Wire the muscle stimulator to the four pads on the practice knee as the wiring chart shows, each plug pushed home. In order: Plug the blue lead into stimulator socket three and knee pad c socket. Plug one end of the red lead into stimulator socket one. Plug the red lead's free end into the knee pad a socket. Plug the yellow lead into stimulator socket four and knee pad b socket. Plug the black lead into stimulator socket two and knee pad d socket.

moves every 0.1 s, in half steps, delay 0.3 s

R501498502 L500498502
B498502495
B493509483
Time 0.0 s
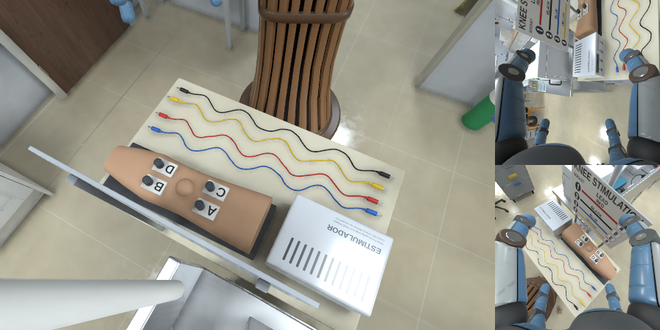C567 R476565347518573434411540521195t500390679i609500679m500609679r391500679e391579427 L618594287428562467476522595195t500610679i610500679m500390679r390500679e685613392

B486518468
R504496509 B480526454
B476532443
L507498506 B473537435
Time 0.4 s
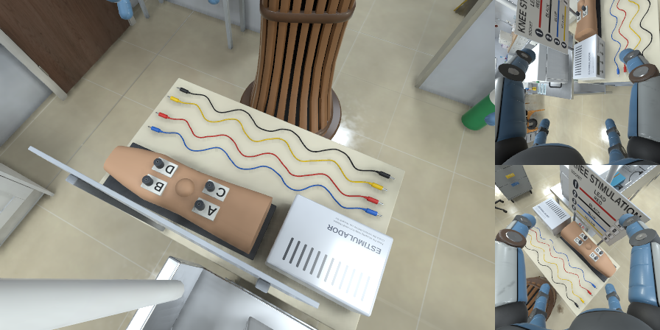C567 R473566353514573434412541526195t500390679i609500679m500609679r391500679e393579439 L612594286427562471481522596195t500610679i610500679m500390679r390500679e685613388

B472539431
B473538432
B475535438
B478529447
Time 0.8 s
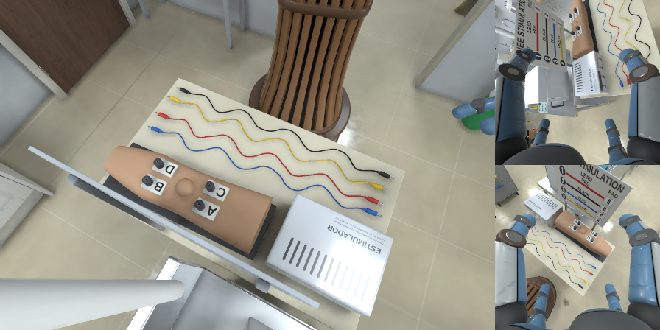C567 R468565382501573432419540542195t500390679i609500679m500609679r391500679e405579480 L592594290423562486500522597195t500610679i610500679m500390679r390500679e682613376

B483522459
B490514474
B496505489
hold
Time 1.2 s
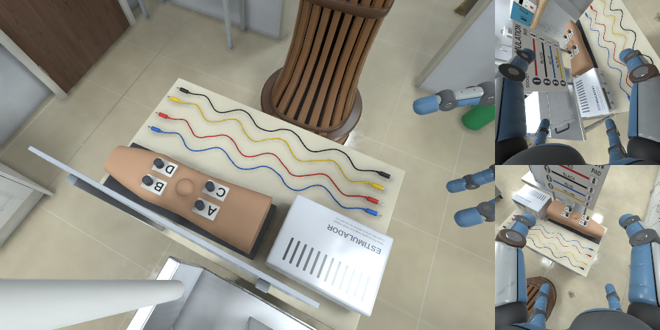C567 R468565406490573432426540554195t500390679i609500679m500609679r391500679e421580513 L575594295421562498515522596195t500610679i610500679m500390679r390500679e677613365

hold
hold
hold
hold
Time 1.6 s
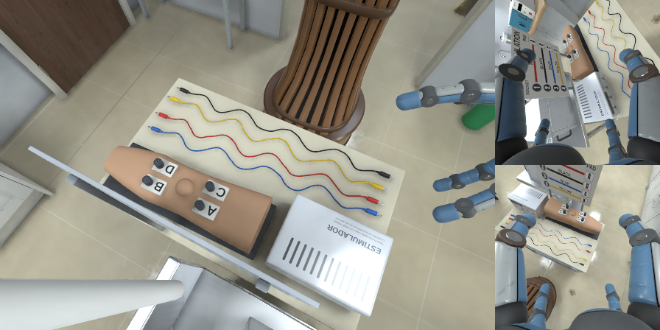C567 R467565408489573433428540556195t500390679i609500679m500609679r391500679e423580517 L572594295421562500517522596195t500610679i610500679m500390679r390500679e676613363

hold
hold
hold
hold
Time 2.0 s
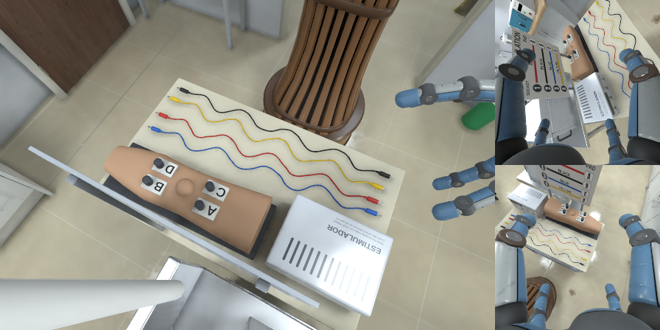C567 R467565409489573433427540556195t500390679i609500679m500609679r391500679e423579517 L572594296421562500517522596195t500610679i610500679m500390679r390500679e676613364

R497512495503508497500t500503500i497500500m500497500r503500500e497478505 L506504508487506493500
R495528486505520495500t500509500i491500500m500491500r509500500e493458504 L512510511475514484500
R491546477510530492500t500512500i488500500m500488500r512500500e488454489 L517516514463524474500
R487560470513538491500t500510500i489500500m500489500r511500500e487444476 L520524519454530468500
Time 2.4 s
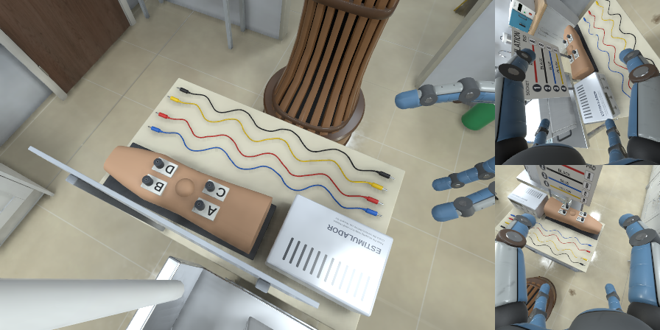C567 R467566408488574434429541558195t500391679i609500679m500609679r391500679e422578517 L573595296423563499520525595195t500610679i610500679m500390679r390500679e677613364

R484568463511544490500t500507500i489500500m500489500r511500500e488442466 L522528520453536464500
R484566463510546492500t500505500i489500500m500489500r511500500e489436454 L522526520456538460500
R484566465510544494500t500505500i489500500m500489500r511500500e494440441 L522526520461540459500
R484566465507544496500t500506500i489500500m500489500r511500500e497442437 L522526520463542460500
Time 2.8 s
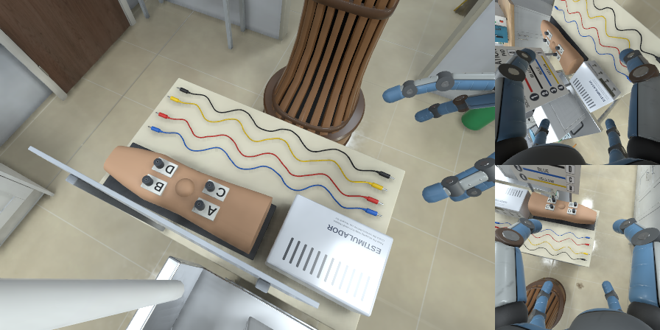C567 R463579401477580445451539578171t500404679i595500679m500595679r405500679e420566513 L577600299437577492547546576195t500610679i610500679m500390679r390500679e681608363

R484566465507546496500t500508500i489500500m500489500r511500500e500450426 L521526522467544459500
R486566466507546498500t500508500i489500500m500489500r511500500e505452421 L519524521470544455500e520432476
R486566466504544501500t500509500i489500500m500489500r511500500e508462418 L520526519474544454500e527414474
R486564466501544502500t500509500i489500500m500489500r511500500e513462415 L522526520478546455500e516424477
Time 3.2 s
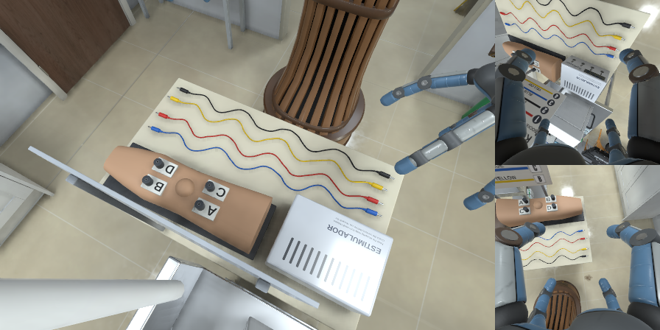C567 R459594394464585461482535592150t500412679i581500679m500581679r419500679e419553500 L582607303459590483580544541195t500610679i610500679m500390679r390500679e685601361

R486566466501546502500t500509500i488500500m500488500r512500500e520454410 L519526521482548454500e499440477
R484566465501546502500t500509500i488500500m500488500r512500500e523468407 L519526521485548453500e490444475
R484566465501544504500t500509500i488500500m500488500r512500500e528482404 L519528521489548452500e484444473
R482566465500544508500t500511500i488500500m500488500r512500500e532494403 L520528519492548451500e478446474
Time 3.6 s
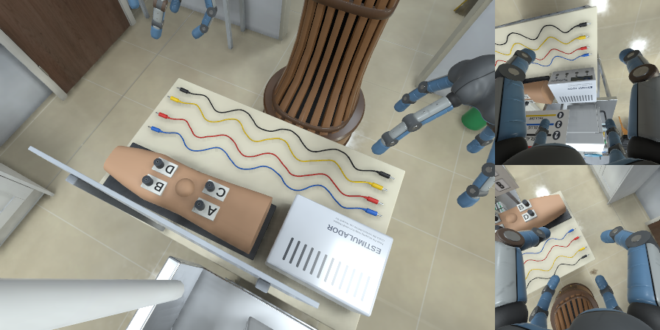C567 R455609386453585478515533593125t500423679i568500679m500568679r432500679e422544482 L588613306484596476599517502195t500610679i610500679m500390679r390500679e690585356

R482566465500544510500t500512500i487500500m500487500r513500500e538496402 L518528521496548450500e470444472
R484568465498544510500t500512500i487500500m500487500r513500500e542508405 L518528521500548449500e462444470
R484568465497544512500t500513500i487500500m500487500r513500500e546510406 L519528521505546448500e456450471
R484568465497542514500t500513500i487500500m500487500r513500500e553520404 L519528521509544449500e453448472
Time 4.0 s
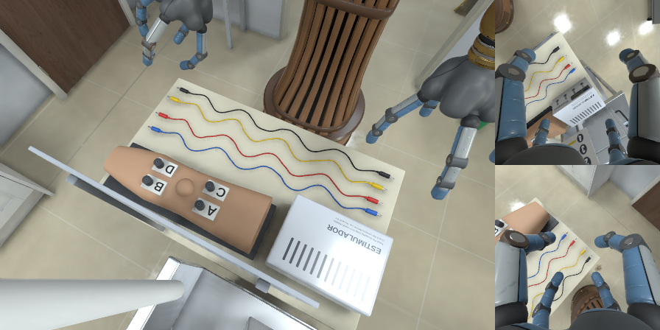C567 R450624379444583497544533583098t500436679i554500679m500554679r446500679e428541462 L593620310510595470591480465195t500610679i610500679m500390679r390500679e686573351

R486564466496540516500t500513499i487500499m500487499r513500499e555520409 L518530519512542450500e444422470
R487564468494538517500t500513499i487500499m500487499r513500499e558530413 L516532518514542450500e429392470
R485560468494536517500t500513500i487500500m500487500r513500500 L515532516519540449500e412386472
R485558469494534517500t500512500i488500500m500488500r512500500 L513534514523538448500e390396477
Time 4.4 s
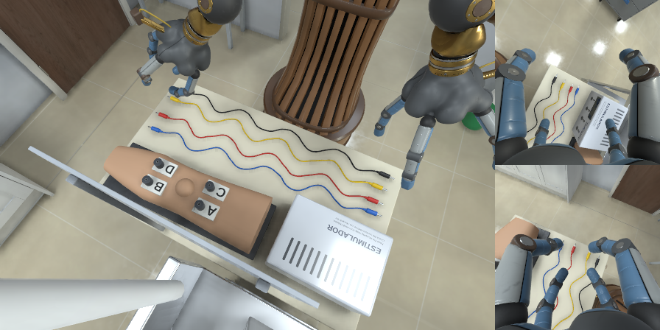C567 R446639371437576515565541564067t500452679i538500679m500538679r462500679e439544442 L598627314535588467560452436195t500610679i610500679m500390679r390500679e677559345

R484558473497522512500t500511500i495500500m500495500r505500500 L508536508525536448500e372414483
R486556474t500512500i495500500m500495500r505500500 L505538503527534449500e380462487
R487552476t500502499i495500498m500495498r505500498 L502546499521522464500e414516489
R489548477t500508495i483500492m500483492r517500492 L502558492512510484500e455546491
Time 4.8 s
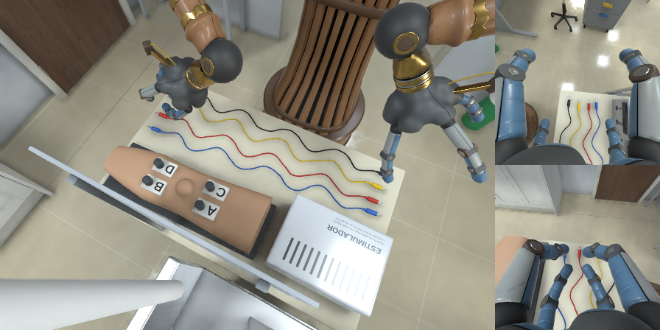C567 R442652364434569529573550546038t500467679i525500679m500525679r475500679e449555429 L602635316558574466516448416195t500610679i610500679m500390679r390500679e654536340

R491544479t500503500i499500500m500499500r501500500 L498562483e471550493
R491544477t500506498i494500497m500494497r506500497 L491558477500500500500
R490536481t500512495i485500491m500485491r515500491 L488546481
R495528488t500499501i506500502m500506502r494500502 L489532485
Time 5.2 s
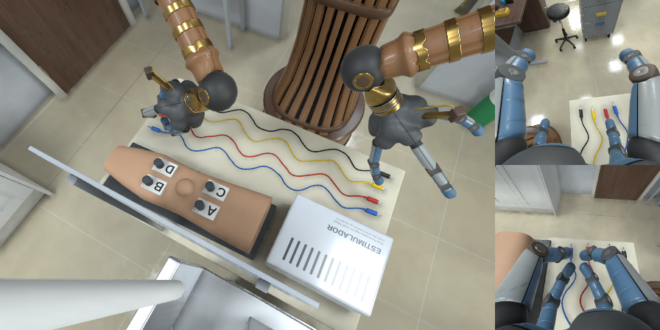C567 R439663359434569529573550546019t500476676i515500675m500515675r485500675e454564424 L602647313567566467498457410195t500610679i610500679m500390679r390500679e642541339

R497514497t500500501i501500501m500501501r499500501 L496518493500502502500
Rt500492505i512501506m500511506r488501506
R501498502t500499501i502500501m500502501r498500501 L501498504
Rt500499502i506500503m500506503r494500503
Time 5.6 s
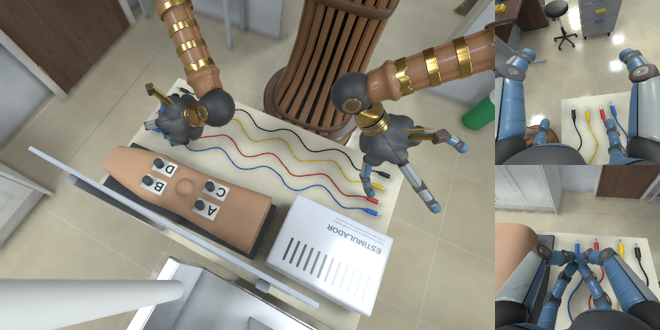C567 R437670355434569529573550546017t500479676i516500675m500516676r484500676e458569422 L600655309567566467498457410195t500610679i610500679m500390679r390500679e638548338

hold
hold
hold
R501498504m500501500 L499496504
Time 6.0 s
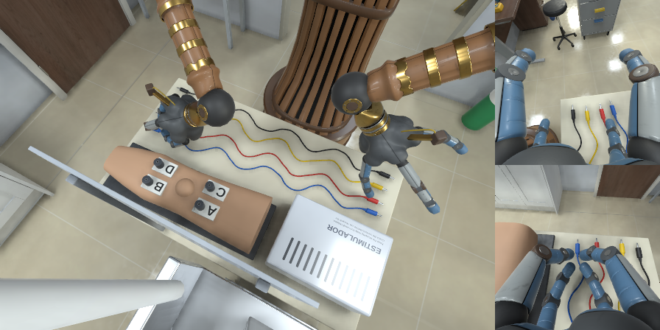C567 R438670355434569529573551546024t500477679i521500678m500521678r479500678e457569422 L600655309567566466498457410195t500610679i610500679m500390679r390500679e639548338

hold
hold
hold
L507522489
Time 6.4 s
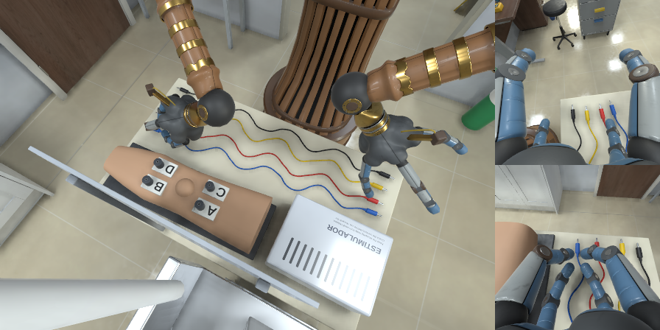C567 R438670355434569529573551546026t500477679i522500679m500523679r478500679e457568423 L600655309567567466498457410195t500610679i610500679m500390679r390500679e639548338

L514544479
L511546482
L506536493
L504520507
L505504514
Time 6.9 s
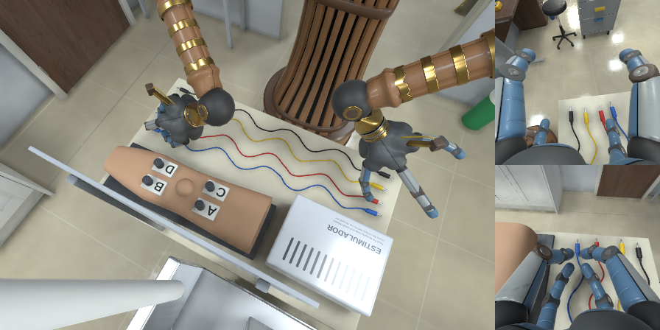C567 R438670355434569529573551546026t500477679i522500679m500523679r478500679e457568423 L602661306567566467498457410195t500610679i610500679m500390679r390500679e639553338

L506498516
L507498514e492500500
L504498509
Lr499499500
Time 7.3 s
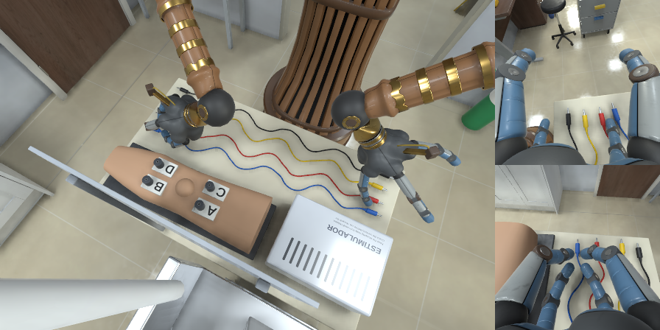C567 R438670355434569529573551546026t500477679i522500679m500523679r478500679e457568423 L603665307567567466498457410195t500610679i610500679m500390679r391501679e639555338

hold
hold
L499494504t500497500i497500500m500503500r502499500
L497488505t500492500i491500500m500509500r508499499
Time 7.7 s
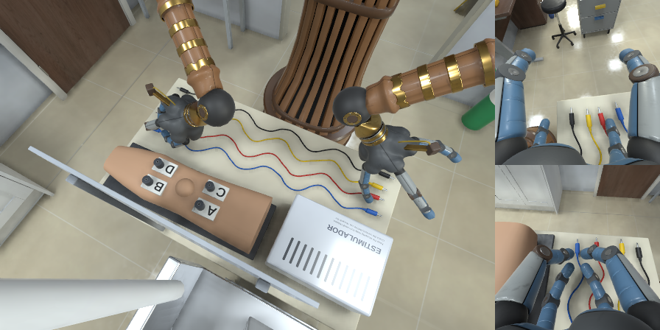C567 R438670355434569529573550546026t500477679i522500679m500523679r478500679e458568422 L603665308566567466498457410195t500610679i610500679m500390679r391501679e639554338

L493482504t500488500i488500500m500512500r511500500
L491476504t500490500i489500500m500511500r511500500
L490474506t500492500i489500500m500511500r511500500
L490476506t500495500i489500500m500511500r511500500
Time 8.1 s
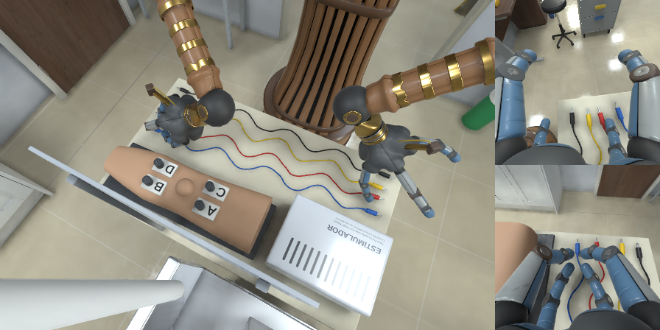C567 R438670355434569529573551546026t500477679i522500679m500523679r478500679e458568422 L603664309567567466498457410188t500604679i604500679m500396679r396500679e639553338

L487480503498498500500t500495500i489500500m500511500r511500500
L484486500t500494500i489500500m500511500r511500500
L480494497498496501500t500493500i489500500m500511500r511500500
L479502495t500492500i489500500m500511500r511500500
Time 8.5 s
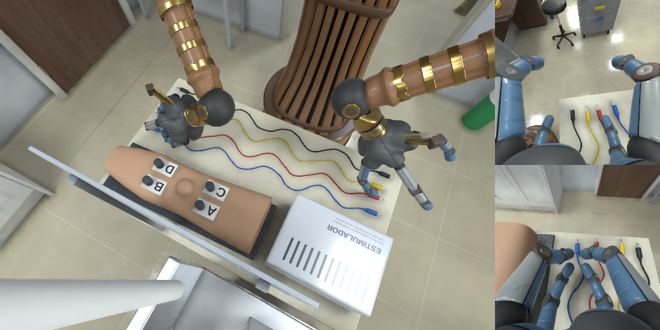C567 R438670355434569529573551546026t500477679i522500679m500523679r478500679e458568422 L601659309567567466498457410163t500593679i589500679m500411679r410500679e638550338

L481506493498498501500t500491500i488500500m500512500r511500500
L483506494498496501500t500491500i488500500m500512500r511500500
L483506494t500491500i488500500m500512500r511500500
L481508493497498503500t500491500i488500500m500512500r512500500
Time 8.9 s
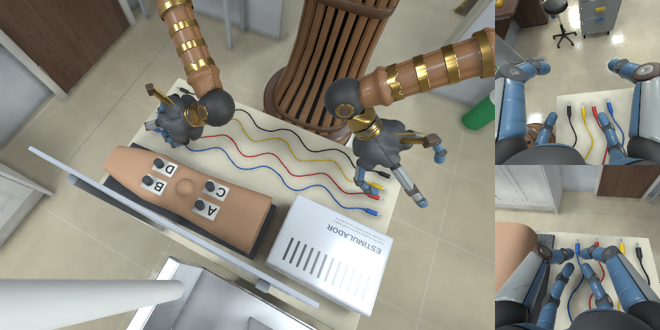C567 R438670355434569529573551546026t500477679i522500679m500523679r478500679e458568422 L596658308567567467500455410141t500585679i577500679m500423679r423500679e635552338

L481508493497498503500t500491500i488500500m500512500r512500500
L481508493498496501500t500489500i488500500m500512500r512500500
L481506493498496501500t500488500i488500500m500512500r513500500e470512503
L481506493t500488500i487500500m500513500r513500500
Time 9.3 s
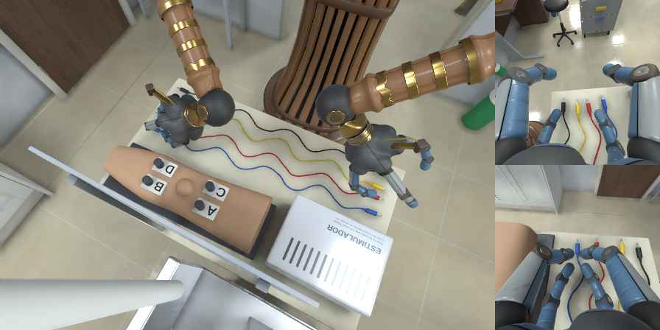C567 R438670355434569529573551546026t500477679i522500679m500523679r478500679e458568422 L592660306567567468503454411116t500573679i562500679m500438679r436500679e631555338

L483508494497498503500t500488500i487500500m500513500r513500500
L485510494t500487500i487500500m500513500r513500500
L483506492498498501500t500487500i487500500m500513500r513500500
L481506493498496501500t500487500i487500500m500513500r513500500
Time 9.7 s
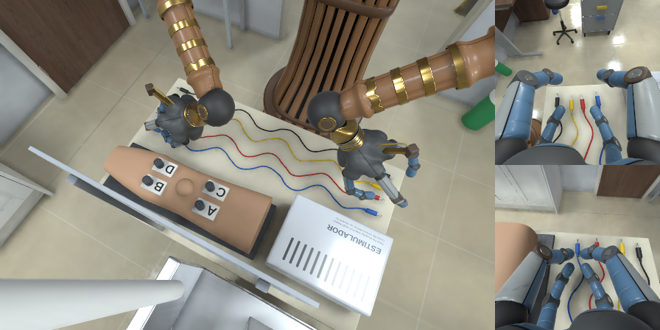C567 R438670355434569529573550546026t500477679i522500679m500523679r478500679e458568422 L588662304567567469506453412087t500559679i548500679m500452679r451500679e627557339

L481506493497496503500t500487499i487500499m500513499r514500499
L483506494t500487499i488500499m500512499r513500499
L483506494498498501500t500487500i494500500m500506500r507500500
L481508493498496501500t500489500i496500500m500504500r505500500
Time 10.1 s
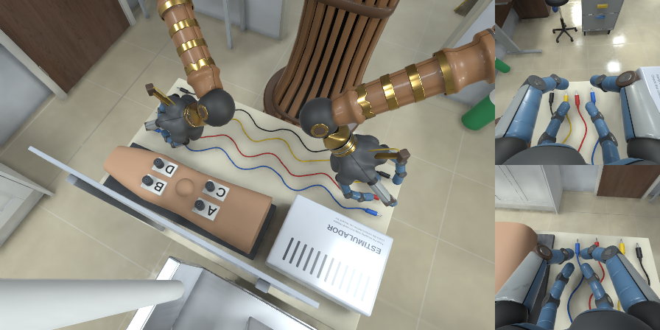C567 R438670355434569529573551546026t500477679i522500679m500523679r478500679e458567422 L584664302567568470509452413056t500543679i533500680m500467680r466500680e623559339

L481508493497496503500t500497500i498500499m500502499r502500499
L483508494t500494497i487500494m500513494r513500494
L483506494498498501500t500498500i499500500m500501500r501500500
L483506494498496501500t500497501
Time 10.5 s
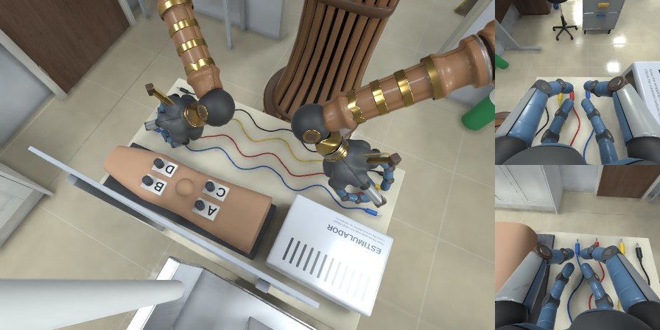C567 R438670355434569529573551546026t500477679i522500679m500523679r478500679e458567422 L580666300567568470512451414032t500527679i524500679m500476679r476500679e619562340

L483508494497496503500t500498502
L483508494t500495498i493500497m500507497r506500497
L485504494t500498500i501500500m500499500r499500500
L490502498500498502500
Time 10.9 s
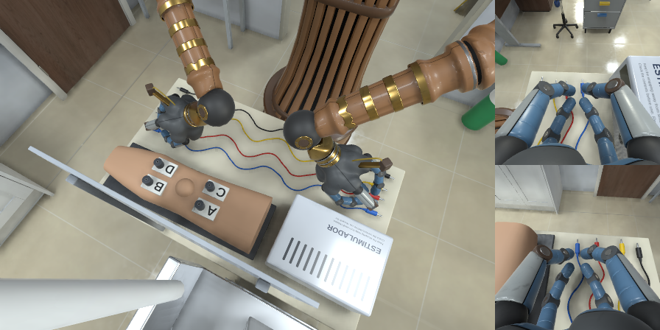C567 R438670355434569529573551546026t500477679i522500679m500523679r478500679e458567422 L576668299567569471515450415026t500525679i521500678m500479678r479500678e615565341

L496500499
hold
Li501500501m500499501
hold
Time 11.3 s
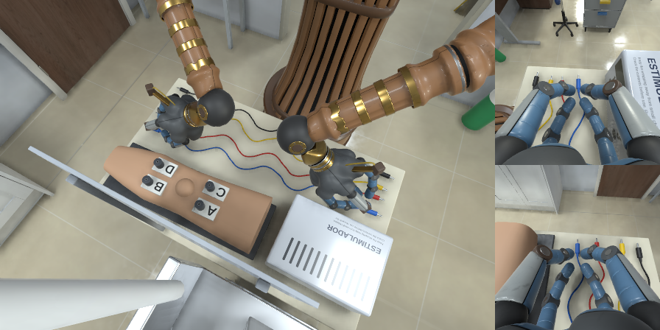C567 R438670355434569529573551546026t500477679i522500679m500523679r478500679e458567422 L573670297566569472517450415024t500522679i521500678m500479678r479500678e613566342

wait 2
R492502506 L511504499
R481508512 L522510493
R467514517 L534516488498500500500
R460518521498500500500 L541518483
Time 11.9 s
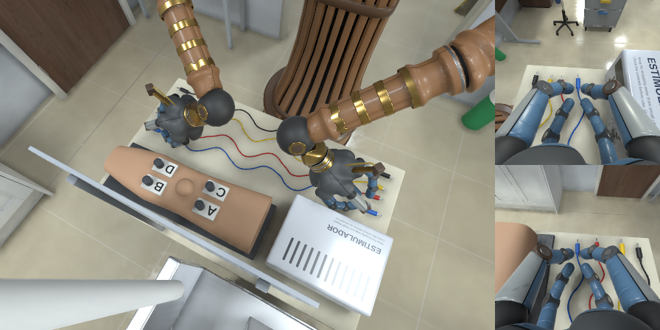C567 R437670356434569528573551546026t500477679i522500679m500523679r478500679e458568422 L573670297566570472517449415026t500522679i523500679m500477679r478500678e613566342

R460522521 L543522484
R467522519 L536522486
R479522511 L524522494
R492520506 L511520499
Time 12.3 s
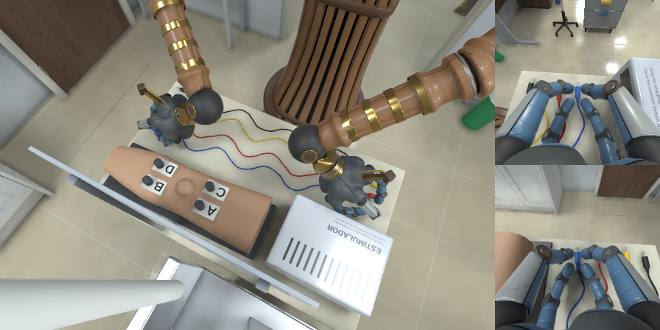C567 R429674359434570528573551546026t500477679i522500679m500523679r478500679e454569426 L581674293566569471517449416026t500522679i523500679m500477679r478500678e619569341

R499514504 L504514501e486512505
R500508502 L502508500
R501504502 L501504502
hold
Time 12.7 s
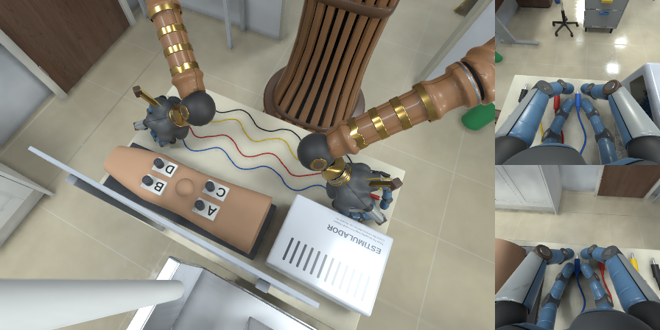C567 R426679361434570528573551546026t500477679i522500679m500523679r478500679e454572427 L585679292566569472517449416025t500522679i523500679m501478679r478500678e620571342

Rr499501500 Lr498499501
Lm498497501
Rt500503500i497500500m499499501r502501501 Lt500497500i497500500m498501501r500499501
R501502502t500505500i495500500m499497501r504501501 L502502500t500495500i495500500m499503501r503499501
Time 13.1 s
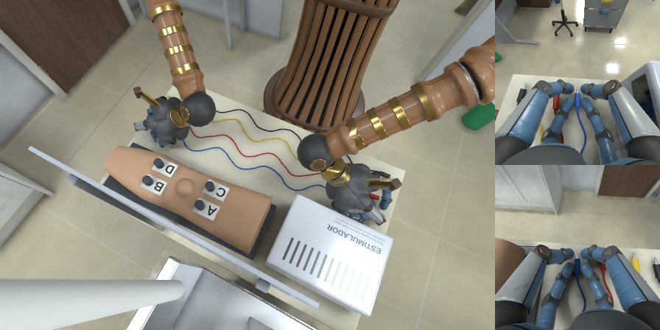C567 R426679361434570528573551546025t500477679i522500679m501522678r478499679e454572427 L585679292566569471517449416024t500522679i523500679m501479678r479501678e619571342

Rt500505500i495500500m499496501 L502504500t500495500i494500500
R501504502t500506500i494500500m499500500r500501500 L501504502t500495500i494500500m499504501r498499501
Rt500506500i494500500 L501504502t500495500i494500500m498505500
R501504502t500503500i497500500m498499500r501502500 L503504503t500495500i494500500m498505500
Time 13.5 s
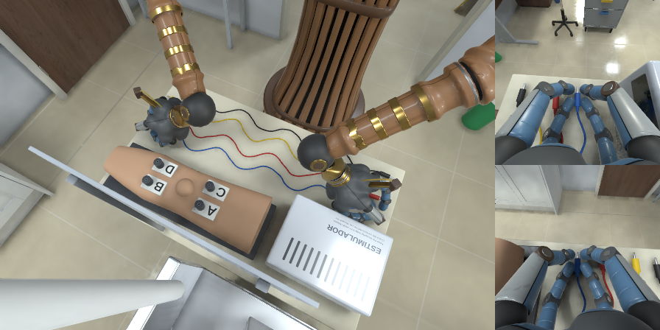C567 R426680361434570528573551546018t500482679i519500679m501519679r481499679e454572427 L585680292566569471517449416017t500518679i519500679m502482679r482502678e619572342

Rt500502498i496500497m498494498r506502498 Lt500498499i497500498m497503498r502498500
Rt500503496i493500494m498490496r510502495 Lt500497497i494500495m497506496r506497498
Rt500505496i491500494m497488494r512502494 Lt500495495i490500493m497510493r511497495
R500496502r511503494 L501498502
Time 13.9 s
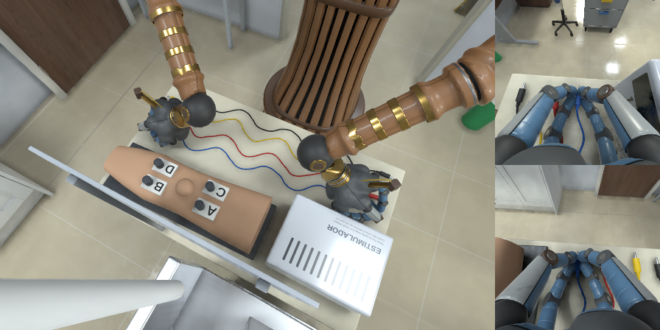C567 R426680361434570528573551546011t500487679i514500679m503517678r483498679e455573427 L585680292566569471517449416008t500513679i513500679m503485679r482503678e619572342

R501486502t500504498i493500496 L501490502t500495497m497511494r510496495
R501474504 L501476502t500496498
R501464504 L501464502
R501458502 L501456502
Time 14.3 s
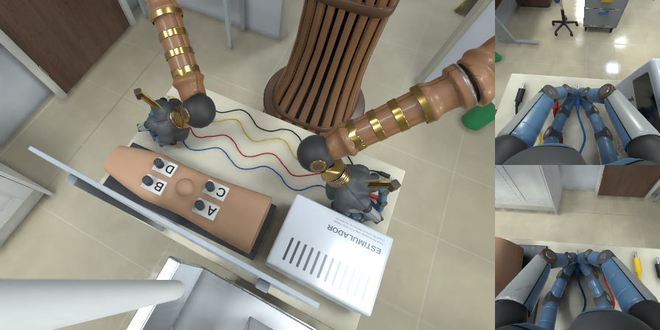C567 R426680361434570528573551546007t500488676i511500676m503515678r485496677e454572427 L585680292566569471517449416005t500511676i511500677m503486678r484504677e620572342

R501460502 L501458502
R500474502 L502474500
hold
hold
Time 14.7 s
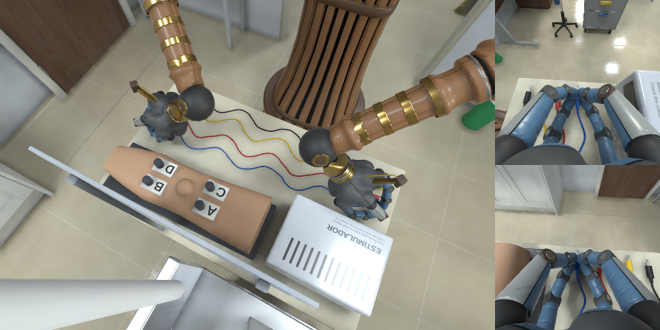C567 R426672361434570528573551546007t500488676i511500676m503515678r485496677e452567428 L585672292566569471517449416005t500511676i511500677m503486678r484504677e622566340

hold
hold
hold
R503496505
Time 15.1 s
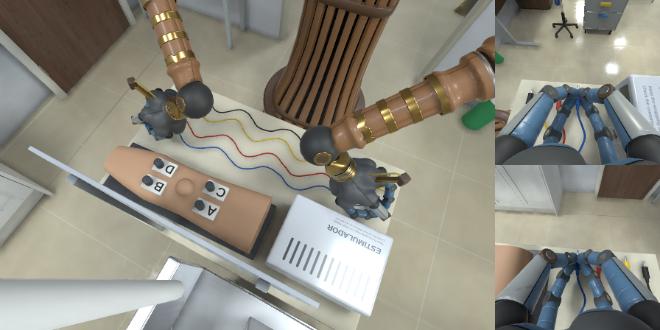C567 R426671361434570528573551546007t500488676i511500676m503515678r485496677e451566428 L585671291566569471517449416005t500511676i511500677m503486678r484504677e622566340

hold
L501498502
R500498500
hold
R501498502
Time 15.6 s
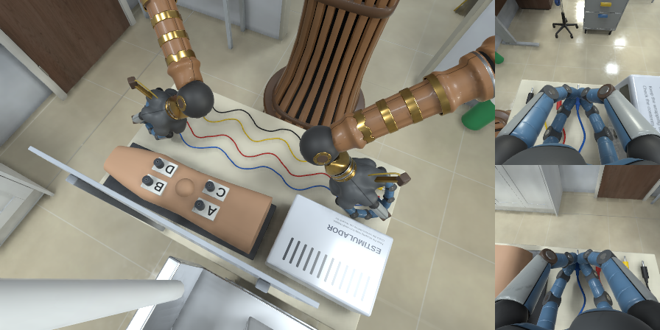C567 R426671361434570528573551546007t500488676i511500676m503515678r485496677e451566428 L585671292566569471517449416005t500511676i511500677m503486678r484504677e622566340

hold
hold
hold
hold
hold
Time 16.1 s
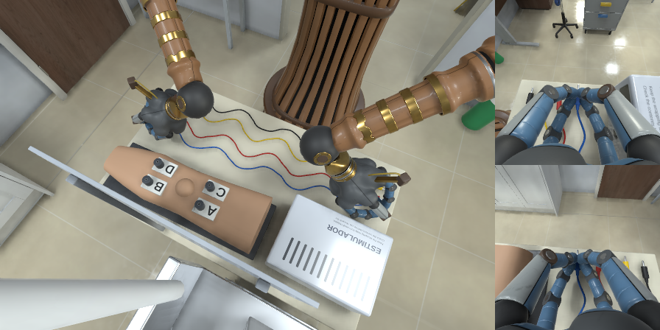C567 R426671361434570528573551546007t500488676i511500676m503515678r485496677e451566428 L585671292566569471517449416005t500511676i511500677m503486678r484504677e622566340

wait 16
R508482494494502492500 L498498508500510500500e492492500
R517464482487506485500 L493496511500520500500
R526446471480508474500 L488492516500530500500
R533436465476510465500 L486492517501538502500
R534432461472510462500 L485494519502540500500
R537434458472510462500 L486494517502540500500
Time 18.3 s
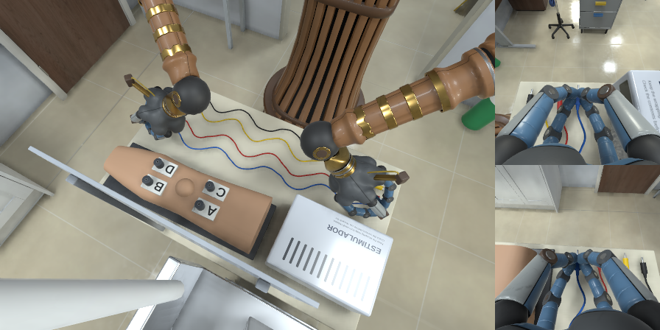C567 R429666358441576525578547541007t500489676i511500676m503515678r485496677e448561432 L583671293563569465508449414005t500511676i511500677m503486678r484504677e624562340

R538440456473510460500 L484496517502542500500
R540448454471510460500 L484496515500542502500e513472497
R542454455471510460500 L484498515501542502500e517482498
R543460453471510460500 L482498514502542500500e542504498
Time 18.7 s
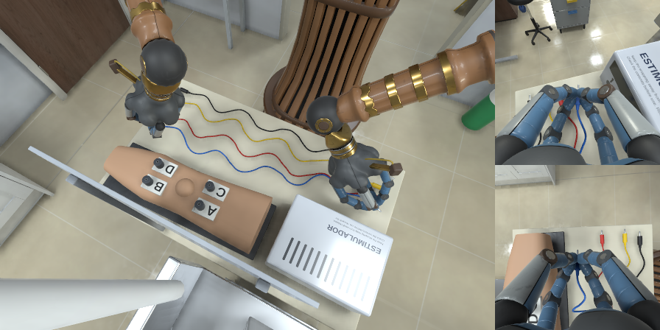C567 R437653348465593511591531526007t500489676i511500676m503515678r485496677e441556440 L579670296549570448482450415005t500511676i511500677m503486678r484504677e629556339

R545466449470510462500 L483498512502542500500e537508499
R548474448472510462500 L483500510501542502500e531496499
R546476447472510462500 L482498508500542502500e543502500
R547484450472510462500 L481504510502542500500e547512501
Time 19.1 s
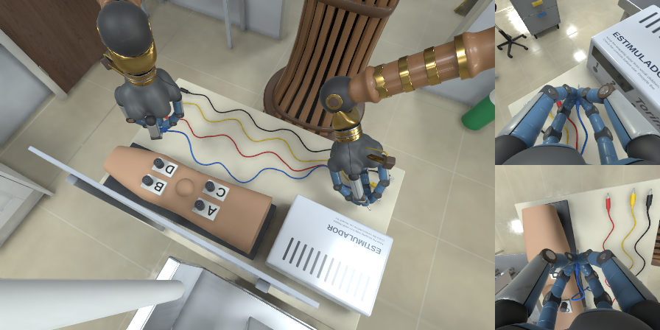C567 R447644337493599492599508515007t500489676i511500676m503515678r485496677e436559446 L574670298530571436456451425005t500511676i511500677m503486678r484504677e636554338

R547490450474510465500 L480502507502542500500e539498501
R545496449474510465500 L478502505501542502500e545502503
R545502451475508467500 L478504505501542502500e554514505
R544504453477508470500 L477504503500542502500e544506505
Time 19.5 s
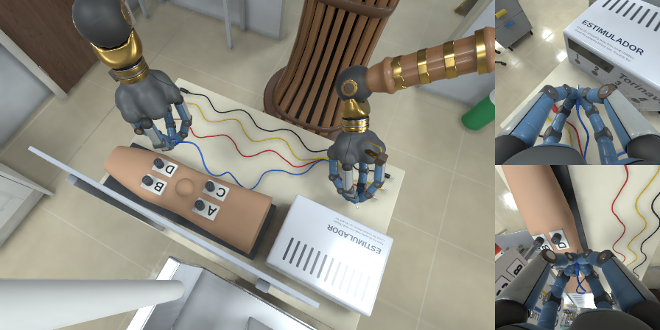C567 R458639324519594473598483508007t500489676i511500676m503515678r485496677e436569448 L569670299508571430434451442005t500511676i511500677m503486678r484504677e644553338

R544508453476508471500 L477506503500542502500e536502505
R542512457478508474500 L477508503501542502500e548514508
R535510465483506477500 L479504501501534502500e537518507
R527508476487504485500 L486502499501524502500e517506504
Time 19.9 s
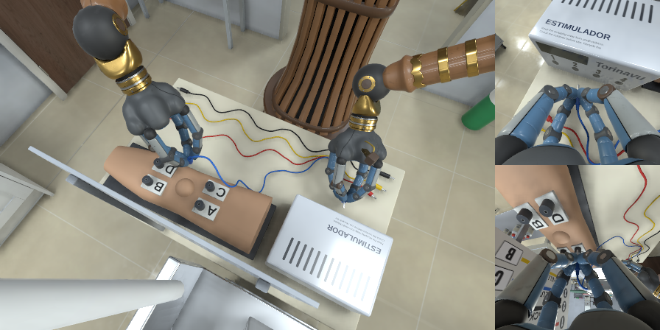C567 R468639312537582456592462507007t500489676i511500676m503515678r485496677e440581449 L563671300486572432420451465005t500511676i511500677m503486678r485504677e653554339

R515504489492504492500 L494500499501512502500e506500501
R504500499497502497500
hold
L500496500500500500500
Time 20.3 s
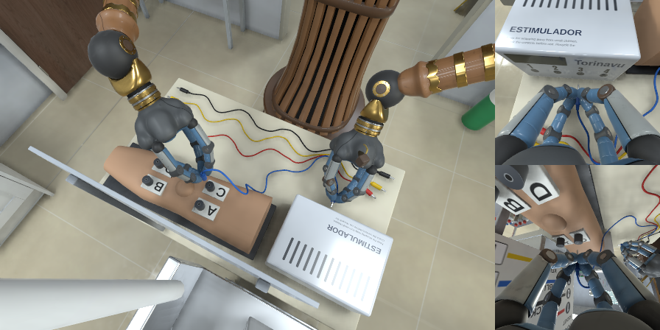C567 R474640305546570446586450508007t500489676i511500676m503515678r485496677e443589448 L558672300471572437414451483005t500511676i511500677m503486678r485504677e659554340

hold
hold
hold
hold
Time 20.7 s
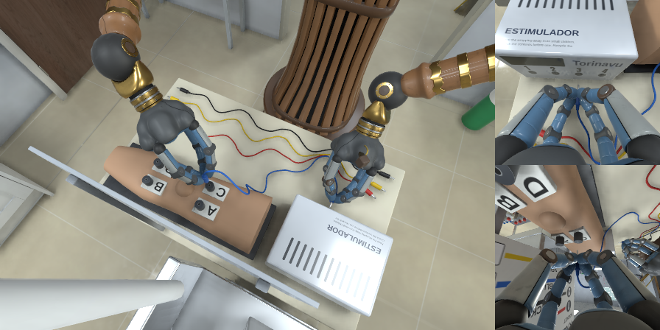C567 R474641305546570445586450508007t500489676i511500676m503515678r485496677e443589448 L558672300470572437414451484005t500511676i511500677m503486678r484504677e659554340

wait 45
R503512505499500498500 L493498488
R505524505497500497500 L486498474498502500500
R501524502497500497500 L485498476
R500516502 L490498483
R501512502 L493496486
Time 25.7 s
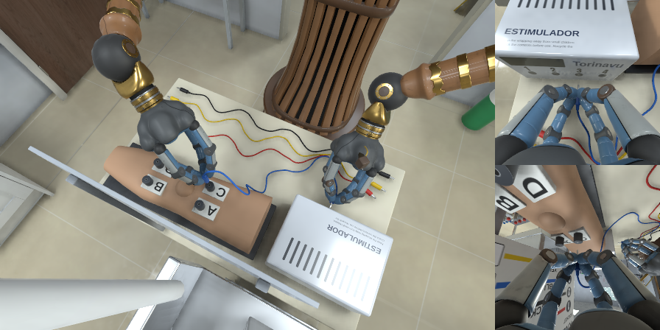C567 R475643305547569445585449509007t500489676i511500676m503515678r485496677e444592449 L557672298470572437414451484005t500511676i511500677m503486678r484504677e658554340

R503510503 L495496488
R501506502
hold
hold
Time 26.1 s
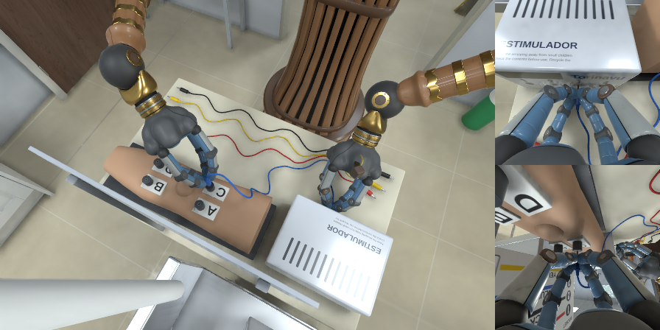C567 R475647305548568444585448509007t500489676i511500676m503515678r485496677e445594449 L555672294470572437414451485005t500511676i511500677m503486678r484504677e656554340

hold
Rm497490495
hold
hold
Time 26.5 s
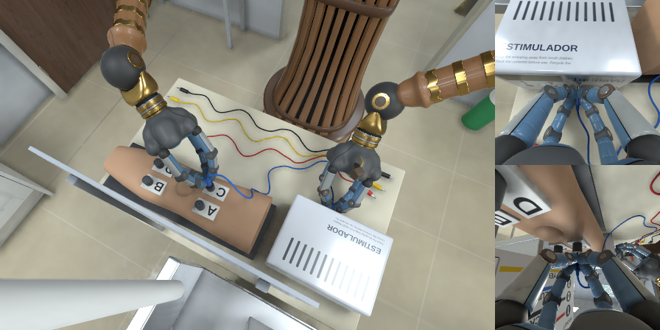C567 R475647305548568444585448509007t500489676i511500676m503515678r486497677e445594449 L554672293470572437414451485005t500511676i511500677m503486678r484504677e655554340

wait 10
Rt500500499i498500498m497495497r505503497 Lt500500499i497500497m497506496r505496497
Rt500494501i505500501m497502500r498503500 Lt500506501i504500500m497499499r499496500
Rt500491503i510500503m497507502r493503502 Lt500510502i510500502m497494501r495496502
Rt500492503i510500503m497507502r493503502 Lt500509503m497494501r495496502
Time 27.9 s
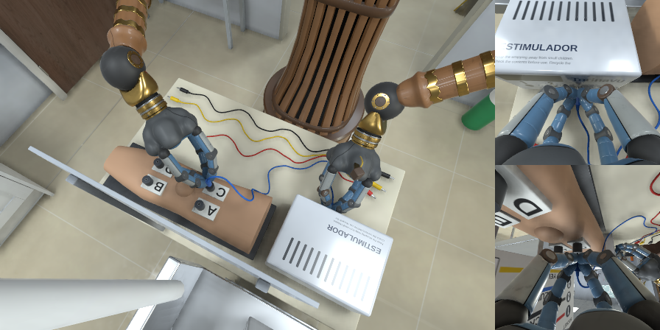C567 R475647305548568444585448509006t500489676i510500676m503514677r486497677e445594449 L554672293470572437414451485005t500511676i511500677m503486678r484504677e655554339

Ri507500502m497507502r493502502 Lt500505502m497495501r496497502
R503494503501500502500t500498500m498505501r495502501 L503500503498500501500m498496500r497498501
R504484501508500508500 L505504512490502506500t500503501m498497500
R507474498517500514500m499500500r500501500 L511506521481504510500t500503501r498499500
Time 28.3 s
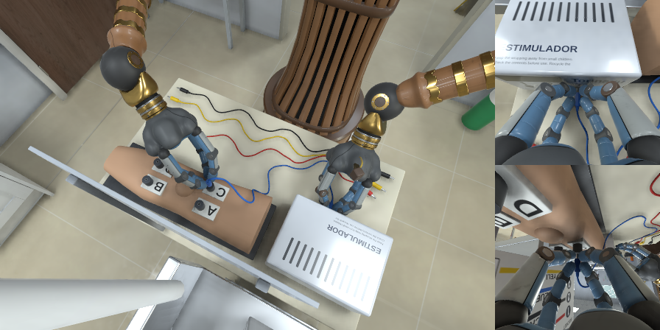C567 R475648305548568444585448509020t500480679i520500678m501520679r480499679e445594449 L554672293470572437414451485019t500519678i519500678m501480679r480501679e655554339

R510468494520500517500m500498500r501500500 L514508526477504511500t500501500m500501500r499499500
R507470496520500517500r502499499 L513508524479504511500r501500499
R504482499514500512500 L508504516486504507500m501502500
L502500509
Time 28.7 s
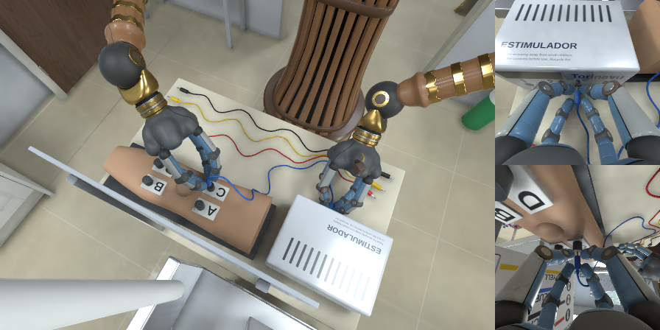C567 R476644304542576450589454505025t500479679i521500679m499523679r477501679e444584443 L556673296466565432416446491026t500522679i521500679m499477679r477499679e662563341

Rr501500500 Lr501501500
R497498503
hold
hold
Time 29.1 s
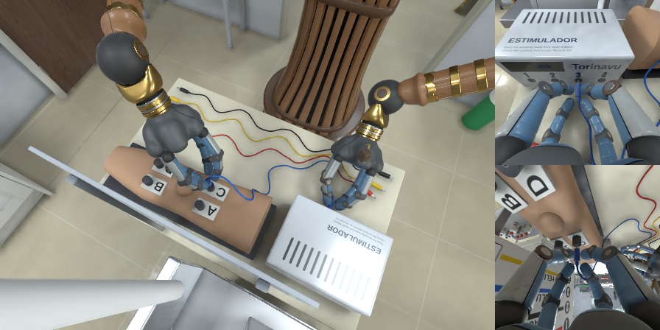C567 R476642304537582456591460502023t500479679i521500679m499521679r478500678e445579440 L557673298462557427418442497023t500522679i521500679m500478679r478499679e664567343

hold
L503498503
L501498502
hold
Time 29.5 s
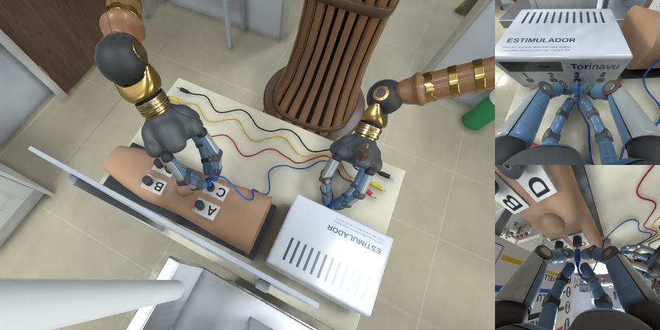C567 R476642304537582456591460502023t500479679i521500679m499521679r479500679e445579440 L557673298462557427418442497023t500522679i521500679m500479679r479500679e664567343

hold
hold
Rt500505500i495500500m501494499r504500500 Lt500495500i496500500m500505500r505500500
hold
Rt500505500r505500500 Lt500495500i495500500m500505500r505500500
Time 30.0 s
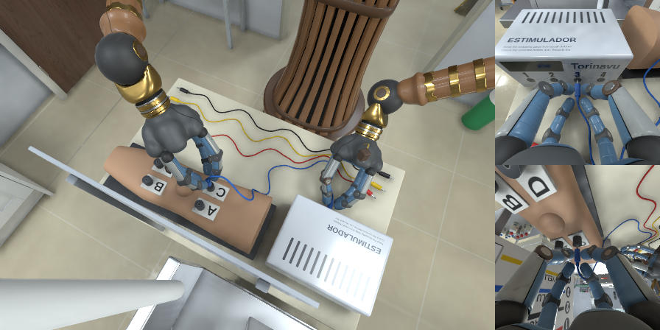C567 R476642304537582456591460502023t500479679i521500679m499521679r479500679e445579440 L557673298462557427418442497023t500522679i521500679m500479679r479500679e665567343

Rt500504500i495500500m500496500r505500500 Lt500496500i495500500m500505500r505500500
Rt500505497i493500496m500493496r507500496 Lt500495497i493500496m500508496r508500496
Rt500511493i483500489m500482489r517500489 Lt500487493i482500490m500519489r520500489
Rt500518489i474500483m499472482r527501482 Lt500482489i475500483m500527482r528499482
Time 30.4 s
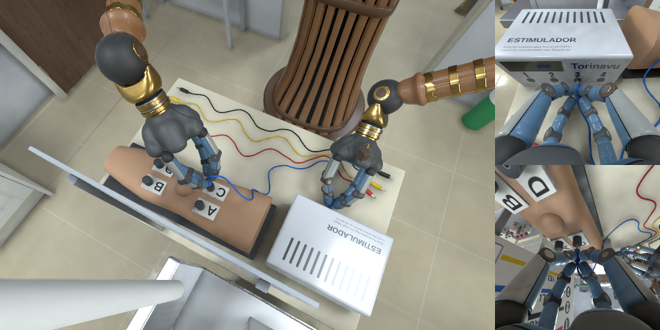C567 R476642304537582456591460502012t500485679i516500679m500516679r483500679e445579440 L557673298462557427418442497013t500516679i516500679m500483679r483500679e665567343

Rt500518489i474500482m498472481r528502481 Lt500485491i478500486
Rt500514492i479500487m498476485r524502485 Lm498525483r525498483
Rt500511494i483500489m498478486r520503488 Lt500489493i481500488m498523485r523498485
Rt500508495i487500492m498482489r516503490 Lt500490494i483500489m498522486r522498486
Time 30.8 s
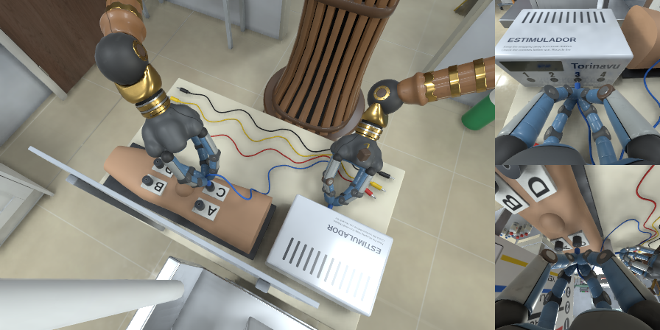C567 R476642304537582456591460502001t500491675i508500675m502512677r489497676e445579440 L557673298462557427418442497001t500509675i509500675m502488677r488502677e665567343

R501502502t500507496i488500493m498483490r515503491 L499498498m498521487r521498487
R499506504t500508495 L497498495t500491494i484500490m498520487r520498487
R499510506t500498501i502499501m499497498r502503499 L496496493t500491495i486501491m498519488r519498488
R499512504t500503499i496499498m499491495r508503496 L495498488t500492495i487501492m498518489r517498489
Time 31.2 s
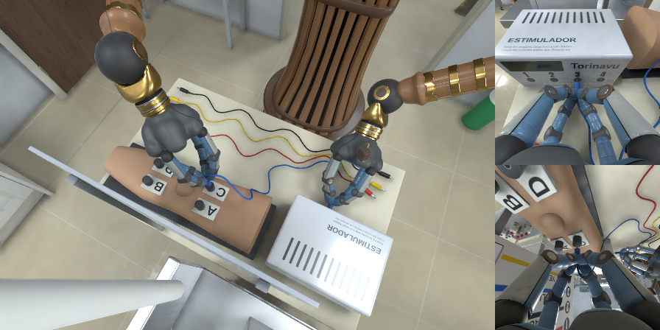C567 R476642304537582456591460502003t500490676i509501675m501513678r488497677e445579440 L557673298462557427418442497002t500509676i510499675m502487678r488502678e665567343

R500514502t500508496i489499494m499484491r515503492 L493498486
R500516502t500509494i487500492m499483490r517503490 L493498486t500493496i488501493m498517490r516498490
R501518502t500508495i488499493m499484491r515502492 L494498484m498516490
R501520502t500506496i490499494m499486492r513502493 L492498482r515498491
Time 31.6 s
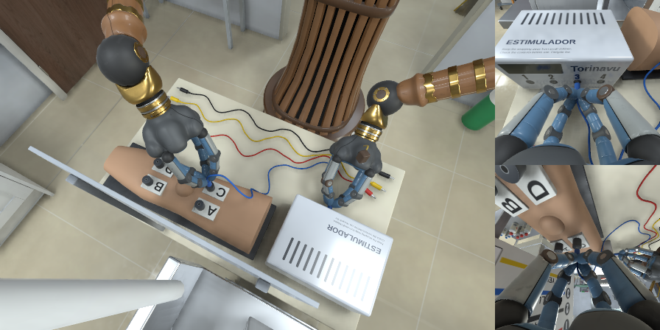C567 R476643304537582456591460502004t500490677i510501676m501514678r487498677e445580440 L556673297462558428418442497003t500510676i510499675m502487678r487502678e664567342

R500520502t500506497i491499495r512502493 L492498482i489501493m498516491
Lt500495497i490500494
Lm499516491
R501514502m499487493 Lr514498492
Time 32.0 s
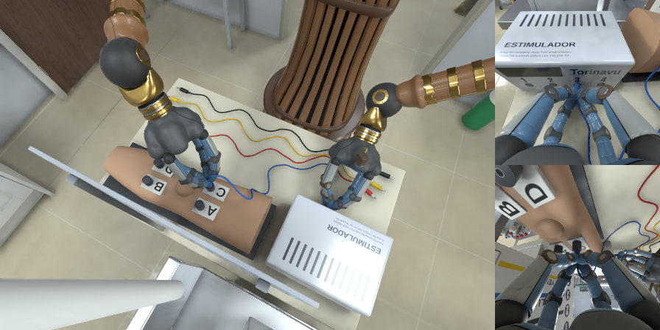C567 R476645304537582456591459502004t500490677i510501676m501513678r487498677e446581440 L555673295462558428418442497002t500509675i509499675m501486678r488502677e662567342

Ri492499495r512502494 Li490501494
Rt500505497i492499496
R501510502t500504497i494499496m499490494r510502495 L498498491t500496497i492501495m499514492r512498493
R501502502t500497499i501499499m499497497r502502498 L500498498t500503500i500501499m499505496r503498497
R496482509t500490501i510499502m499506500r494502500 L506490510t500510502i510501502m499495500r493498500
R486454521t500489502i512499503m499509501r491502501 L513478524t500512502i513501503m499491501r490498501
R476440539504498507500m499510502r490502502 L519462540500494502500t500509502m498491502r490498502
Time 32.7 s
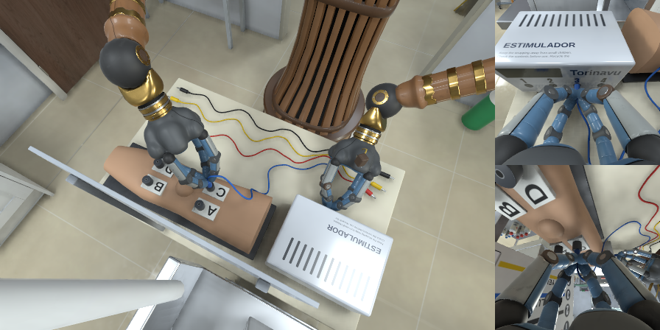C567 R476645304537582456591459502005t500489677i510501676m501514678r487498677e446581440 L555673295462558428418442497004t500510676i510499676m501486678r488502677e663567342

R467452560516494520500m500506502r494501502 L524448545500488500500i506500502r494499502
R465476568525490531500 L521452540502478500500m499498501
R468504564530486538500 L518468529504464501500
R471524561533486543500m500499500r501500500 L514484520506456501500
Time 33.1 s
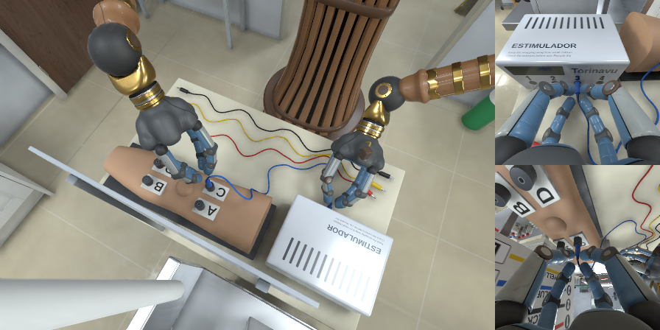C567 R471637310534585459593463502025t500478679i521500679m500522679r478500678e440573444 L558668300464557427419442494024t500522678i522500678m500478679r478500678e666563342

R473532559537486544500e525456459 L511492515506454499500
R470534563537486544500e530468454 L511496513504452499500
R471536567536486546500 L511498515504452499500e448558502
R470540571534486545500 L511500515504452499500e450560504
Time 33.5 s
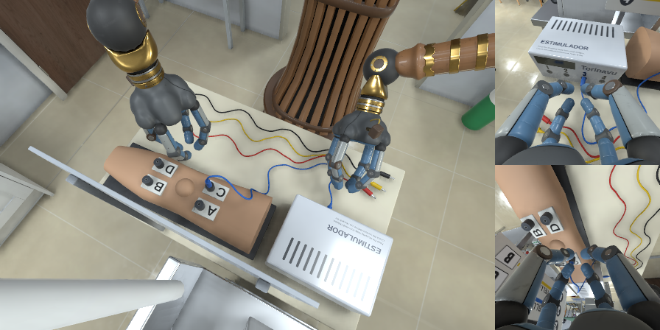C567 R464639325510598481599491505026t500478679i522500679m500523679r477500679e440561441 L562661306483560422424442472026t500522678i523500679m500477679r477500679e661567342

R472546571533488543500 L513506515504452499500e450554504
R471546569530490538500 L513508514504452501500
R472548565528490536500 L511510513504454501500
R473548561525490533500 L513514514506454499500
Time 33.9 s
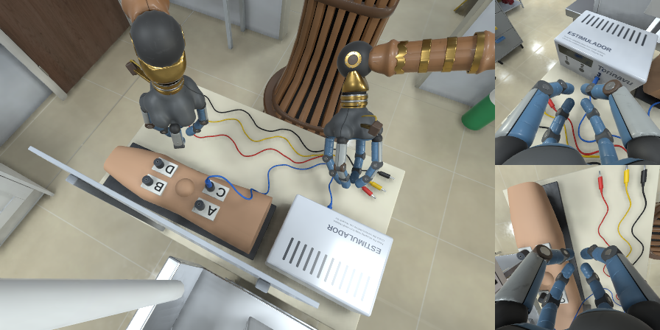C567 R456648340479598505596520517025t500478679i522500679m500523679r478500679e444556435 L566661308510563423439443445026t500522679i523500679m500477679r477500679e652578342

R475548560523490530500 L515516514506454499500e447526506
R475548560522492528500 L517518514504454499500e441500498
R475550558522492528500 L517518514504454499500e440484493
R479544552519492525500 L513518514504458501500e450482494
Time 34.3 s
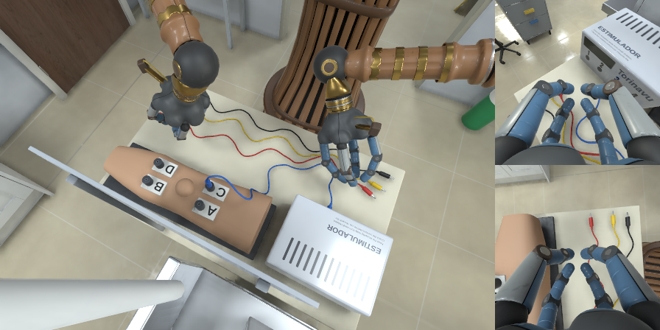C567 R449658354454587520587539530025t500478679i522500679m500523679r478500679e448558431 L570665311535567434462446425026t500522678i523500679m500477679r477500679e643586344

R484532541514494520500 L510514509504468501500e460484496
R491520527509496513500 L509508506504480501500e474488498
Le486492499
R501500504
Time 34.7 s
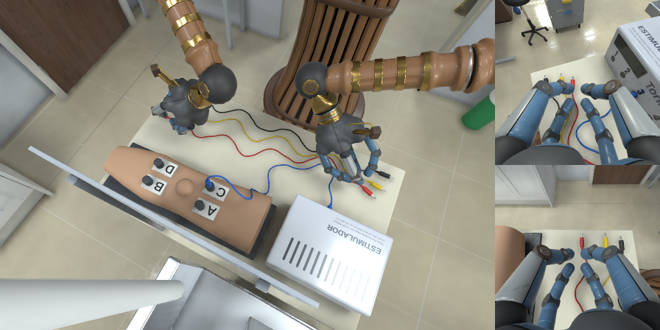C567 R443668366438573528577550541025t500478679i522500679m500523679r478500679e451562428 L574669314553569450488448416026t500522678i523500679m500477679r477500679e633583343

L501498502500500500500
hold
R497500503 L505502497500502500500e494494499
R490504508 L513506489500504500500e498476493
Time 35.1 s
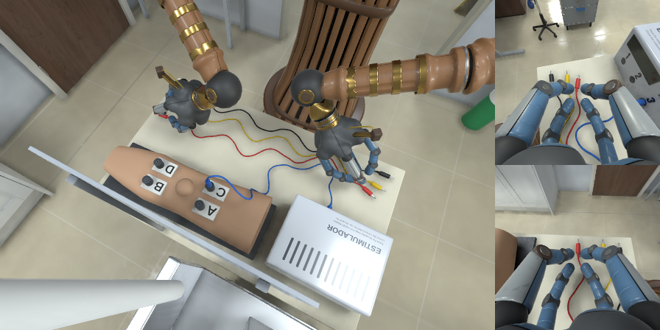C567 R442670368435570530574551543025t500478679i522500679m500523679r478500679e452563427 L575670315556569454493449414026t500522679i523500679m500477679r477500679e632581343

R480510514 L528512480500508500500e508472492
R471514518 L540518473500510500500e526482494
R467516519 L540524473500510500500e532492497
R467516519500500500500 L532524477500508502500
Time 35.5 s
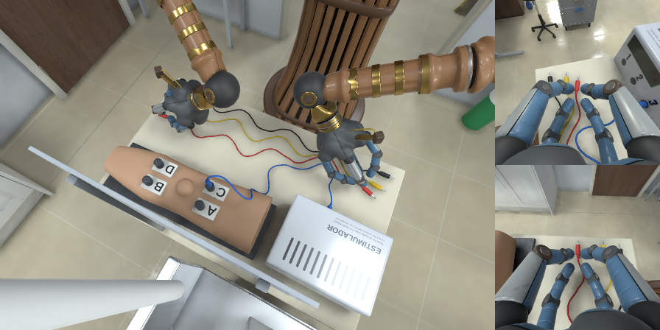C567 R439671369435570530574551543025t500478679i522500679m500523679r478500679e451564429 L578671312555569452490449415026t500522679i523500679m500477679r477500679e633577342

R469516517 L518522484500506502500
R478518513 L506518491
R487518509500500500500 L495512495
R495516505 L491508494
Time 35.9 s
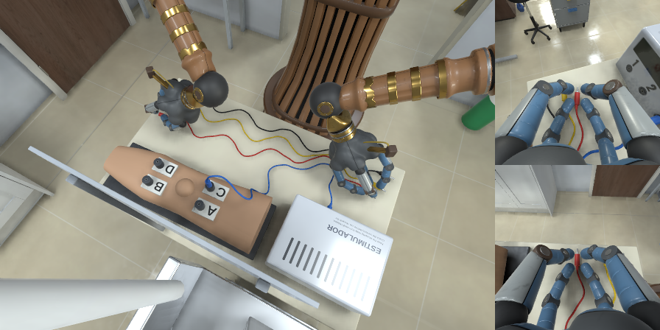C567 R432675373435569530574551543025t500478679i522500679m500523679r478500679e448565432 L584677306551569449485449415026t500522678i523500679m500477679r477500679e639577341

R499514504 L493504494500500500500m500500499
R501510502 L495504497
L497504497
R500502500m499501500r499500500
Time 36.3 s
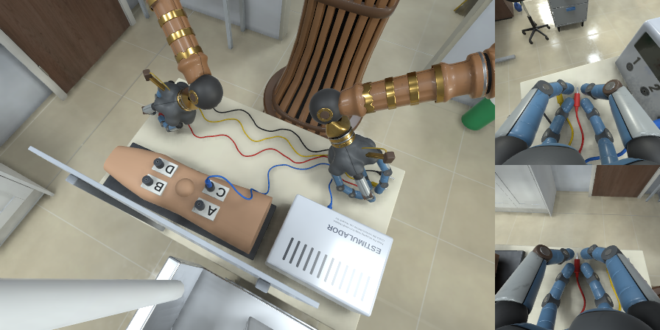C567 R430679374435569530574551544025t500478679i522500679m500523679r478500679e448568432 L583679305551569449485449415025t500522679i523500679m501478679r478500679e637578342

Lm497498501
Rm498502500r498501501 Lm496498501r497500501
Rr497501501 Lm496497501
Rt500505500i495500500m499497501r503501501 Lt500496500i495500500m497503501r502500501
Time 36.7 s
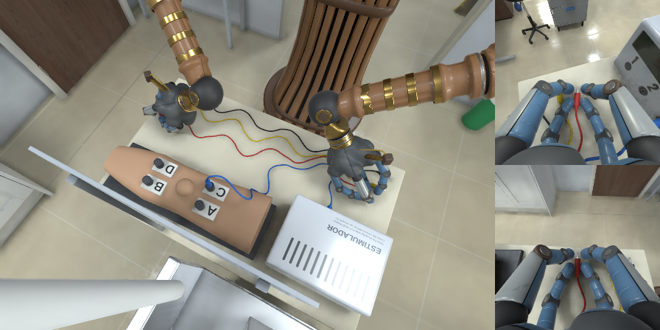C567 R430680374435569530574551543024t500478679i522500679m501521678r479500678e448568432 L582679304551569449485449415024t500522679i523500679m502479678r479500678e637578342

R501502502m499497501 L500504502m498503501
R501504502t500505500i495500500m499496501 Lt500496500i495500500m498504501r503500501
R500504502t500505500i494500500m499502500r498501500 L502504500t500496500i495500500m498499500r501499501
R500504502t500505500i495500500m498503500 L502504500t500496500i495500500r498499500
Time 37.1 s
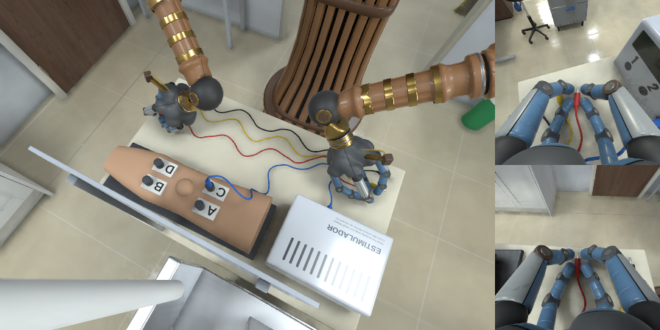C567 R430680374435569530574551543019t500481679i520500679m501519679r481499679e448569432 L582680304551569449485449415019t500520679i520500679m502480679r481501678e637578342

Rt500503500i497500499m498500500r500502500 L502506500t500496500i495500500
R501504502t500501498i496500497m498495498r504502499 Lt500496500i496500499
Rt500503497i493500495m498490497r509502497 L501504502t500498499i496500497m497503499r504498499
R500500502t500505496i491500494m497488495r511502495 L501502502t500496497i492500495m497508497r509498497
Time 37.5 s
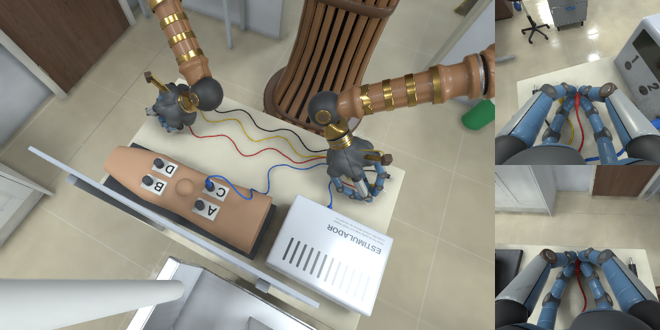C567 R430680374435569530574551543012t500487679i514500679m502518678r482498677e448569432 L582680304551569449485449415013t500515679i515500679m503482678r483502678e637579342

R500494502m497489495 L501496502t500494496i489500494m497511495r513498495
R501482502i493500496 L502484500
R501468502 L501472502
R501460502 L503462503
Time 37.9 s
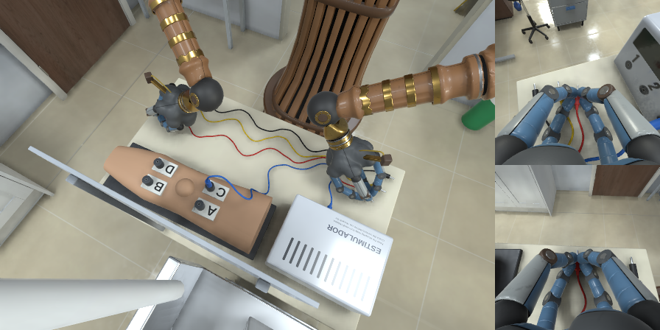C567 R430680374435569530574551544007t500488676i511500676m504515678r485497677e448569432 L582680304551569449485449415008t500512677i510500677m504484677r485503677e637579342

R501456504 L503456503
R500464502 L502464500
hold
R501498502 L500496502
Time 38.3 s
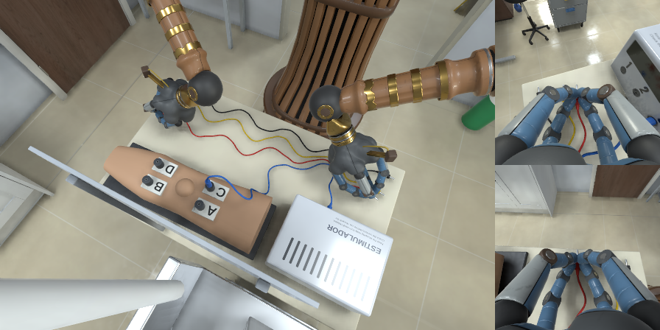C567 R430673374435569530574551544007t500488676i511500676m504515678r485497677e446563433 L582673304551569449485449415007t500511677i510499677m503485677r487503677e639575341

hold
hold
hold
hold
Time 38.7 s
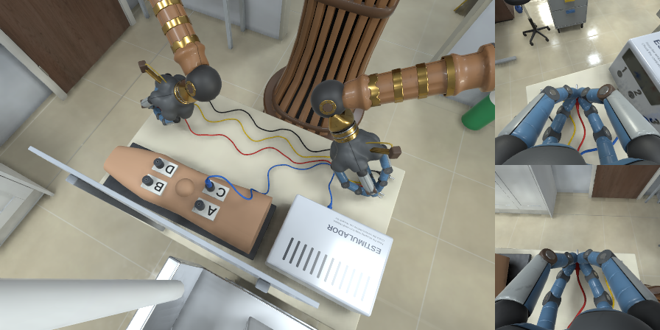C567 R430671374435570530574551544007t500488676i511500676m504515678r485497677e446562434 L582671304551569449485449415007t500511677i510499677m503485677r487503677e639574341

hold
hold
hold
hold
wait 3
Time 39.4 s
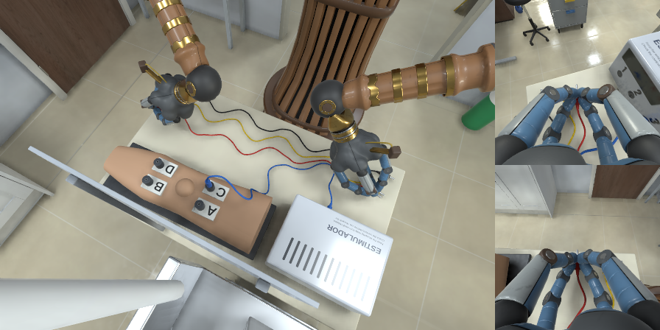C567 R430671374435569530574551543007t500488676i511500676m504515678r485497677e446562434 L582671304551569449485449415007t500511677i510499677m503485677r487503677e639574341

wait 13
R507482487494502492500 L502498500500506500500
R513464470486506482500 L504496501500514500500
R519444455480508472500 L506494499500522500500
R524432444476508465500 L506494499502530500500
R526428436472510462500 L507494498502532500500
R526432434470510462500 L507494496502530500500
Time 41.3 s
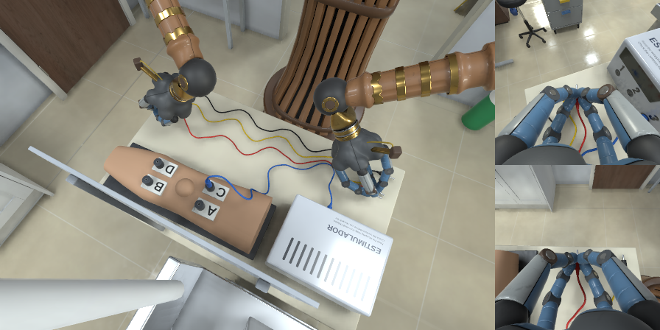C567 R433665368445579526581545536007t500488676i511500676m504515678r485497677e443558437 L582670304546569444477449417007t500511677i510499677m503485677r487503677e642571340

R528440435471510460500 L505496495502530500500
R528446435471510460500 L504496493500532500500e527468498
R529452433472510462500 L506498493500532502500
R531460433472508464500 L506498493501532502500
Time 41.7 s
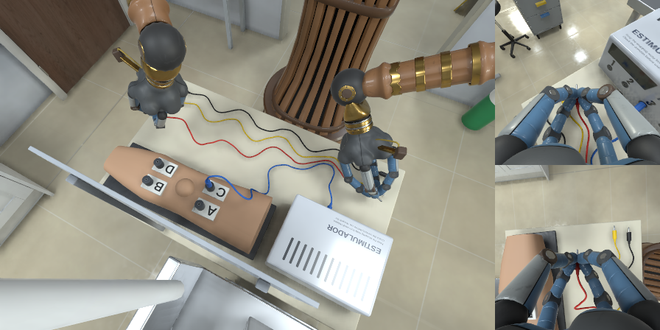C567 R440651353471595511594526522005t500489676i511500676m502513677r487498677e438553443 L583670302532570436458450424007t500511677i510499677m502485677r487503677e649565340

R533466434471508466500t500497503i503500503m500503503r497501503 L506498491502530500500
R531472433473508467500t500499503i501500503m501500503r500501503 L505496489502530500500
R531480433475508467500t500500502r501501502 L505498489502532500500
R533486434475508467500t500501499i498500499m500498499r502501499 L503500488501532502500
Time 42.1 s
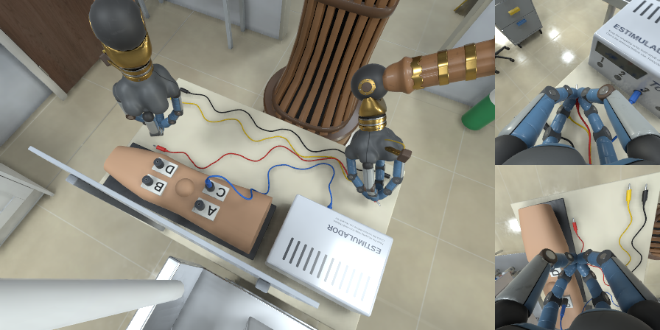C567 R447642337497600492599504512004t500488677i511500677m499512677r487499677e436556446 L583669300516570431441451436007t500511677i510499677m502485677r487503677e656558340

R532492436475508469500t500506497i492500496m500493496r508500496 L503502488501532502500
R532496438476508471500t500501500i499500500m500499500r502500500 L503500486502532500500e547494511
R533500440478508472500 L504500484502532500500e556508516
R533504442480506474500 L502502484501532502500
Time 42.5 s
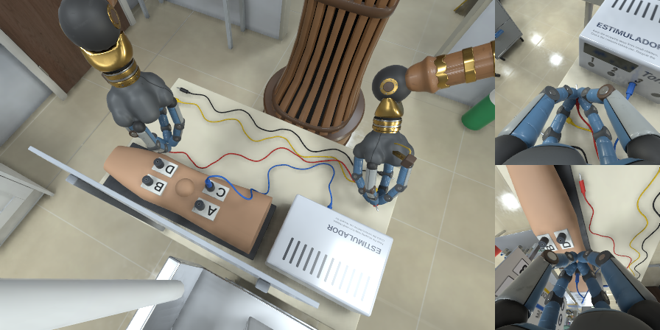C567 R454638321519595474598482508005t500488678i512500678m500512678r487500678e438564444 L583670297499571430428451452007t500511677i509499677m502485677r487503677e664553341

R532508444480506474500 L500502482501532502500
R532510444480508474500 L500502482501532502500
R530512446481508477500 L499504479500532502500
R529512448481506479500m500499499 L499504479500530502500
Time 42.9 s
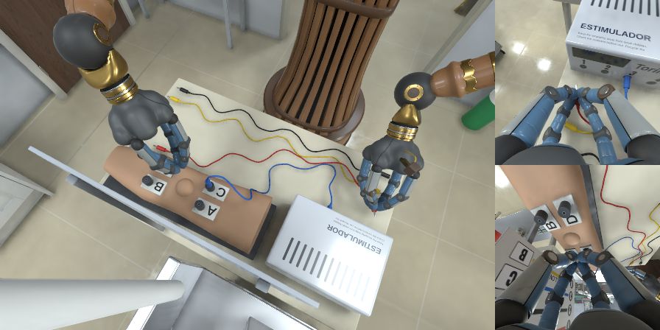C567 R462638307535585460593464507006t500487679i513500680m500513680r487500680e443574440 L583671293482572433418452470007t500511677i509499677m502485677r487503677e674551344

R525512457484506482500 L500504482502524500500
R520510470489504487500 L501502486502518500500
R510504486494502492500e522512485 Le528530511
R504500499497502497500e515506489
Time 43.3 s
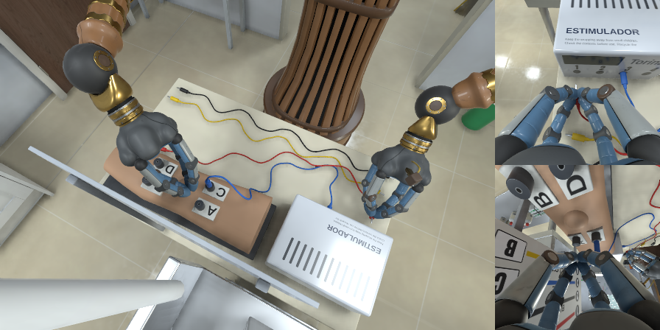C567 R468640295546572448587451508006t500487679i513500680m500513679r487500680e449583436 L582672289468572439413452488007t500511677i509499677m502485677r487503677e678548345

R501496504
L498496501
hold
hold
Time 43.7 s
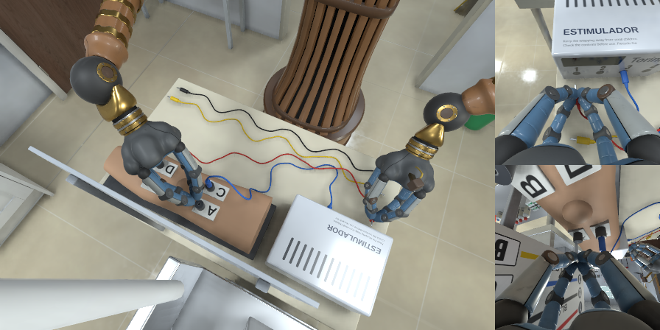C567 R469640293548569446585448508006t500487679i513500680m500513679r487500680e451584435 L582672288466573440413451491007t500511677i509499677m502485677r487503677e682551347

R499498504 L498496501
L498496501
hold
hold
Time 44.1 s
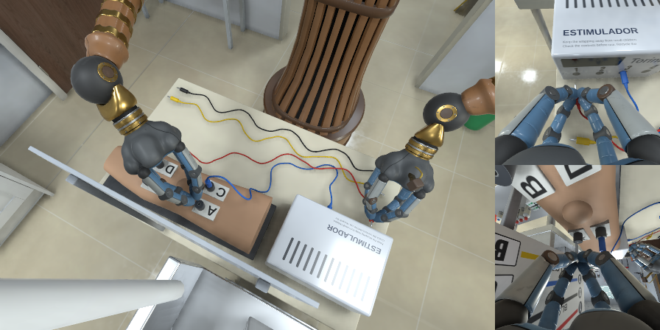C567 R469641292548569446585448508006t500487679i513500680m500513679r487500680e451584435 L582672288466573440413451491007t500511677i509499677m502485677r487503677e682551347

hold
hold
hold
hold
hold
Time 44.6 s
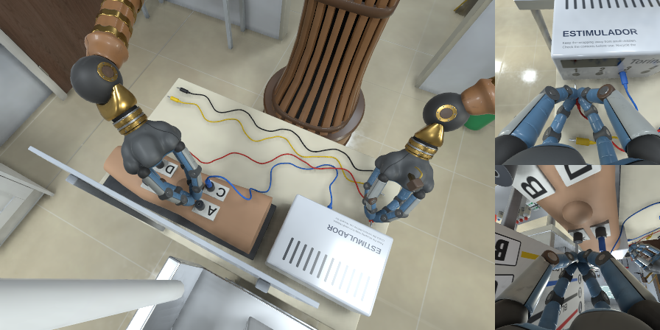C567 R469641293548569446585448508006t500487679i513500680m500513679r487500680e451584435 L581672288466572440413451491007t500511677i509499677m502485677r487503677e682551347

hold
hold
hold
hold
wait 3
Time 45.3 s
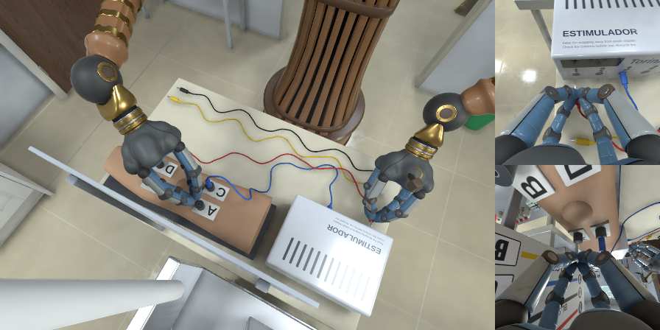C567 R469641293548569446585448508006t500487679i513500680m500513679r487500680e451584435 L581672288466572440413451491007t500511677i509499677m502485677r487503677e682551347

hold
hold
hold
hold
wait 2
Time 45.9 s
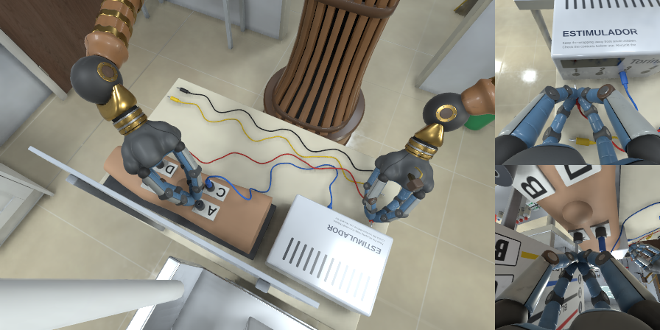C567 R469641293548569446585448508006t500487679i513500680m500513679r487500680e451584435 L581672288466572440413451491007t500511677i509499677m502485677r487503677e682551347

hold
hold
hold
hold
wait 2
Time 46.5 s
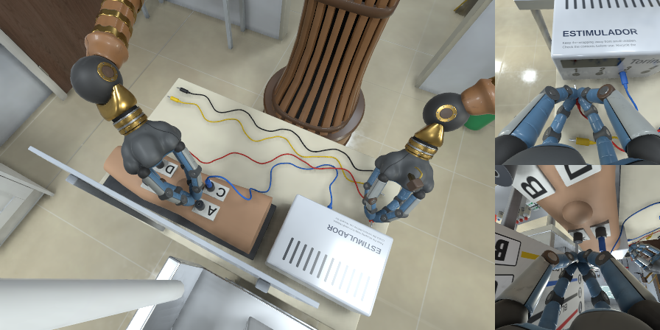C567 R469641293548569446585448508006t500487679i513500680m500513679r487500680e451584435 L581672288466572440413451491007t500511677i509499677m502485677r487503677e682551347

hold
hold
hold
hold
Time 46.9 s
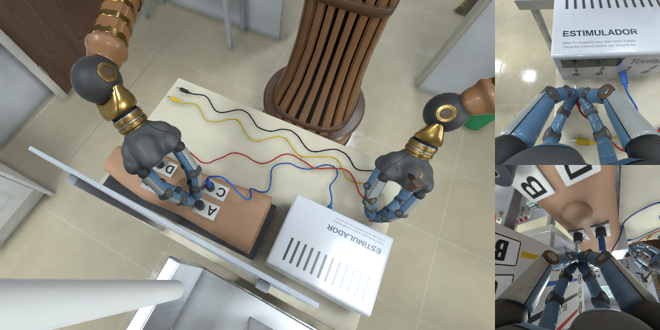C567 R469641293548569446585448508006t500487679i513500680m500513679r487500680e451584435 L581672288466572440413451491007t500511677i509499677m502485677r487503677e682551347

hold
hold
hold
hold
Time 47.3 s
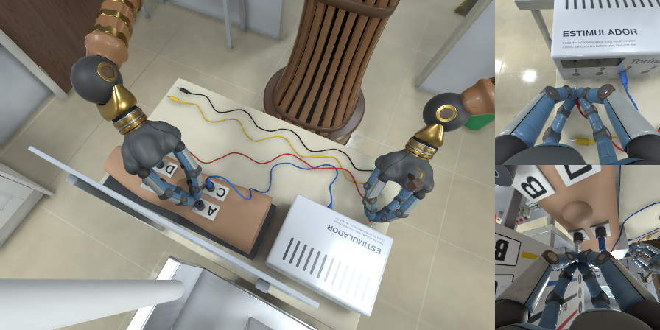C567 R469641293548569446585448508006t500487679i513500680m500513679r487500680e451584435 L581672288466572440413451491007t500511677i509499677m502485677r487503677e682551347

hold
hold
hold
hold
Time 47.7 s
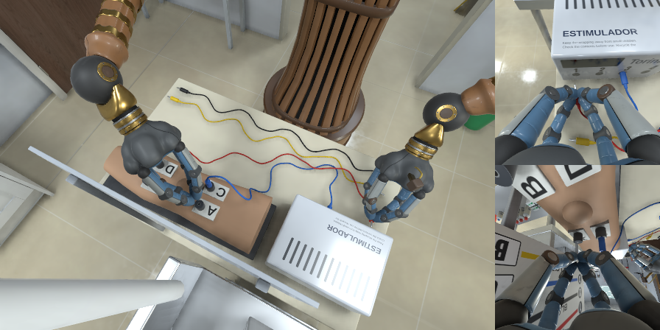C567 R469641293548569446585448508006t500487679i513500680m500513679r487500680e451584435 L581672288466572440413451491007t500511677i509499677m502485677r487503677e682551347

hold
hold
hold
hold
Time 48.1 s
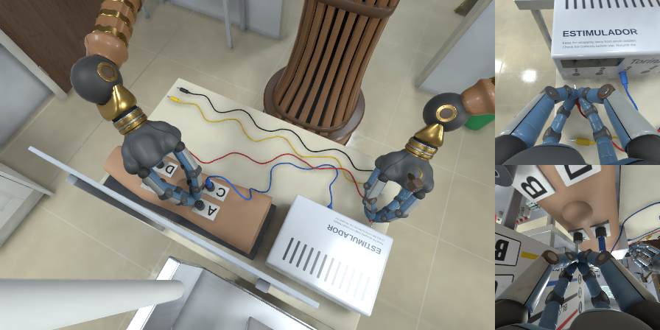C567 R469641293548569446585448508006t500487679i513500680m500513679r487500680e451584435 L581672288466572440413451491007t500511677i509499677m502485677r487503677e682551347

hold
hold
hold
hold
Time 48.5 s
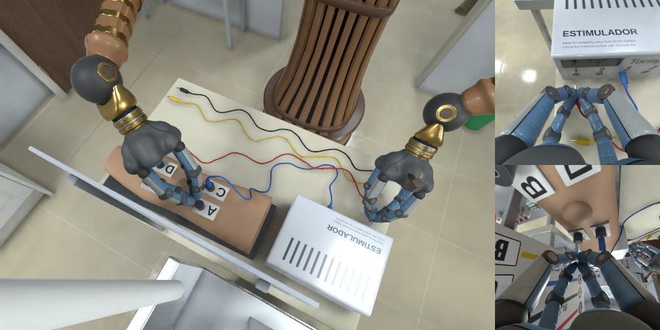C567 R469641293548569446585448508006t500487679i513500680m500513679r487500680e451584435 L581672288466572440413451491007t500511677i509499677m502485677r487503677e682551347

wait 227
R499490504t500500499i500500499m500500499r500500499 L500502502498500501500
R499480506500500502500t500494499i506500499m500506499r495500499 L498508501498498501500
R494470517504496507500t500488500i511500499m500511500r489500499 L498516501496496501500
R488466530511492515500t500484500i516500500m500516500r484500500 L498518501493494502500
R483472545515488524500t500483501i518500501m500518501r481500501 L500518502
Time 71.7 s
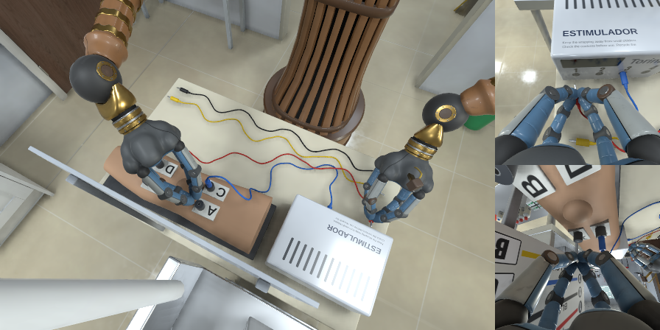C567 R469639293547569446585449508008t500486679i513500679m500514679r486500679e450584435 L581673287466572439414451491007t500511677i509499677m502485677r487503677e682553347

R475484558517486531500t500483500i519500501m500519501r481500501 L501514502498498501500
R473490561520484534500t500482500i520500500m500519500r481500500 L501510502
R475492562522484534500t500482500i520500500m500519500r481500500 L500508502
R475492560523484532500t500482500i520500500m500519500r480500500 L500506502
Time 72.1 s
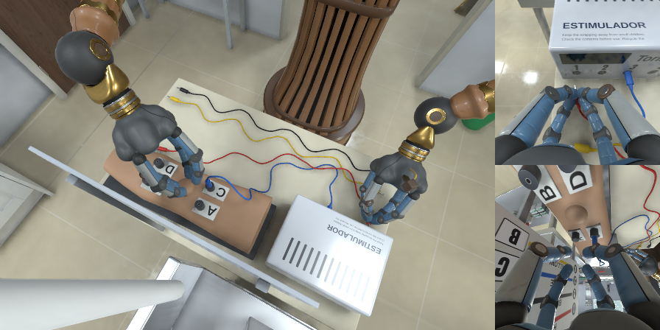C567 R465635302538581456592463511047t500466679i532500679m500533679r467500679e445574438 L581677287466569436415449490007t500511677i509499677m502485677r487503677e683560348

R474494557521484532500t500482500i519500500m500520500r480500500 L500504502
R474496555521484532500t500482500i519500500m500519500r481500500
R476500556521486532500t500482500i519500500m500519500r481500500
R476504554521486532500t500483500i519500500m500519500r481500500
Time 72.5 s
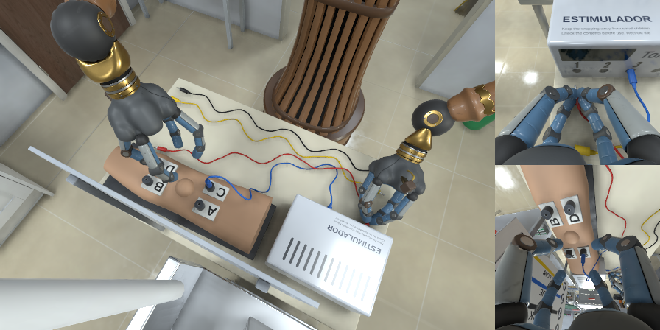C567 R458634315520594473597484518092t500443679i556500679m500555679r444500679e442563439 L581679287466569436415449490007t500511677i509499677m502485677r487503677e683562348

R475508550519486531500t500483500i519500500m500519500r481500500
R476510548520486530500t500483500i518500500m500519500r481500500
R476512546520486528500t500482500i518500500m500519500r482500500
R477514544518486527500t500482500i518500500m500519500r482500500
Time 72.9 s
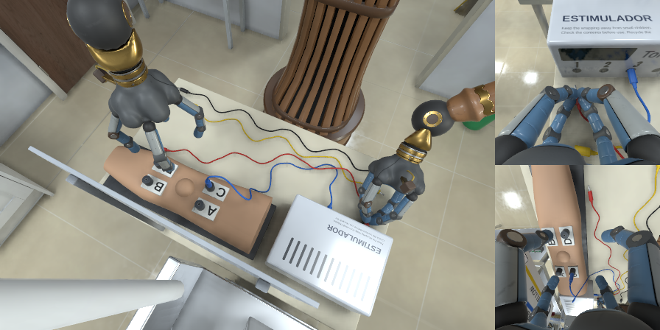C567 R452635327499599488596504527137t500421679i578500679m500578679r422500679e441554439 L581679287466569436415449490007t500511677i509499677m502485677r487503677e683562348

R475516541518488529500t500482499i518500499m500518499r482500499
R478518540518488527500t500487499i514500499m500514499r486500499
R478518538517488525500
R478520538515490524500t500497500i504500500
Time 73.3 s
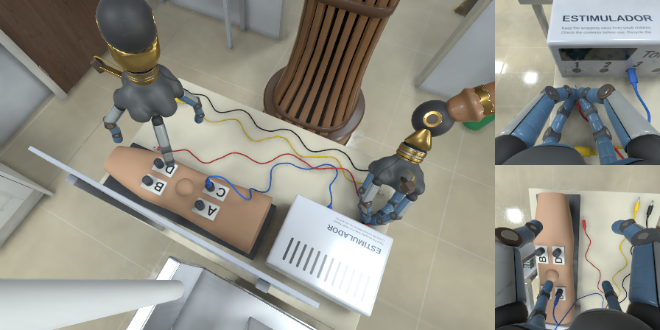C567 R446639336479598500590519538184t500398679i601500679m500602679r399500679e442549438 L581679287466569436415449490007t500511677i509499677m502485677r487503677e683562348

R478518538515490524500
R479520534515490524500
R479520534515490524500
R482522533513490522500
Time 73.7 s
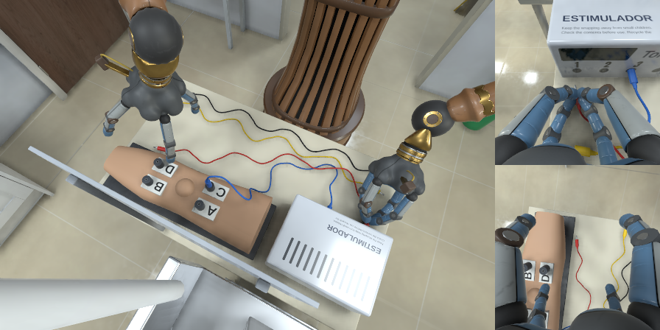C567 R441643344461592509582530548195t500390679i610500679m500610678r390500679e443547436 L581679287466569436415449490007t500511677i509499677m502485677r487503677e683562348

R480522532513490522500
R480522532513490522500
R482522531513490522500
R480522532513490522500
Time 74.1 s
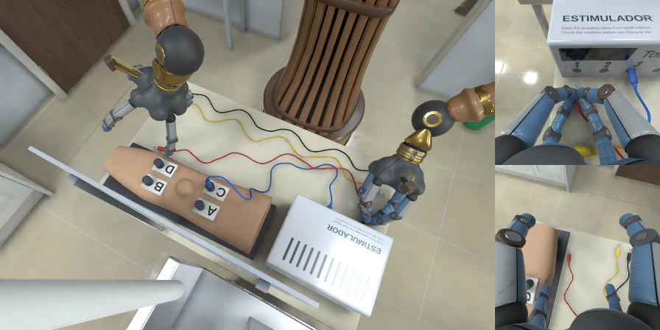C567 R436648351445582514572538558195t500390679i610500679m500610679r390500679e445547434 L581679287466569436415449490007t500511677i509499677m502485677r487503677e683562348

R480522530512492519500
R484518525510494517500
R489512520507494512500
hold
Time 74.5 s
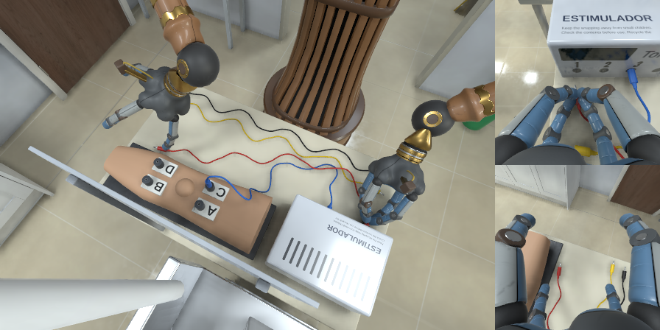C567 R431652358432571517561543567195t500390679i610500679m500610679r390500679e447549431 L581679287466569436415449490007t500511677i509499677m502485677r487503677e683562348

R499500506501500502500
hold
hold
hold
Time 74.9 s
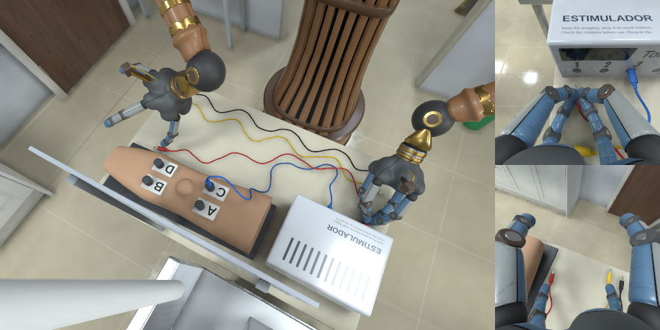C567 R429654360427566518557543570195t500390679i610500679m500610679r390500679e448550430 L581679287466569436415449490007t500511677i509499677m502485677r487503677e683562348

hold
L501498504
hold
hold
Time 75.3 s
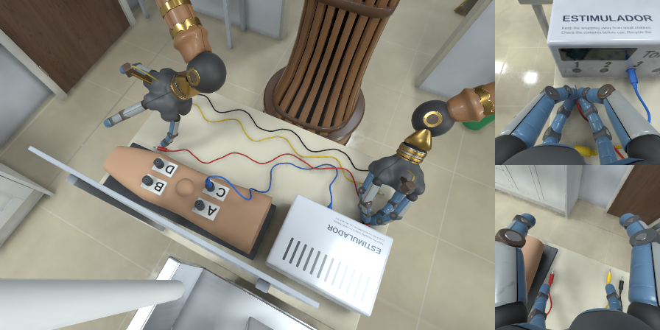C567 R429654360427566518557543570195t500390679i610500679m500610679r390500679e448550430 L581679287466569436415449490007t500511677i509499677m502485677r487503677e683562348

hold
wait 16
R490514500
R481530495498498500500 Lt500498498i495501496m498507496r506497496
R481538493 Lt500504500i504501499m498500499r499497499
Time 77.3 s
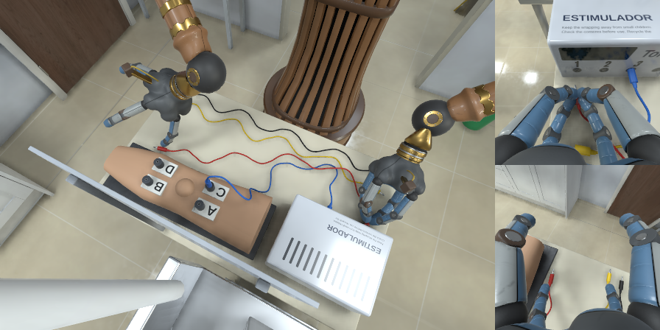C567 R429654360427566518557543570195t500390679i610500679m500610679r390500679e448550430 L581679287466569436415449490007t500511677i509499677m502485677r487503677e683562348

R486534497 Lt500510501i511501501m498494501r492497501
R494526499 L499500504500494500500t500510502i512500503m498493502r491497502
R500520502 L501500504500490500500i510500503m498492502r490497503
R501512511 L499498504500488500500m499494502r492498503
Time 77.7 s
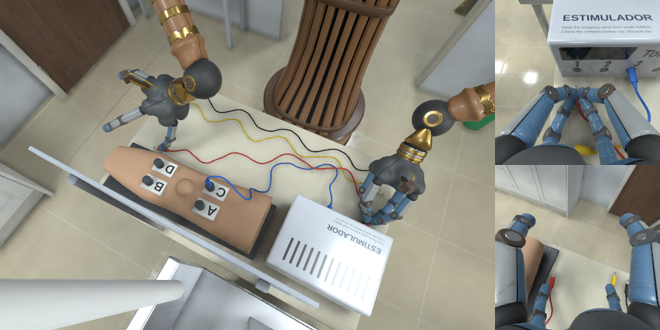C567 R426661358427567517557543570195t500390679i610500679m500610679r390500679e449555429 L581679287466569436415449490010t500514677i511500676m502484677r486503677e683562348

R503506521 L500500502500488500500r494498502
R504504526r499501500 L499502504498488500500
R504504524 L499502504498488500500m498496501
R501500515 L500502502500492500500
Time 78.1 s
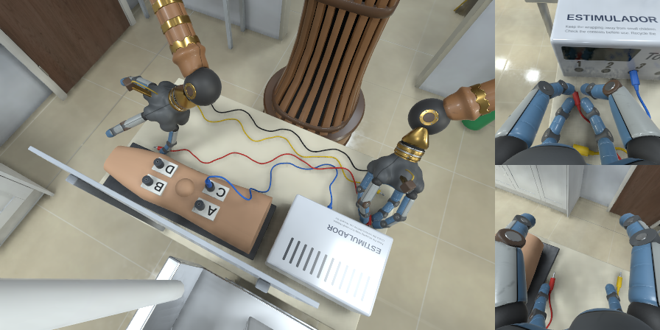C567 R426664359427567517556544570195t500390679i610500679m500610679r391499679e449557430 L582679287471569434416449483025t500522679i522500679m501478678r478500679e681563348

R501500506 Lm497497502r495498502
Lm497497502
hold
hold
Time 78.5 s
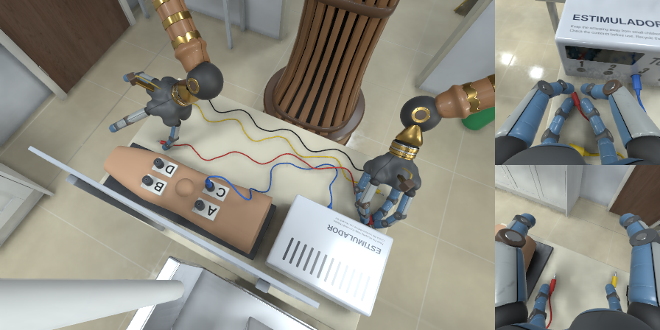C567 R426665363427567517556544570195t500390679i610500679m500610679r390500679e447557431 L582679287475569432417449478026t500522679i523500679m501477678r478500678e680565347

R502494500t500503500i497500500m500496500r503500500 L500502502500494500500
R504488501t500509500i491500500m500491500r509500500 L500502502500488500500m497496502r495498503
R506482499t500512500i488500500m500487500r512500500 L498502501500482500500
R508478500t500511500i489500500m500488500r511500500 L498502501500478498500
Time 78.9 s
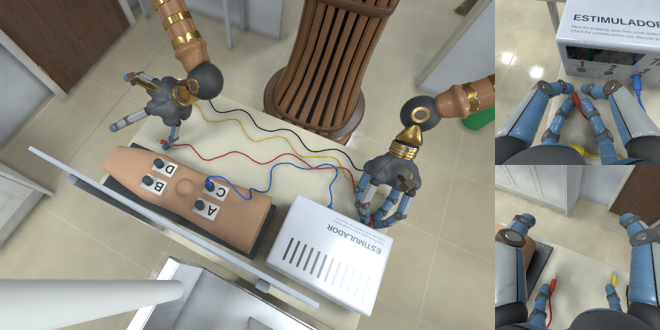C567 R427665363427567517556544570195t500390679i610500679m500610679r390500679e448557431 L582679287476569432417449477025t500522679i523500679m501478679r477500678e679565347

R510476500t500508500i489500500m500488500r511500500 L498504501500476498500
R511476499t500505500i489500500m500488500r511500500 L500504500498474500500
R512480495t500505500i489500500m500488500r511500500 L500504500498474500500
R515486491t500506500i489500500m500488500r511500500 L500504502500474500500
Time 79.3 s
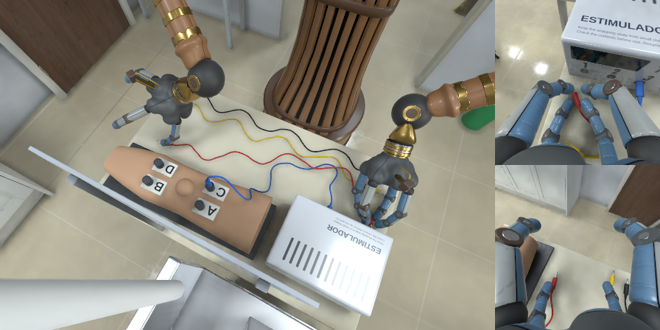C567 R428661362427567517556544570172t500403679i597500679m500595679r404500679e447554431 L582679287486570430421449466026t500522679i523500679m500477679r477500679e675568346

R515494491498502500500t500508500i489500500m500488500r512500500 L500504500500474500500
R515502491t500508500i488500500m500488500r512500500 L500504500500474498500
R513506491498504500500t500509500i488500500m500488500r512500500 L500504500500474498500
R513508491t500509500i488500500m500488500r512500500 L498502500498476500500r495498502
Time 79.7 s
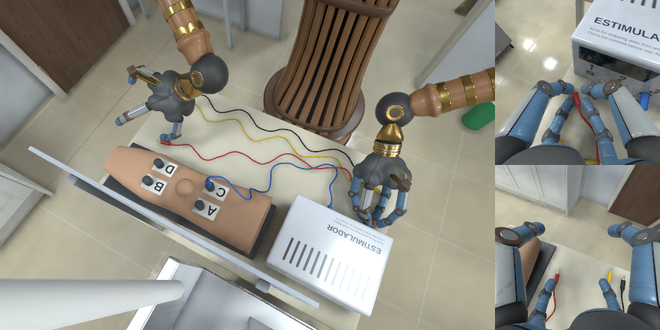C567 R431658361427567517556544570151t500411679i583500679m500581679r417500679e449552429 L582679287499570428429449452026t500522679i523500679m500477679r477500679e669573345

R513508491496502499500t500509500i488500500m500488500r512500500 L500502500498480500500
R513506491496502501500t500509500i488500500m500488500r512500500 L500504500500484500500m497497501
R513506491t500509500i488500500m500488500r512500500
R513508491498502500500t500511500i488500500m500488500r512500500
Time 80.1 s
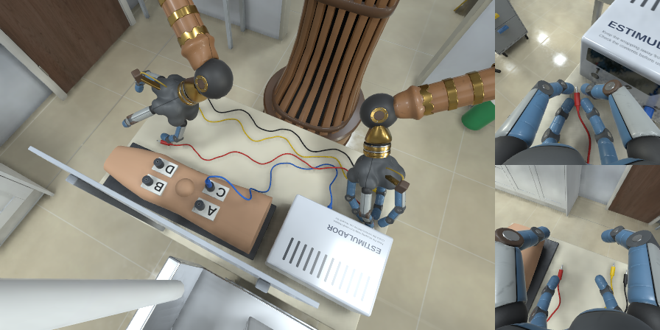C567 R434659358428567517558545568125t500422679i569500679m500567679r431500679e451555427 L582679286512569429438449440026t500522679i523500679m500477679r477500679e663577344

R513508491496502499500t500512500i488500500m500488500r512500500 L501502502
R513508491496502499500t500512500i487500500m500488500r512500500
R512508493498502500500t500512500i487500500m500488500r512500500
R510508492498502500500t500512500i487500500m500488500r513500500
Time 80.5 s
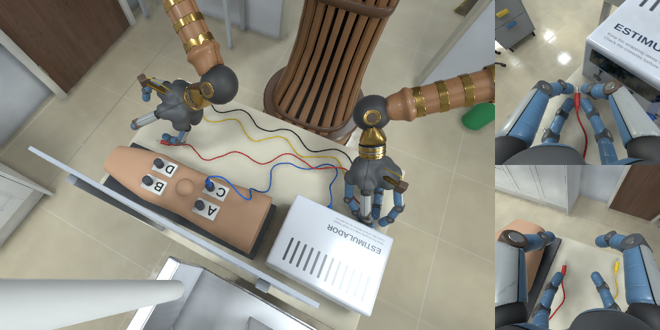C567 R436661356428568517559546566099t500434679i555500679m500553679r445500679e453557425 L582679286515570430442449437025t500522679i523500679m500477679r478500679e662578344

R511508490496502499500t500512500i487500500m500488500r513500500
R513508491496502499500t500512500i487500500m500488500r513500500
R513508491498502500500t500513500i487500500m500487500r513500500
R513508491498502501500t500513500i488500500m500489500r512500500
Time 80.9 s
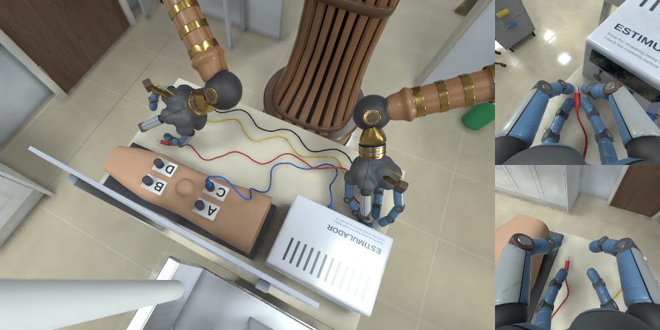C567 R439663353429568517561547564070t500449679i540500679m500539679r460500679e455559423 L582679286515570430442449437025t500522679i523500679m500477679r478500679e662578344

R513506491496502501500t500513499i493500499m500494499r507500499
R513506491496502499500t500513499i495500499m500496499r505500499
R510508492498502500500t500503498i493500497m500494497r506500497 Lm497496502
R510510492498502500500t500509495i482500491m500482491r518500491
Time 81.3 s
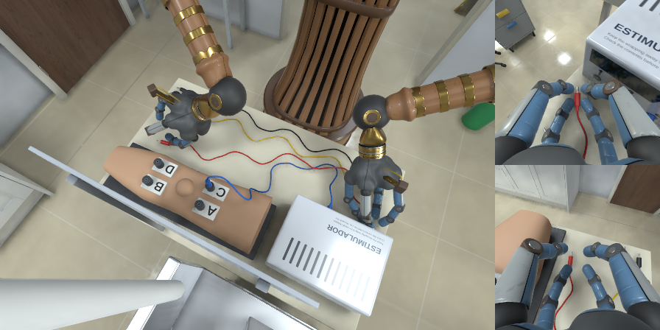C567 R442665351429568517562549562040t500465679i526500680m500525679r474500680e458561421 L582679286515570430442449437025t500522679i523500679m500477679r477500679e662578344

R513508491498502500500t500502501i500500501m500500501r500500501
R513508491496502499500t500500502i505500502 Lr494499502
R513508491496502499500t500499503r491500505
R510506492498502500500t500503498i496500497m500496497r504500497
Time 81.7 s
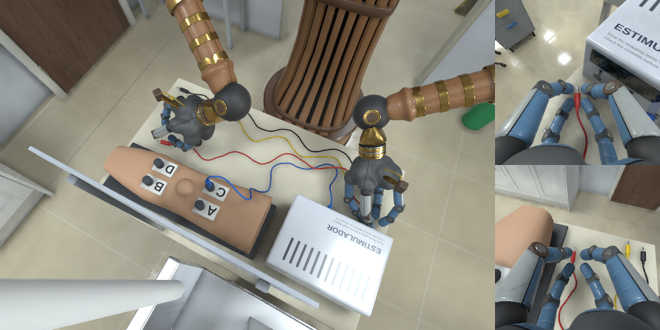C567 R444667348430569517563549560019t500476676i514500675m500514674r486500675e461564419 L582679286515570430442449437025t500522679i523500679m500477679r477500679e662578344

R508504494498502501500t500502500i502500501m500502500r498500500 Lm498496502
R507504496
hold
Rt500500501i502500501r498500501
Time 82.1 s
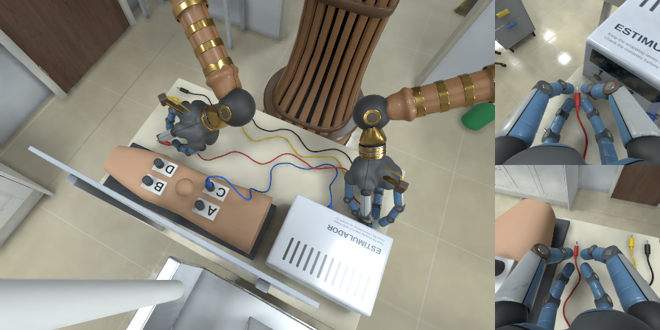C567 R447669346430569517564550558022t500477677i519500677m500519677r481500677e464566417 L583679286516570430442449437025t500522679i523500679m499478679r477500679e662578344

Lr495498502
hold
R497500503
R488504505
R478510507 L500504500m499495502
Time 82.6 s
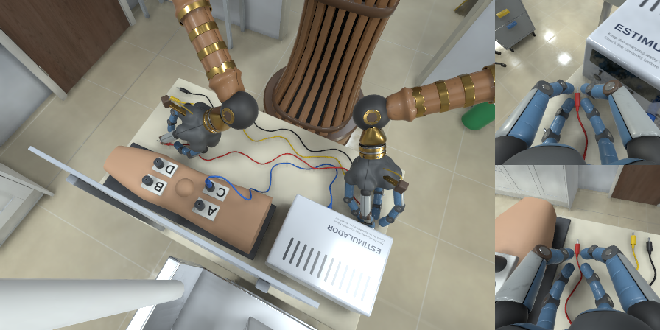C567 R447670345430569517564551557026t500477679i523500679m500523678r477500679e464566417 L583679286516570430442449437025t500522679i523500679m500478679r477500679e662578344

R467516510499502498500
R458520512
R456522512 L500506500498502500500
R462522511
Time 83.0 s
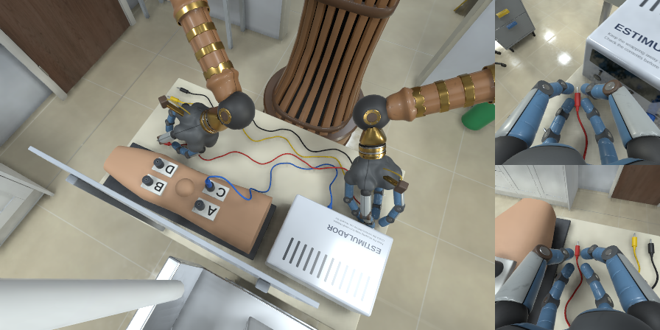C567 R444671346430569517564551557026t500477679i523500679m500523678r477500679e463567418 L582679286516570430442449437025t500522679i523500679m500478679r477500679e662578344

R476520506 L502506499500502500500
R491520504 L502506499
R499516504
R500510502 Lm497495502
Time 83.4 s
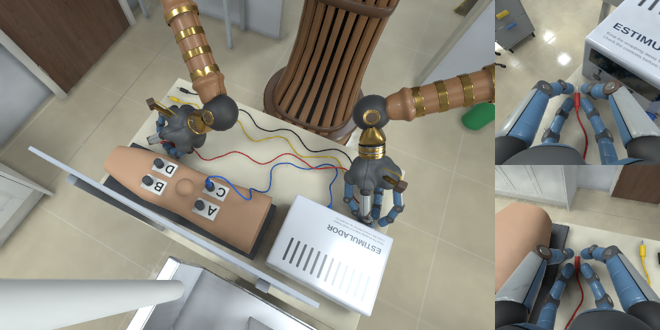C567 R435677348431570518565550556026t500477679i523500679m500523678r477500679e461570421 L582679286515569429441449437025t500522679i523500679m501478679r478500678e662578344

hold
R500502502 Lm497494502r494498503
Rm499501501
Rr498501501 Lr493498503
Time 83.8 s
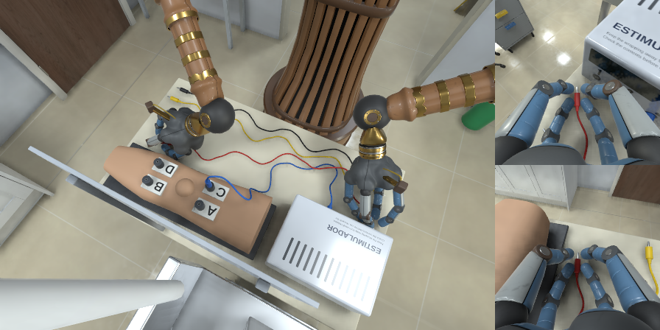C567 R435679348431570517565551557025t500477679i523500679m501522678r478500678e461572420 L582679286515570430441449438025t500522679i523500679m501478679r478500678e662578344

Rt500503500i497500500m499499501r501501501 Lt500498500i497500500m498499502r498499502
R500502502t500506500i495500500m499496501r503501501 L502508499t500495500i495500500m499503501r503500501
R500504502i495500500r504500501 Li494500500m499504501r504500501
R500504502t500506500i494500500m499500500r499501500 L502508499t500495500i494500499m499504500r504499500
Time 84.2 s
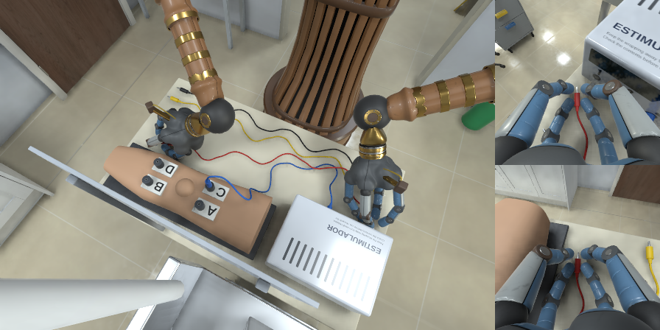C567 R435680348431570517565551557024t500477679i522500679m501521678r479500678e461572421 L582679286514570430441449438025t500522679i523500679m501478678r478500678e662578344

R500504502t500506500i494500500r498501500 L500508500t500495500i494500499m498498500r504498500
R499504504i494500500 Lt500495500i494500499r504497500
R501504504t500502498i497500498m498496499r504502499 Lt500496500i496500500r504497501
Rt500503497i494500495m498492497r508502497 L502504500t500499499i499500499m496500500r501497499
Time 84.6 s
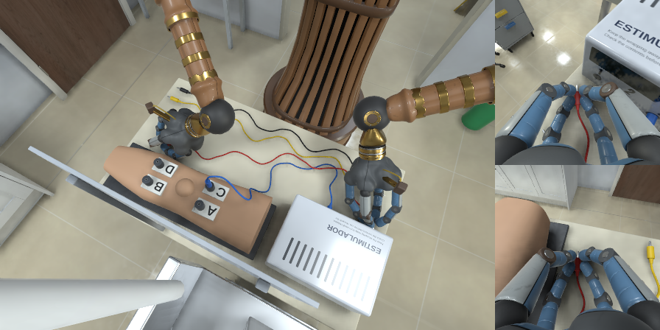C567 R435680348431570517565551557014t500485679i516500679m502519678r482498678e462572420 L582680286515570430441449437013t500516679i516500679m503484678r484503678e662578344

Rt500505496i491500493m498488495r512502495 Lt500497498i496500497m496505499r505497497
R500498502t500505497 L502500500t500494496i491500494m496509496r509497494
R500488502m497490495r510503495 L502492500t500493496i491500494m496510496r510497494
R501476502 L502478500i491500495r510497494
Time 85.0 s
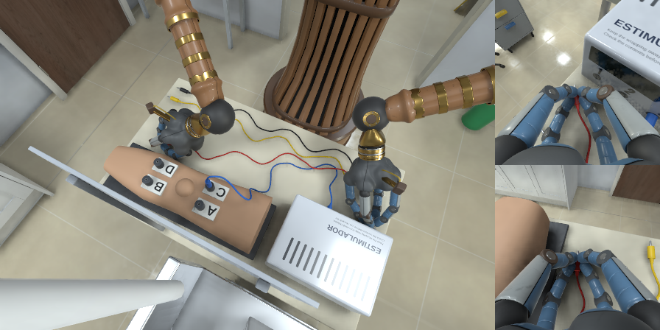C567 R435681348431570517565551557008t500489677i511500676m503516678r484497677e461572420 L582681286515569430441449438010t500513678i512500678m504484677r486503678e662578344

R501464504 L501466502
R499458504t500504498 L501462504m496510495
R499460504 L499466504
R500474502m496490495 L500480502
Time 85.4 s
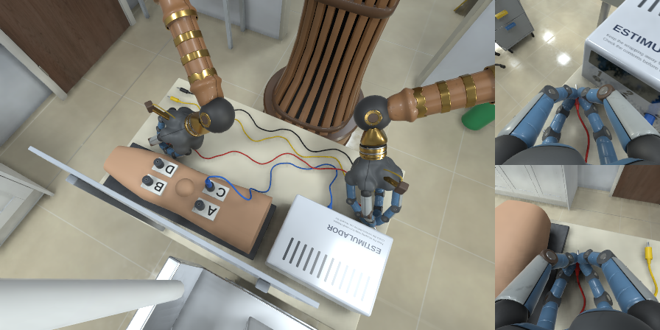C567 R435676348431570517565551557007t500489677i511501676m504515678r485497677e460569421 L583677286515569430441449438008t500512677i510499676m504484678r486503678e663576344

L500492500
hold
R500498502
L499498504
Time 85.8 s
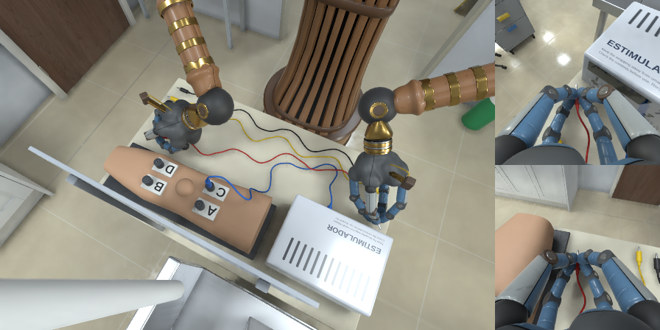C567 R435671348431570517565551557006t500489677i511501676m504515678r485497677e458565422 L583672286515569430441449438008t500512677i510499676m504484678r486503678e664573344

hold
hold
hold
hold
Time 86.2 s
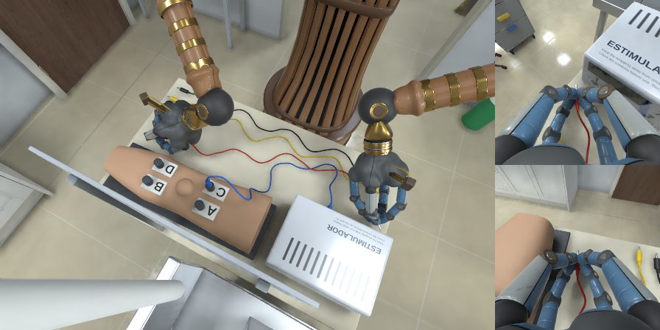C567 R435671348431570517565551557006t500489677i511501676m504515678r485497677e458565422 L583672286515569430441449438008t500512677i510499676m504484678r487503678e664573344

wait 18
R505480495496504493500 L500498502500506500500
R511458488490506483500 L499498504500510500500
R517434480482510473500 L501496504500514500500
R521420474478512464500 L501496504500518500500
R522414470475512461500 L503496505500518500500
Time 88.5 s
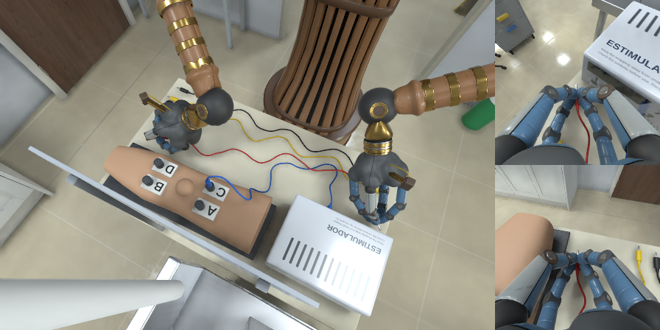C567 R436668347434573517568549554006t500489677i511501676m504515678r485497677e456562423 L582673286513570429439449439008t500512677i510499676m504484678r486503678e665572344

R525420467475514459500 L501498504502518500500
R526428463475514459500 L501498504502520499500
R526436461475514459500 L501498504502520500500
R527446459475512459500 L499498504500520500500
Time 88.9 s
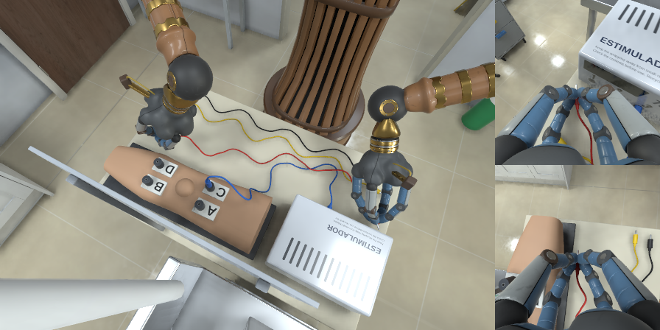C567 R441652340455589508583538540006t500489677i511501676m504515678r485497677e447553432 L582672286504570428432450447008t500512677i510499676m504484678r486503678e670569344

R527454457475512459500 L501498502500518500500
R528464453475514459500i493499496r508501496 L501498504502518500500
R529472449473514460500 L501498504502520500500
R529482448473514460500t500498503i501499503m501500503r500501503 L501498504502520500500
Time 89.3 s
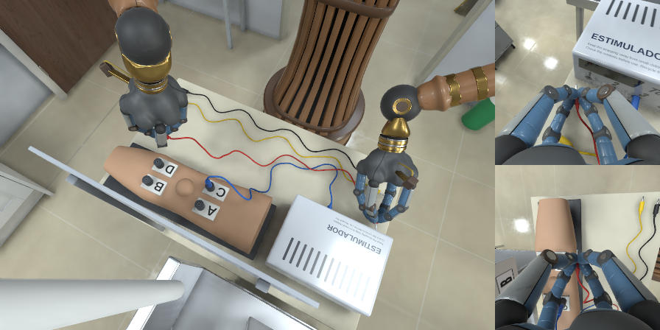C567 R448640330484598494595517527002t500490676i511501676m499512676r487499676e442553438 L582672287494570429424451458008t500512677i510499676m504484678r486503678e674565345

R530490446475514461500 L503498503502520500500
R530500444475512461500t500498502i503499502m501503502r498501501 L501496502502520500500
R530508444475512461500t500504498i495500497m501495497r506500497 L501496502502518500500
R530514446476512465500t500501500i499500500m500499500r502500500 L501498502500518500500
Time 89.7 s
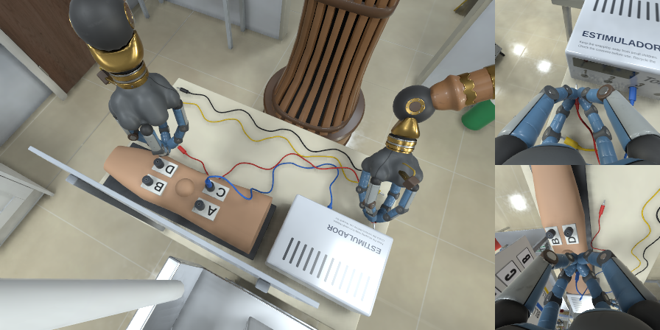C567 R455634318511596476599493515004t500488678i512500678m499512678r486499679e441561440 L582673287484571432419451468008t500512677i510499676m504484678r486503678e679561346

R529520448477512468500r502500500 L501498504500520500500
R527524449479510470500 L501498504502520500500
R526526451480510472500t500501499 L501498502502518500500
R522522462483508477500 L501498502502516500500
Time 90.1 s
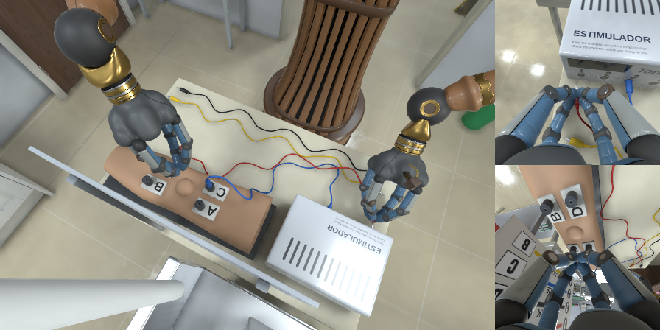C567 R463636304533585458594469510005t500488679i513500679m500513679r487500679e444574439 L582673288474572435415451480008t500512677i510499676m504484678r486503678e682558347

R517516473488506483500 L501498504502512500500
R507508487
R504504499497502497500 L500496502
hold
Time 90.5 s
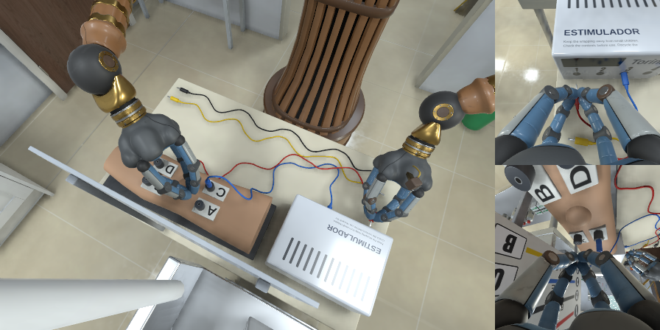C567 R468640294545572447588453510006t500488679i513500680m500513680r487500679e450584436 L582673288466572440413452490008t500512677i510499676m504484678r486503678e684554348

R499498504
hold
hold
hold
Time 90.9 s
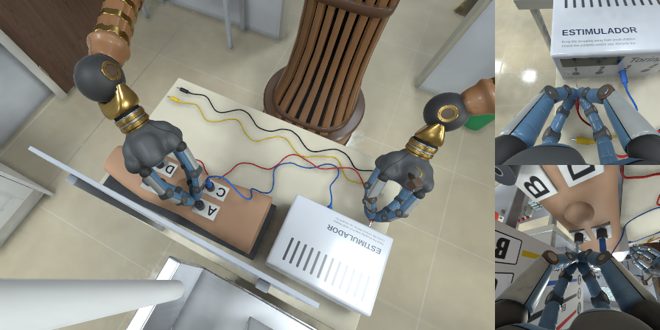C567 R469641293546569445586451509006t500488679i513500680m500513680r487500679e450585436 L582672288465573441413451491008t500512677i510499676m504484678r486503678e684554348

hold
hold
hold
hold
hold
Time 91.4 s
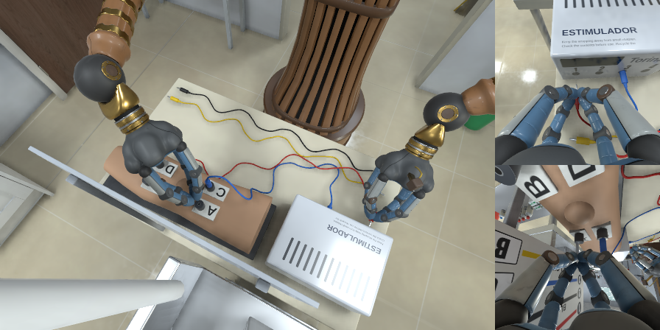C567 R469641293546569444586451509006t500488679i513500680m500513680r487500679e450585436 L582672288465573441413451491008t500512677i510499676m504484678r486503678e684554348

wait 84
L493498488498500501500
L485498476495502503500
L485498476
L490496483
L493496488e485510494
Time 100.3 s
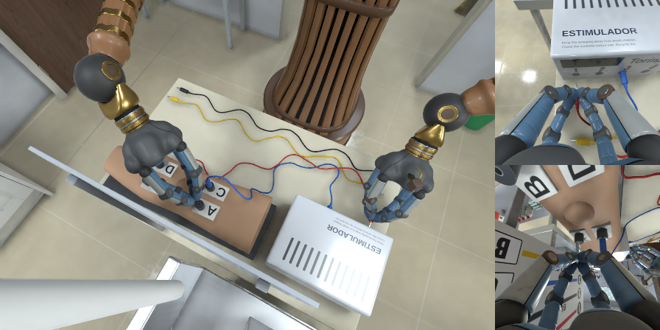C567 R469641293546569444586451509006t500488679i513500680m500513680r487500679e450585436 L580672286465572440413451492008t500512677i510499676m504484678r486503678e683555348

L494498490e487510495
L495498495
hold
hold
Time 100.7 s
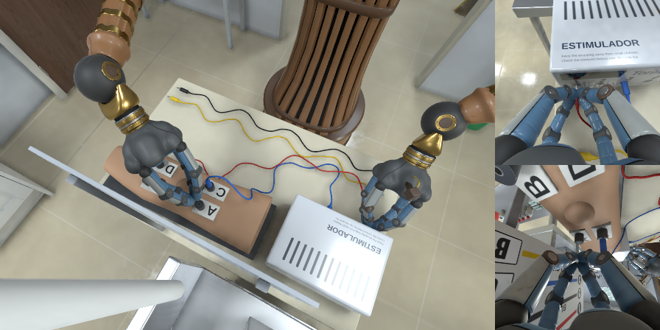C567 R469641293546569444586451509006t500488679i513500680m500513680r487500679e450585436 L578672282464571439414450493008t500511677i510499676m504484678r486503678e682556347

hold
hold
hold
hold
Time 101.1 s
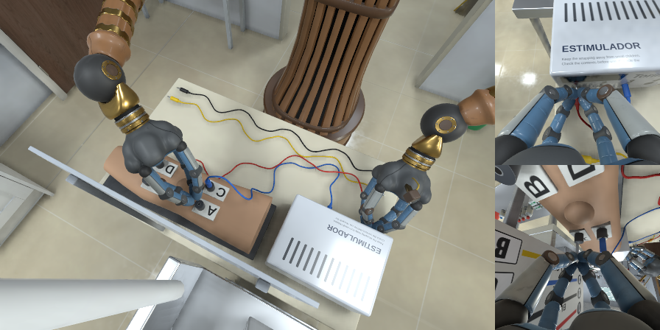C567 R469641293546569445586451509006t500488679i513500680m500513680r487500679e450585436 L578672281464571439414450493008t500511677i510499676m503484678r486503677e681556347

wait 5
Lt500498498i497501498m497507496r506497496
Lt500504500i505501500m497500499r499497499
Lt500509501i511501502m497496501r493497501
Li511500503m496495502r493497502
Lm497495502r493497502
L501500504498500501500t500502501m497496501r495497501
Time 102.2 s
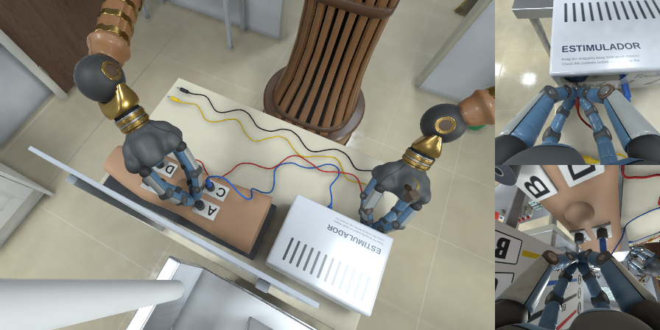C567 R469641293546569444586451509006t500488679i513500680m500513680r487500679e450585436 L578672281464571439414450493011t500514677i512500676m503483678r485503677e681556347

L505502512491496504500
L509506521484494508500i503500501r500499500
L512506526481494512500m500501500r502501500
L513506524479494511500i501500500
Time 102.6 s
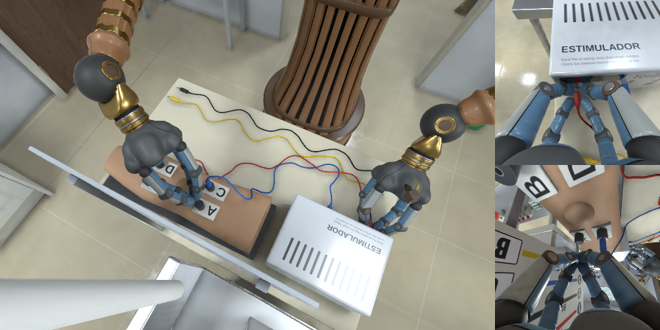C567 R469641293546569444586451509006t500488679i513500680m500513680r487500679e450585436 L578672281464570438414450494023t500521679i520500678m500478679r477500679e683559348

L506502516484494508500i499500500
R499498504 L500500508i499500500
hold
hold
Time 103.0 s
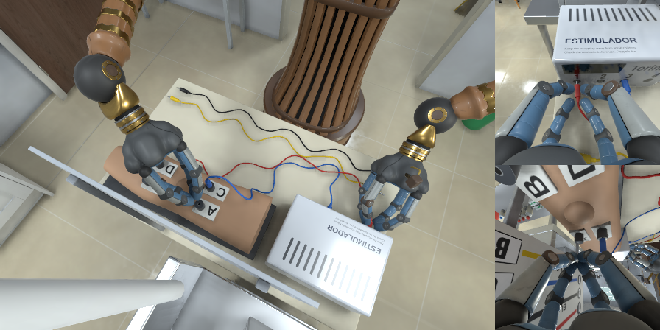C567 R469641293546569444586451509006t500488679i513500680m500513680r487500679e450585436 L581674285462558428418443497024t500521679i522500679m499478679r478500679e692575355

Lt500497500i497500500m501503500r503500500
Lt500495500i495500500m501506500r506500500
Lt500495500i494500500
Li497500499m500504499r503500499
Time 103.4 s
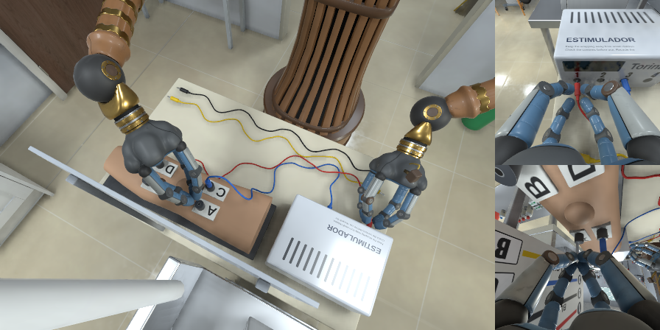C567 R469641293546569445586451509006t500488679i513500680m500513680r487500679e450585436 L580674285462557427419442497023t500521679i521500679m499478679r479500679e692576355

Lt500494497i491500495m500509495r509500495
Lt500488493i483500490m500518490r518500490
Lt500484490i477500486m500524485r524499485
Lt500484490i477500485m499526483r526499483
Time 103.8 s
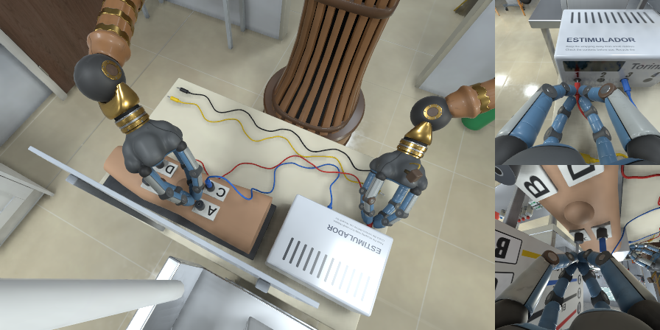C567 R469641293546569444586451509006t500488679i513500680m500513680r487500679e450585436 L580674285462557427419442497012t500516679i516500679m500484679r484500679e693576356

L498498500
L495498495t500487492i480499486m499523484r524498484
L494498492t500488492i480500487m499523485r523498485
L492498490t500488493i481500488m499522486r522498486
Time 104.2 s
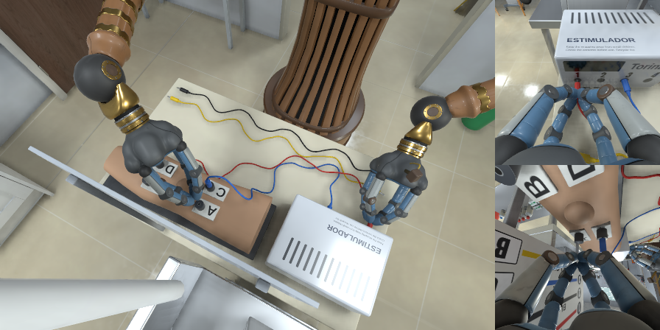C567 R469641293546569444586451509006t500488679i513500680m500513680r487500679e450585436 L581673285462557427419442497002t500510676i510501675m501488677r488502677e693576356

L491498485t500489493
L492498484i482500488m499521486r521499486
L491498479i483501489m499521487r521499487
L490498481t500490494m499520487r520499488
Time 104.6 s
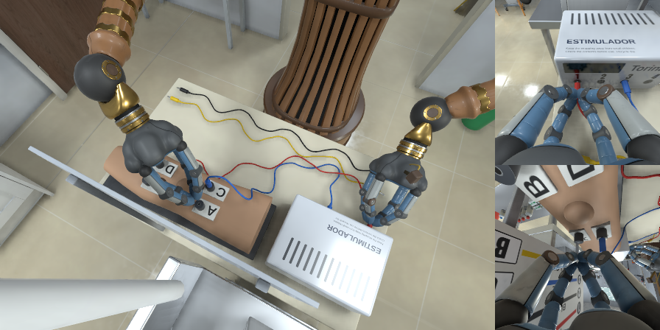C567 R469641293546569444586451509006t500488679i513500680m500513680r487500679e450585436 L580673284462557427419442497002t500509676i510499675m501487677r488501677e691576355

L492496484i484501490
hold
L491498485
Lt500491495r520500488
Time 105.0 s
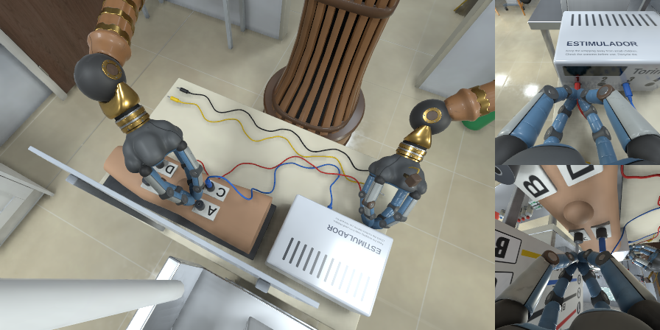C567 R469641293546569444586451510006t500488679i513500680m500513680r487500679e450585436 L579673283463557427419442496002t500509675i509499675m501487678r487501677e690575354

Li485501491m499520488
Rt500498499i501500499m500501499r499500499 Lt500491495r519500488
R500490502t500493499i507500499m500507499r494500499 L495498495t500496496i490502494m499514491r514500491
R499478506501500502500t500487501i512500500m500512500r488500500 L500496502t500505500i502502500m499502497r501500497
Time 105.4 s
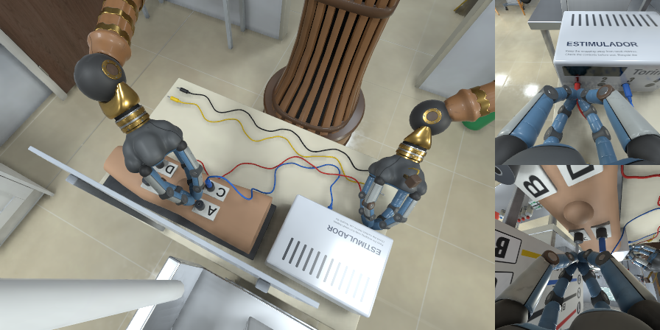C567 R469641293546569444586451509006t500488679i513500680m500513680r487500679e450585436 L579673283463557427419442496003t500509676i509498675m501486678r487500677e690575354

R500468525507496514500t500485500i516500500m500516500r484500500 L506482516t500512503i512501503m499493501r492500501
R504466552516492529500t500489500 L514464534500500500500t500512503i513501504m499491502r490499502
R507474574523490539500 L519450550502490500500m499491502r490499503
R507484582526488546500e481432502 L515446555502476500500m500495501r495499502e501496502
R505494581527488548500 L503458546504462501500m500499500r499500500
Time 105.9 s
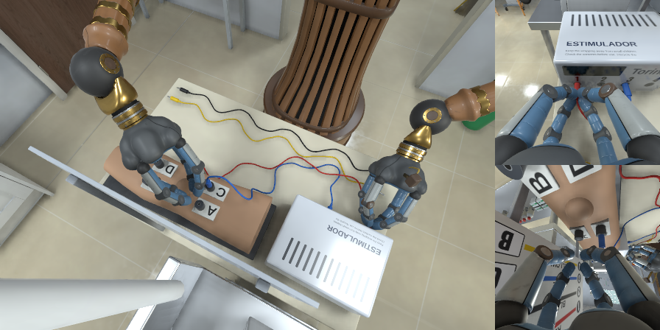C567 R468637296541575448590457509032t500474679i525500679m500525679r475500678e445578439 L580671284462557427419442497014t500517677i515500676m500483678r484501677e693572355

R504504577530488546500 L495476538506454501500
R499514570532488547500 L488488532506450499500
R496522565531486549500 L486492532506446499500
R493530562531486549500 L486494534506446499500
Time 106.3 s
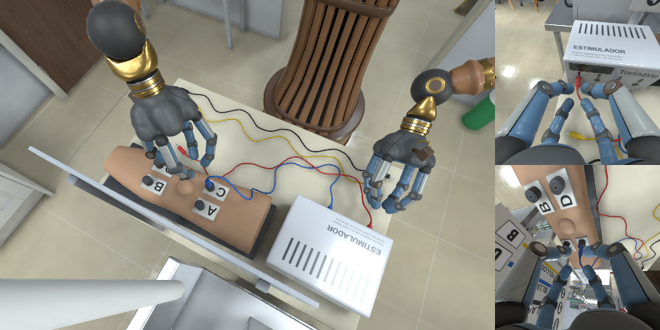C567 R469635314516593466599487511040t500470679i530500679m500530679r470500678e441563441 L583662295477559422422441479027t500523679i523500679m500476679r477500679e691574354

R492538558529488548500 L488496534504448499500
R489546553529488548500 L488498534504448499500
R487554546530488546500 L485500535506446499500
R484560539528490546500 L485502535506446499500
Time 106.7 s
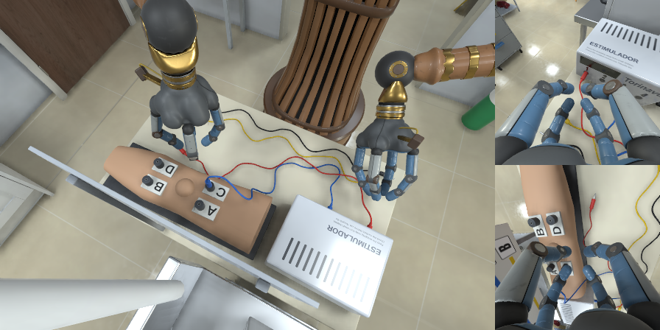C567 R467641328484598487596519521040t500470679i530500679m500530679r470500678e445553434 L582660301506563422436443448026t500523679i523500679m500477679r477500679e675587351

R481562535526490544500 L485504537506448499500e407546500
R483556529521490538500 L487506536504454499500e407482475
R486548523517492531500 L490504533504460499500e410430457
R487544519516494527500 L489500526504462499500e418426463
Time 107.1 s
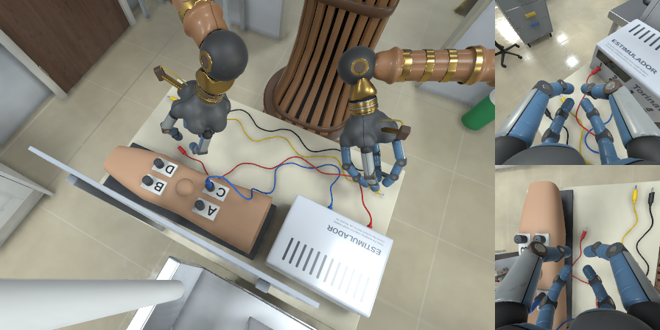C567 R463653337452588503583544535040t500470679i530500679m500530679r470500678e456554423 L580661308534567434462445426026t500523679i523500679m500477679r477500679e657598351

R488538516515496524500 L490500524504466499500e431450479
R491530512510496519500 L493500521504472501500e448466487
R496516509506496510500 L497500514504484501500
hold
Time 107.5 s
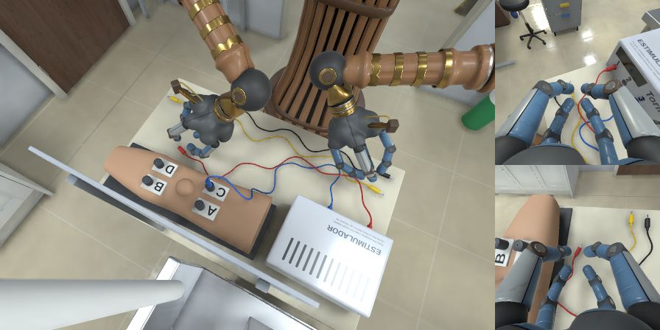C567 R458663342434574511569555546040t500470679i530500679m500530679r470500678e465560416 L578662315552568448485448416026t500523679i523500679m500477679r477500679e641585344

hold
R501498502
hold
hold
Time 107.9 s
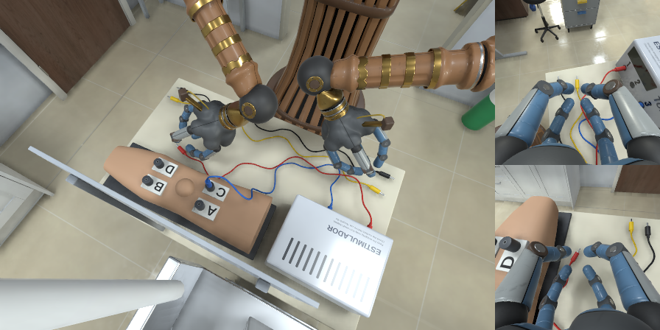C567 R457666343429569512565558550040t500470679i530500679m500530679r470500678e467562414 L578662317556569454493449414026t500523679i523500679m500477679r477500679e638583343

L500500500
R501500502
hold
hold
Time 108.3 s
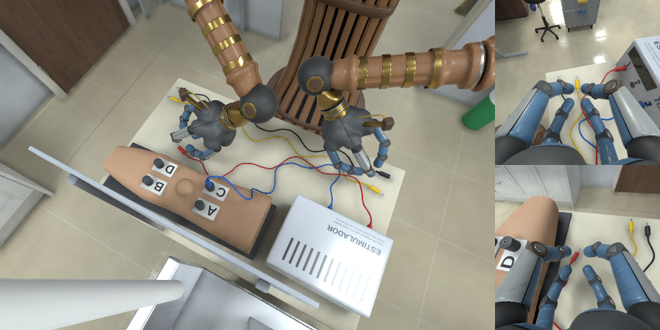C567 R457666343429569512565558550040t500470679i530500679m500530679r470500678e467562414 L578662317556569455493449414026t500523679i523500679m500477679r477500679e638583343

R497500503
R491504504
R483510504
R470518503
R463524501
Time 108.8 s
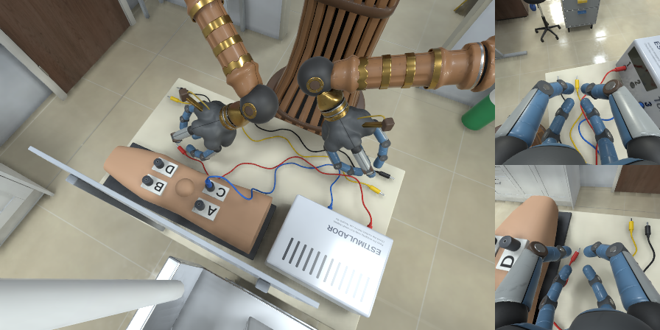C567 R457667343429569512565558550040t500470679i530500679m500530679r470500678e467562414 L578663317556569455493449414026t500523679i523500679m500477679r477500679e638583343

R463526501498500501500
R470524503
R481522503
R491520502500500500500
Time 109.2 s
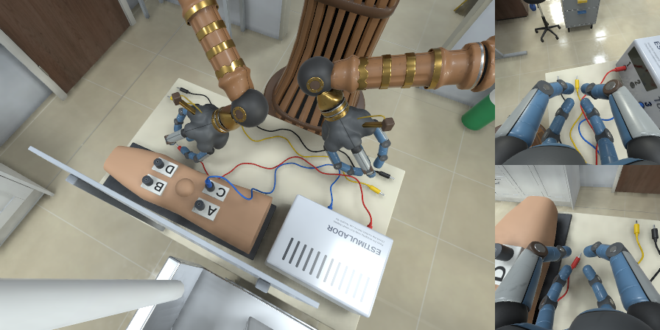C567 R450671343429569512565558550040t500470679i530500679m500530679r470500678e466566416 L578663317556569455493449414026t500523679i523500679m500477679r477500679e638583343

R498516501
R500510500
hold
hold
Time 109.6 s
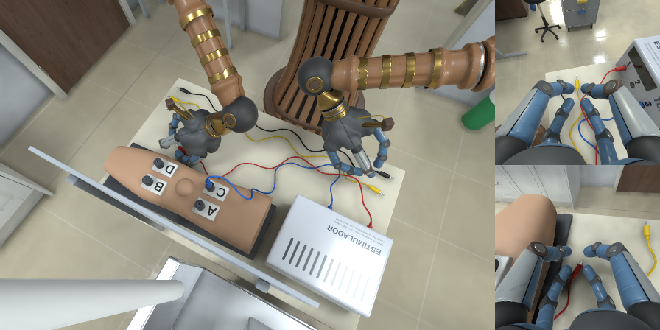C567 R446677343429569512565558549040t500470679i530500679m500530679r470500678e466569416 L578662317556569455493449414026t500523679i523500679m500477679r477500679e638583343

R499498504
hold
hold
hold
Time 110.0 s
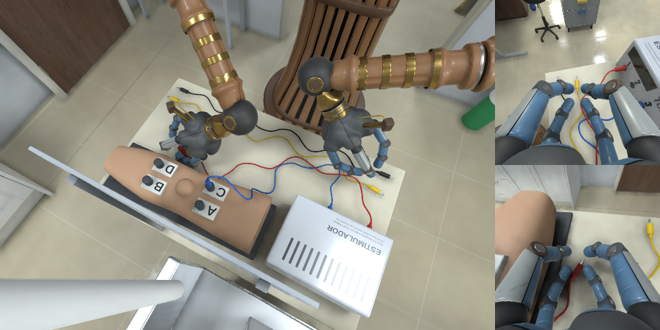C567 R446678343429569512565558549040t500470679i530500679m500530679r470500678e467570416 L578663317556569455493449414026t500523679i523500679m500477679r477500679e638583343

hold
R501496502
hold
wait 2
R503502503504500499500t500505500i495500500m500495500r505500500
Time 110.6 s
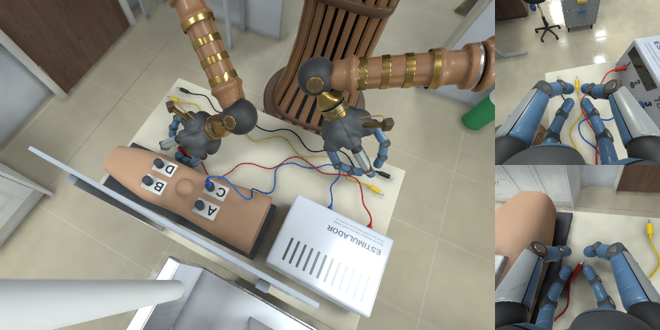C567 R446677343429569512565558549040t500470679i530500679m500530679r470500678e466569416 L578663317556569455493449414026t500523679i523500679m500477679r477500679e638583343

R509508506511500497500t500511500i489500500m500489500r510500500
R511508507514502495500t500512500i488500500m500488500r511500500
R510506511513504497500t500501499i498500499m500498499r502500499
R507504512507504498500t500502498i494500497m500495497r506500497
R502502517502504499500t500502497i495500496m500495496r506501496
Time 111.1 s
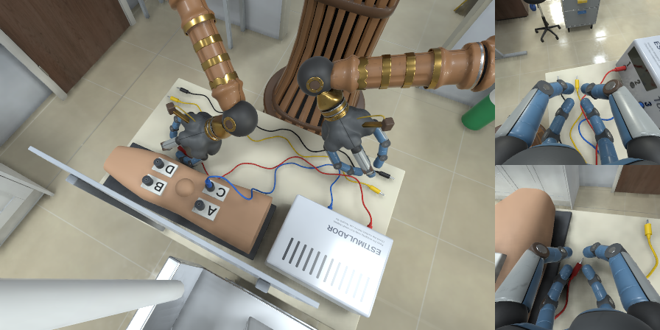C567 R448679344430569516566554552027t500477679i524500679m500524679r475500679e469571415 L578662317556569455493449414026t500523679i523500679m500477679r477500679e638583343

R494500523500504500500t500505498i493500497m500493497r507501497
R487500526500504500500
R479498528500508500500i497500499m499495498r504501498
R474498531500510500500t500502499i497500498m499496498r504502498
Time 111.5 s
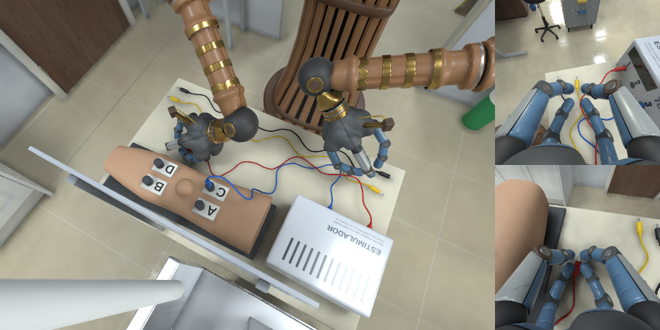C567 R448680346431570522568551553017t500481676i517500676m501518677r481499676e469572415 L578663317556569455493449414026t500523679i523500679m500477679r477500679e638583343

R472498530t500502499i497500498m498495497r505502497
R472498528500506500500
R476498523500506500500
R484498517500504500500r504502498
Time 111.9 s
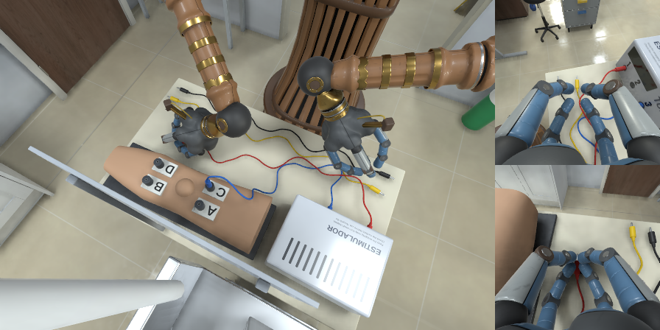C567 R444680352433570525571551549011t500484675i513500674m502515676r484498675e464571418 L578663317556569455493449414026t500523679i523500679m500477679r477500679e638583343

R489496510
hold
R501498502
hold
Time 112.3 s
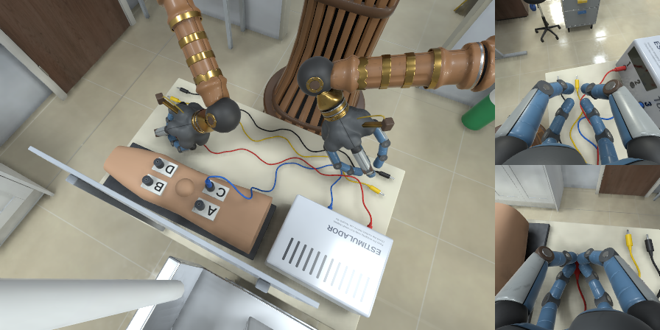C567 R439680356433570527572551547010t500485675i512500674m502515675r484498675e461571420 L578662317556569455493449414026t500523679i523500679m500477679r477500679e638583343

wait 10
Rm498496498
R501496502t500498501i502500501m498499499r502502499
R502496500t500495503i507500504m498504502r497502502
R504498501t500492503i510500505m498507503r494502503
R506500501t500494503m498507504r493502504
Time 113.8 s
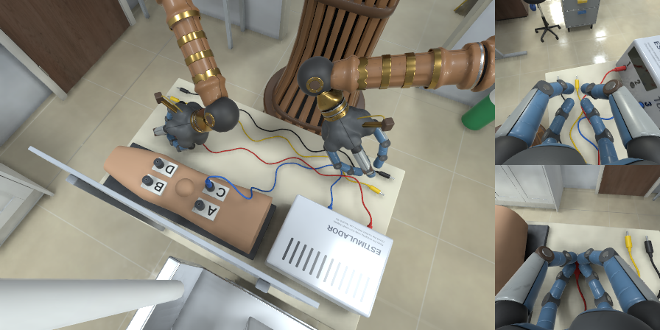C567 R439680357433570527572551547010t500485675i512500674m502515675r484498675e461571420 L578662317556569455493449414026t500523679i523500679m500477679r477500679e638583343

R506500501i505500502m499507503r493501503
Rm499503501r496501502
Rm499503501
hold
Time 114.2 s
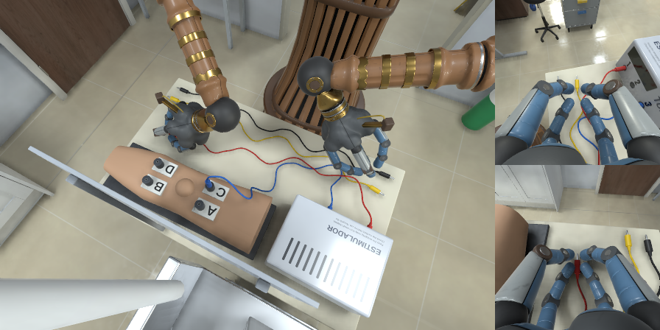C567 R440680356433569527572551547024t500478679i521500678m501521678r479499678e462571420 L578662317556569455493449414026t500523679i523500679m500477679r477500679e638583343

Rr497502502
Rm499503502r496502502
R502498500500502500500
R504498501m498503502
R506500501m498503501
hold
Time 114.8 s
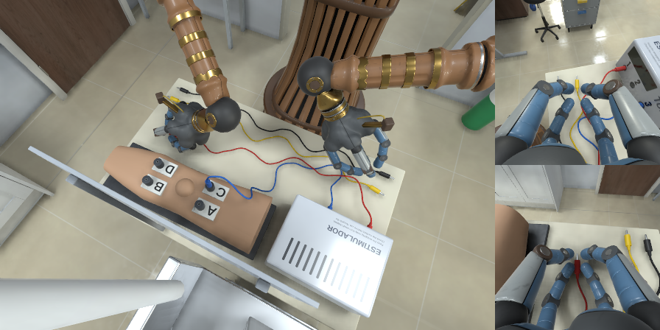C567 R440679356433569527572551546025t500477679i522500678m501522679r478500679e462571420 L578662317556569455493449414026t500523679i523500679m500477679r477500679e638583343

R503504503
R501506502
hold
hold
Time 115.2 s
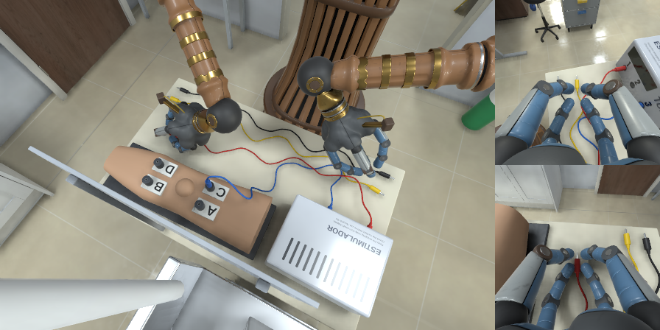C567 R441679356433569528573551546025t500477679i522500678m500522679r478499679e462571419 L578662317556569455493449414026t500523679i523500679m500477679r477500679e638583343

R501506504t500503500i498500500m498500501r500502501
R501508504t500505500i496500501m499496501r504501501
R499510504t500505500
R499508504t500505500i495500500m498496501r504502501
Rt500505499i494500499m497503500r498503500
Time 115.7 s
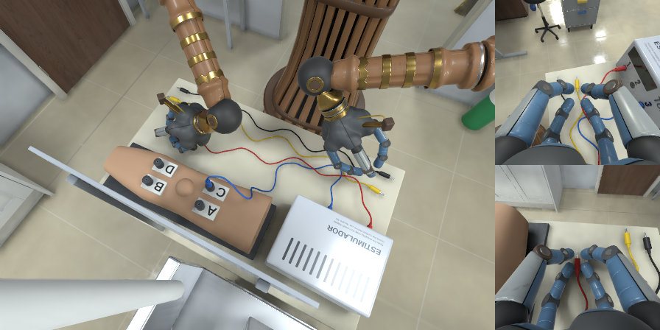C567 R441680356434569528573551546022t500479679i521500679m502521678r479498678e463572419 L578662317556569455493449414026t500523679i523500679m500477679r477500679e638583343

R497506505t500505500i494500499
R497506505t500502499i497500498m496497499r503504499
Rt500503497i494500496m496492497r508503497
R499500506t500505496i491500494m496488496r512503495
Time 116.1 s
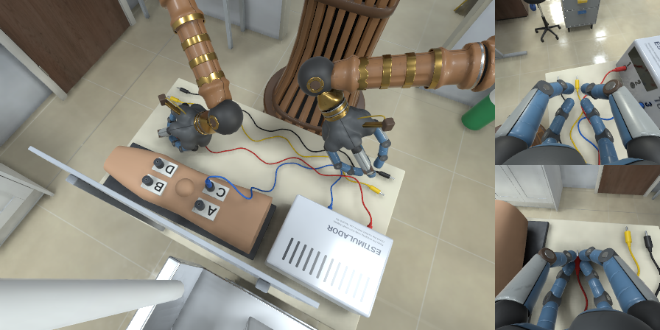C567 R441681356434569528573551546012t500485679i516500679m504517678r484497678e463572419 L578663317556569455493449414026t500523679i523500679m500477679r477500679e638583343

R497492505m496489495
R497478503
R500466502r510504495
R501458502
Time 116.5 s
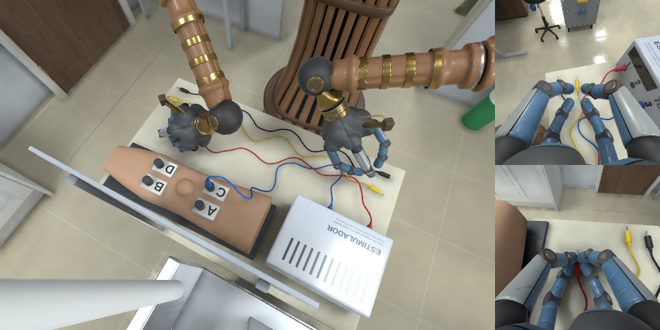C567 R441681356434570528573551546007t500488677i511500676m504515678r486496678e462572419 L578663317556569455493449414026t500523679i523500679m500477679r477500679e638583343

R501456502
R500470502
hold
hold
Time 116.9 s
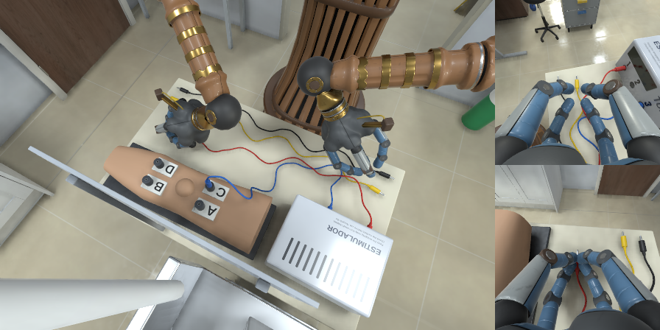C567 R441673356434570527573551546006t500488677i511500676m503514678r487497678e460566420 L578662317556569455493449414026t500523679i523500679m500477679r477500679e638583343

hold
hold
R501498502500498500500
hold
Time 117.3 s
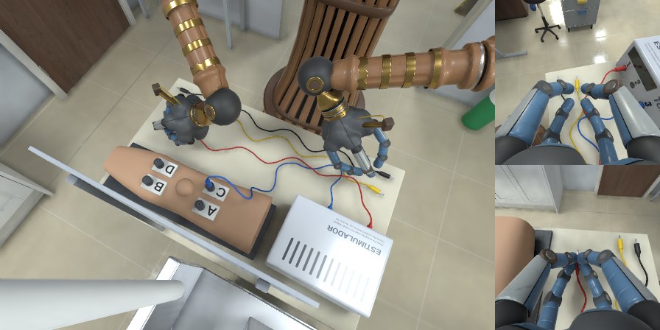C567 R441671356434569528573551546006t500488677i511500676m503514678r487497678e460565420 L578663317556569455493449414026t500523679i523500679m500477679r477500679e638583343

R501498502500500500500
hold
hold
hold
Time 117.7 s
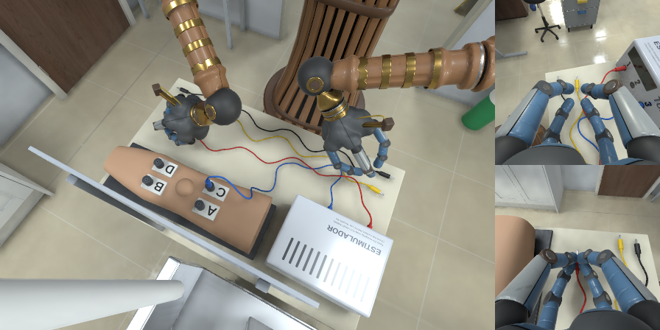C567 R441671356433569527572551547006t500488677i511500676m503514678r487497678e460565420 L578662317556569455493449414026t500523679i523500679m500477679r477500679e638583343

hold
hold
hold
hold
R500498502
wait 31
R501514502
R501528502
R501530502
R501524502
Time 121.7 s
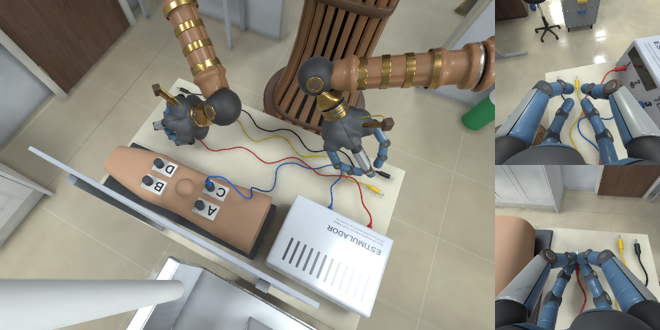C567 R441672356434570527572551547006t500488677i511500676m503514678r487497678e460566420 L578662317556569455493449414026t500523679i523500679m500477679r477500679e638583343

R501520502
R501514502
R500506502
hold
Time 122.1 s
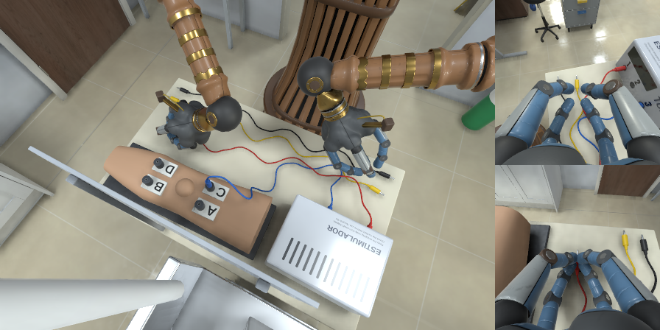C567 R441678356434569528572551547006t500488677i511500676m503514678r487497678e462570420 L578663317556569455493449414026t500523679i523500679m500477679r477500679e638583343

hold
hold
hold
Rt500503498i495500497m497492495r508503495
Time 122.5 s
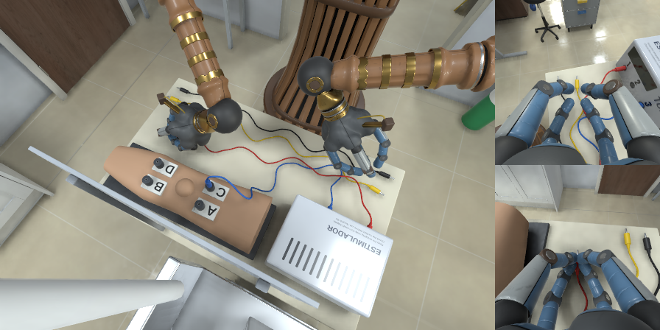C567 R441679356434569527572551547006t500488677i511500676m503514677r487497678e462571419 L578662317556569455493449414026t500523679i523500679m500477679r477500679e638583343

Rt500497500i502500500m497499498r501503498
Rt500491502i509500502m497506501r493503501
Rt500490502i512501503m497509502r491503502
Rm498509502r491503502
Rm498508502r492502502
Rm499504500r497501500
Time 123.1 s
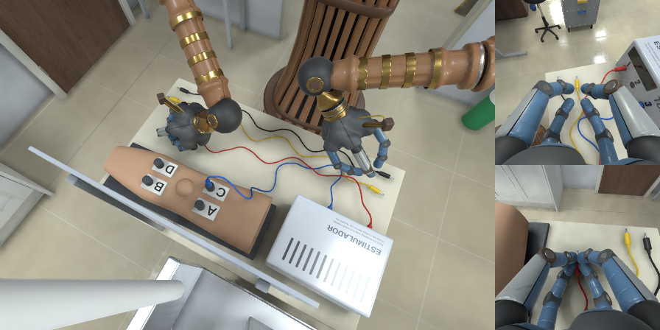C567 R441679356434569527572551547014t500483678i515499677m501516677r484498677e462571419 L578662317556569455493449414026t500523679i523500679m500477679r477500679e638583343

Rm499503501r497501501
hold
R501502504
hold
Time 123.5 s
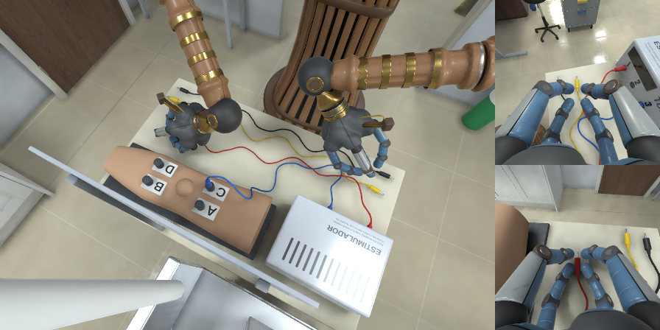C567 R441679356433569527572551547025t500478679i523500679m500523678r478500678e462571419 L578662317556569455493449414026t500523679i523500679m500477679r477500679e638583343

hold
R500504502m499503502
Rr497502501
hold
Rm498504502r496503502
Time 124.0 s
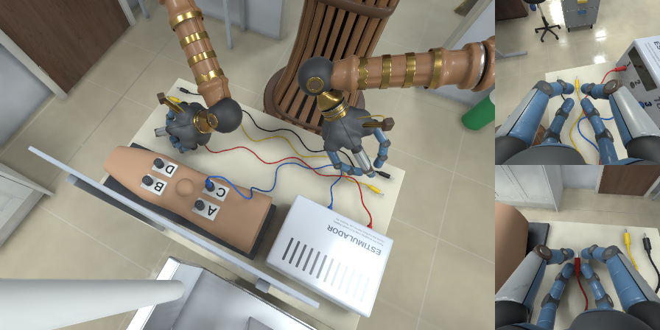C567 R441679356433569527572551547025t500478679i523500679m500522678r478499678e462571419 L578662317556569455493449414026t500523679i523500679m500477679r477500679e638583343

hold
Rm497505502
Rt500505500i495500500m498497501r502501501
R499504504m499496501r503501501
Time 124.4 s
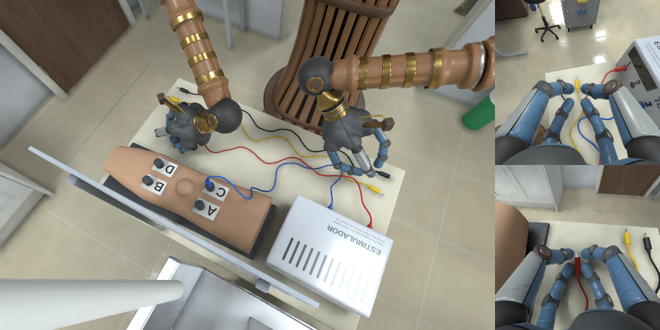C567 R441680356434569527572551547025t500477679i523500679m501522678r478499678e462571419 L578662317556569455493449414026t500523679i523500679m500477679r477500679e638583343

R499506506t500505500i494500500r504501501
Rt500505500i494500499m499500500r499501500
R499504504t500505500i494500499
R499504504t500503500i497500500m498500500r500502500
R499504504t500501498i496500497m498495498r505502498
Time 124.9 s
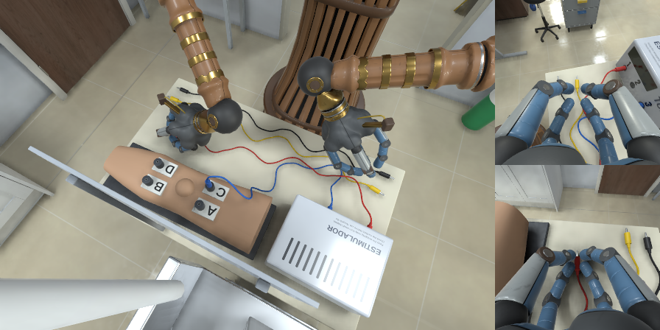C567 R441680356434570527572551547015t500483679i518500679m502517679r482498679e462571419 L578663317556569455493449414026t500523679i523500679m500477679r477500679e638583343

Rt500503496i493500495m498491496r509503496
R497500503t500505496i491500494m497489495r511503495
R499494504
R499482504m497490495
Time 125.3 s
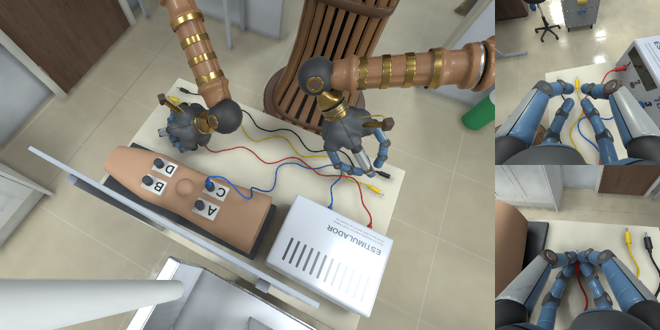C567 R441681356434570527572551547010t500487678i513500678m503516678r483497677e463572419 L578662317556569455493449414026t500523679i523500679m500477679r477500679e638583343

R501470502
R500460502
R501458502
R500466500
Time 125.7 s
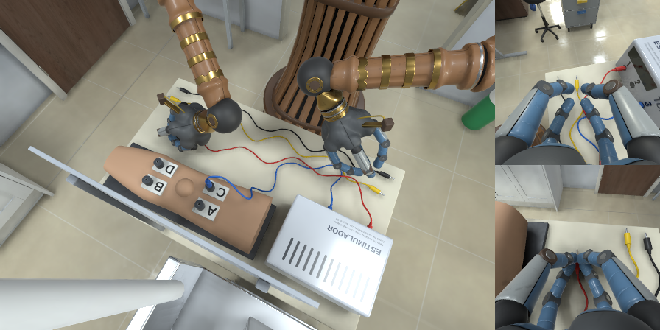C567 R441678356433569527572551547007t500488676i511500676m503515678r485496677e461569420 L578663317556569455493449414026t500523679i523500679m500477679r477500679e638583343

R501484502
hold
R500498502
hold
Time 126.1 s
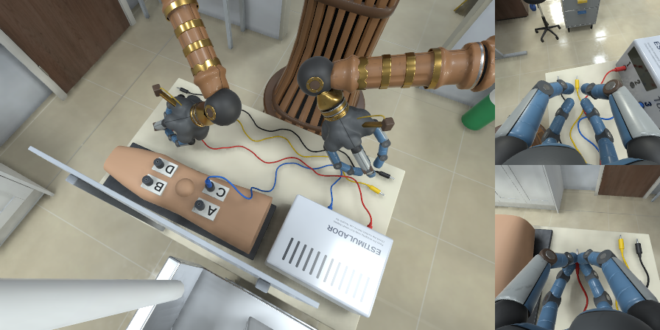C567 R441671356433570527572551547007t500488676i511500676m503515678r485496677e459565421 L578662317556569455493449414026t500523679i523500679m500477679r477500679e638583343

hold
hold
hold
hold
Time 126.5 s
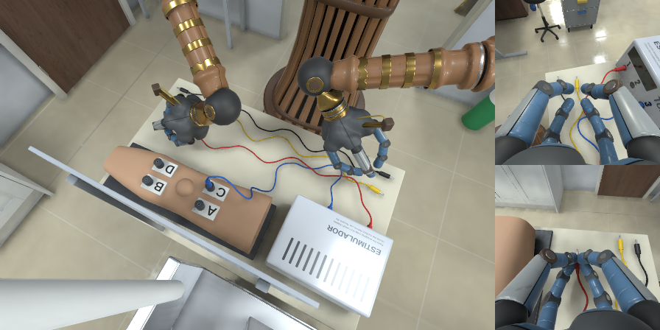C567 R441671356434569527572551547007t500488676i511500676m503515678r485496677e459565421 L578662317556569455493449414026t500523679i523500679m500477679r477500679e638583343

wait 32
R509488496495500495500
R517478490493502488500
R525466481488506483500
R532462477483508477500
R535456474481508475500
R535456474482506473500
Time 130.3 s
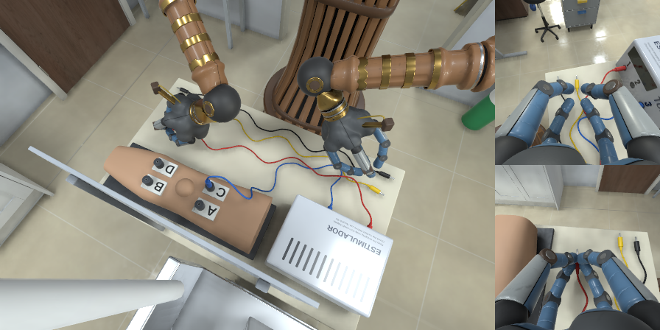C567 R443668354438574525576548544007t500488676i511500676m503515678r485496677e457562422 L578663317556569455493449414026t500523679i523500679m500477679r477500679e638583343

R533458473482506473500
R531460475482508473500
R527460476482508473500
R527460476480508472500
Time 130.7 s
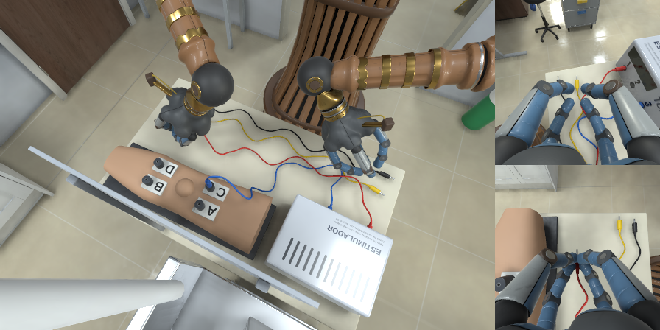C567 R452660347454587517586538534007t500488676i511500676m503515678r485496677e451556427 L578662317556569455493449414026t500523679i523500679m500477679r477500679e638583343

R525462475480508472500
R522464477480508470500
R522466477480508470500
R520466478480508472500
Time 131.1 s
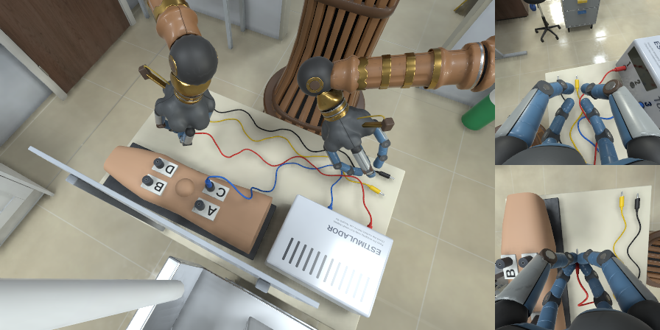C567 R458652341473596506594525524007t500488676i511500676m503515678r485496677e445554433 L578663317556569455493449414026t500523679i523500679m500477679r477500679e638583343

R518468478480508472500
R518468478480508472500
R515468479480506472500
R515470479482506473500
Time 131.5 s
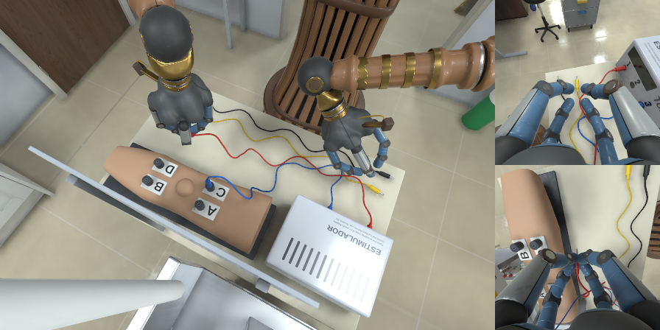C567 R464644335494600493599507516007t500488676i511500676m503515678r485496677e440556440 L578662317556569455493449414026t500523679i523500679m500477679r477500679e638583343

R514478483485506478500
R509484488487504485500
R507490496
R504496501497502497500
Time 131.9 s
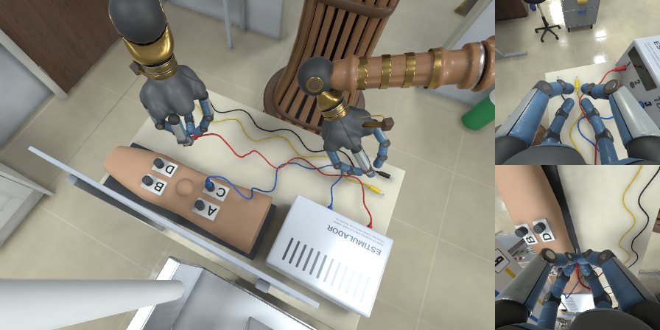C567 R467638329512597479599490510007t500488676i511500676m503515678r485496677e436561446 L578662317556569455493449414026t500523679i523500679m500477679r477500679e638583343

hold
R500498502500500500500
hold
hold
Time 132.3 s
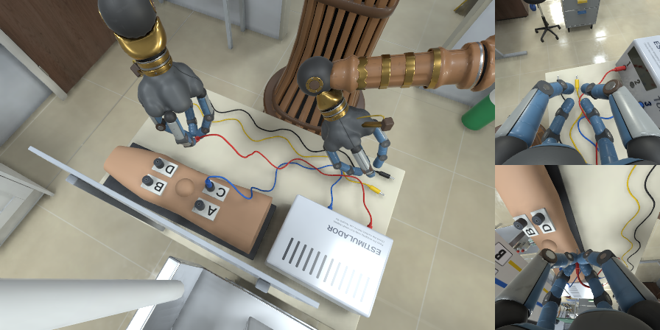C567 R469636328517595475598485509007t500488676i511500676m503515678r485496677e435562448 L578662317556569455493449414026t500523679i523500679m500477679r477500679e638583343

hold
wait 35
R498496493497500495500
R494494482494502490500
R489492470491504485500 L501500502
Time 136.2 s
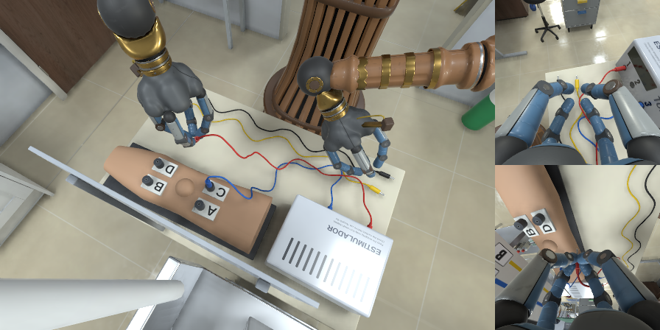C567 R468636328517595475598485509007t500488676i511500676m503515678r485496677e435562448 L578662317556569455493449414026t500523679i523500679m500477679r477500679e638583343

R485490459488506483500
R484490457486506482500
R486488457486506482500
R488490458486506480500
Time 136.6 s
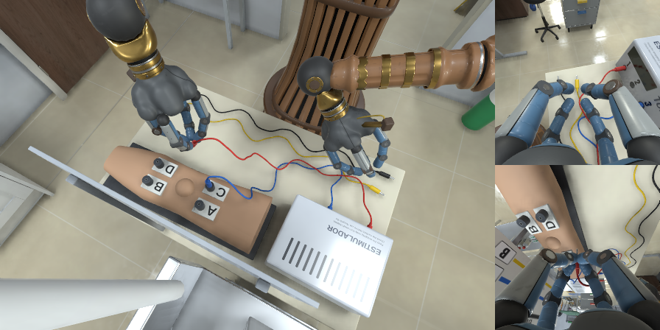C567 R466635322524592470597477508007t500488676i511500676m504515678r485496677e437566447 L578663317556569455493449414026t500523679i523500679m500477679r477500679e638583343

R488492456486506482500
R492498457486506482500
R498500458485506484500
R503508462487506485500
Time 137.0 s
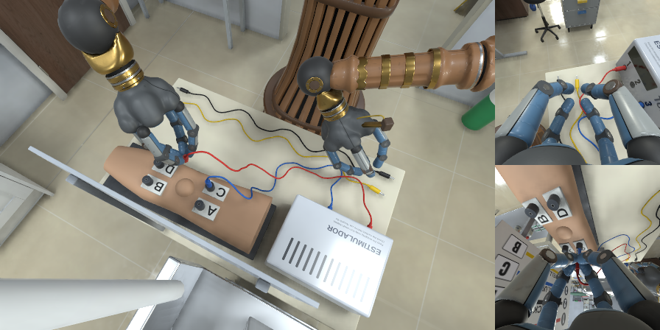C567 R463633312536585460593464507007t500488676i511500676m504515678r485496677e440572444 L578663317556569455493449414026t500523679i523500679m500477679r477500679e638583343

R509510463489504487500
R516516467490504489500
R519516472492504492500
R520518476494504492500
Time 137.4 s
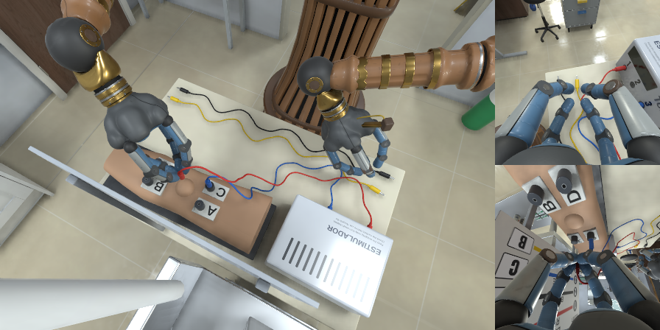C567 R463634302544576452588453508007t500488676i511500676m504515678r485496677e445578440 L578663317556569455493449414026t500523679i523500679m500477679r477500679e638583343

R522518479495502495500
R518516486497502497500
R515512491499502498500
hold
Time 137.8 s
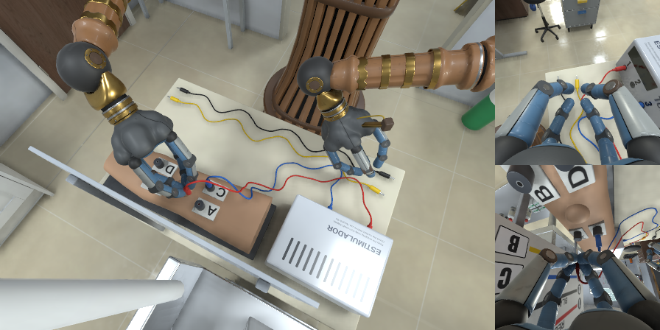C567 R467638295548570447585448508007t500488676i511500676m504515678r485496677e450583436 L578663317556569455493449414026t500523679i523500679m500477679r477500679e638583343

R504498501498500500500
hold
hold
hold
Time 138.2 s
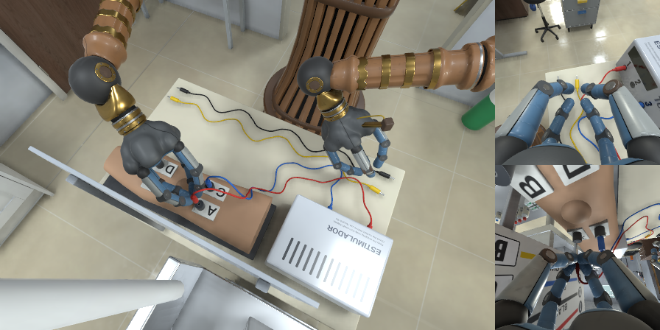C567 R469641293549569446584447508007t500488676i511500676m504515678r485496677e451584435 L578663317556569455493449414026t500523679i523500679m500477679r477500679e638583343

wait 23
R503500505
R503510505
R503520505
R503520503500500498500
R503516503
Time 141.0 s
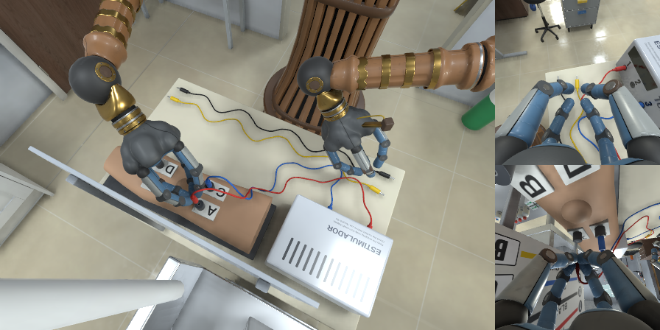C567 R469641293549569446584447509007t500488676i511500676m504515678r485496677e451585435 L578663317556569455493449414026t500523679i523500679m500477679r477500679e638583343

R503512503
R503510505
R501506504
hold
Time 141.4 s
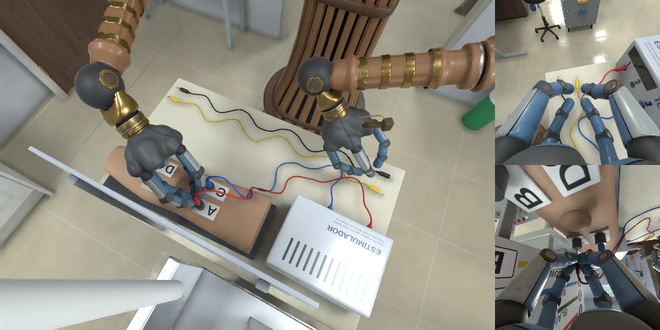C567 R469645293549568446584446508007t500488676i511500676m504515678r485496677e453587434 L578663317556569455493449414026t500523679i523500679m500477679r477500679e638583343

hold
hold
hold
hold
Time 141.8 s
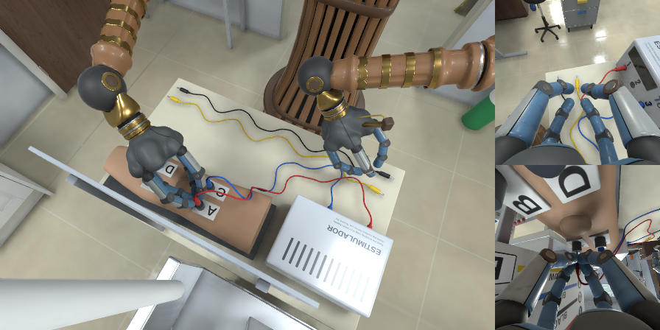C567 R469646293549568446584446509007t500488676i511500676m503515678r485497677e453587434 L578663317556569455493449414026t500523679i523500679m500477679r477500679e638583343

R503500503
hold
hold
hold
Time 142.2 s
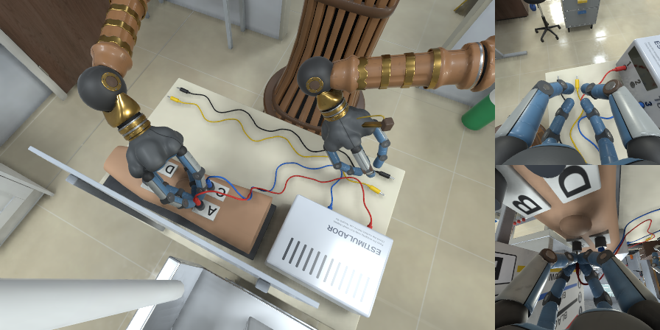C567 R469646293549568446584446509007t500488676i511500676m503515678r485497677e453587434 L578663317556569455493449414026t500523679i523500679m500477679r477500679e638583343

hold
Rt500500499i498500498m497494496r505503497
Rt500495501i505500501m497501499r499503500
Rt500491503i510500503m497506501r494503502
Rm496506502r494504502
Ri507500502m497505501r495503501
R503494503501500502500t500498500m497504501
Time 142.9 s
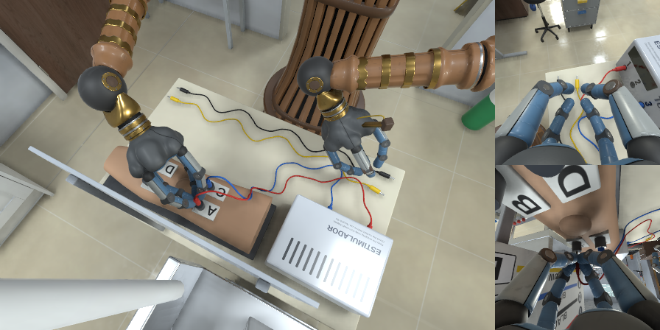C567 R469647293549568446584446508011t500486677i513500676m503516678r483497678e453587434 L578663317556569455493449414026t500523679i523500679m500477679r477500679e638583343

R504486499508500510500
R507476498514500518500r499502500
R509472496518500521500r500501500
R507472496516500518500m501499500r501500500
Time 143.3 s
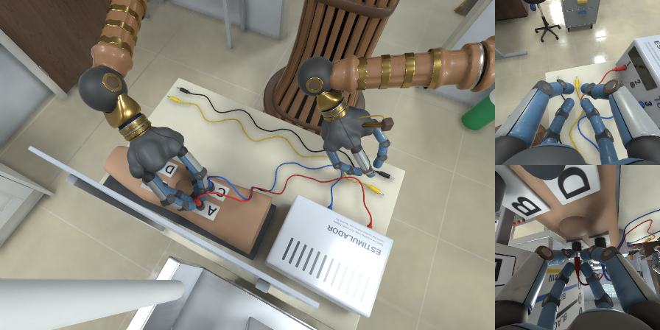C567 R469647293548570447585447508024t500479679i521500679m500522679r478500679e453585433 L578663317556569455493449414026t500523679i523500679m500477679r477500679e638583343

R504482499511500513500m501498500r501499500
hold
Rr501499500
hold
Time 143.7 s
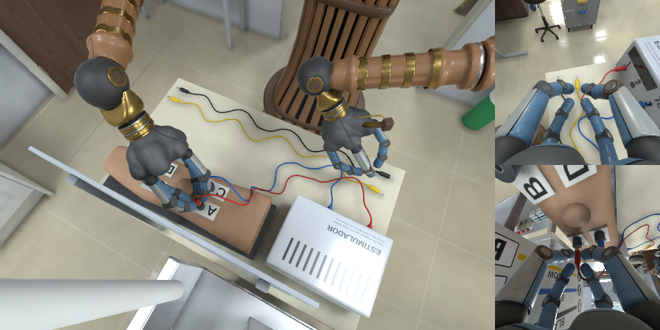C567 R470642292538581456591458502024t500479679i521500679m499523679r478501679e455575427 L578663317556569455493449414026t500523679i523500679m500477679r477500679e638583343

hold
hold
Rt500503500i496500500m500495500r504500500
Rt500504500i495500500m500494500r505500500
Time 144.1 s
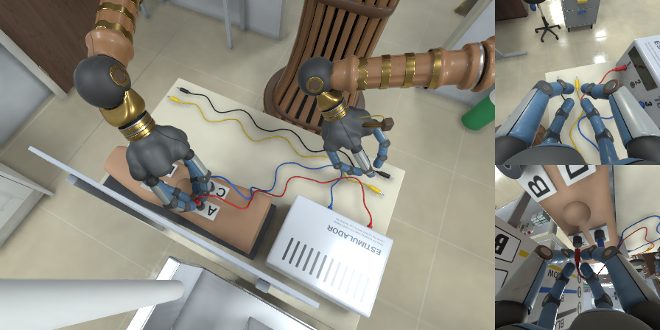C567 R470642292537582457591460502023t500479679i521500679m500521679r479500679e455575427 L578663317556569455493449414026t500523679i523500679m500477679r477500679e638583343

Rt500504500r506500499
Rt500505500i495500500m500495499r505500500
Rt500503499i495500498m500494497r505500498
Rt500509495i485500492m500483491r516500492
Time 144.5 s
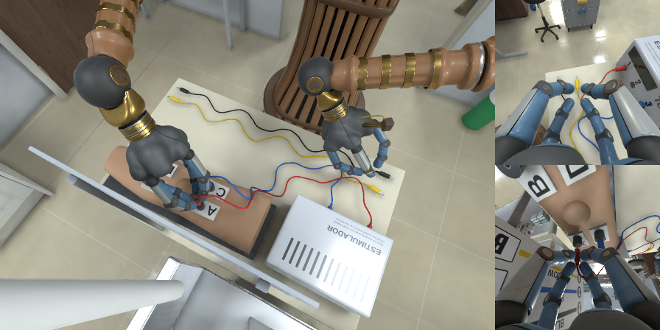C567 R470642292537582457591460502015t500482679i518500679m500517680r483500679e455575427 L578663317556569455493449414026t500523679i523500679m500477679r477500679e638583343

Rt500516490i476500484m500473483r526501483
R501500504t500516491i477500485m499473483r526502483
R501502504t500513492i480500487m498476484r524503484
R501506504t500510494i482500488m498477485r523503485
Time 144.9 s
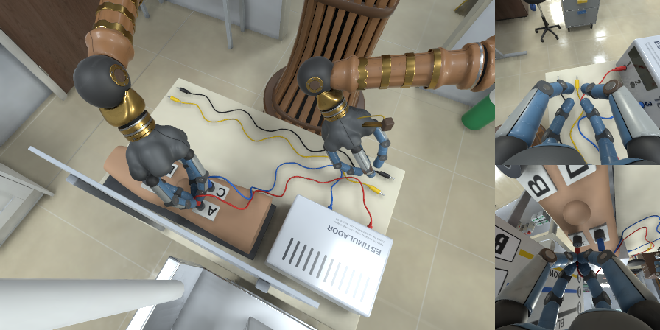C567 R470642292537582457591460502003t500489676i510500675m502512677r487497678e455575427 L578663317556569455493449414026t500523679i523500679m500477679r477500679e638583343

R501512504t500509494i483500489m498478486r522503486
R501516502t500508495i484500490m498479487r521502487
R501516502i485500491m498480488r520502488
R501520504t500508495i486500491r519502488
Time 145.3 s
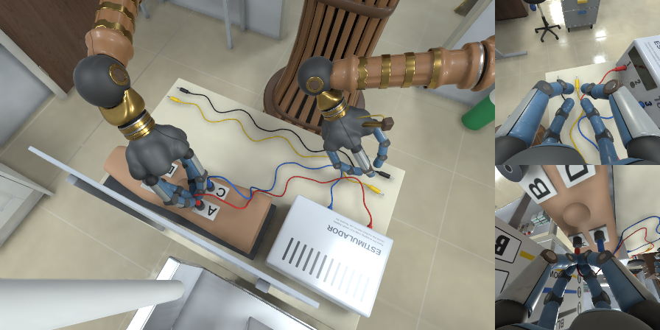C567 R470643292537582457591460502002t500490675i509500675m502512678r487498678e455575427 L578663317556569455493449414026t500523679i523500679m500477679r477500679e638583343

R501522504t500507496m499481488
R501524502i487499492r518502489
R501522502m499481488
R503516505m499481489
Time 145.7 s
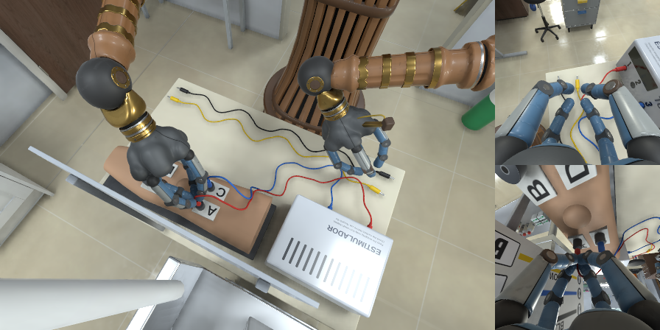C567 R470644292537582456591459502003t500490675i509501676m501513678r487498678e455576427 L578663317556569455493449414026t500523679i523500679m500477679r477500679e638583343

Rt500506496i488500493m499482489
hold
Ri489499493r517502489
R501512504t500506497i489499493m499483490r516502490
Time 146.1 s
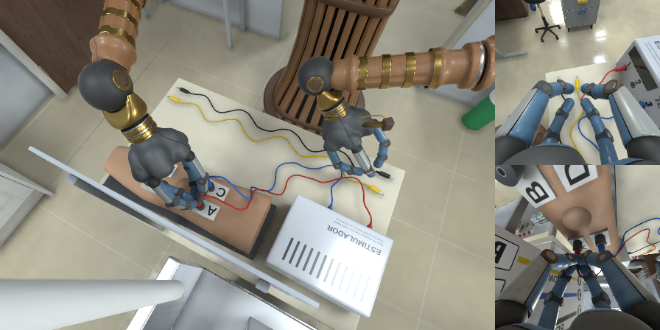C567 R470645292537582456591459502003t500490675i509500675m501513678r487498678e455577427 L578663317556569455493449414026t500523679i523500679m500477679r477500679e638583343

R501506504t500500499i497500497m499491494r509502494
R499492506t500492502i508500502m499503499r498502499
R492468515t500488504i513500504m499509501r492502501
R482446531501500502500t500489503i512500504m499510501r491502501
R474442553508496510500m499509501
R475458570516494520500m500504500e472462520 L501496504
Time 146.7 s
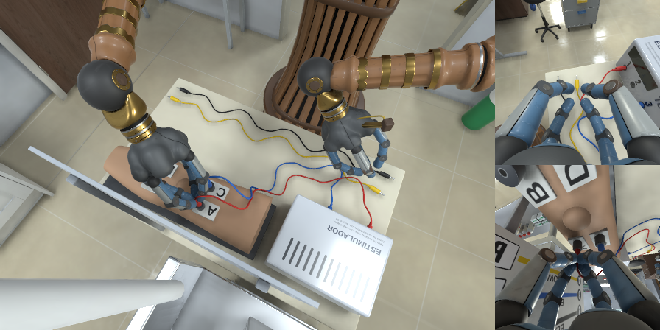C567 R469643293537582457591460502013t500484677i515500677m501516678r484499677e454575428 L578663317556569455493449414026t500523679i523500679m500477679r477500679e638583343

R482488582523490530500m500501500r499500500
R487516587532488537500m500499500
R489528588536488540500
R491528588535488542500
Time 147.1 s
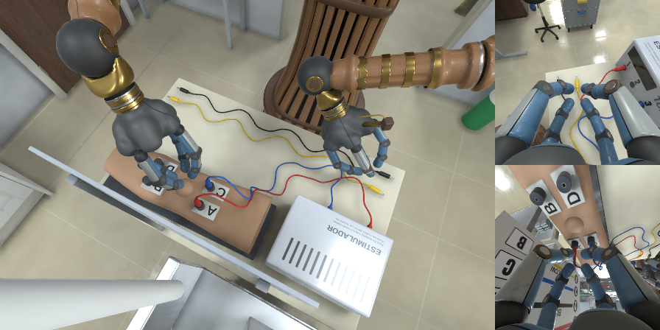C567 R463635307526590466596473502027t500477679i522500679m500524679r477500679e445567436 L578662317556569455493449414026t500523679i523500679m500477679r477500679e638583343

R491528588533488541500
R489530588532488539500
R489534586532490537500
R490534582529492534500
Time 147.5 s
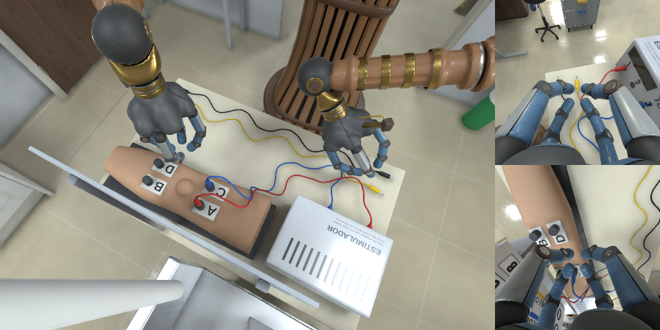C567 R460642327499600490600502507026t500477679i522500679m500523679r477500679e443557437 L578663317556569455493449414026t500523679i523500679m500477679r477500679e638583343

R491536578525492531500
R490536576524492529500
R493536572524492527500
R493536570523494524500
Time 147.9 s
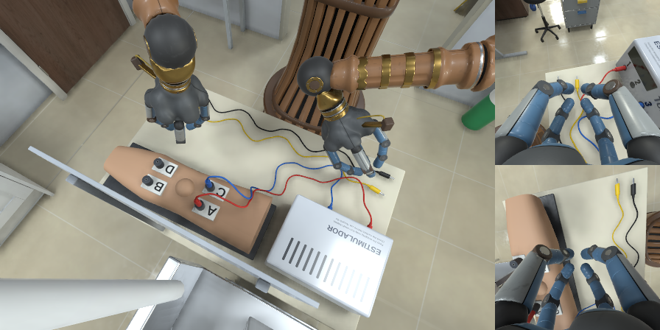C567 R456649345474596509596524516026t500477679i522500679m500523679r477500679e443553436 L578663317556569455493449414026t500523679i523500679m500477679r477500679e638583343

R492538568519494521500
R492538568518494521500
R492538568518494521500
R494538566518494521500
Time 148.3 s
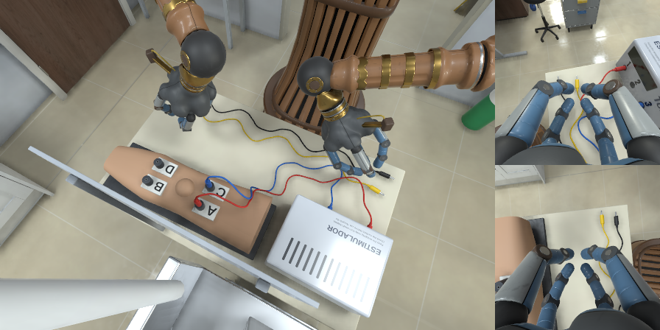C567 R453657361457588521589537526026t500477679i522500679m500523679r477500679e445553434 L578663317556569455493449414026t500523679i523500679m500477679r477500679e638583343

R494538566518494521500
R493534562516496518500
R494526550513496515500
R496518534508498510500
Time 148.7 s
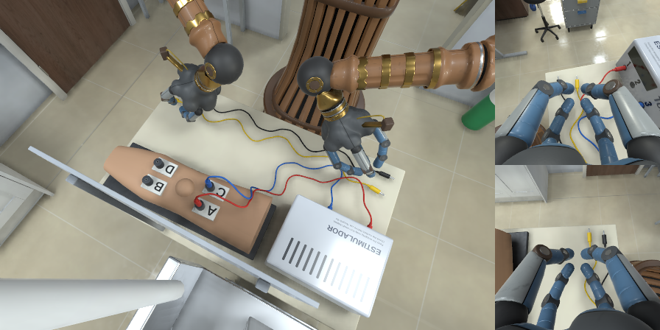C567 R451665376443577529581547535026t500477679i522500679m500523679r477500679e446557432 L578663317556569455493449414026t500523679i523500679m500477679r477500679e638583343

R500508518505500505500
R501502506
R502498500500500500500
hold
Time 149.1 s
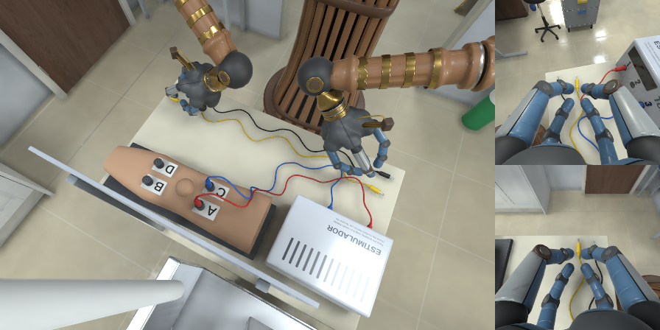C567 R449670383436570533576551540026t500477679i522500679m500523679r477500679e447560431 L578663317556569455493449414026t500523679i523500679m500477679r477500679e638583343

R499498504 L504500499
R494502507 L514504493e498480493
R488506507500502500500 L525510483500498500500e501458488
R483508512 L538516472e505448487
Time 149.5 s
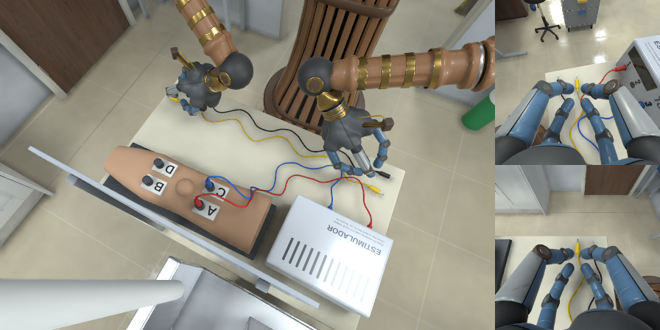C567 R449670383436570533576551540026t500477679i522500679m500523679r477500679e447560431 L578663317556569455493449414026t500523679i523500679m500477679r477500679e638583343

R478510515500502500500 L547522466500496500500e507444487
R475512517500504500500 L552524465e508462492
R476512515 L547524466500496502500e517488498
R476512515500502500500 L537530476
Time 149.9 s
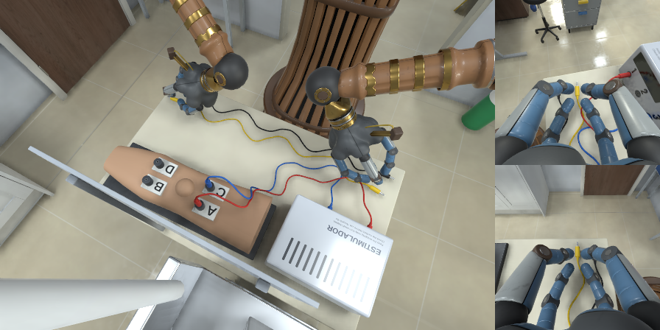C567 R446672386437570534577551539026t500477679i522500679m500523679r477500679e446560433 L586667311557569455494449414026t500523679i523500679m500477679r477500679e640573340

R478510515 L524534485
R483512512498502500500 L510534494
R487514509 L501530502
R492514506 L492522508
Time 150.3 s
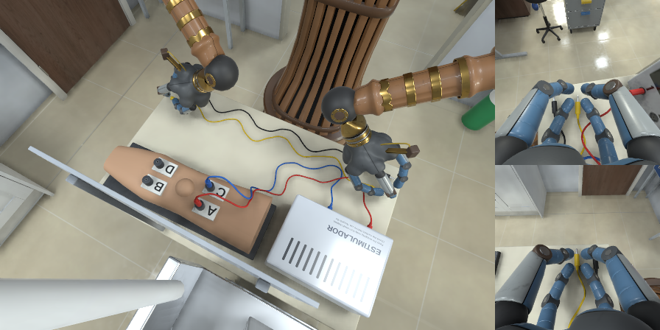C567 R440675389437569536578550538026t500477679i522500679m500523679r477500679e444562436 L594674305558569456496449414026t500523679i523500679m500477679r477500679e643572340

R497510503 L487512511
R499510504 L484506515
R499510504 L486502513
R501508502 L489502510r499499501
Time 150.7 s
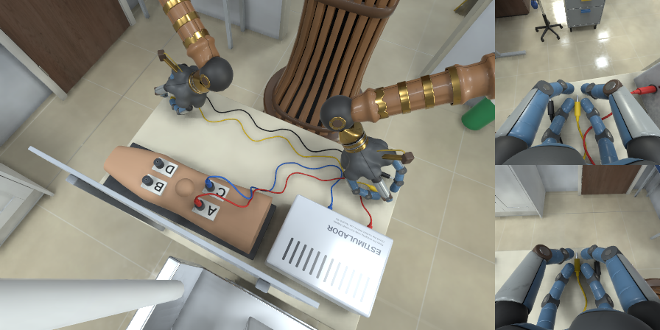C567 R438678390438570536578551537026t500477679i522500679m500523679r477500679e443563437 L592679306558569456496449414026t500523679i523500679m500477679r477500679e641576341

L494504507
R500502502 Lm498498501
Rm499501501r499501501
Lm497496502r496497502
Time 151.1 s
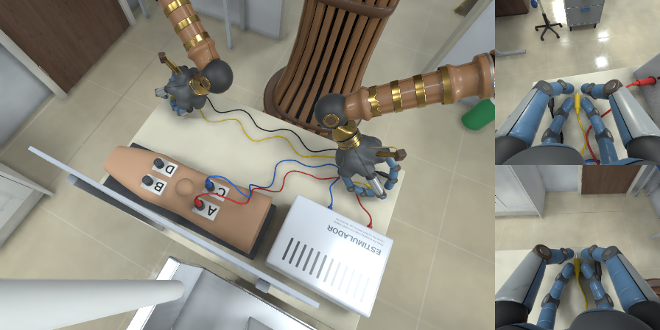C567 R438679390438570535578551537025t500477679i522500679m501522678r478499678e443565437 L590680308557569456496449414024t500523679i523500679m502479678r479502678e639577341

Rr498502501
Rm498502501r498502501 Lm496495502r496496502
Rt500504500i495500500m499498501r502501501 Lt500496500i496500500m498501501r501498501
R500502502t500505500i494500500m499496501r504501501 Lt500495500i495500500m498503501r503498501
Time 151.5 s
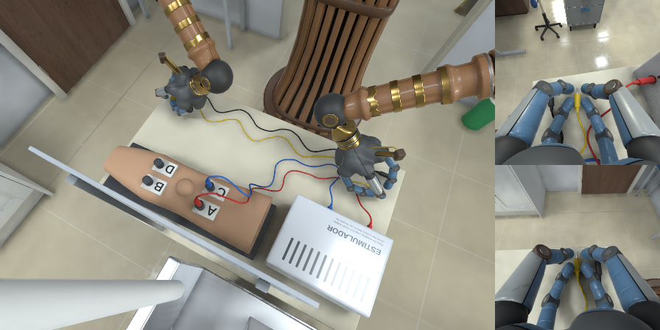C567 R438680390438570535578551537025t500477679i522500679m501521678r478499678e443565437 L590680308557569456496449414024t500523679i523500679m502480678r479502678e639577341

R500504502 L500504502i494500500r504498501
Rt500505500i493500499m499500500r499501500 L501504502t500495500i494500499m498499500r499498500
R500504502t500505500i494500499r498502500 L502504500t500495500i494500499m498498500r498498500
Rt500505500m498502500 L502504500t500495500i495500499
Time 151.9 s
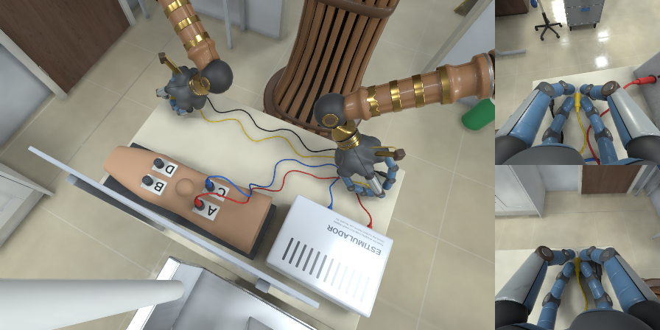C567 R438680390438570535578551537017t500482679i518500679m502518679r482498679e444565437 L590680308557569456496449414017t500519679i519500679m502482679r482502679e639577341

Rt500501500i498500499m498498500r502502500 L502504500t500499499i499500499m497500500r501497500
R501502502t500502498i495500497m498494498r506502498 Lt500497498i495500497m497505498r506497498
Rt500505496i491500494m498489495r510502495 L502502500t500494496i491500495m497510496r510497496
R500496502i490500494m497489494r511503494 L504496501i490500495m497511496r511497495
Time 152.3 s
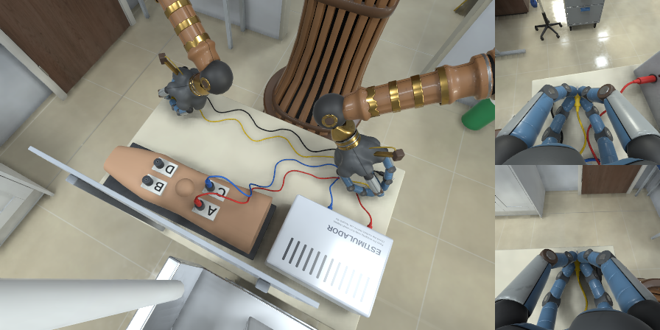C567 R438680390438570535578551537012t500486679i512500679m502518678r482498678e444565437 L590680308557569456496449414011t500513679i513500678m503483677r483503678e639578342

R500486502t500505497m497489494 L503488503t500495497m496510495
R501472502 L505474503
R501464502 L505462505
R501458502 L506458508
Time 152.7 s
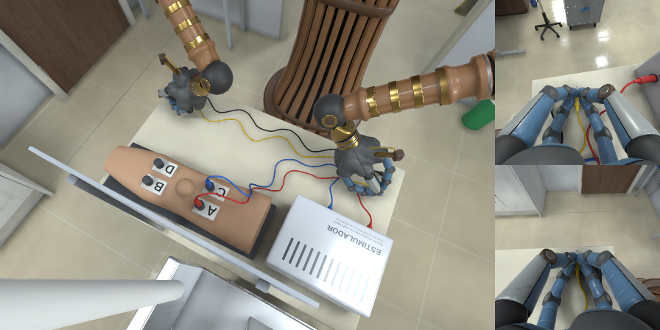C567 R438680390438570535578550537008t500488677i509501676m503515678r485497677e443564437 L590680308557569456496449414007t500512677i510500677m504484678r486503677e640577341

R501462502 L504462507e503474495
R500478502 L503478503e495484497
R500494502 L500492502
hold
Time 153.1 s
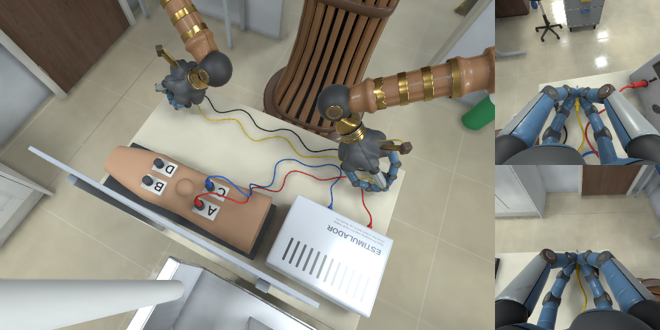C567 R438671390438570535578551537007t500488677i509501676m503515678r485497677e442559438 L591672309557569456496449414007t500511677i510500676m504485677r486503677e642572340

hold
hold
hold
hold
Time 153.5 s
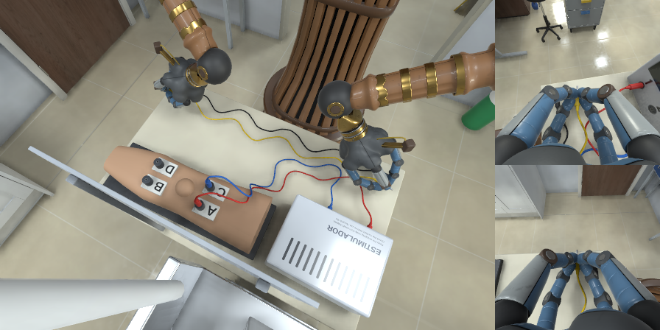C567 R438671390438570535578551537007t500488677i509501676m503515678r485497677e442558438 L591671309557569456496449414007t500511677i510500676m504485677r486503677e642571340

hold
L501500502
hold
hold
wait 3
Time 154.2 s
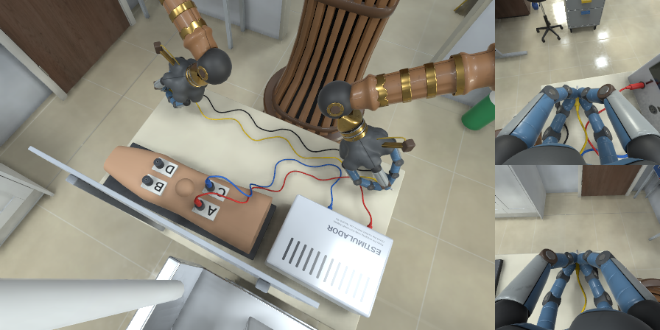C567 R438671390438570535578551537007t500488677i509501676m503515678r485497677e442558438 L591671309557569456496449414007t500511677i510500676m504485677r486503677e642571340

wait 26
R502496500
R500486490495502495500 L497496505500506500500
R500472475491504487500 L490494508500514500500
R499456461484506480500 L485492511500522500500
R502448449480506474500 L481492512502528500500
R501444447476506471500 L479492511502530500500
R499444444476506471500 L476492513500532500500
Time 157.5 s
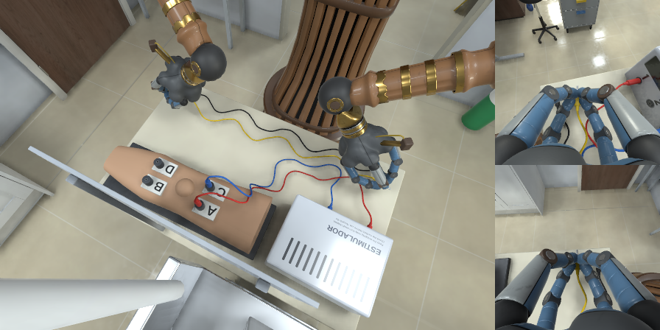C567 R438666384445577532583546532007t500488677i509501676m503515678r485497677e439554441 L589670310553569451488449415007t500511677i510500676m504485677r486503677e642570340

R499446444476506471500 L475492510500532500500
R500450442476506471500 L475494508502530500500
R498454442474506471500 L476496506502530500500
R498458442474506471500 L476496506500532502500
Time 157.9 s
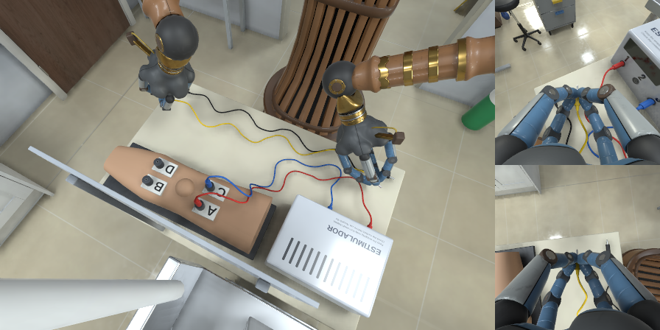C567 R439655371464591520592532521007t500488677i509501676m503515678r485497677e434549449 L583669312540569440468450420007t500511677i510500676m504485677r486503677e642565339

R495464443476506471500 L474496506500532502500
R497468444476506471500 L472496505502530500500
R495472443476506471500 L473498502502530500500
R496476441476506471500 L471498499501532502500
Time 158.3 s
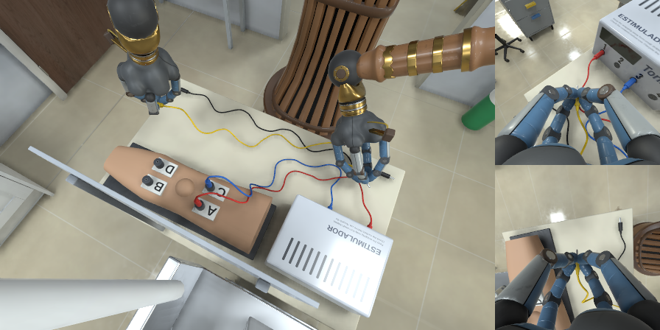C567 R439646357485599504598514512007t500488677i509501676m503515678r485497677e431550455 L576668312525570433450450429007t500511677i510500676m504485677r486503677e643561339

R496482441474506471500 L471500499500532502500
R496484441474508471500 L471500499500530500500
R494490441476508471500 L468502496502530500500
R494494441476506471500 L467502494501532502500
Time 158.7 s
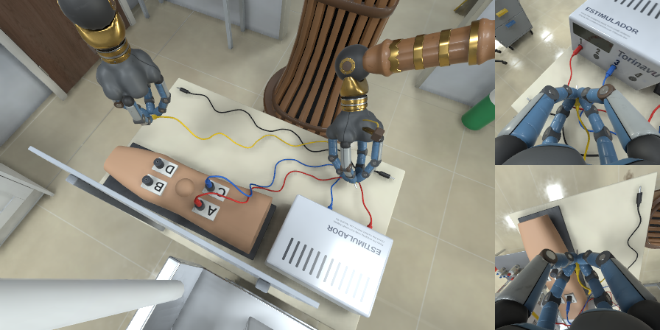C567 R438641344506599487600494507007t500488677i509501676m503515678r485497677e430556457 L569668312509570429435450443007t500511677i510500676m504485677r486503677e643556338

R494498441476506473500 L467504492501532502500
R496500441476506473500 L467504492502532500500e512498501
R495504443476506473500 L465504491502532500500e526514502
R495508445478506474500 L464506487501532502500e518512502
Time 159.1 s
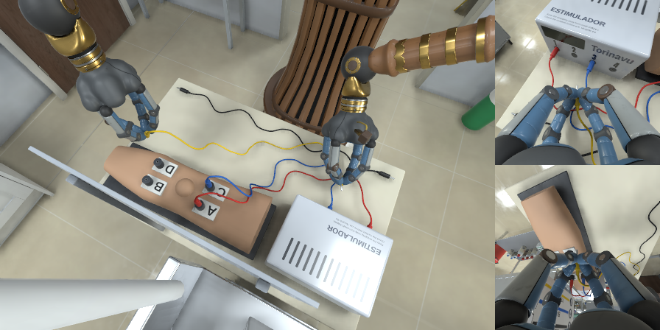C567 R437639329526592470597474504007t500488677i509501676m503515678r485497677e432566455 L561669311492571430423451459007t500511677i510500676m504485677r486503677e644553338

R497510446479506476500 L463508485501532502500e504500501
R496510448479508476500 L461506484501530502500e500496500
R497510460482506481500 L468506486501524502500e504508501
R500510475489504487500 L480504491500518502500e512512501
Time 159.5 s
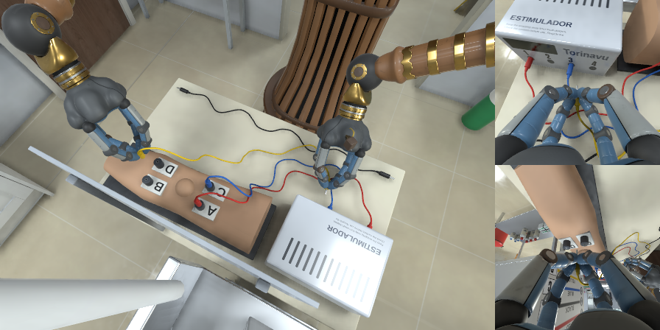C567 R436639316541579455590457506007t500488677i509501676m503515678r485497677e438575448 L551671308476572434415451478007t500511677i510500676m504485677r486503677e647553338

R503502488493502494500 L493500496500510502500e506514501
R504500499
hold
hold
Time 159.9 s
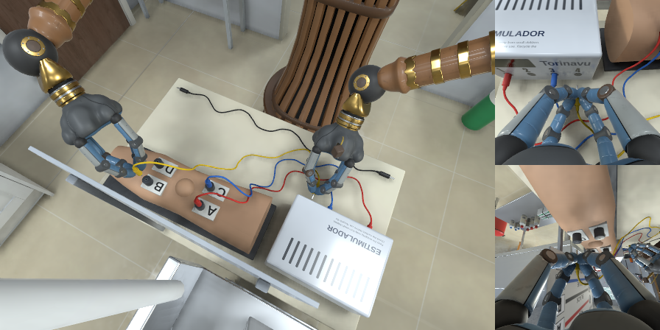C567 R435641309548570447585448508007t500488677i509501676m503515678r485497677e443580443 L546672306467572438413451489007t500511677i510500676m504485677r486503677e649554339

hold
hold
R504496501
hold
hold
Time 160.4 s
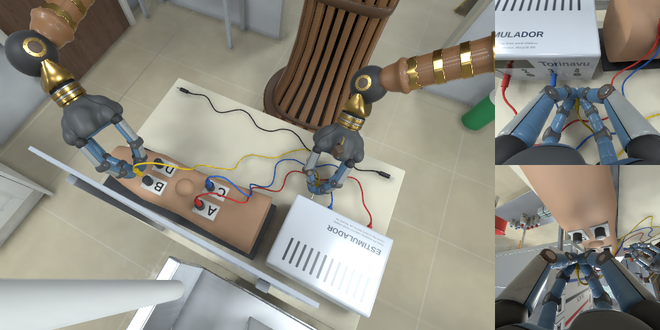C567 R435641309548570446585448508007t500488677i509501676m503515678r485497677e443580443 L546672306467571439414451489007t500511677i510500676m504485677r486503677e649555339

hold
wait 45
R503500503 L498498500
R505510503499500498500 L493498486
R505520503499500496500 L488498474500502500500
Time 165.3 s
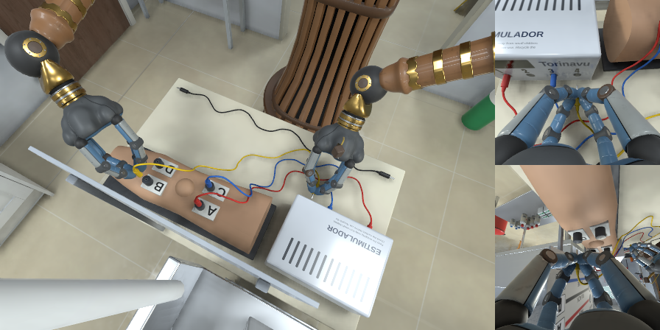C567 R435641309548570446585448508007t500488677i509501676m503515678r485497677e443580443 L546672306467571439414451489007t500511677i510500676m504485677r486503677e649555339

R503522505 L488498474
R503516505 L490498483
R503512505 L493498486
R503510505 L495498488
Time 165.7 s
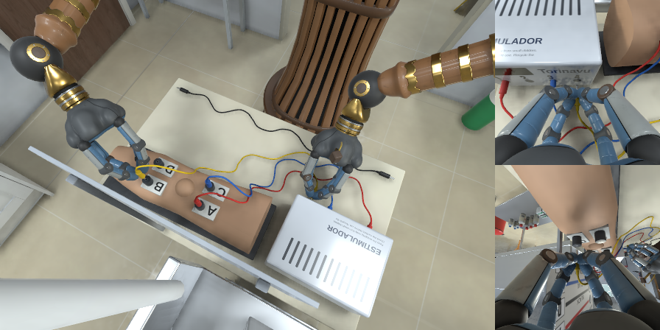C567 R436644309549568446584446509007t500488677i509501676m503515678r485497677e444582442 L543672301466572439414451490007t500511677i510500676m504485677r486503677e647554338

R503506505
Ri492499496 Lm497510495
hold
hold
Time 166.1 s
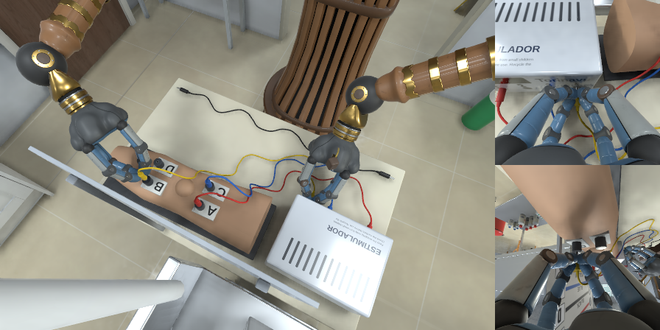C567 R436647309549568446584446509007t500488677i509501676m503516678r485497677e445583442 L542672299466572439414451490007t500511677i510500676m502485677r486503677e646554338

hold
hold
hold
hold
hold
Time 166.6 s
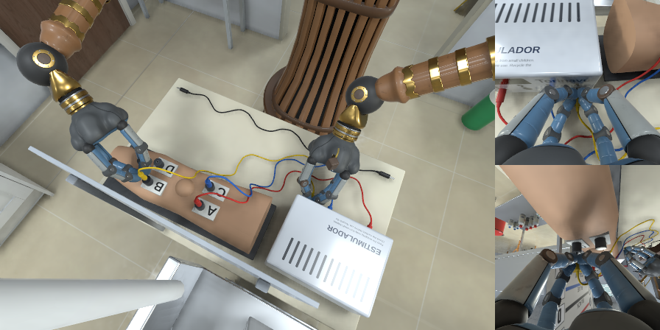C567 R436647309549568446584446509007t500488677i509501677m503516678r485497677e445583442 L542672299466572439414451490006t500511677i510500676m502485677r486503677e646554338

L500498500
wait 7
Rt500503498i495499496m497491495r508503496 Lt500497498i495500497m498507496r507498496
Rt500497500i502499499m497497498r502503499 Lt500503500i502500500m498501499r501498499
Rt500492502i510499502m497504501r496503502 Lt500508502i509500502m498496501r494498501
Rt500491502i511499503m497505501r494503502 Lt500509502i511500502m498494502r493498502
Rm497505501r494503502 Lm498493502r492497502
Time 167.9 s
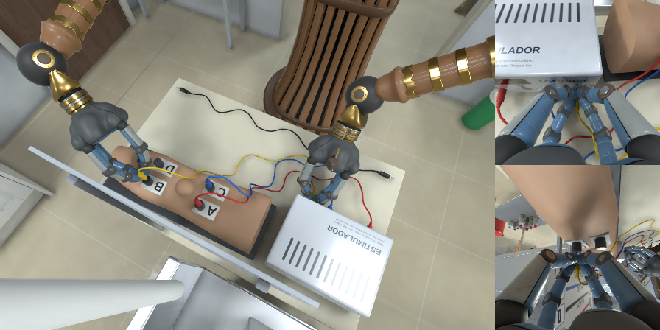C567 R436647309549568446584446509009t500488677i510501676m503516678r485497677e445583442 L542672299466572439414451490007t500512677i510500676m502485677r486502677e645554338

Ri505500501m498504501r495503501 Lt500505501m498494502r494498502
R504492501503500503500m498503500 L505500505495500503500t500505502i504501502m498496501r496498501
R504484499508500508500m498502500r498502500 L507502512490500506500i504501502m499499500r499499500
R509478498511500513500m499500500r501500500 L510506517486498507500m500501500r501500500
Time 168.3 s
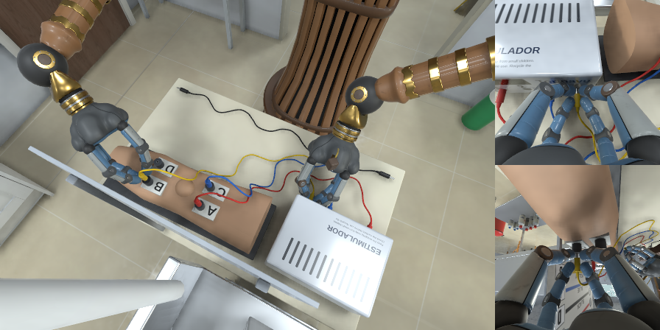C567 R436647309549568446584446508023t500479679i520500679m500521679r478499679e445584442 L542672299466572439414451490021t500519677i519500677m500478679r478500679e646554338

R509476498511500515500m500499500 L512506519485498509500t500499500i501500500
R506478499511500515500 L510506519485498509500i499500500
R506480501513500514500 L510504519485498509500
R506484501510500511500m501499500 L507502514488500505500r501500500
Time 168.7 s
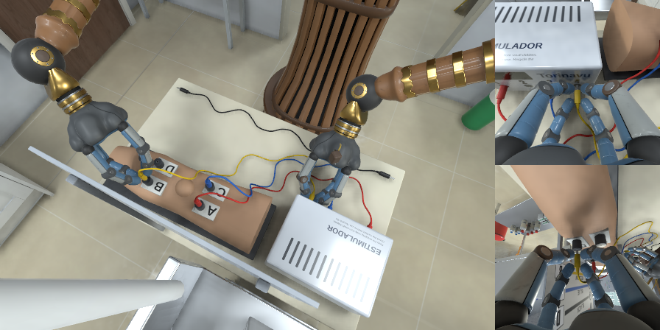C567 R436644308543576451588453505024t500479679i521500679m499523679r477501679e444578440 L544673301463564433416446494025t500522679i522500679m500478679r477500679e650561339

L504502507m500501500
R501496502
hold
hold
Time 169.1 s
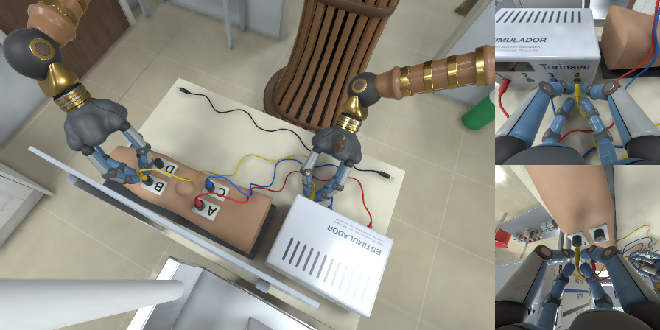C567 R437642308537582456591459502023t500479679i521500679m500521679r478500679e444573438 L545673304461558428418442498023t500521679i521500679m500478679r478500679e652567340

hold
hold
R502498507 L503498503
hold
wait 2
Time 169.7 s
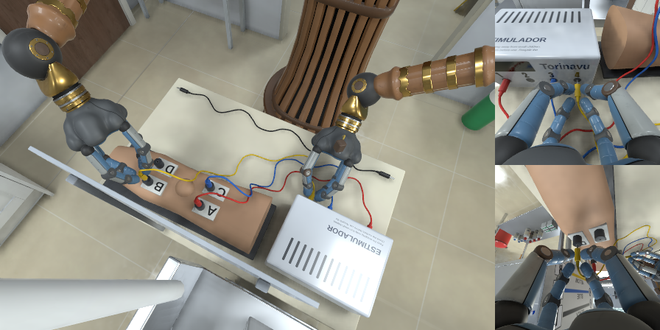C567 R437642308537582456591459502023t500479679i521500679m500521679r478500679e444573438 L545674304461558428418442498022t500521679i521500679m500479679r479500679e652567340

hold
Rt500503500i497500500m500496500r504500499 Lt500496500i496500500m500504500r504500500
Rt500505500i495500500m500495500r506500499 Lt500495500i494500500m500506500r506500500
Rm500495500 Lt500495500
Rt500505500i495500500m500495500r505500500 Lt500498499i497500498m500503498r503500498
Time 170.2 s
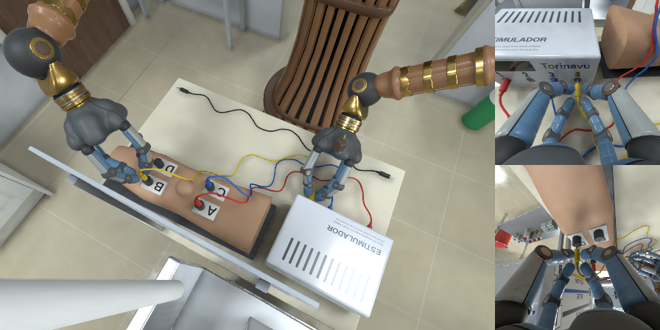C567 R436642308537582456591459502022t500479679i521500679m500521679r479500679e444573438 L545674304461558428418442498021t500520679i521500679m500480679r479500679e652567340

Rt500503499i495500498m500495498r504500498 Lt500493496i489500494m500511494r512500494
Rt500509495i485500492m500484491r515500492 Lt500487492i481500488m500520488r520500488
R501498502t500516490i476500484m499474483r525500484 Lt500482490i475500484m499527483r527499483
Rt500515490i477500485m499475483r524501484 Lt500482489i474500482m498529480r529499480
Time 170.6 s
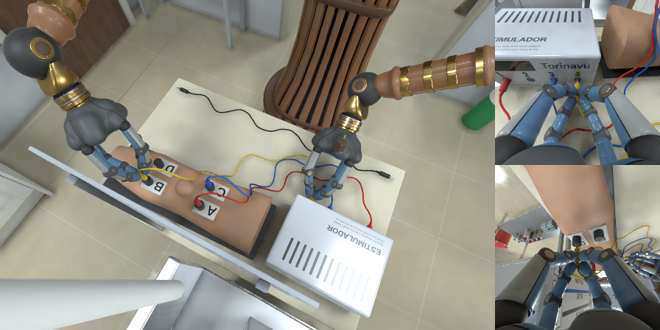C567 R436642308537582456591459502011t500485679i515500679m501516679r484500679e444573438 L545674304461558428418442498010t500515678i514500677m501485678r485501678e652567340

Rt500514492i479501486m498475484r524502484 L500498500
R501500502t500510494i482501488m498478486r521502487 Lt500487491i477501484m498526482r525496482
R501504502t500511493i480500486m497476484r524503484 L499500496t500489493i479501486m498524484r523496484
R503508503t500511493i480499487m497477484r523503485 L496498493t500490494i480501487m498523485r522497485
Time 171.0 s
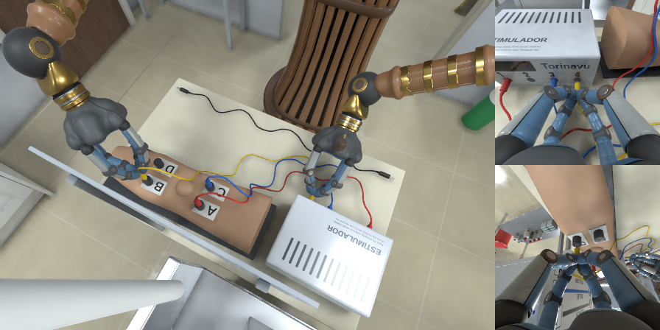C567 R436642309537582456591459502000t500492674i509500675m503511677r488497677e444573438 L545673304461557428418442498000t500508675i509499675m502489677r489504677e652567340

R503512503t500510494i481499488m497478485r522503486 L495498488i481501488m498522485r522497486
R501514502i482499488m498478486r521502486 L495498486t500491494i482501488m498522486r521497486
R501516504t500509495i483499489m498479487r521502487 L495498486t500503502i501501501m499503499r503497499
R503520505r520502488 L494498484t500498499i493501496m499511494r510497495
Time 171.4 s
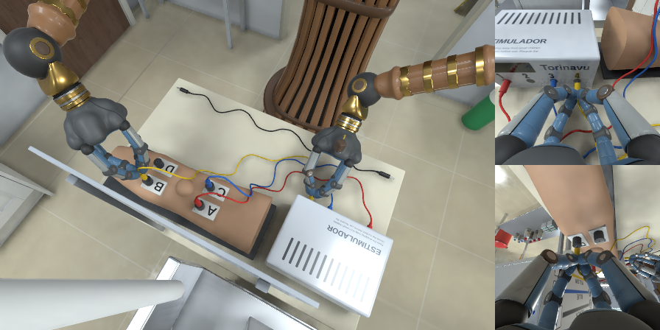C567 R436643309537582456591459502001t500491675i510501676m502512677r487498677e445574438 L544673303461558428418442498001t500508675i510499676m501488677r487503677e652567340

R503522503t500508495i484499490m498480487r518503489 L490498481t500492495i485501490m499519488r518497489
R503522503t500508495i485499491m498481488r517503489 L492498484t500492496i486501492m499518490r516497491
R501520502t500507496i486499492m498482489r516503490 L493498486t500497498i493501496m498511494r509497495
Ri487499492r516502491 L497498489t500499500i497501499m498507496r505497497
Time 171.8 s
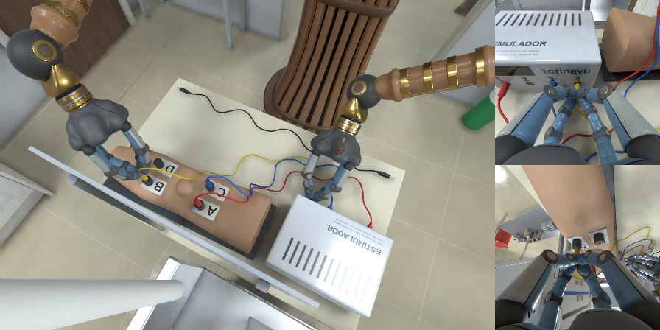C567 R436644309538581456591459502002t500491676i510501676m502513678r488497677e445575438 L544673301461558428418442497004t500510676i510499676m502487678r488503677e651566340

R503514503t500506496m499483490r516502491 Lt500499500r505498498
Ri488499492 Lt500499499m499508496r506498497
Rt500506497i488499493m499484491r515502492 Lt500499499
R503512503t500505497i489499493r514502492 Li497501498
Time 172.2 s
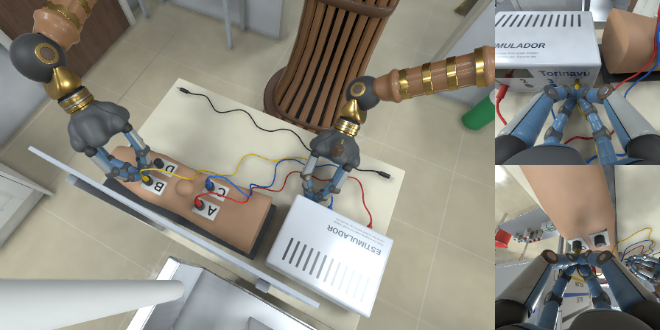C567 R436645309538581455591459502003t500491676i510501676m501513678r487498677e446575437 L543673301461558428418442497006t500511677i511499677m501486678r487502678e650566340

R503504503t500500499i495499497m499491494r508502495 L499498496t500502501i501501500m499503498r502498499
R501492506t500492501i506499500m499502498r498502499 L505494505t500508501i507501501m499496499r495498500
R492466517t500488503i512499503m499509501r491503502 L512482519t500511502i511501502m499492500r491498501
R486442534503498503500t500489503i512500503m499510501r491503502 L520466536498496501500i510500502m499492501r491498501
R491440560511496515500m499509502r492501502 L528450546500488502500t500505501
R503462579520492526500m500504501 L532450545502480500500
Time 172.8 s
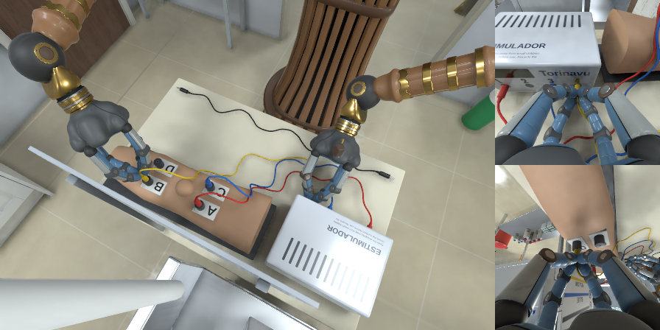C567 R435643309537582456591459502012t500484677i514500676m501515677r484499677e443574440 L544672302461558428418442497015t500518678i516500677m500483677r483501678e652565340

R518492585529490534500i501500500m500501500r499500500 L533464535502468500500m500499500r499500500
R529518583533488541500e490456508 L533480525504456501500
R533532582537486544500m500499500 L533492518506452501500r501500500
R535534583537486544500 L532498514504452501500
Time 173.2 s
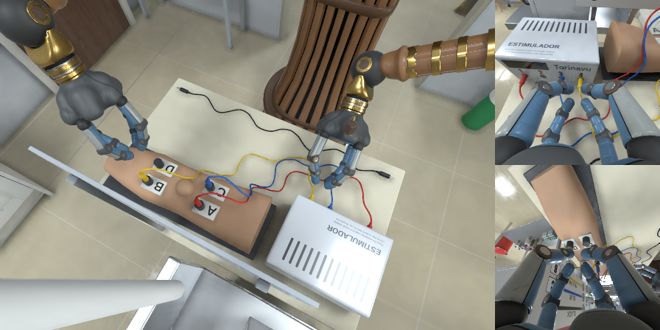C567 R435635325524592469597475502027t500477679i523500679m500523679r477500679e434563450 L551662311472558424420441485026t500523679i523500679m500477679r477500679e654563340

R537532585535488542500 L532500514504452499500
R535532585534490539500 L531498516504450499500
R533536582530490536500 L533500516504450501500
R532538578529490534500 L533504516504452501500
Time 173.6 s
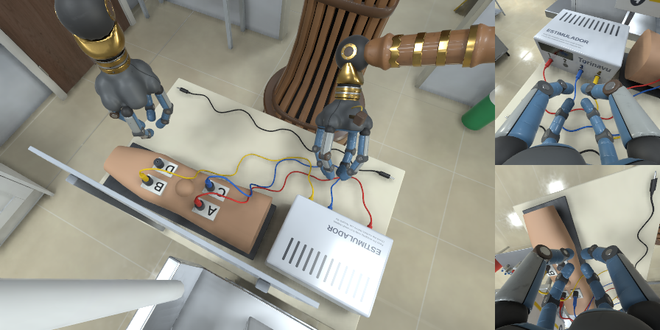C567 R441643344494600495599506508026t500477679i523500679m500523679r477500679e433553451 L559661314498561421431442456026t500523679i523500679m500477679r477500679e649571341

R531540576527492531500 L535506515504452499500
R530540571526492527500 L537510515504452499500e471534507
R528540569522492526500 L539512516504452501500e465506500
R527540566520494526500 L541512516504452501500e464488495
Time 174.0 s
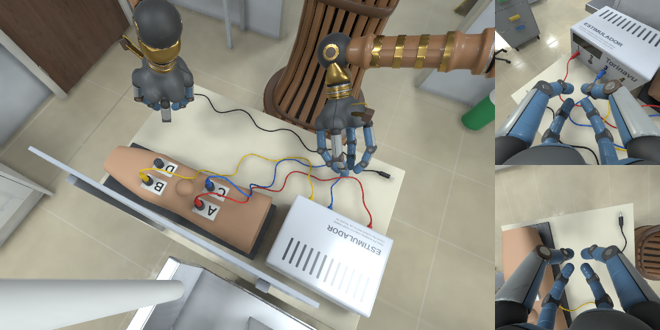C567 R447651362469594513594529519026t500477679i523500679m500523679r477500679e436549446 L567662317525564428452444433026t500523679i523500679m500477679r478500679e644581343

R527540566521494524500 L541512516504452501500e468480494
R527540564519494521500 L543516517506452499500e472482495
R527542564519494521500 L544518515506452499500e479480495
R526540562518494521500 L544518515506454501500e487480495
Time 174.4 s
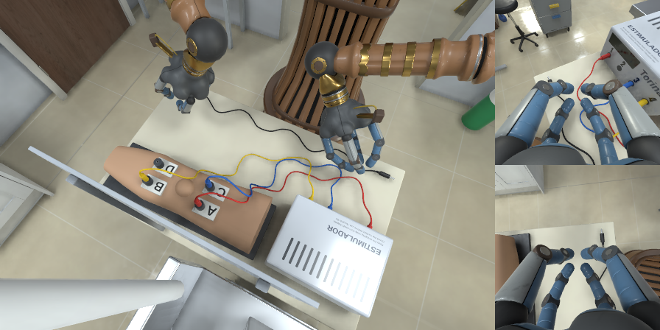C567 R452660377451584525586542529026t500477679i523500679m500523679r477500679e440551440 L576665321547567442479445419026t500523679i523500679m500477679r478500679e639580342

R521532550514496518500 L538514513504462501500e489480495
R514520536511498513500 L526508511504472501500e491480496
R509510521 L513504507e490488498
R502502507
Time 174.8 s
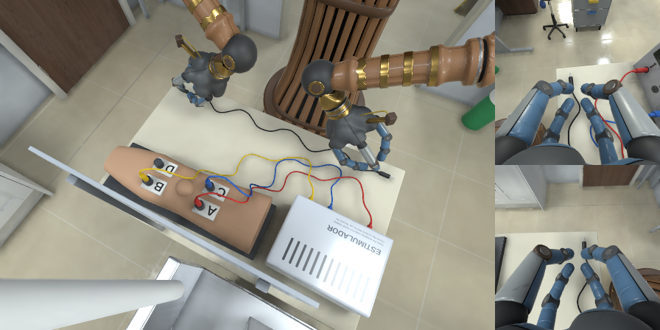C567 R456668390438572532578550538026t500477679i523500679m500523679r477500679e445556434 L586669324562569462506448415026t500523679i523500679m500477679r478500679e636575341

L500498502500498500500
hold
hold
hold
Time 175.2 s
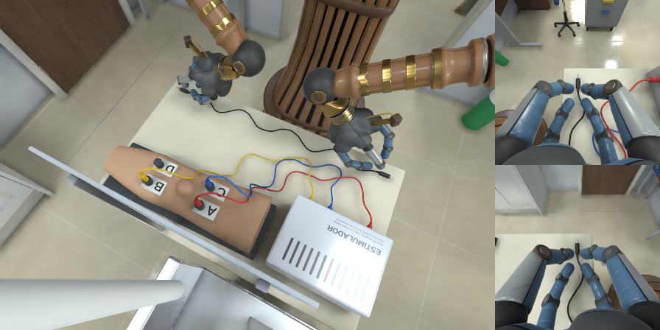C567 R457670393436570533576551540026t500477679i523500679m500523679r477500679e446558432 L588670325564569467511449415026t500523679i523500679m500477679r478500679e635574341

hold
R500500500
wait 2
R499500504 L504500501
R492504508 L511504497e496494499
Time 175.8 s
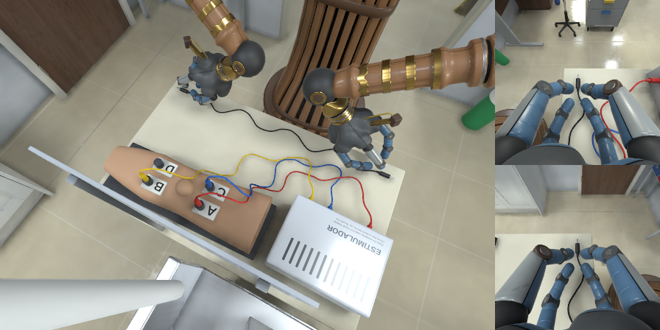C567 R457670392436570533577551540026t500477679i523500679m500523679r477500679e447558432 L588670325564569468512449415026t500523679i523500679m500477679r478500679e635574341

R482508514 L521508491e503484497
R469514519 L531512485e507478496
R461518523 L539520483500502500500e515486498
R461522523500498500500 L540522481e523496499
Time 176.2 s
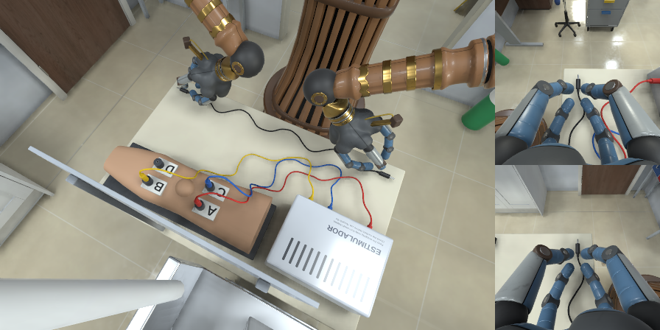C567 R455671393436570533576551540026t500477679i523500679m500523679r477500679e446558433 L589671324564569467512449415026t500523679i523500679m500477679r478500679e636572340

R468524521 L535522484e522506501
R481522512 L523522491e510512502
R492520506 L511520499e501510502
R497516505 L504516501
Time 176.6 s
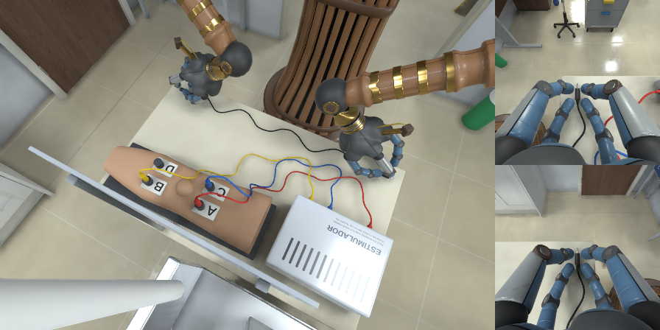C567 R447675398436569533576551540026t500477679i523500679m500523679r477500679e442560438 L597675320564569467511449415026t500523679i523500679m500477679r478500679e640570340

R497510503 L502510500
R500504502
Lm499499501r498499501
Rm499502501
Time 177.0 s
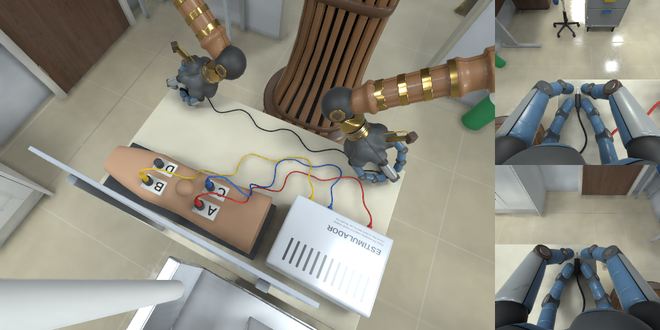C567 R445679399436569533576551540025t500477679i523500679m500522679r478500679e442562438 L599679319564569467511449415025t500523679i523500679m501478678r478501678e640572340

Rr498502501
Rt500503500i497500500m499499501r501501501 Lt500498500i497500500m499501501r501499501
Rt500505500i495500500m499497501r503501501 L501502502t500495500i494500500m499503501r503499501
R500504502t500505500m499496501r504501501 L501504502m499504501r504499501
Rt500505500i495500500m499501500r499501500 L501504502t500495500i494500499m499499500r499499500
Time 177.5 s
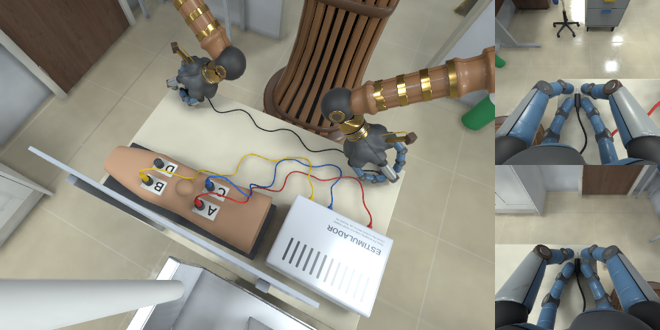C567 R445680399436570533576551540024t500477679i523500679m501521678r479499678e442562438 L599679319564569467511449415024t500523679i523500679m501479678r479501678e641572340

R501504502t500505500i495500500m498502500 L501504502t500495500i494500499m498498500r498498500
Rt500505500i495500500 Lt500495500i494500500
Rt500501499i498500499m498499500r501502500 L501504502t500499500i499500500m498499501r499498501
R502502500t500502497i495500496m498495498r505503498 Lt500498498i497500497m498504499r504498499
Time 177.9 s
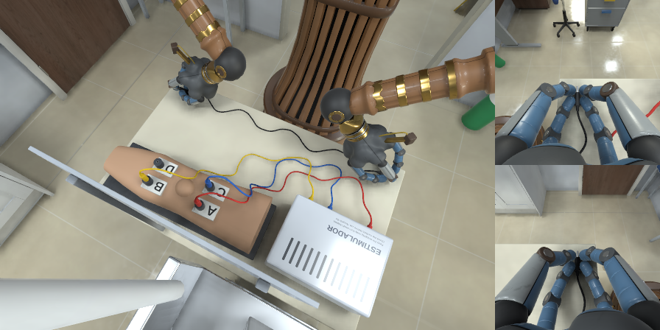C567 R445680399436570533576551540015t500483679i517500679m502518678r482498678e442563438 L599680319564569467511449415015t500517679i517500679m502482678r482502678e640573340

Rt500505496i492500494m498491496r509503496 L501502502t500496496i493500494m498508496r508498496
R501496502i491500495m497490495r510503495 L501498502t500494496i491500494m497510495r510497495
R501488502i493500496 L501490502
R501476502 L501476502
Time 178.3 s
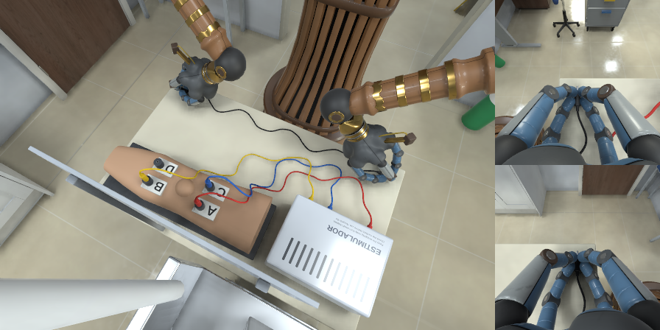C567 R445680399436570533576551540010t500487677i512500677m503516677r483497677e442563438 L599680319564569467511449415010t500513678i512500677m503483678r483503678e640573340

R500466502 L501464502
R500458502t500503498 L501458502
R501460502 L502460500
R501474502 L501474502
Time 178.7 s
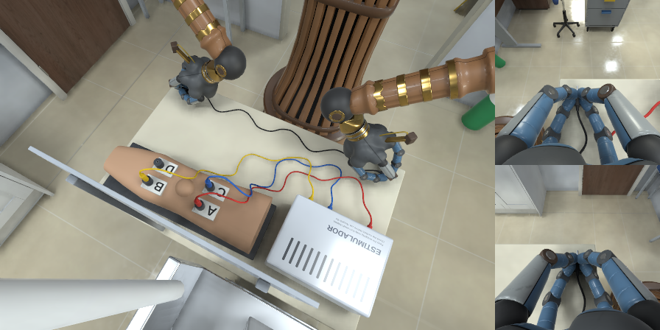C567 R445677399436570533576551540007t500489676i511501676m503516677r485497677e441559439 L599677319564569467511449415007t500511676i510499676m503484677r485503677e642570340

hold
hold
L500500500
hold
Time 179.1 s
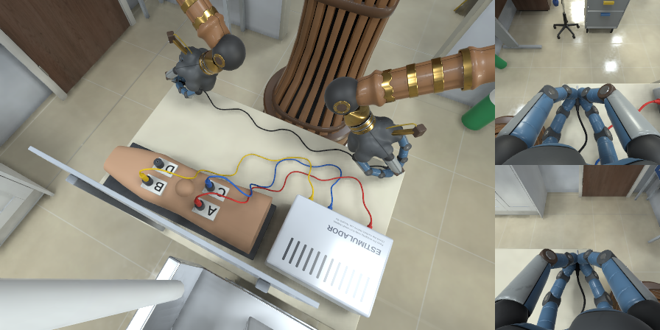C567 R445671399436570533576551540007t500489676i511501676m503516677r485497677e440556440 L599671319564569467511449415007t500511676i510499676m503484677r485503677e643567339

hold
hold
hold
hold
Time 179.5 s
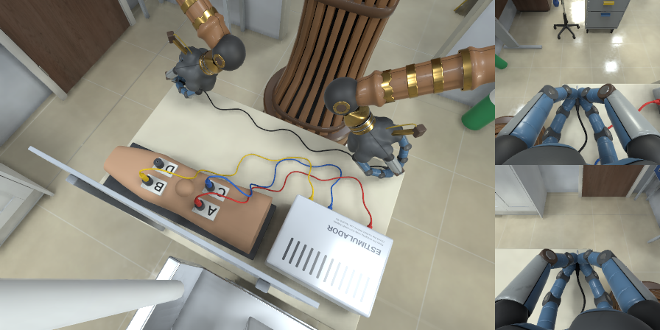C567 R445671399436570533576551540007t500489676i511501676m503516677r485497677e440556440 L599671319564569467511449415007t500511676i510499676m503484677r485503677e643567339

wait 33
R501486488495502495500 L498496501500508500500
R502472474489504487500 L494494499500516500500
R504458460482504479500 L491492496500524500500
R504450451480506474500 L487492495502532500500
R505444446478506472500 L483492494501534502500e495472497
R504444443478506472500 L486492490500534502500
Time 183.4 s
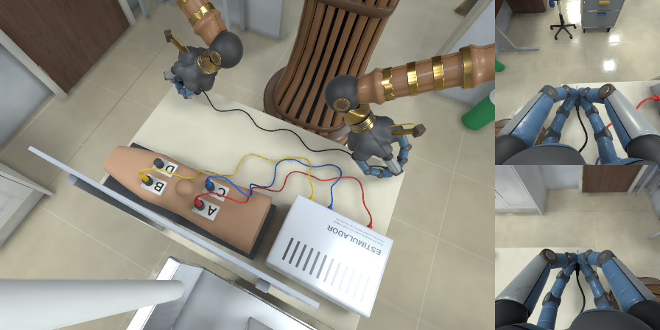C567 R446667395441575530580548536007t500489676i511501676m503516677r485497677e438551444 L598670318561569462504449414007t500511676i510499676m503484677r485503677e643565339

R504448443478508472500 L486492490500536502500
R502450443476508471500 L486494488500536500500
R501454445476506471500 L484496488502534500500
R499458446476506471500 L484496490502534500500
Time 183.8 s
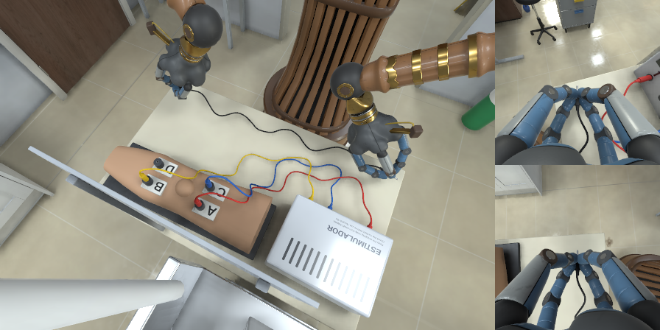C567 R447656382459589519590535525007t500489676i510501676m503516677r485497677e432545452 L594669315549570448482450416007t500511676i510499676m503484677r485503677e644558339

R497464446476506471500 L484496488500536502500
R495468443476506471500 L485496486500536502500
R497472444477506470500 L483498486501534502500e526490502
R495476445476508471500e495526511 L483498484502534500500e540504504
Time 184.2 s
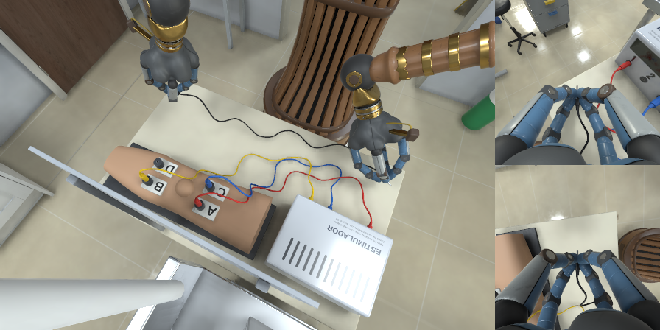C567 R448647368480598505597519516007t500489676i510501676m503516677r485497677e428546460 L590668312534570437460451423007t500511676i510499676m503484677r485503677e646552338

R493480445476508471500e494548515 L484500482502536500500e539500508
R493484445476506471500 L484500482500536502500
R489490446476506471500 L482500481500534502500
R489492444476508471500e504534501 L481502479501534502500e551514509
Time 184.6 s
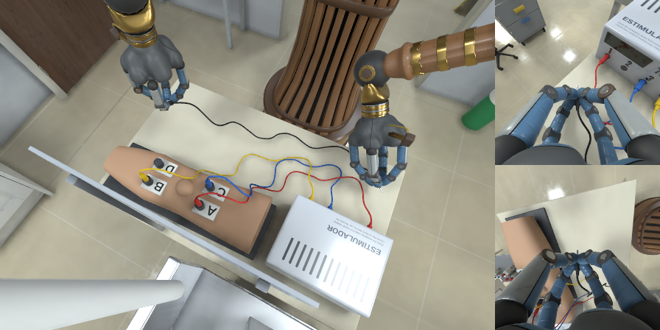C567 R447641355501599489600500509007t500489676i510501676m503516677r485497677e426552465 L585668308516571431441451436007t500511676i510499676m503484677r485503677e652551339

R489498446476508471500e509564498 L481504477501536502500e565530512
R491500446476506471500e509556498 L483506475501536502500e557524512
R488506448476506471500e517576488 L480506474500536502500e539510508
R485502445478508474500e525582481 L478504474500536502500e537508509
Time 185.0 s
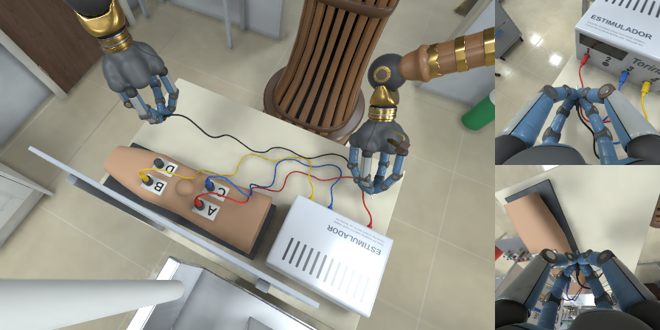C567 R445639342521594472598480506007t500489676i510501676m503516677r485497677e427563466 L580669303498572430427452453007t500511676i510499676m503484677r485503677e662551341

R486512449478508474500e527572476 L476508473501536502500e539516510
R487512452477506476500e528560472 L478508472501534502500e527510509
R491512463482506479500e521536482 L483506477501528502500e512498503
R494510474487504485500e523534473 L490504483501520502500e502496500
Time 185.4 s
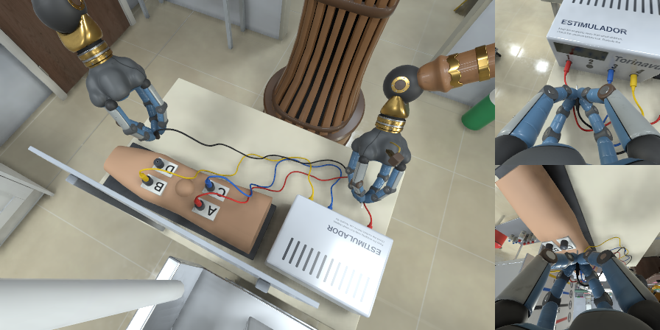C567 R443639329538581456592461506007t500489676i510501676m503516677r485497677e431577464 L574670298479572433416452474007t500511676i510499676m503484677r485503677e670553343

R495502488e521528482 L496502493500512502500
Re511512488 L498498500500504502500
hold
R501498502500502500500
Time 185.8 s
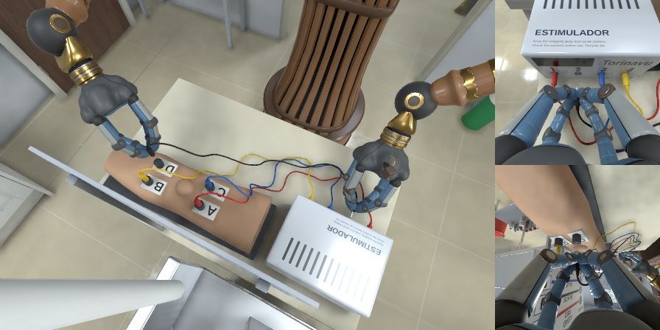C567 R440641321547570446586449509007t500489676i510501676m503516677r485497677e434584460 L570672293467572439413451489007t500511676i510499676m503484677r485503677e672552343

hold
hold
hold
hold
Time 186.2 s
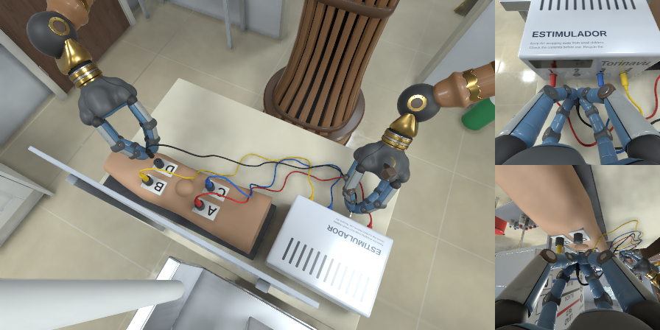C567 R440641321546570446586449508007t500489676i510501676m503516677r485497677e434585461 L570672293466572439414451490007t500511676i510499676m503484677r485503677e672553343

hold
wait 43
R503510503497500497500 L495498486500502500500
R505522503 L488498472500504500500
R503524503497500497500 L486498472500504500500
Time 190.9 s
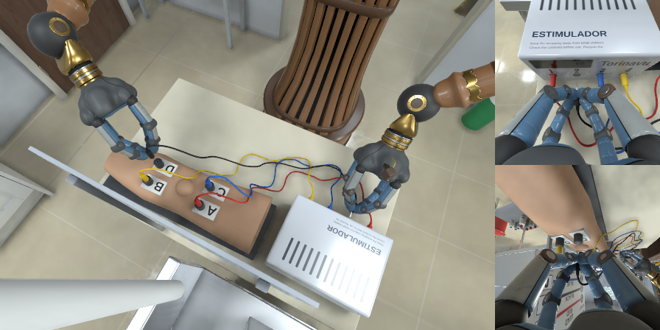C567 R440641321546570446586449508007t500489676i510501676m503516677r485497677e434585461 L570672293466572439414451490007t500511676i510499676m503484677r485503677e672553343

R504516501 L490496481
R503512503 L493496486
R501508502 L494496490
R501506502 L497498495
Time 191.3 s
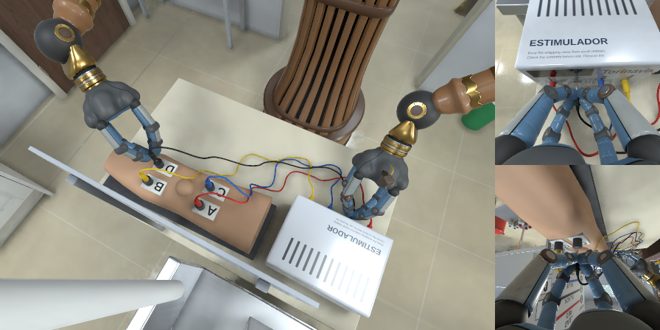C567 R441646321548568444585447509007t500489676i510501676m503516677r485497677e436589461 L567672288465572440413451492007t500511676i510499676m503484677r485503677e669552342

hold
L500500498
hold
hold
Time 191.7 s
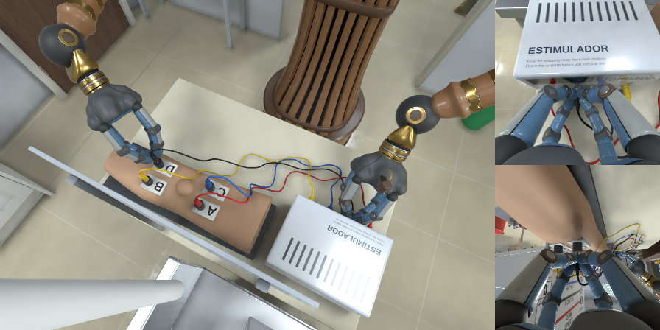C567 R441647321548567444585448509007t500489676i510501676m503516677r485497677e436589461 L566672286465572440413451492007t500511676i510499676m503484677r485503677e668551342

hold
hold
hold
hold
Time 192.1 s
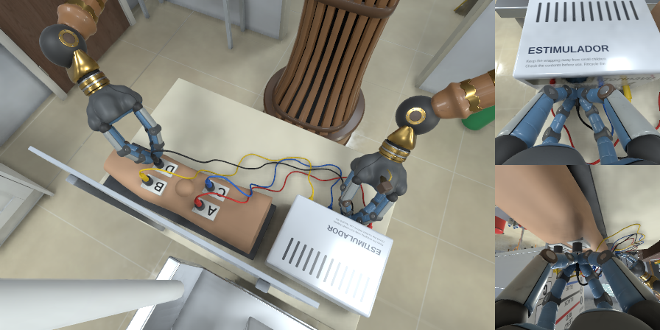C567 R441647321548568444585448509007t500489676i510501676m503516677r485497677e436589461 L566672286465572440413451492007t500511676i510499676m503484677r485503677e668551342

Rr508503496
hold
hold
hold
hold
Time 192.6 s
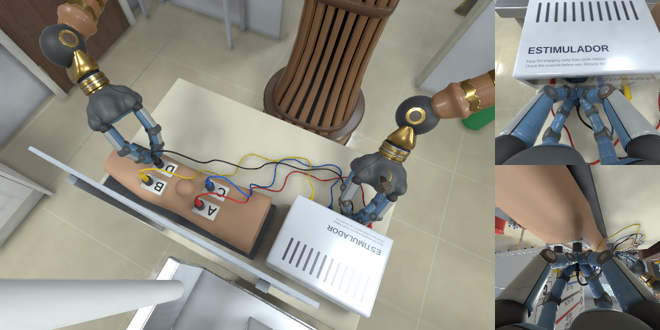C567 R441647321548568444585448509007t500489676i510501676m503516677r485497676e436589461 L566672286465572440413451492007t500511676i510499676m503484677r485503677e668551342

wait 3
Rt500502499i496499497m498492496r506503497 Lt500498499i495501498m497508496r507497497
Rt500497501i502499500m498498499r501503499 Lt500503500i502501500m497503498r502497499
Rt500492502i508499502m497504501r495503501 Lt500508502i509501502m497497501r496497501
Rt500490502i510499503m497506501r494503502 Lt500509503i511501503m498495502r494497502
Rt500493502i508500503m497506502r494503503 Lt500507502m498495502r494497502
Rm498505502r495502503 Lr496497502
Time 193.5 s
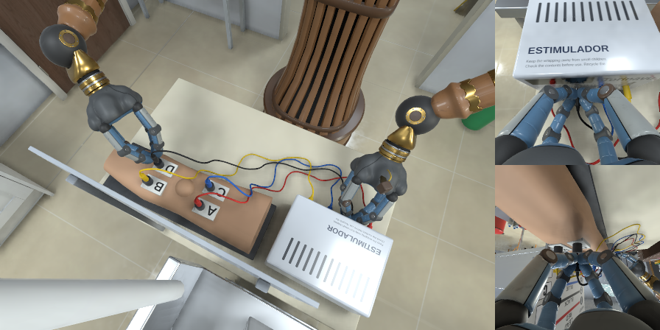C567 R441647321548568444585448509009t500487677i512500676m502516677r485497677e436589461 L566672286465572440413451492010t500513676i511500676m502483677r484503677e668551342

R502492500503500503500r496502502 L503500505496500501500t500505502i505500502m498497501r497497501
R504484499508500508500 L508502510491498504500i506500502
R506478499513500514500m499501500r500500499 L510504517486496507500t500504502i505500502m499500500
R506476499515500514500m500499500r501499499 L512506519485496509500t500501500i501500500m500501499
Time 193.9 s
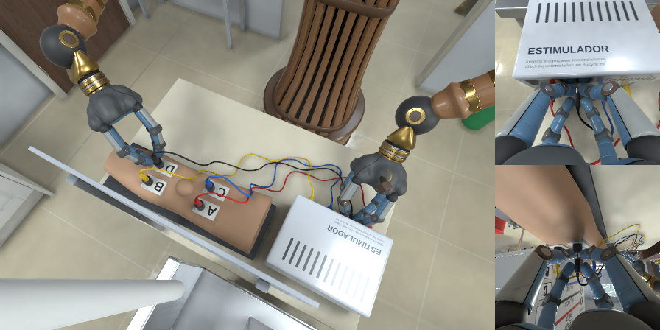C567 R441648321548568444585448509024t500479679i520500679m500522679r478500680e436589460 L566672286465572440413451492020t500519678i518500677m500478679r478500679e668552342

R505478497513500514500r502499499 L511506521485498511500t500499499r501500499
R505478497514498512500 L510504519483498510500r502501499
R504484499512498509500m500499499 L506502516486498507500t500499500i499500500
R502490500505500505500 Lr501501500
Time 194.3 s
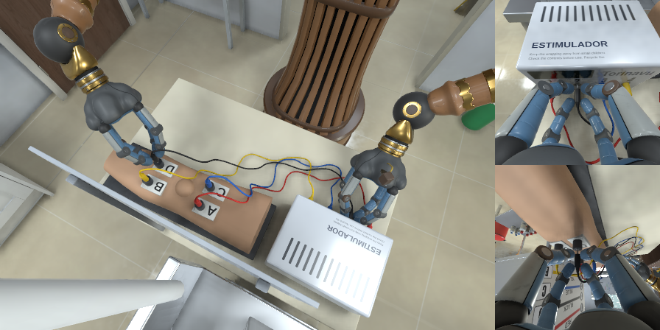C567 R442644320541577451589455504025t500479679i521500679m500523679r478500679e434580457 L568673289463564433416446495025t500523679i522500679m500478679r477499680e676563345

Lr501501500
hold
Lm500500501
hold
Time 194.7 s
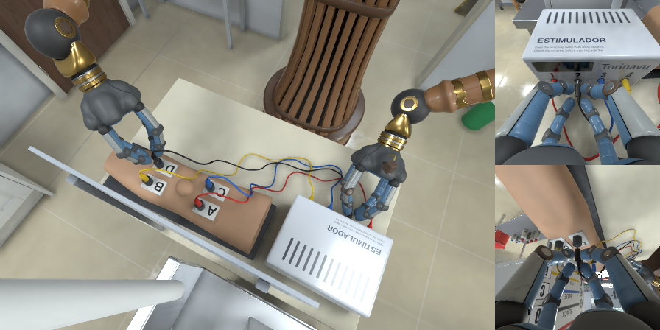C567 R442642320537582456591460502023t500479679i521500679m500521679r479500679e435575454 L569673291461557428418442498023t500521679i522500679m500479678r479500679e679569347

Rt500502500i499500500r501500500 Lt500498500i499500500r501499500
Rt500505500i495500500m500496500r505500500 Lt500495500i495500500m500505500r505499500
Rt500505500 Lt500495500m500506500
Rt500505500i494500500m500496500r505500500 Lt500494500i494500500r505500500
Rm500495500r504500500 Lt500498499i497500499m500503499r503500499
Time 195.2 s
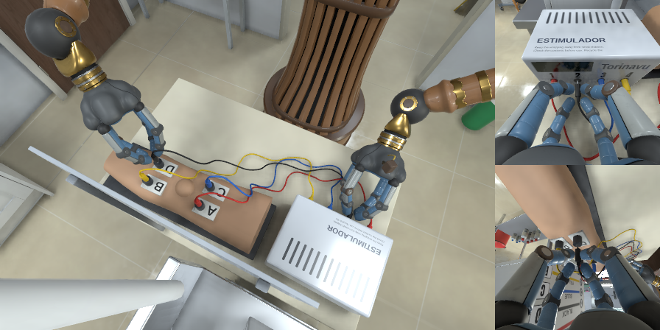C567 R442642320537582456591459502022t500480679i520500679m500521678r479500679e435575454 L569673291461557428418442498021t500520679i521500679m500479679r479500679e679569348

Rt500502499i498500499m500499499r502500499 Lt500492496i488500494m500512494r512500494
Rt500506497i491500495m500491496r509500495 Lt500486492i480500488m500521488r521500488
R499500504t500501500i499500500m500496500r502500500 Lt500486492i479500487m499523486r522499486
R499502504i501500501 L499498498t500490494i486500491m498519488r519498489
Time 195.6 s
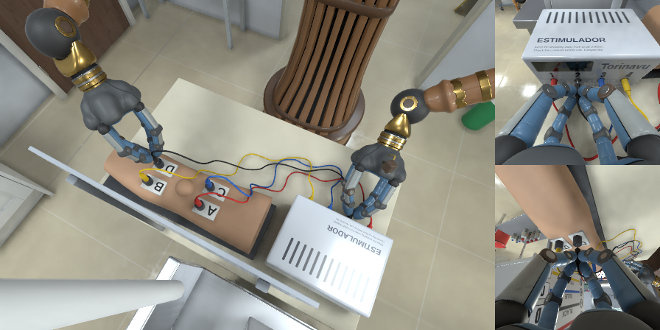C567 R442642320537582456591459502012t500485679i515500679m500517679r484500679e435575454 L569673291461557428418442498011t500515679i515500679m500484679r484500679e679569348

R499506504t500501500i499500500m499498499r503501499 L497498495t500492495i488500493m498517490r517499490
R501510504t500499500i501500500m499498499r502501499 L494498492t500493496i490500494m498515491r515498492
R499512504m499498499 L492498490
R500514502t500499500m499497499 L493498488t500493496i490500494m498515491r514498492
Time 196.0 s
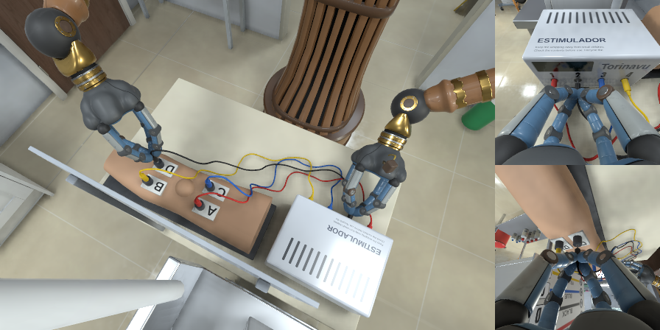C567 R442642320537582456591459502009t500487679i513500679m501515680r485499680e435576454 L569673291461557428418442498003t500510676i509500675m502487678r487502677e679569347

R501514502m499496499 L493498486t500494497i491500495m498514492r512498493
R501516502r503500499 L492498484i492501495m498513492
R501518502 L492498484t500495497i492501496m499513493r510497494
R501518502m500495498r504500498 L494498484i493501496m499512493
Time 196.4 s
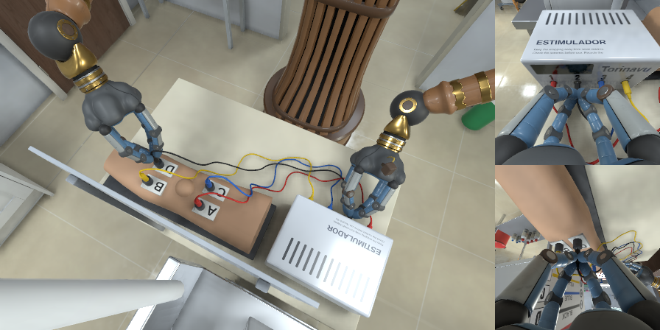C567 R442644320537581456591459502010t500486679i514500679m500516680r484500679e435577454 L568673289461558428418442498004t500510676i509499675m502486678r488502677e677569347

R501516502m500494497r505500498 Lt500496498i494502497m499511494r509497495
hold
Rr506500498 L495498488t500496498i494502496m499513493r511497494
Rm501494497 Li494502497m499512494r510497495
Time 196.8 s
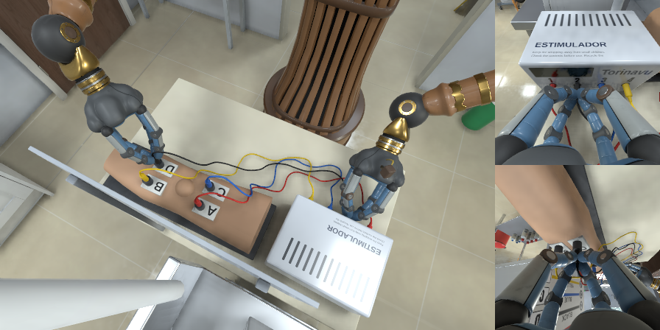C567 R442645320537581455591459502010t500486679i514500679m499516680r484500680e435578454 L567673288461558428418442498003t500509676i508498675m501486678r488503677e676568346

Rt500498500i501500500m501495497r505500497 Lt500496498
R501506502t500493500i507500500m501501497r499500497 L498498493t500502499i500502499m499506496r504498497
R501498502t500488500i513500500m501508497r492500497 L500498498t500516501i516502502m499489499r487498500
R495476511t500484500i517500500m501516497r484500497 L507486512t500528502i531502503m499474500r473498501
R486448523t500482500i519500501m501524498r477500499 L517470531t500528502i533501503m499471501r471498502
R487426538t500482501i519500501m500523502r478500502 L523454547t500521501m499471501r475499502
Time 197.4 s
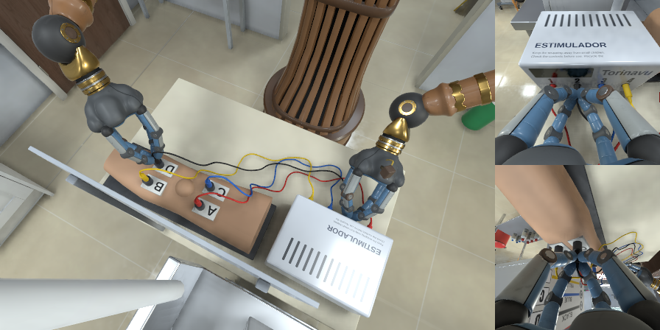C567 R442646320537581456591459502015t500482679i517500678m500517678r483500678e435578454 L567673288461558428418442498006t500512677i510499675m501486678r487502677e676568346

R495420546t500486501i515500501r484500503 L523444551t500510500m499479500r487499501
R510422550t500492500m499508503 L523442555m500492501r495500501
R527426550 L522446561m500502501e528472511
R537428550 L521452565
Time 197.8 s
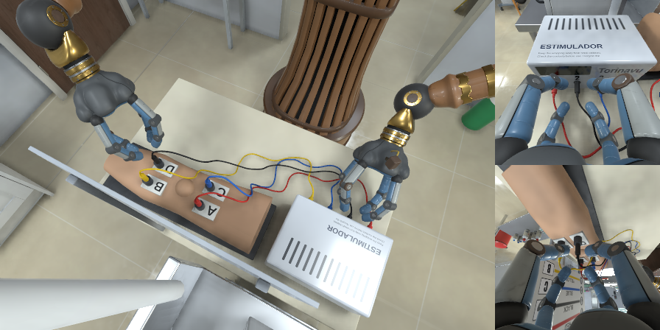C567 R439635325537582456592460502060t500460679i538500679m501540677r461500677e430571462 L570666294461557428418442498067t500543679i542500678m500456678r458500678e683562348

R541428551 L521454567m500505500
R540430553e485476537 L522454569
R540428553 L522454571
R536438546 L520460563
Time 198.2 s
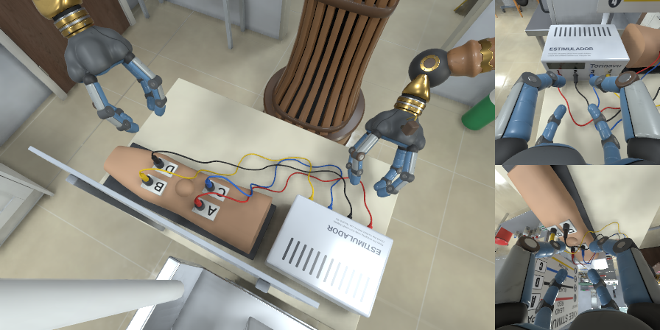C567 R445618336536582456592460502070t500455679i544500679m500545679r456500679e424562474 L576655308461557428418442498071t500545679i545500678m500454679r455500679e690555351

R529454534 L515470547500498500500
R516474518 L508484527
R507490506
hold
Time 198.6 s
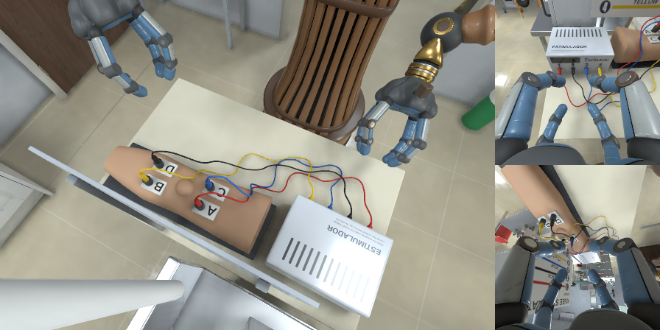C567 R453605347536582455592460502070t500455679i545500679m500545679r455500679e421557483 L580645322461557428418442498070t500545679i545500678m500455679r455500679e694551353

hold
hold
hold
hold
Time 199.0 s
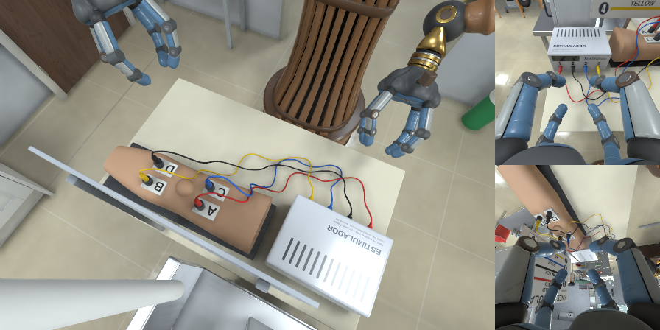C567 R454603348537582456591460502070t500455679i545500679m500545679r455500679e421556483 L580645324462557428418442497070t500545679i545500678m500455679r455500679e694550353

hold
hold
hold
L501498502
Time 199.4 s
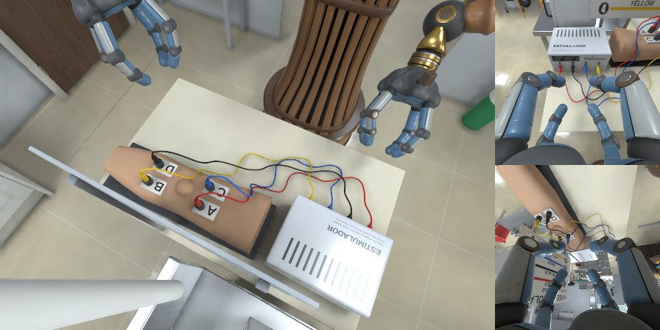C567 R454603348537582456591459502070t500455679i545500679m500545679r455500679e421556483 L580644324462557428418442497070t500545679i545500678m500455679r455500679e694550353

hold
hold
hold
hold
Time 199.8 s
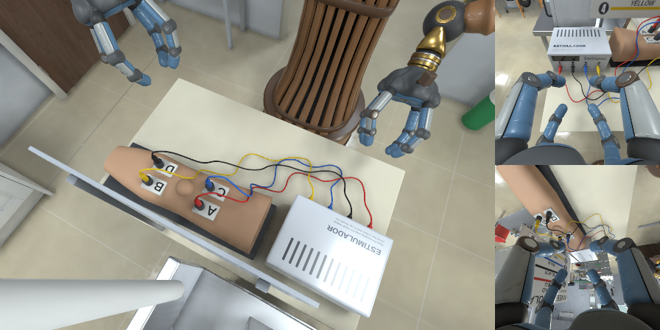C567 R454603348537582456591459502070t500455679i545500679m500545679r455500679e421556483 L580644324462557428418442497070t500545679i545500678m500455679r455500679e694550353

hold
hold
hold
hold
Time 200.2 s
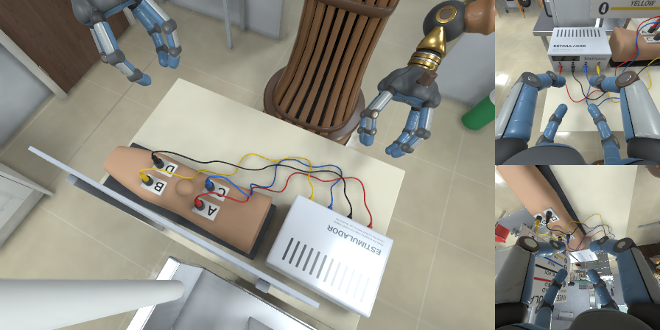C567 R454603348537582456591459502070t500455679i545500679m500545679r455500679e421556483 L580644324462557428418442497070t500545679i545500678m500455679r455500679e694550353

done
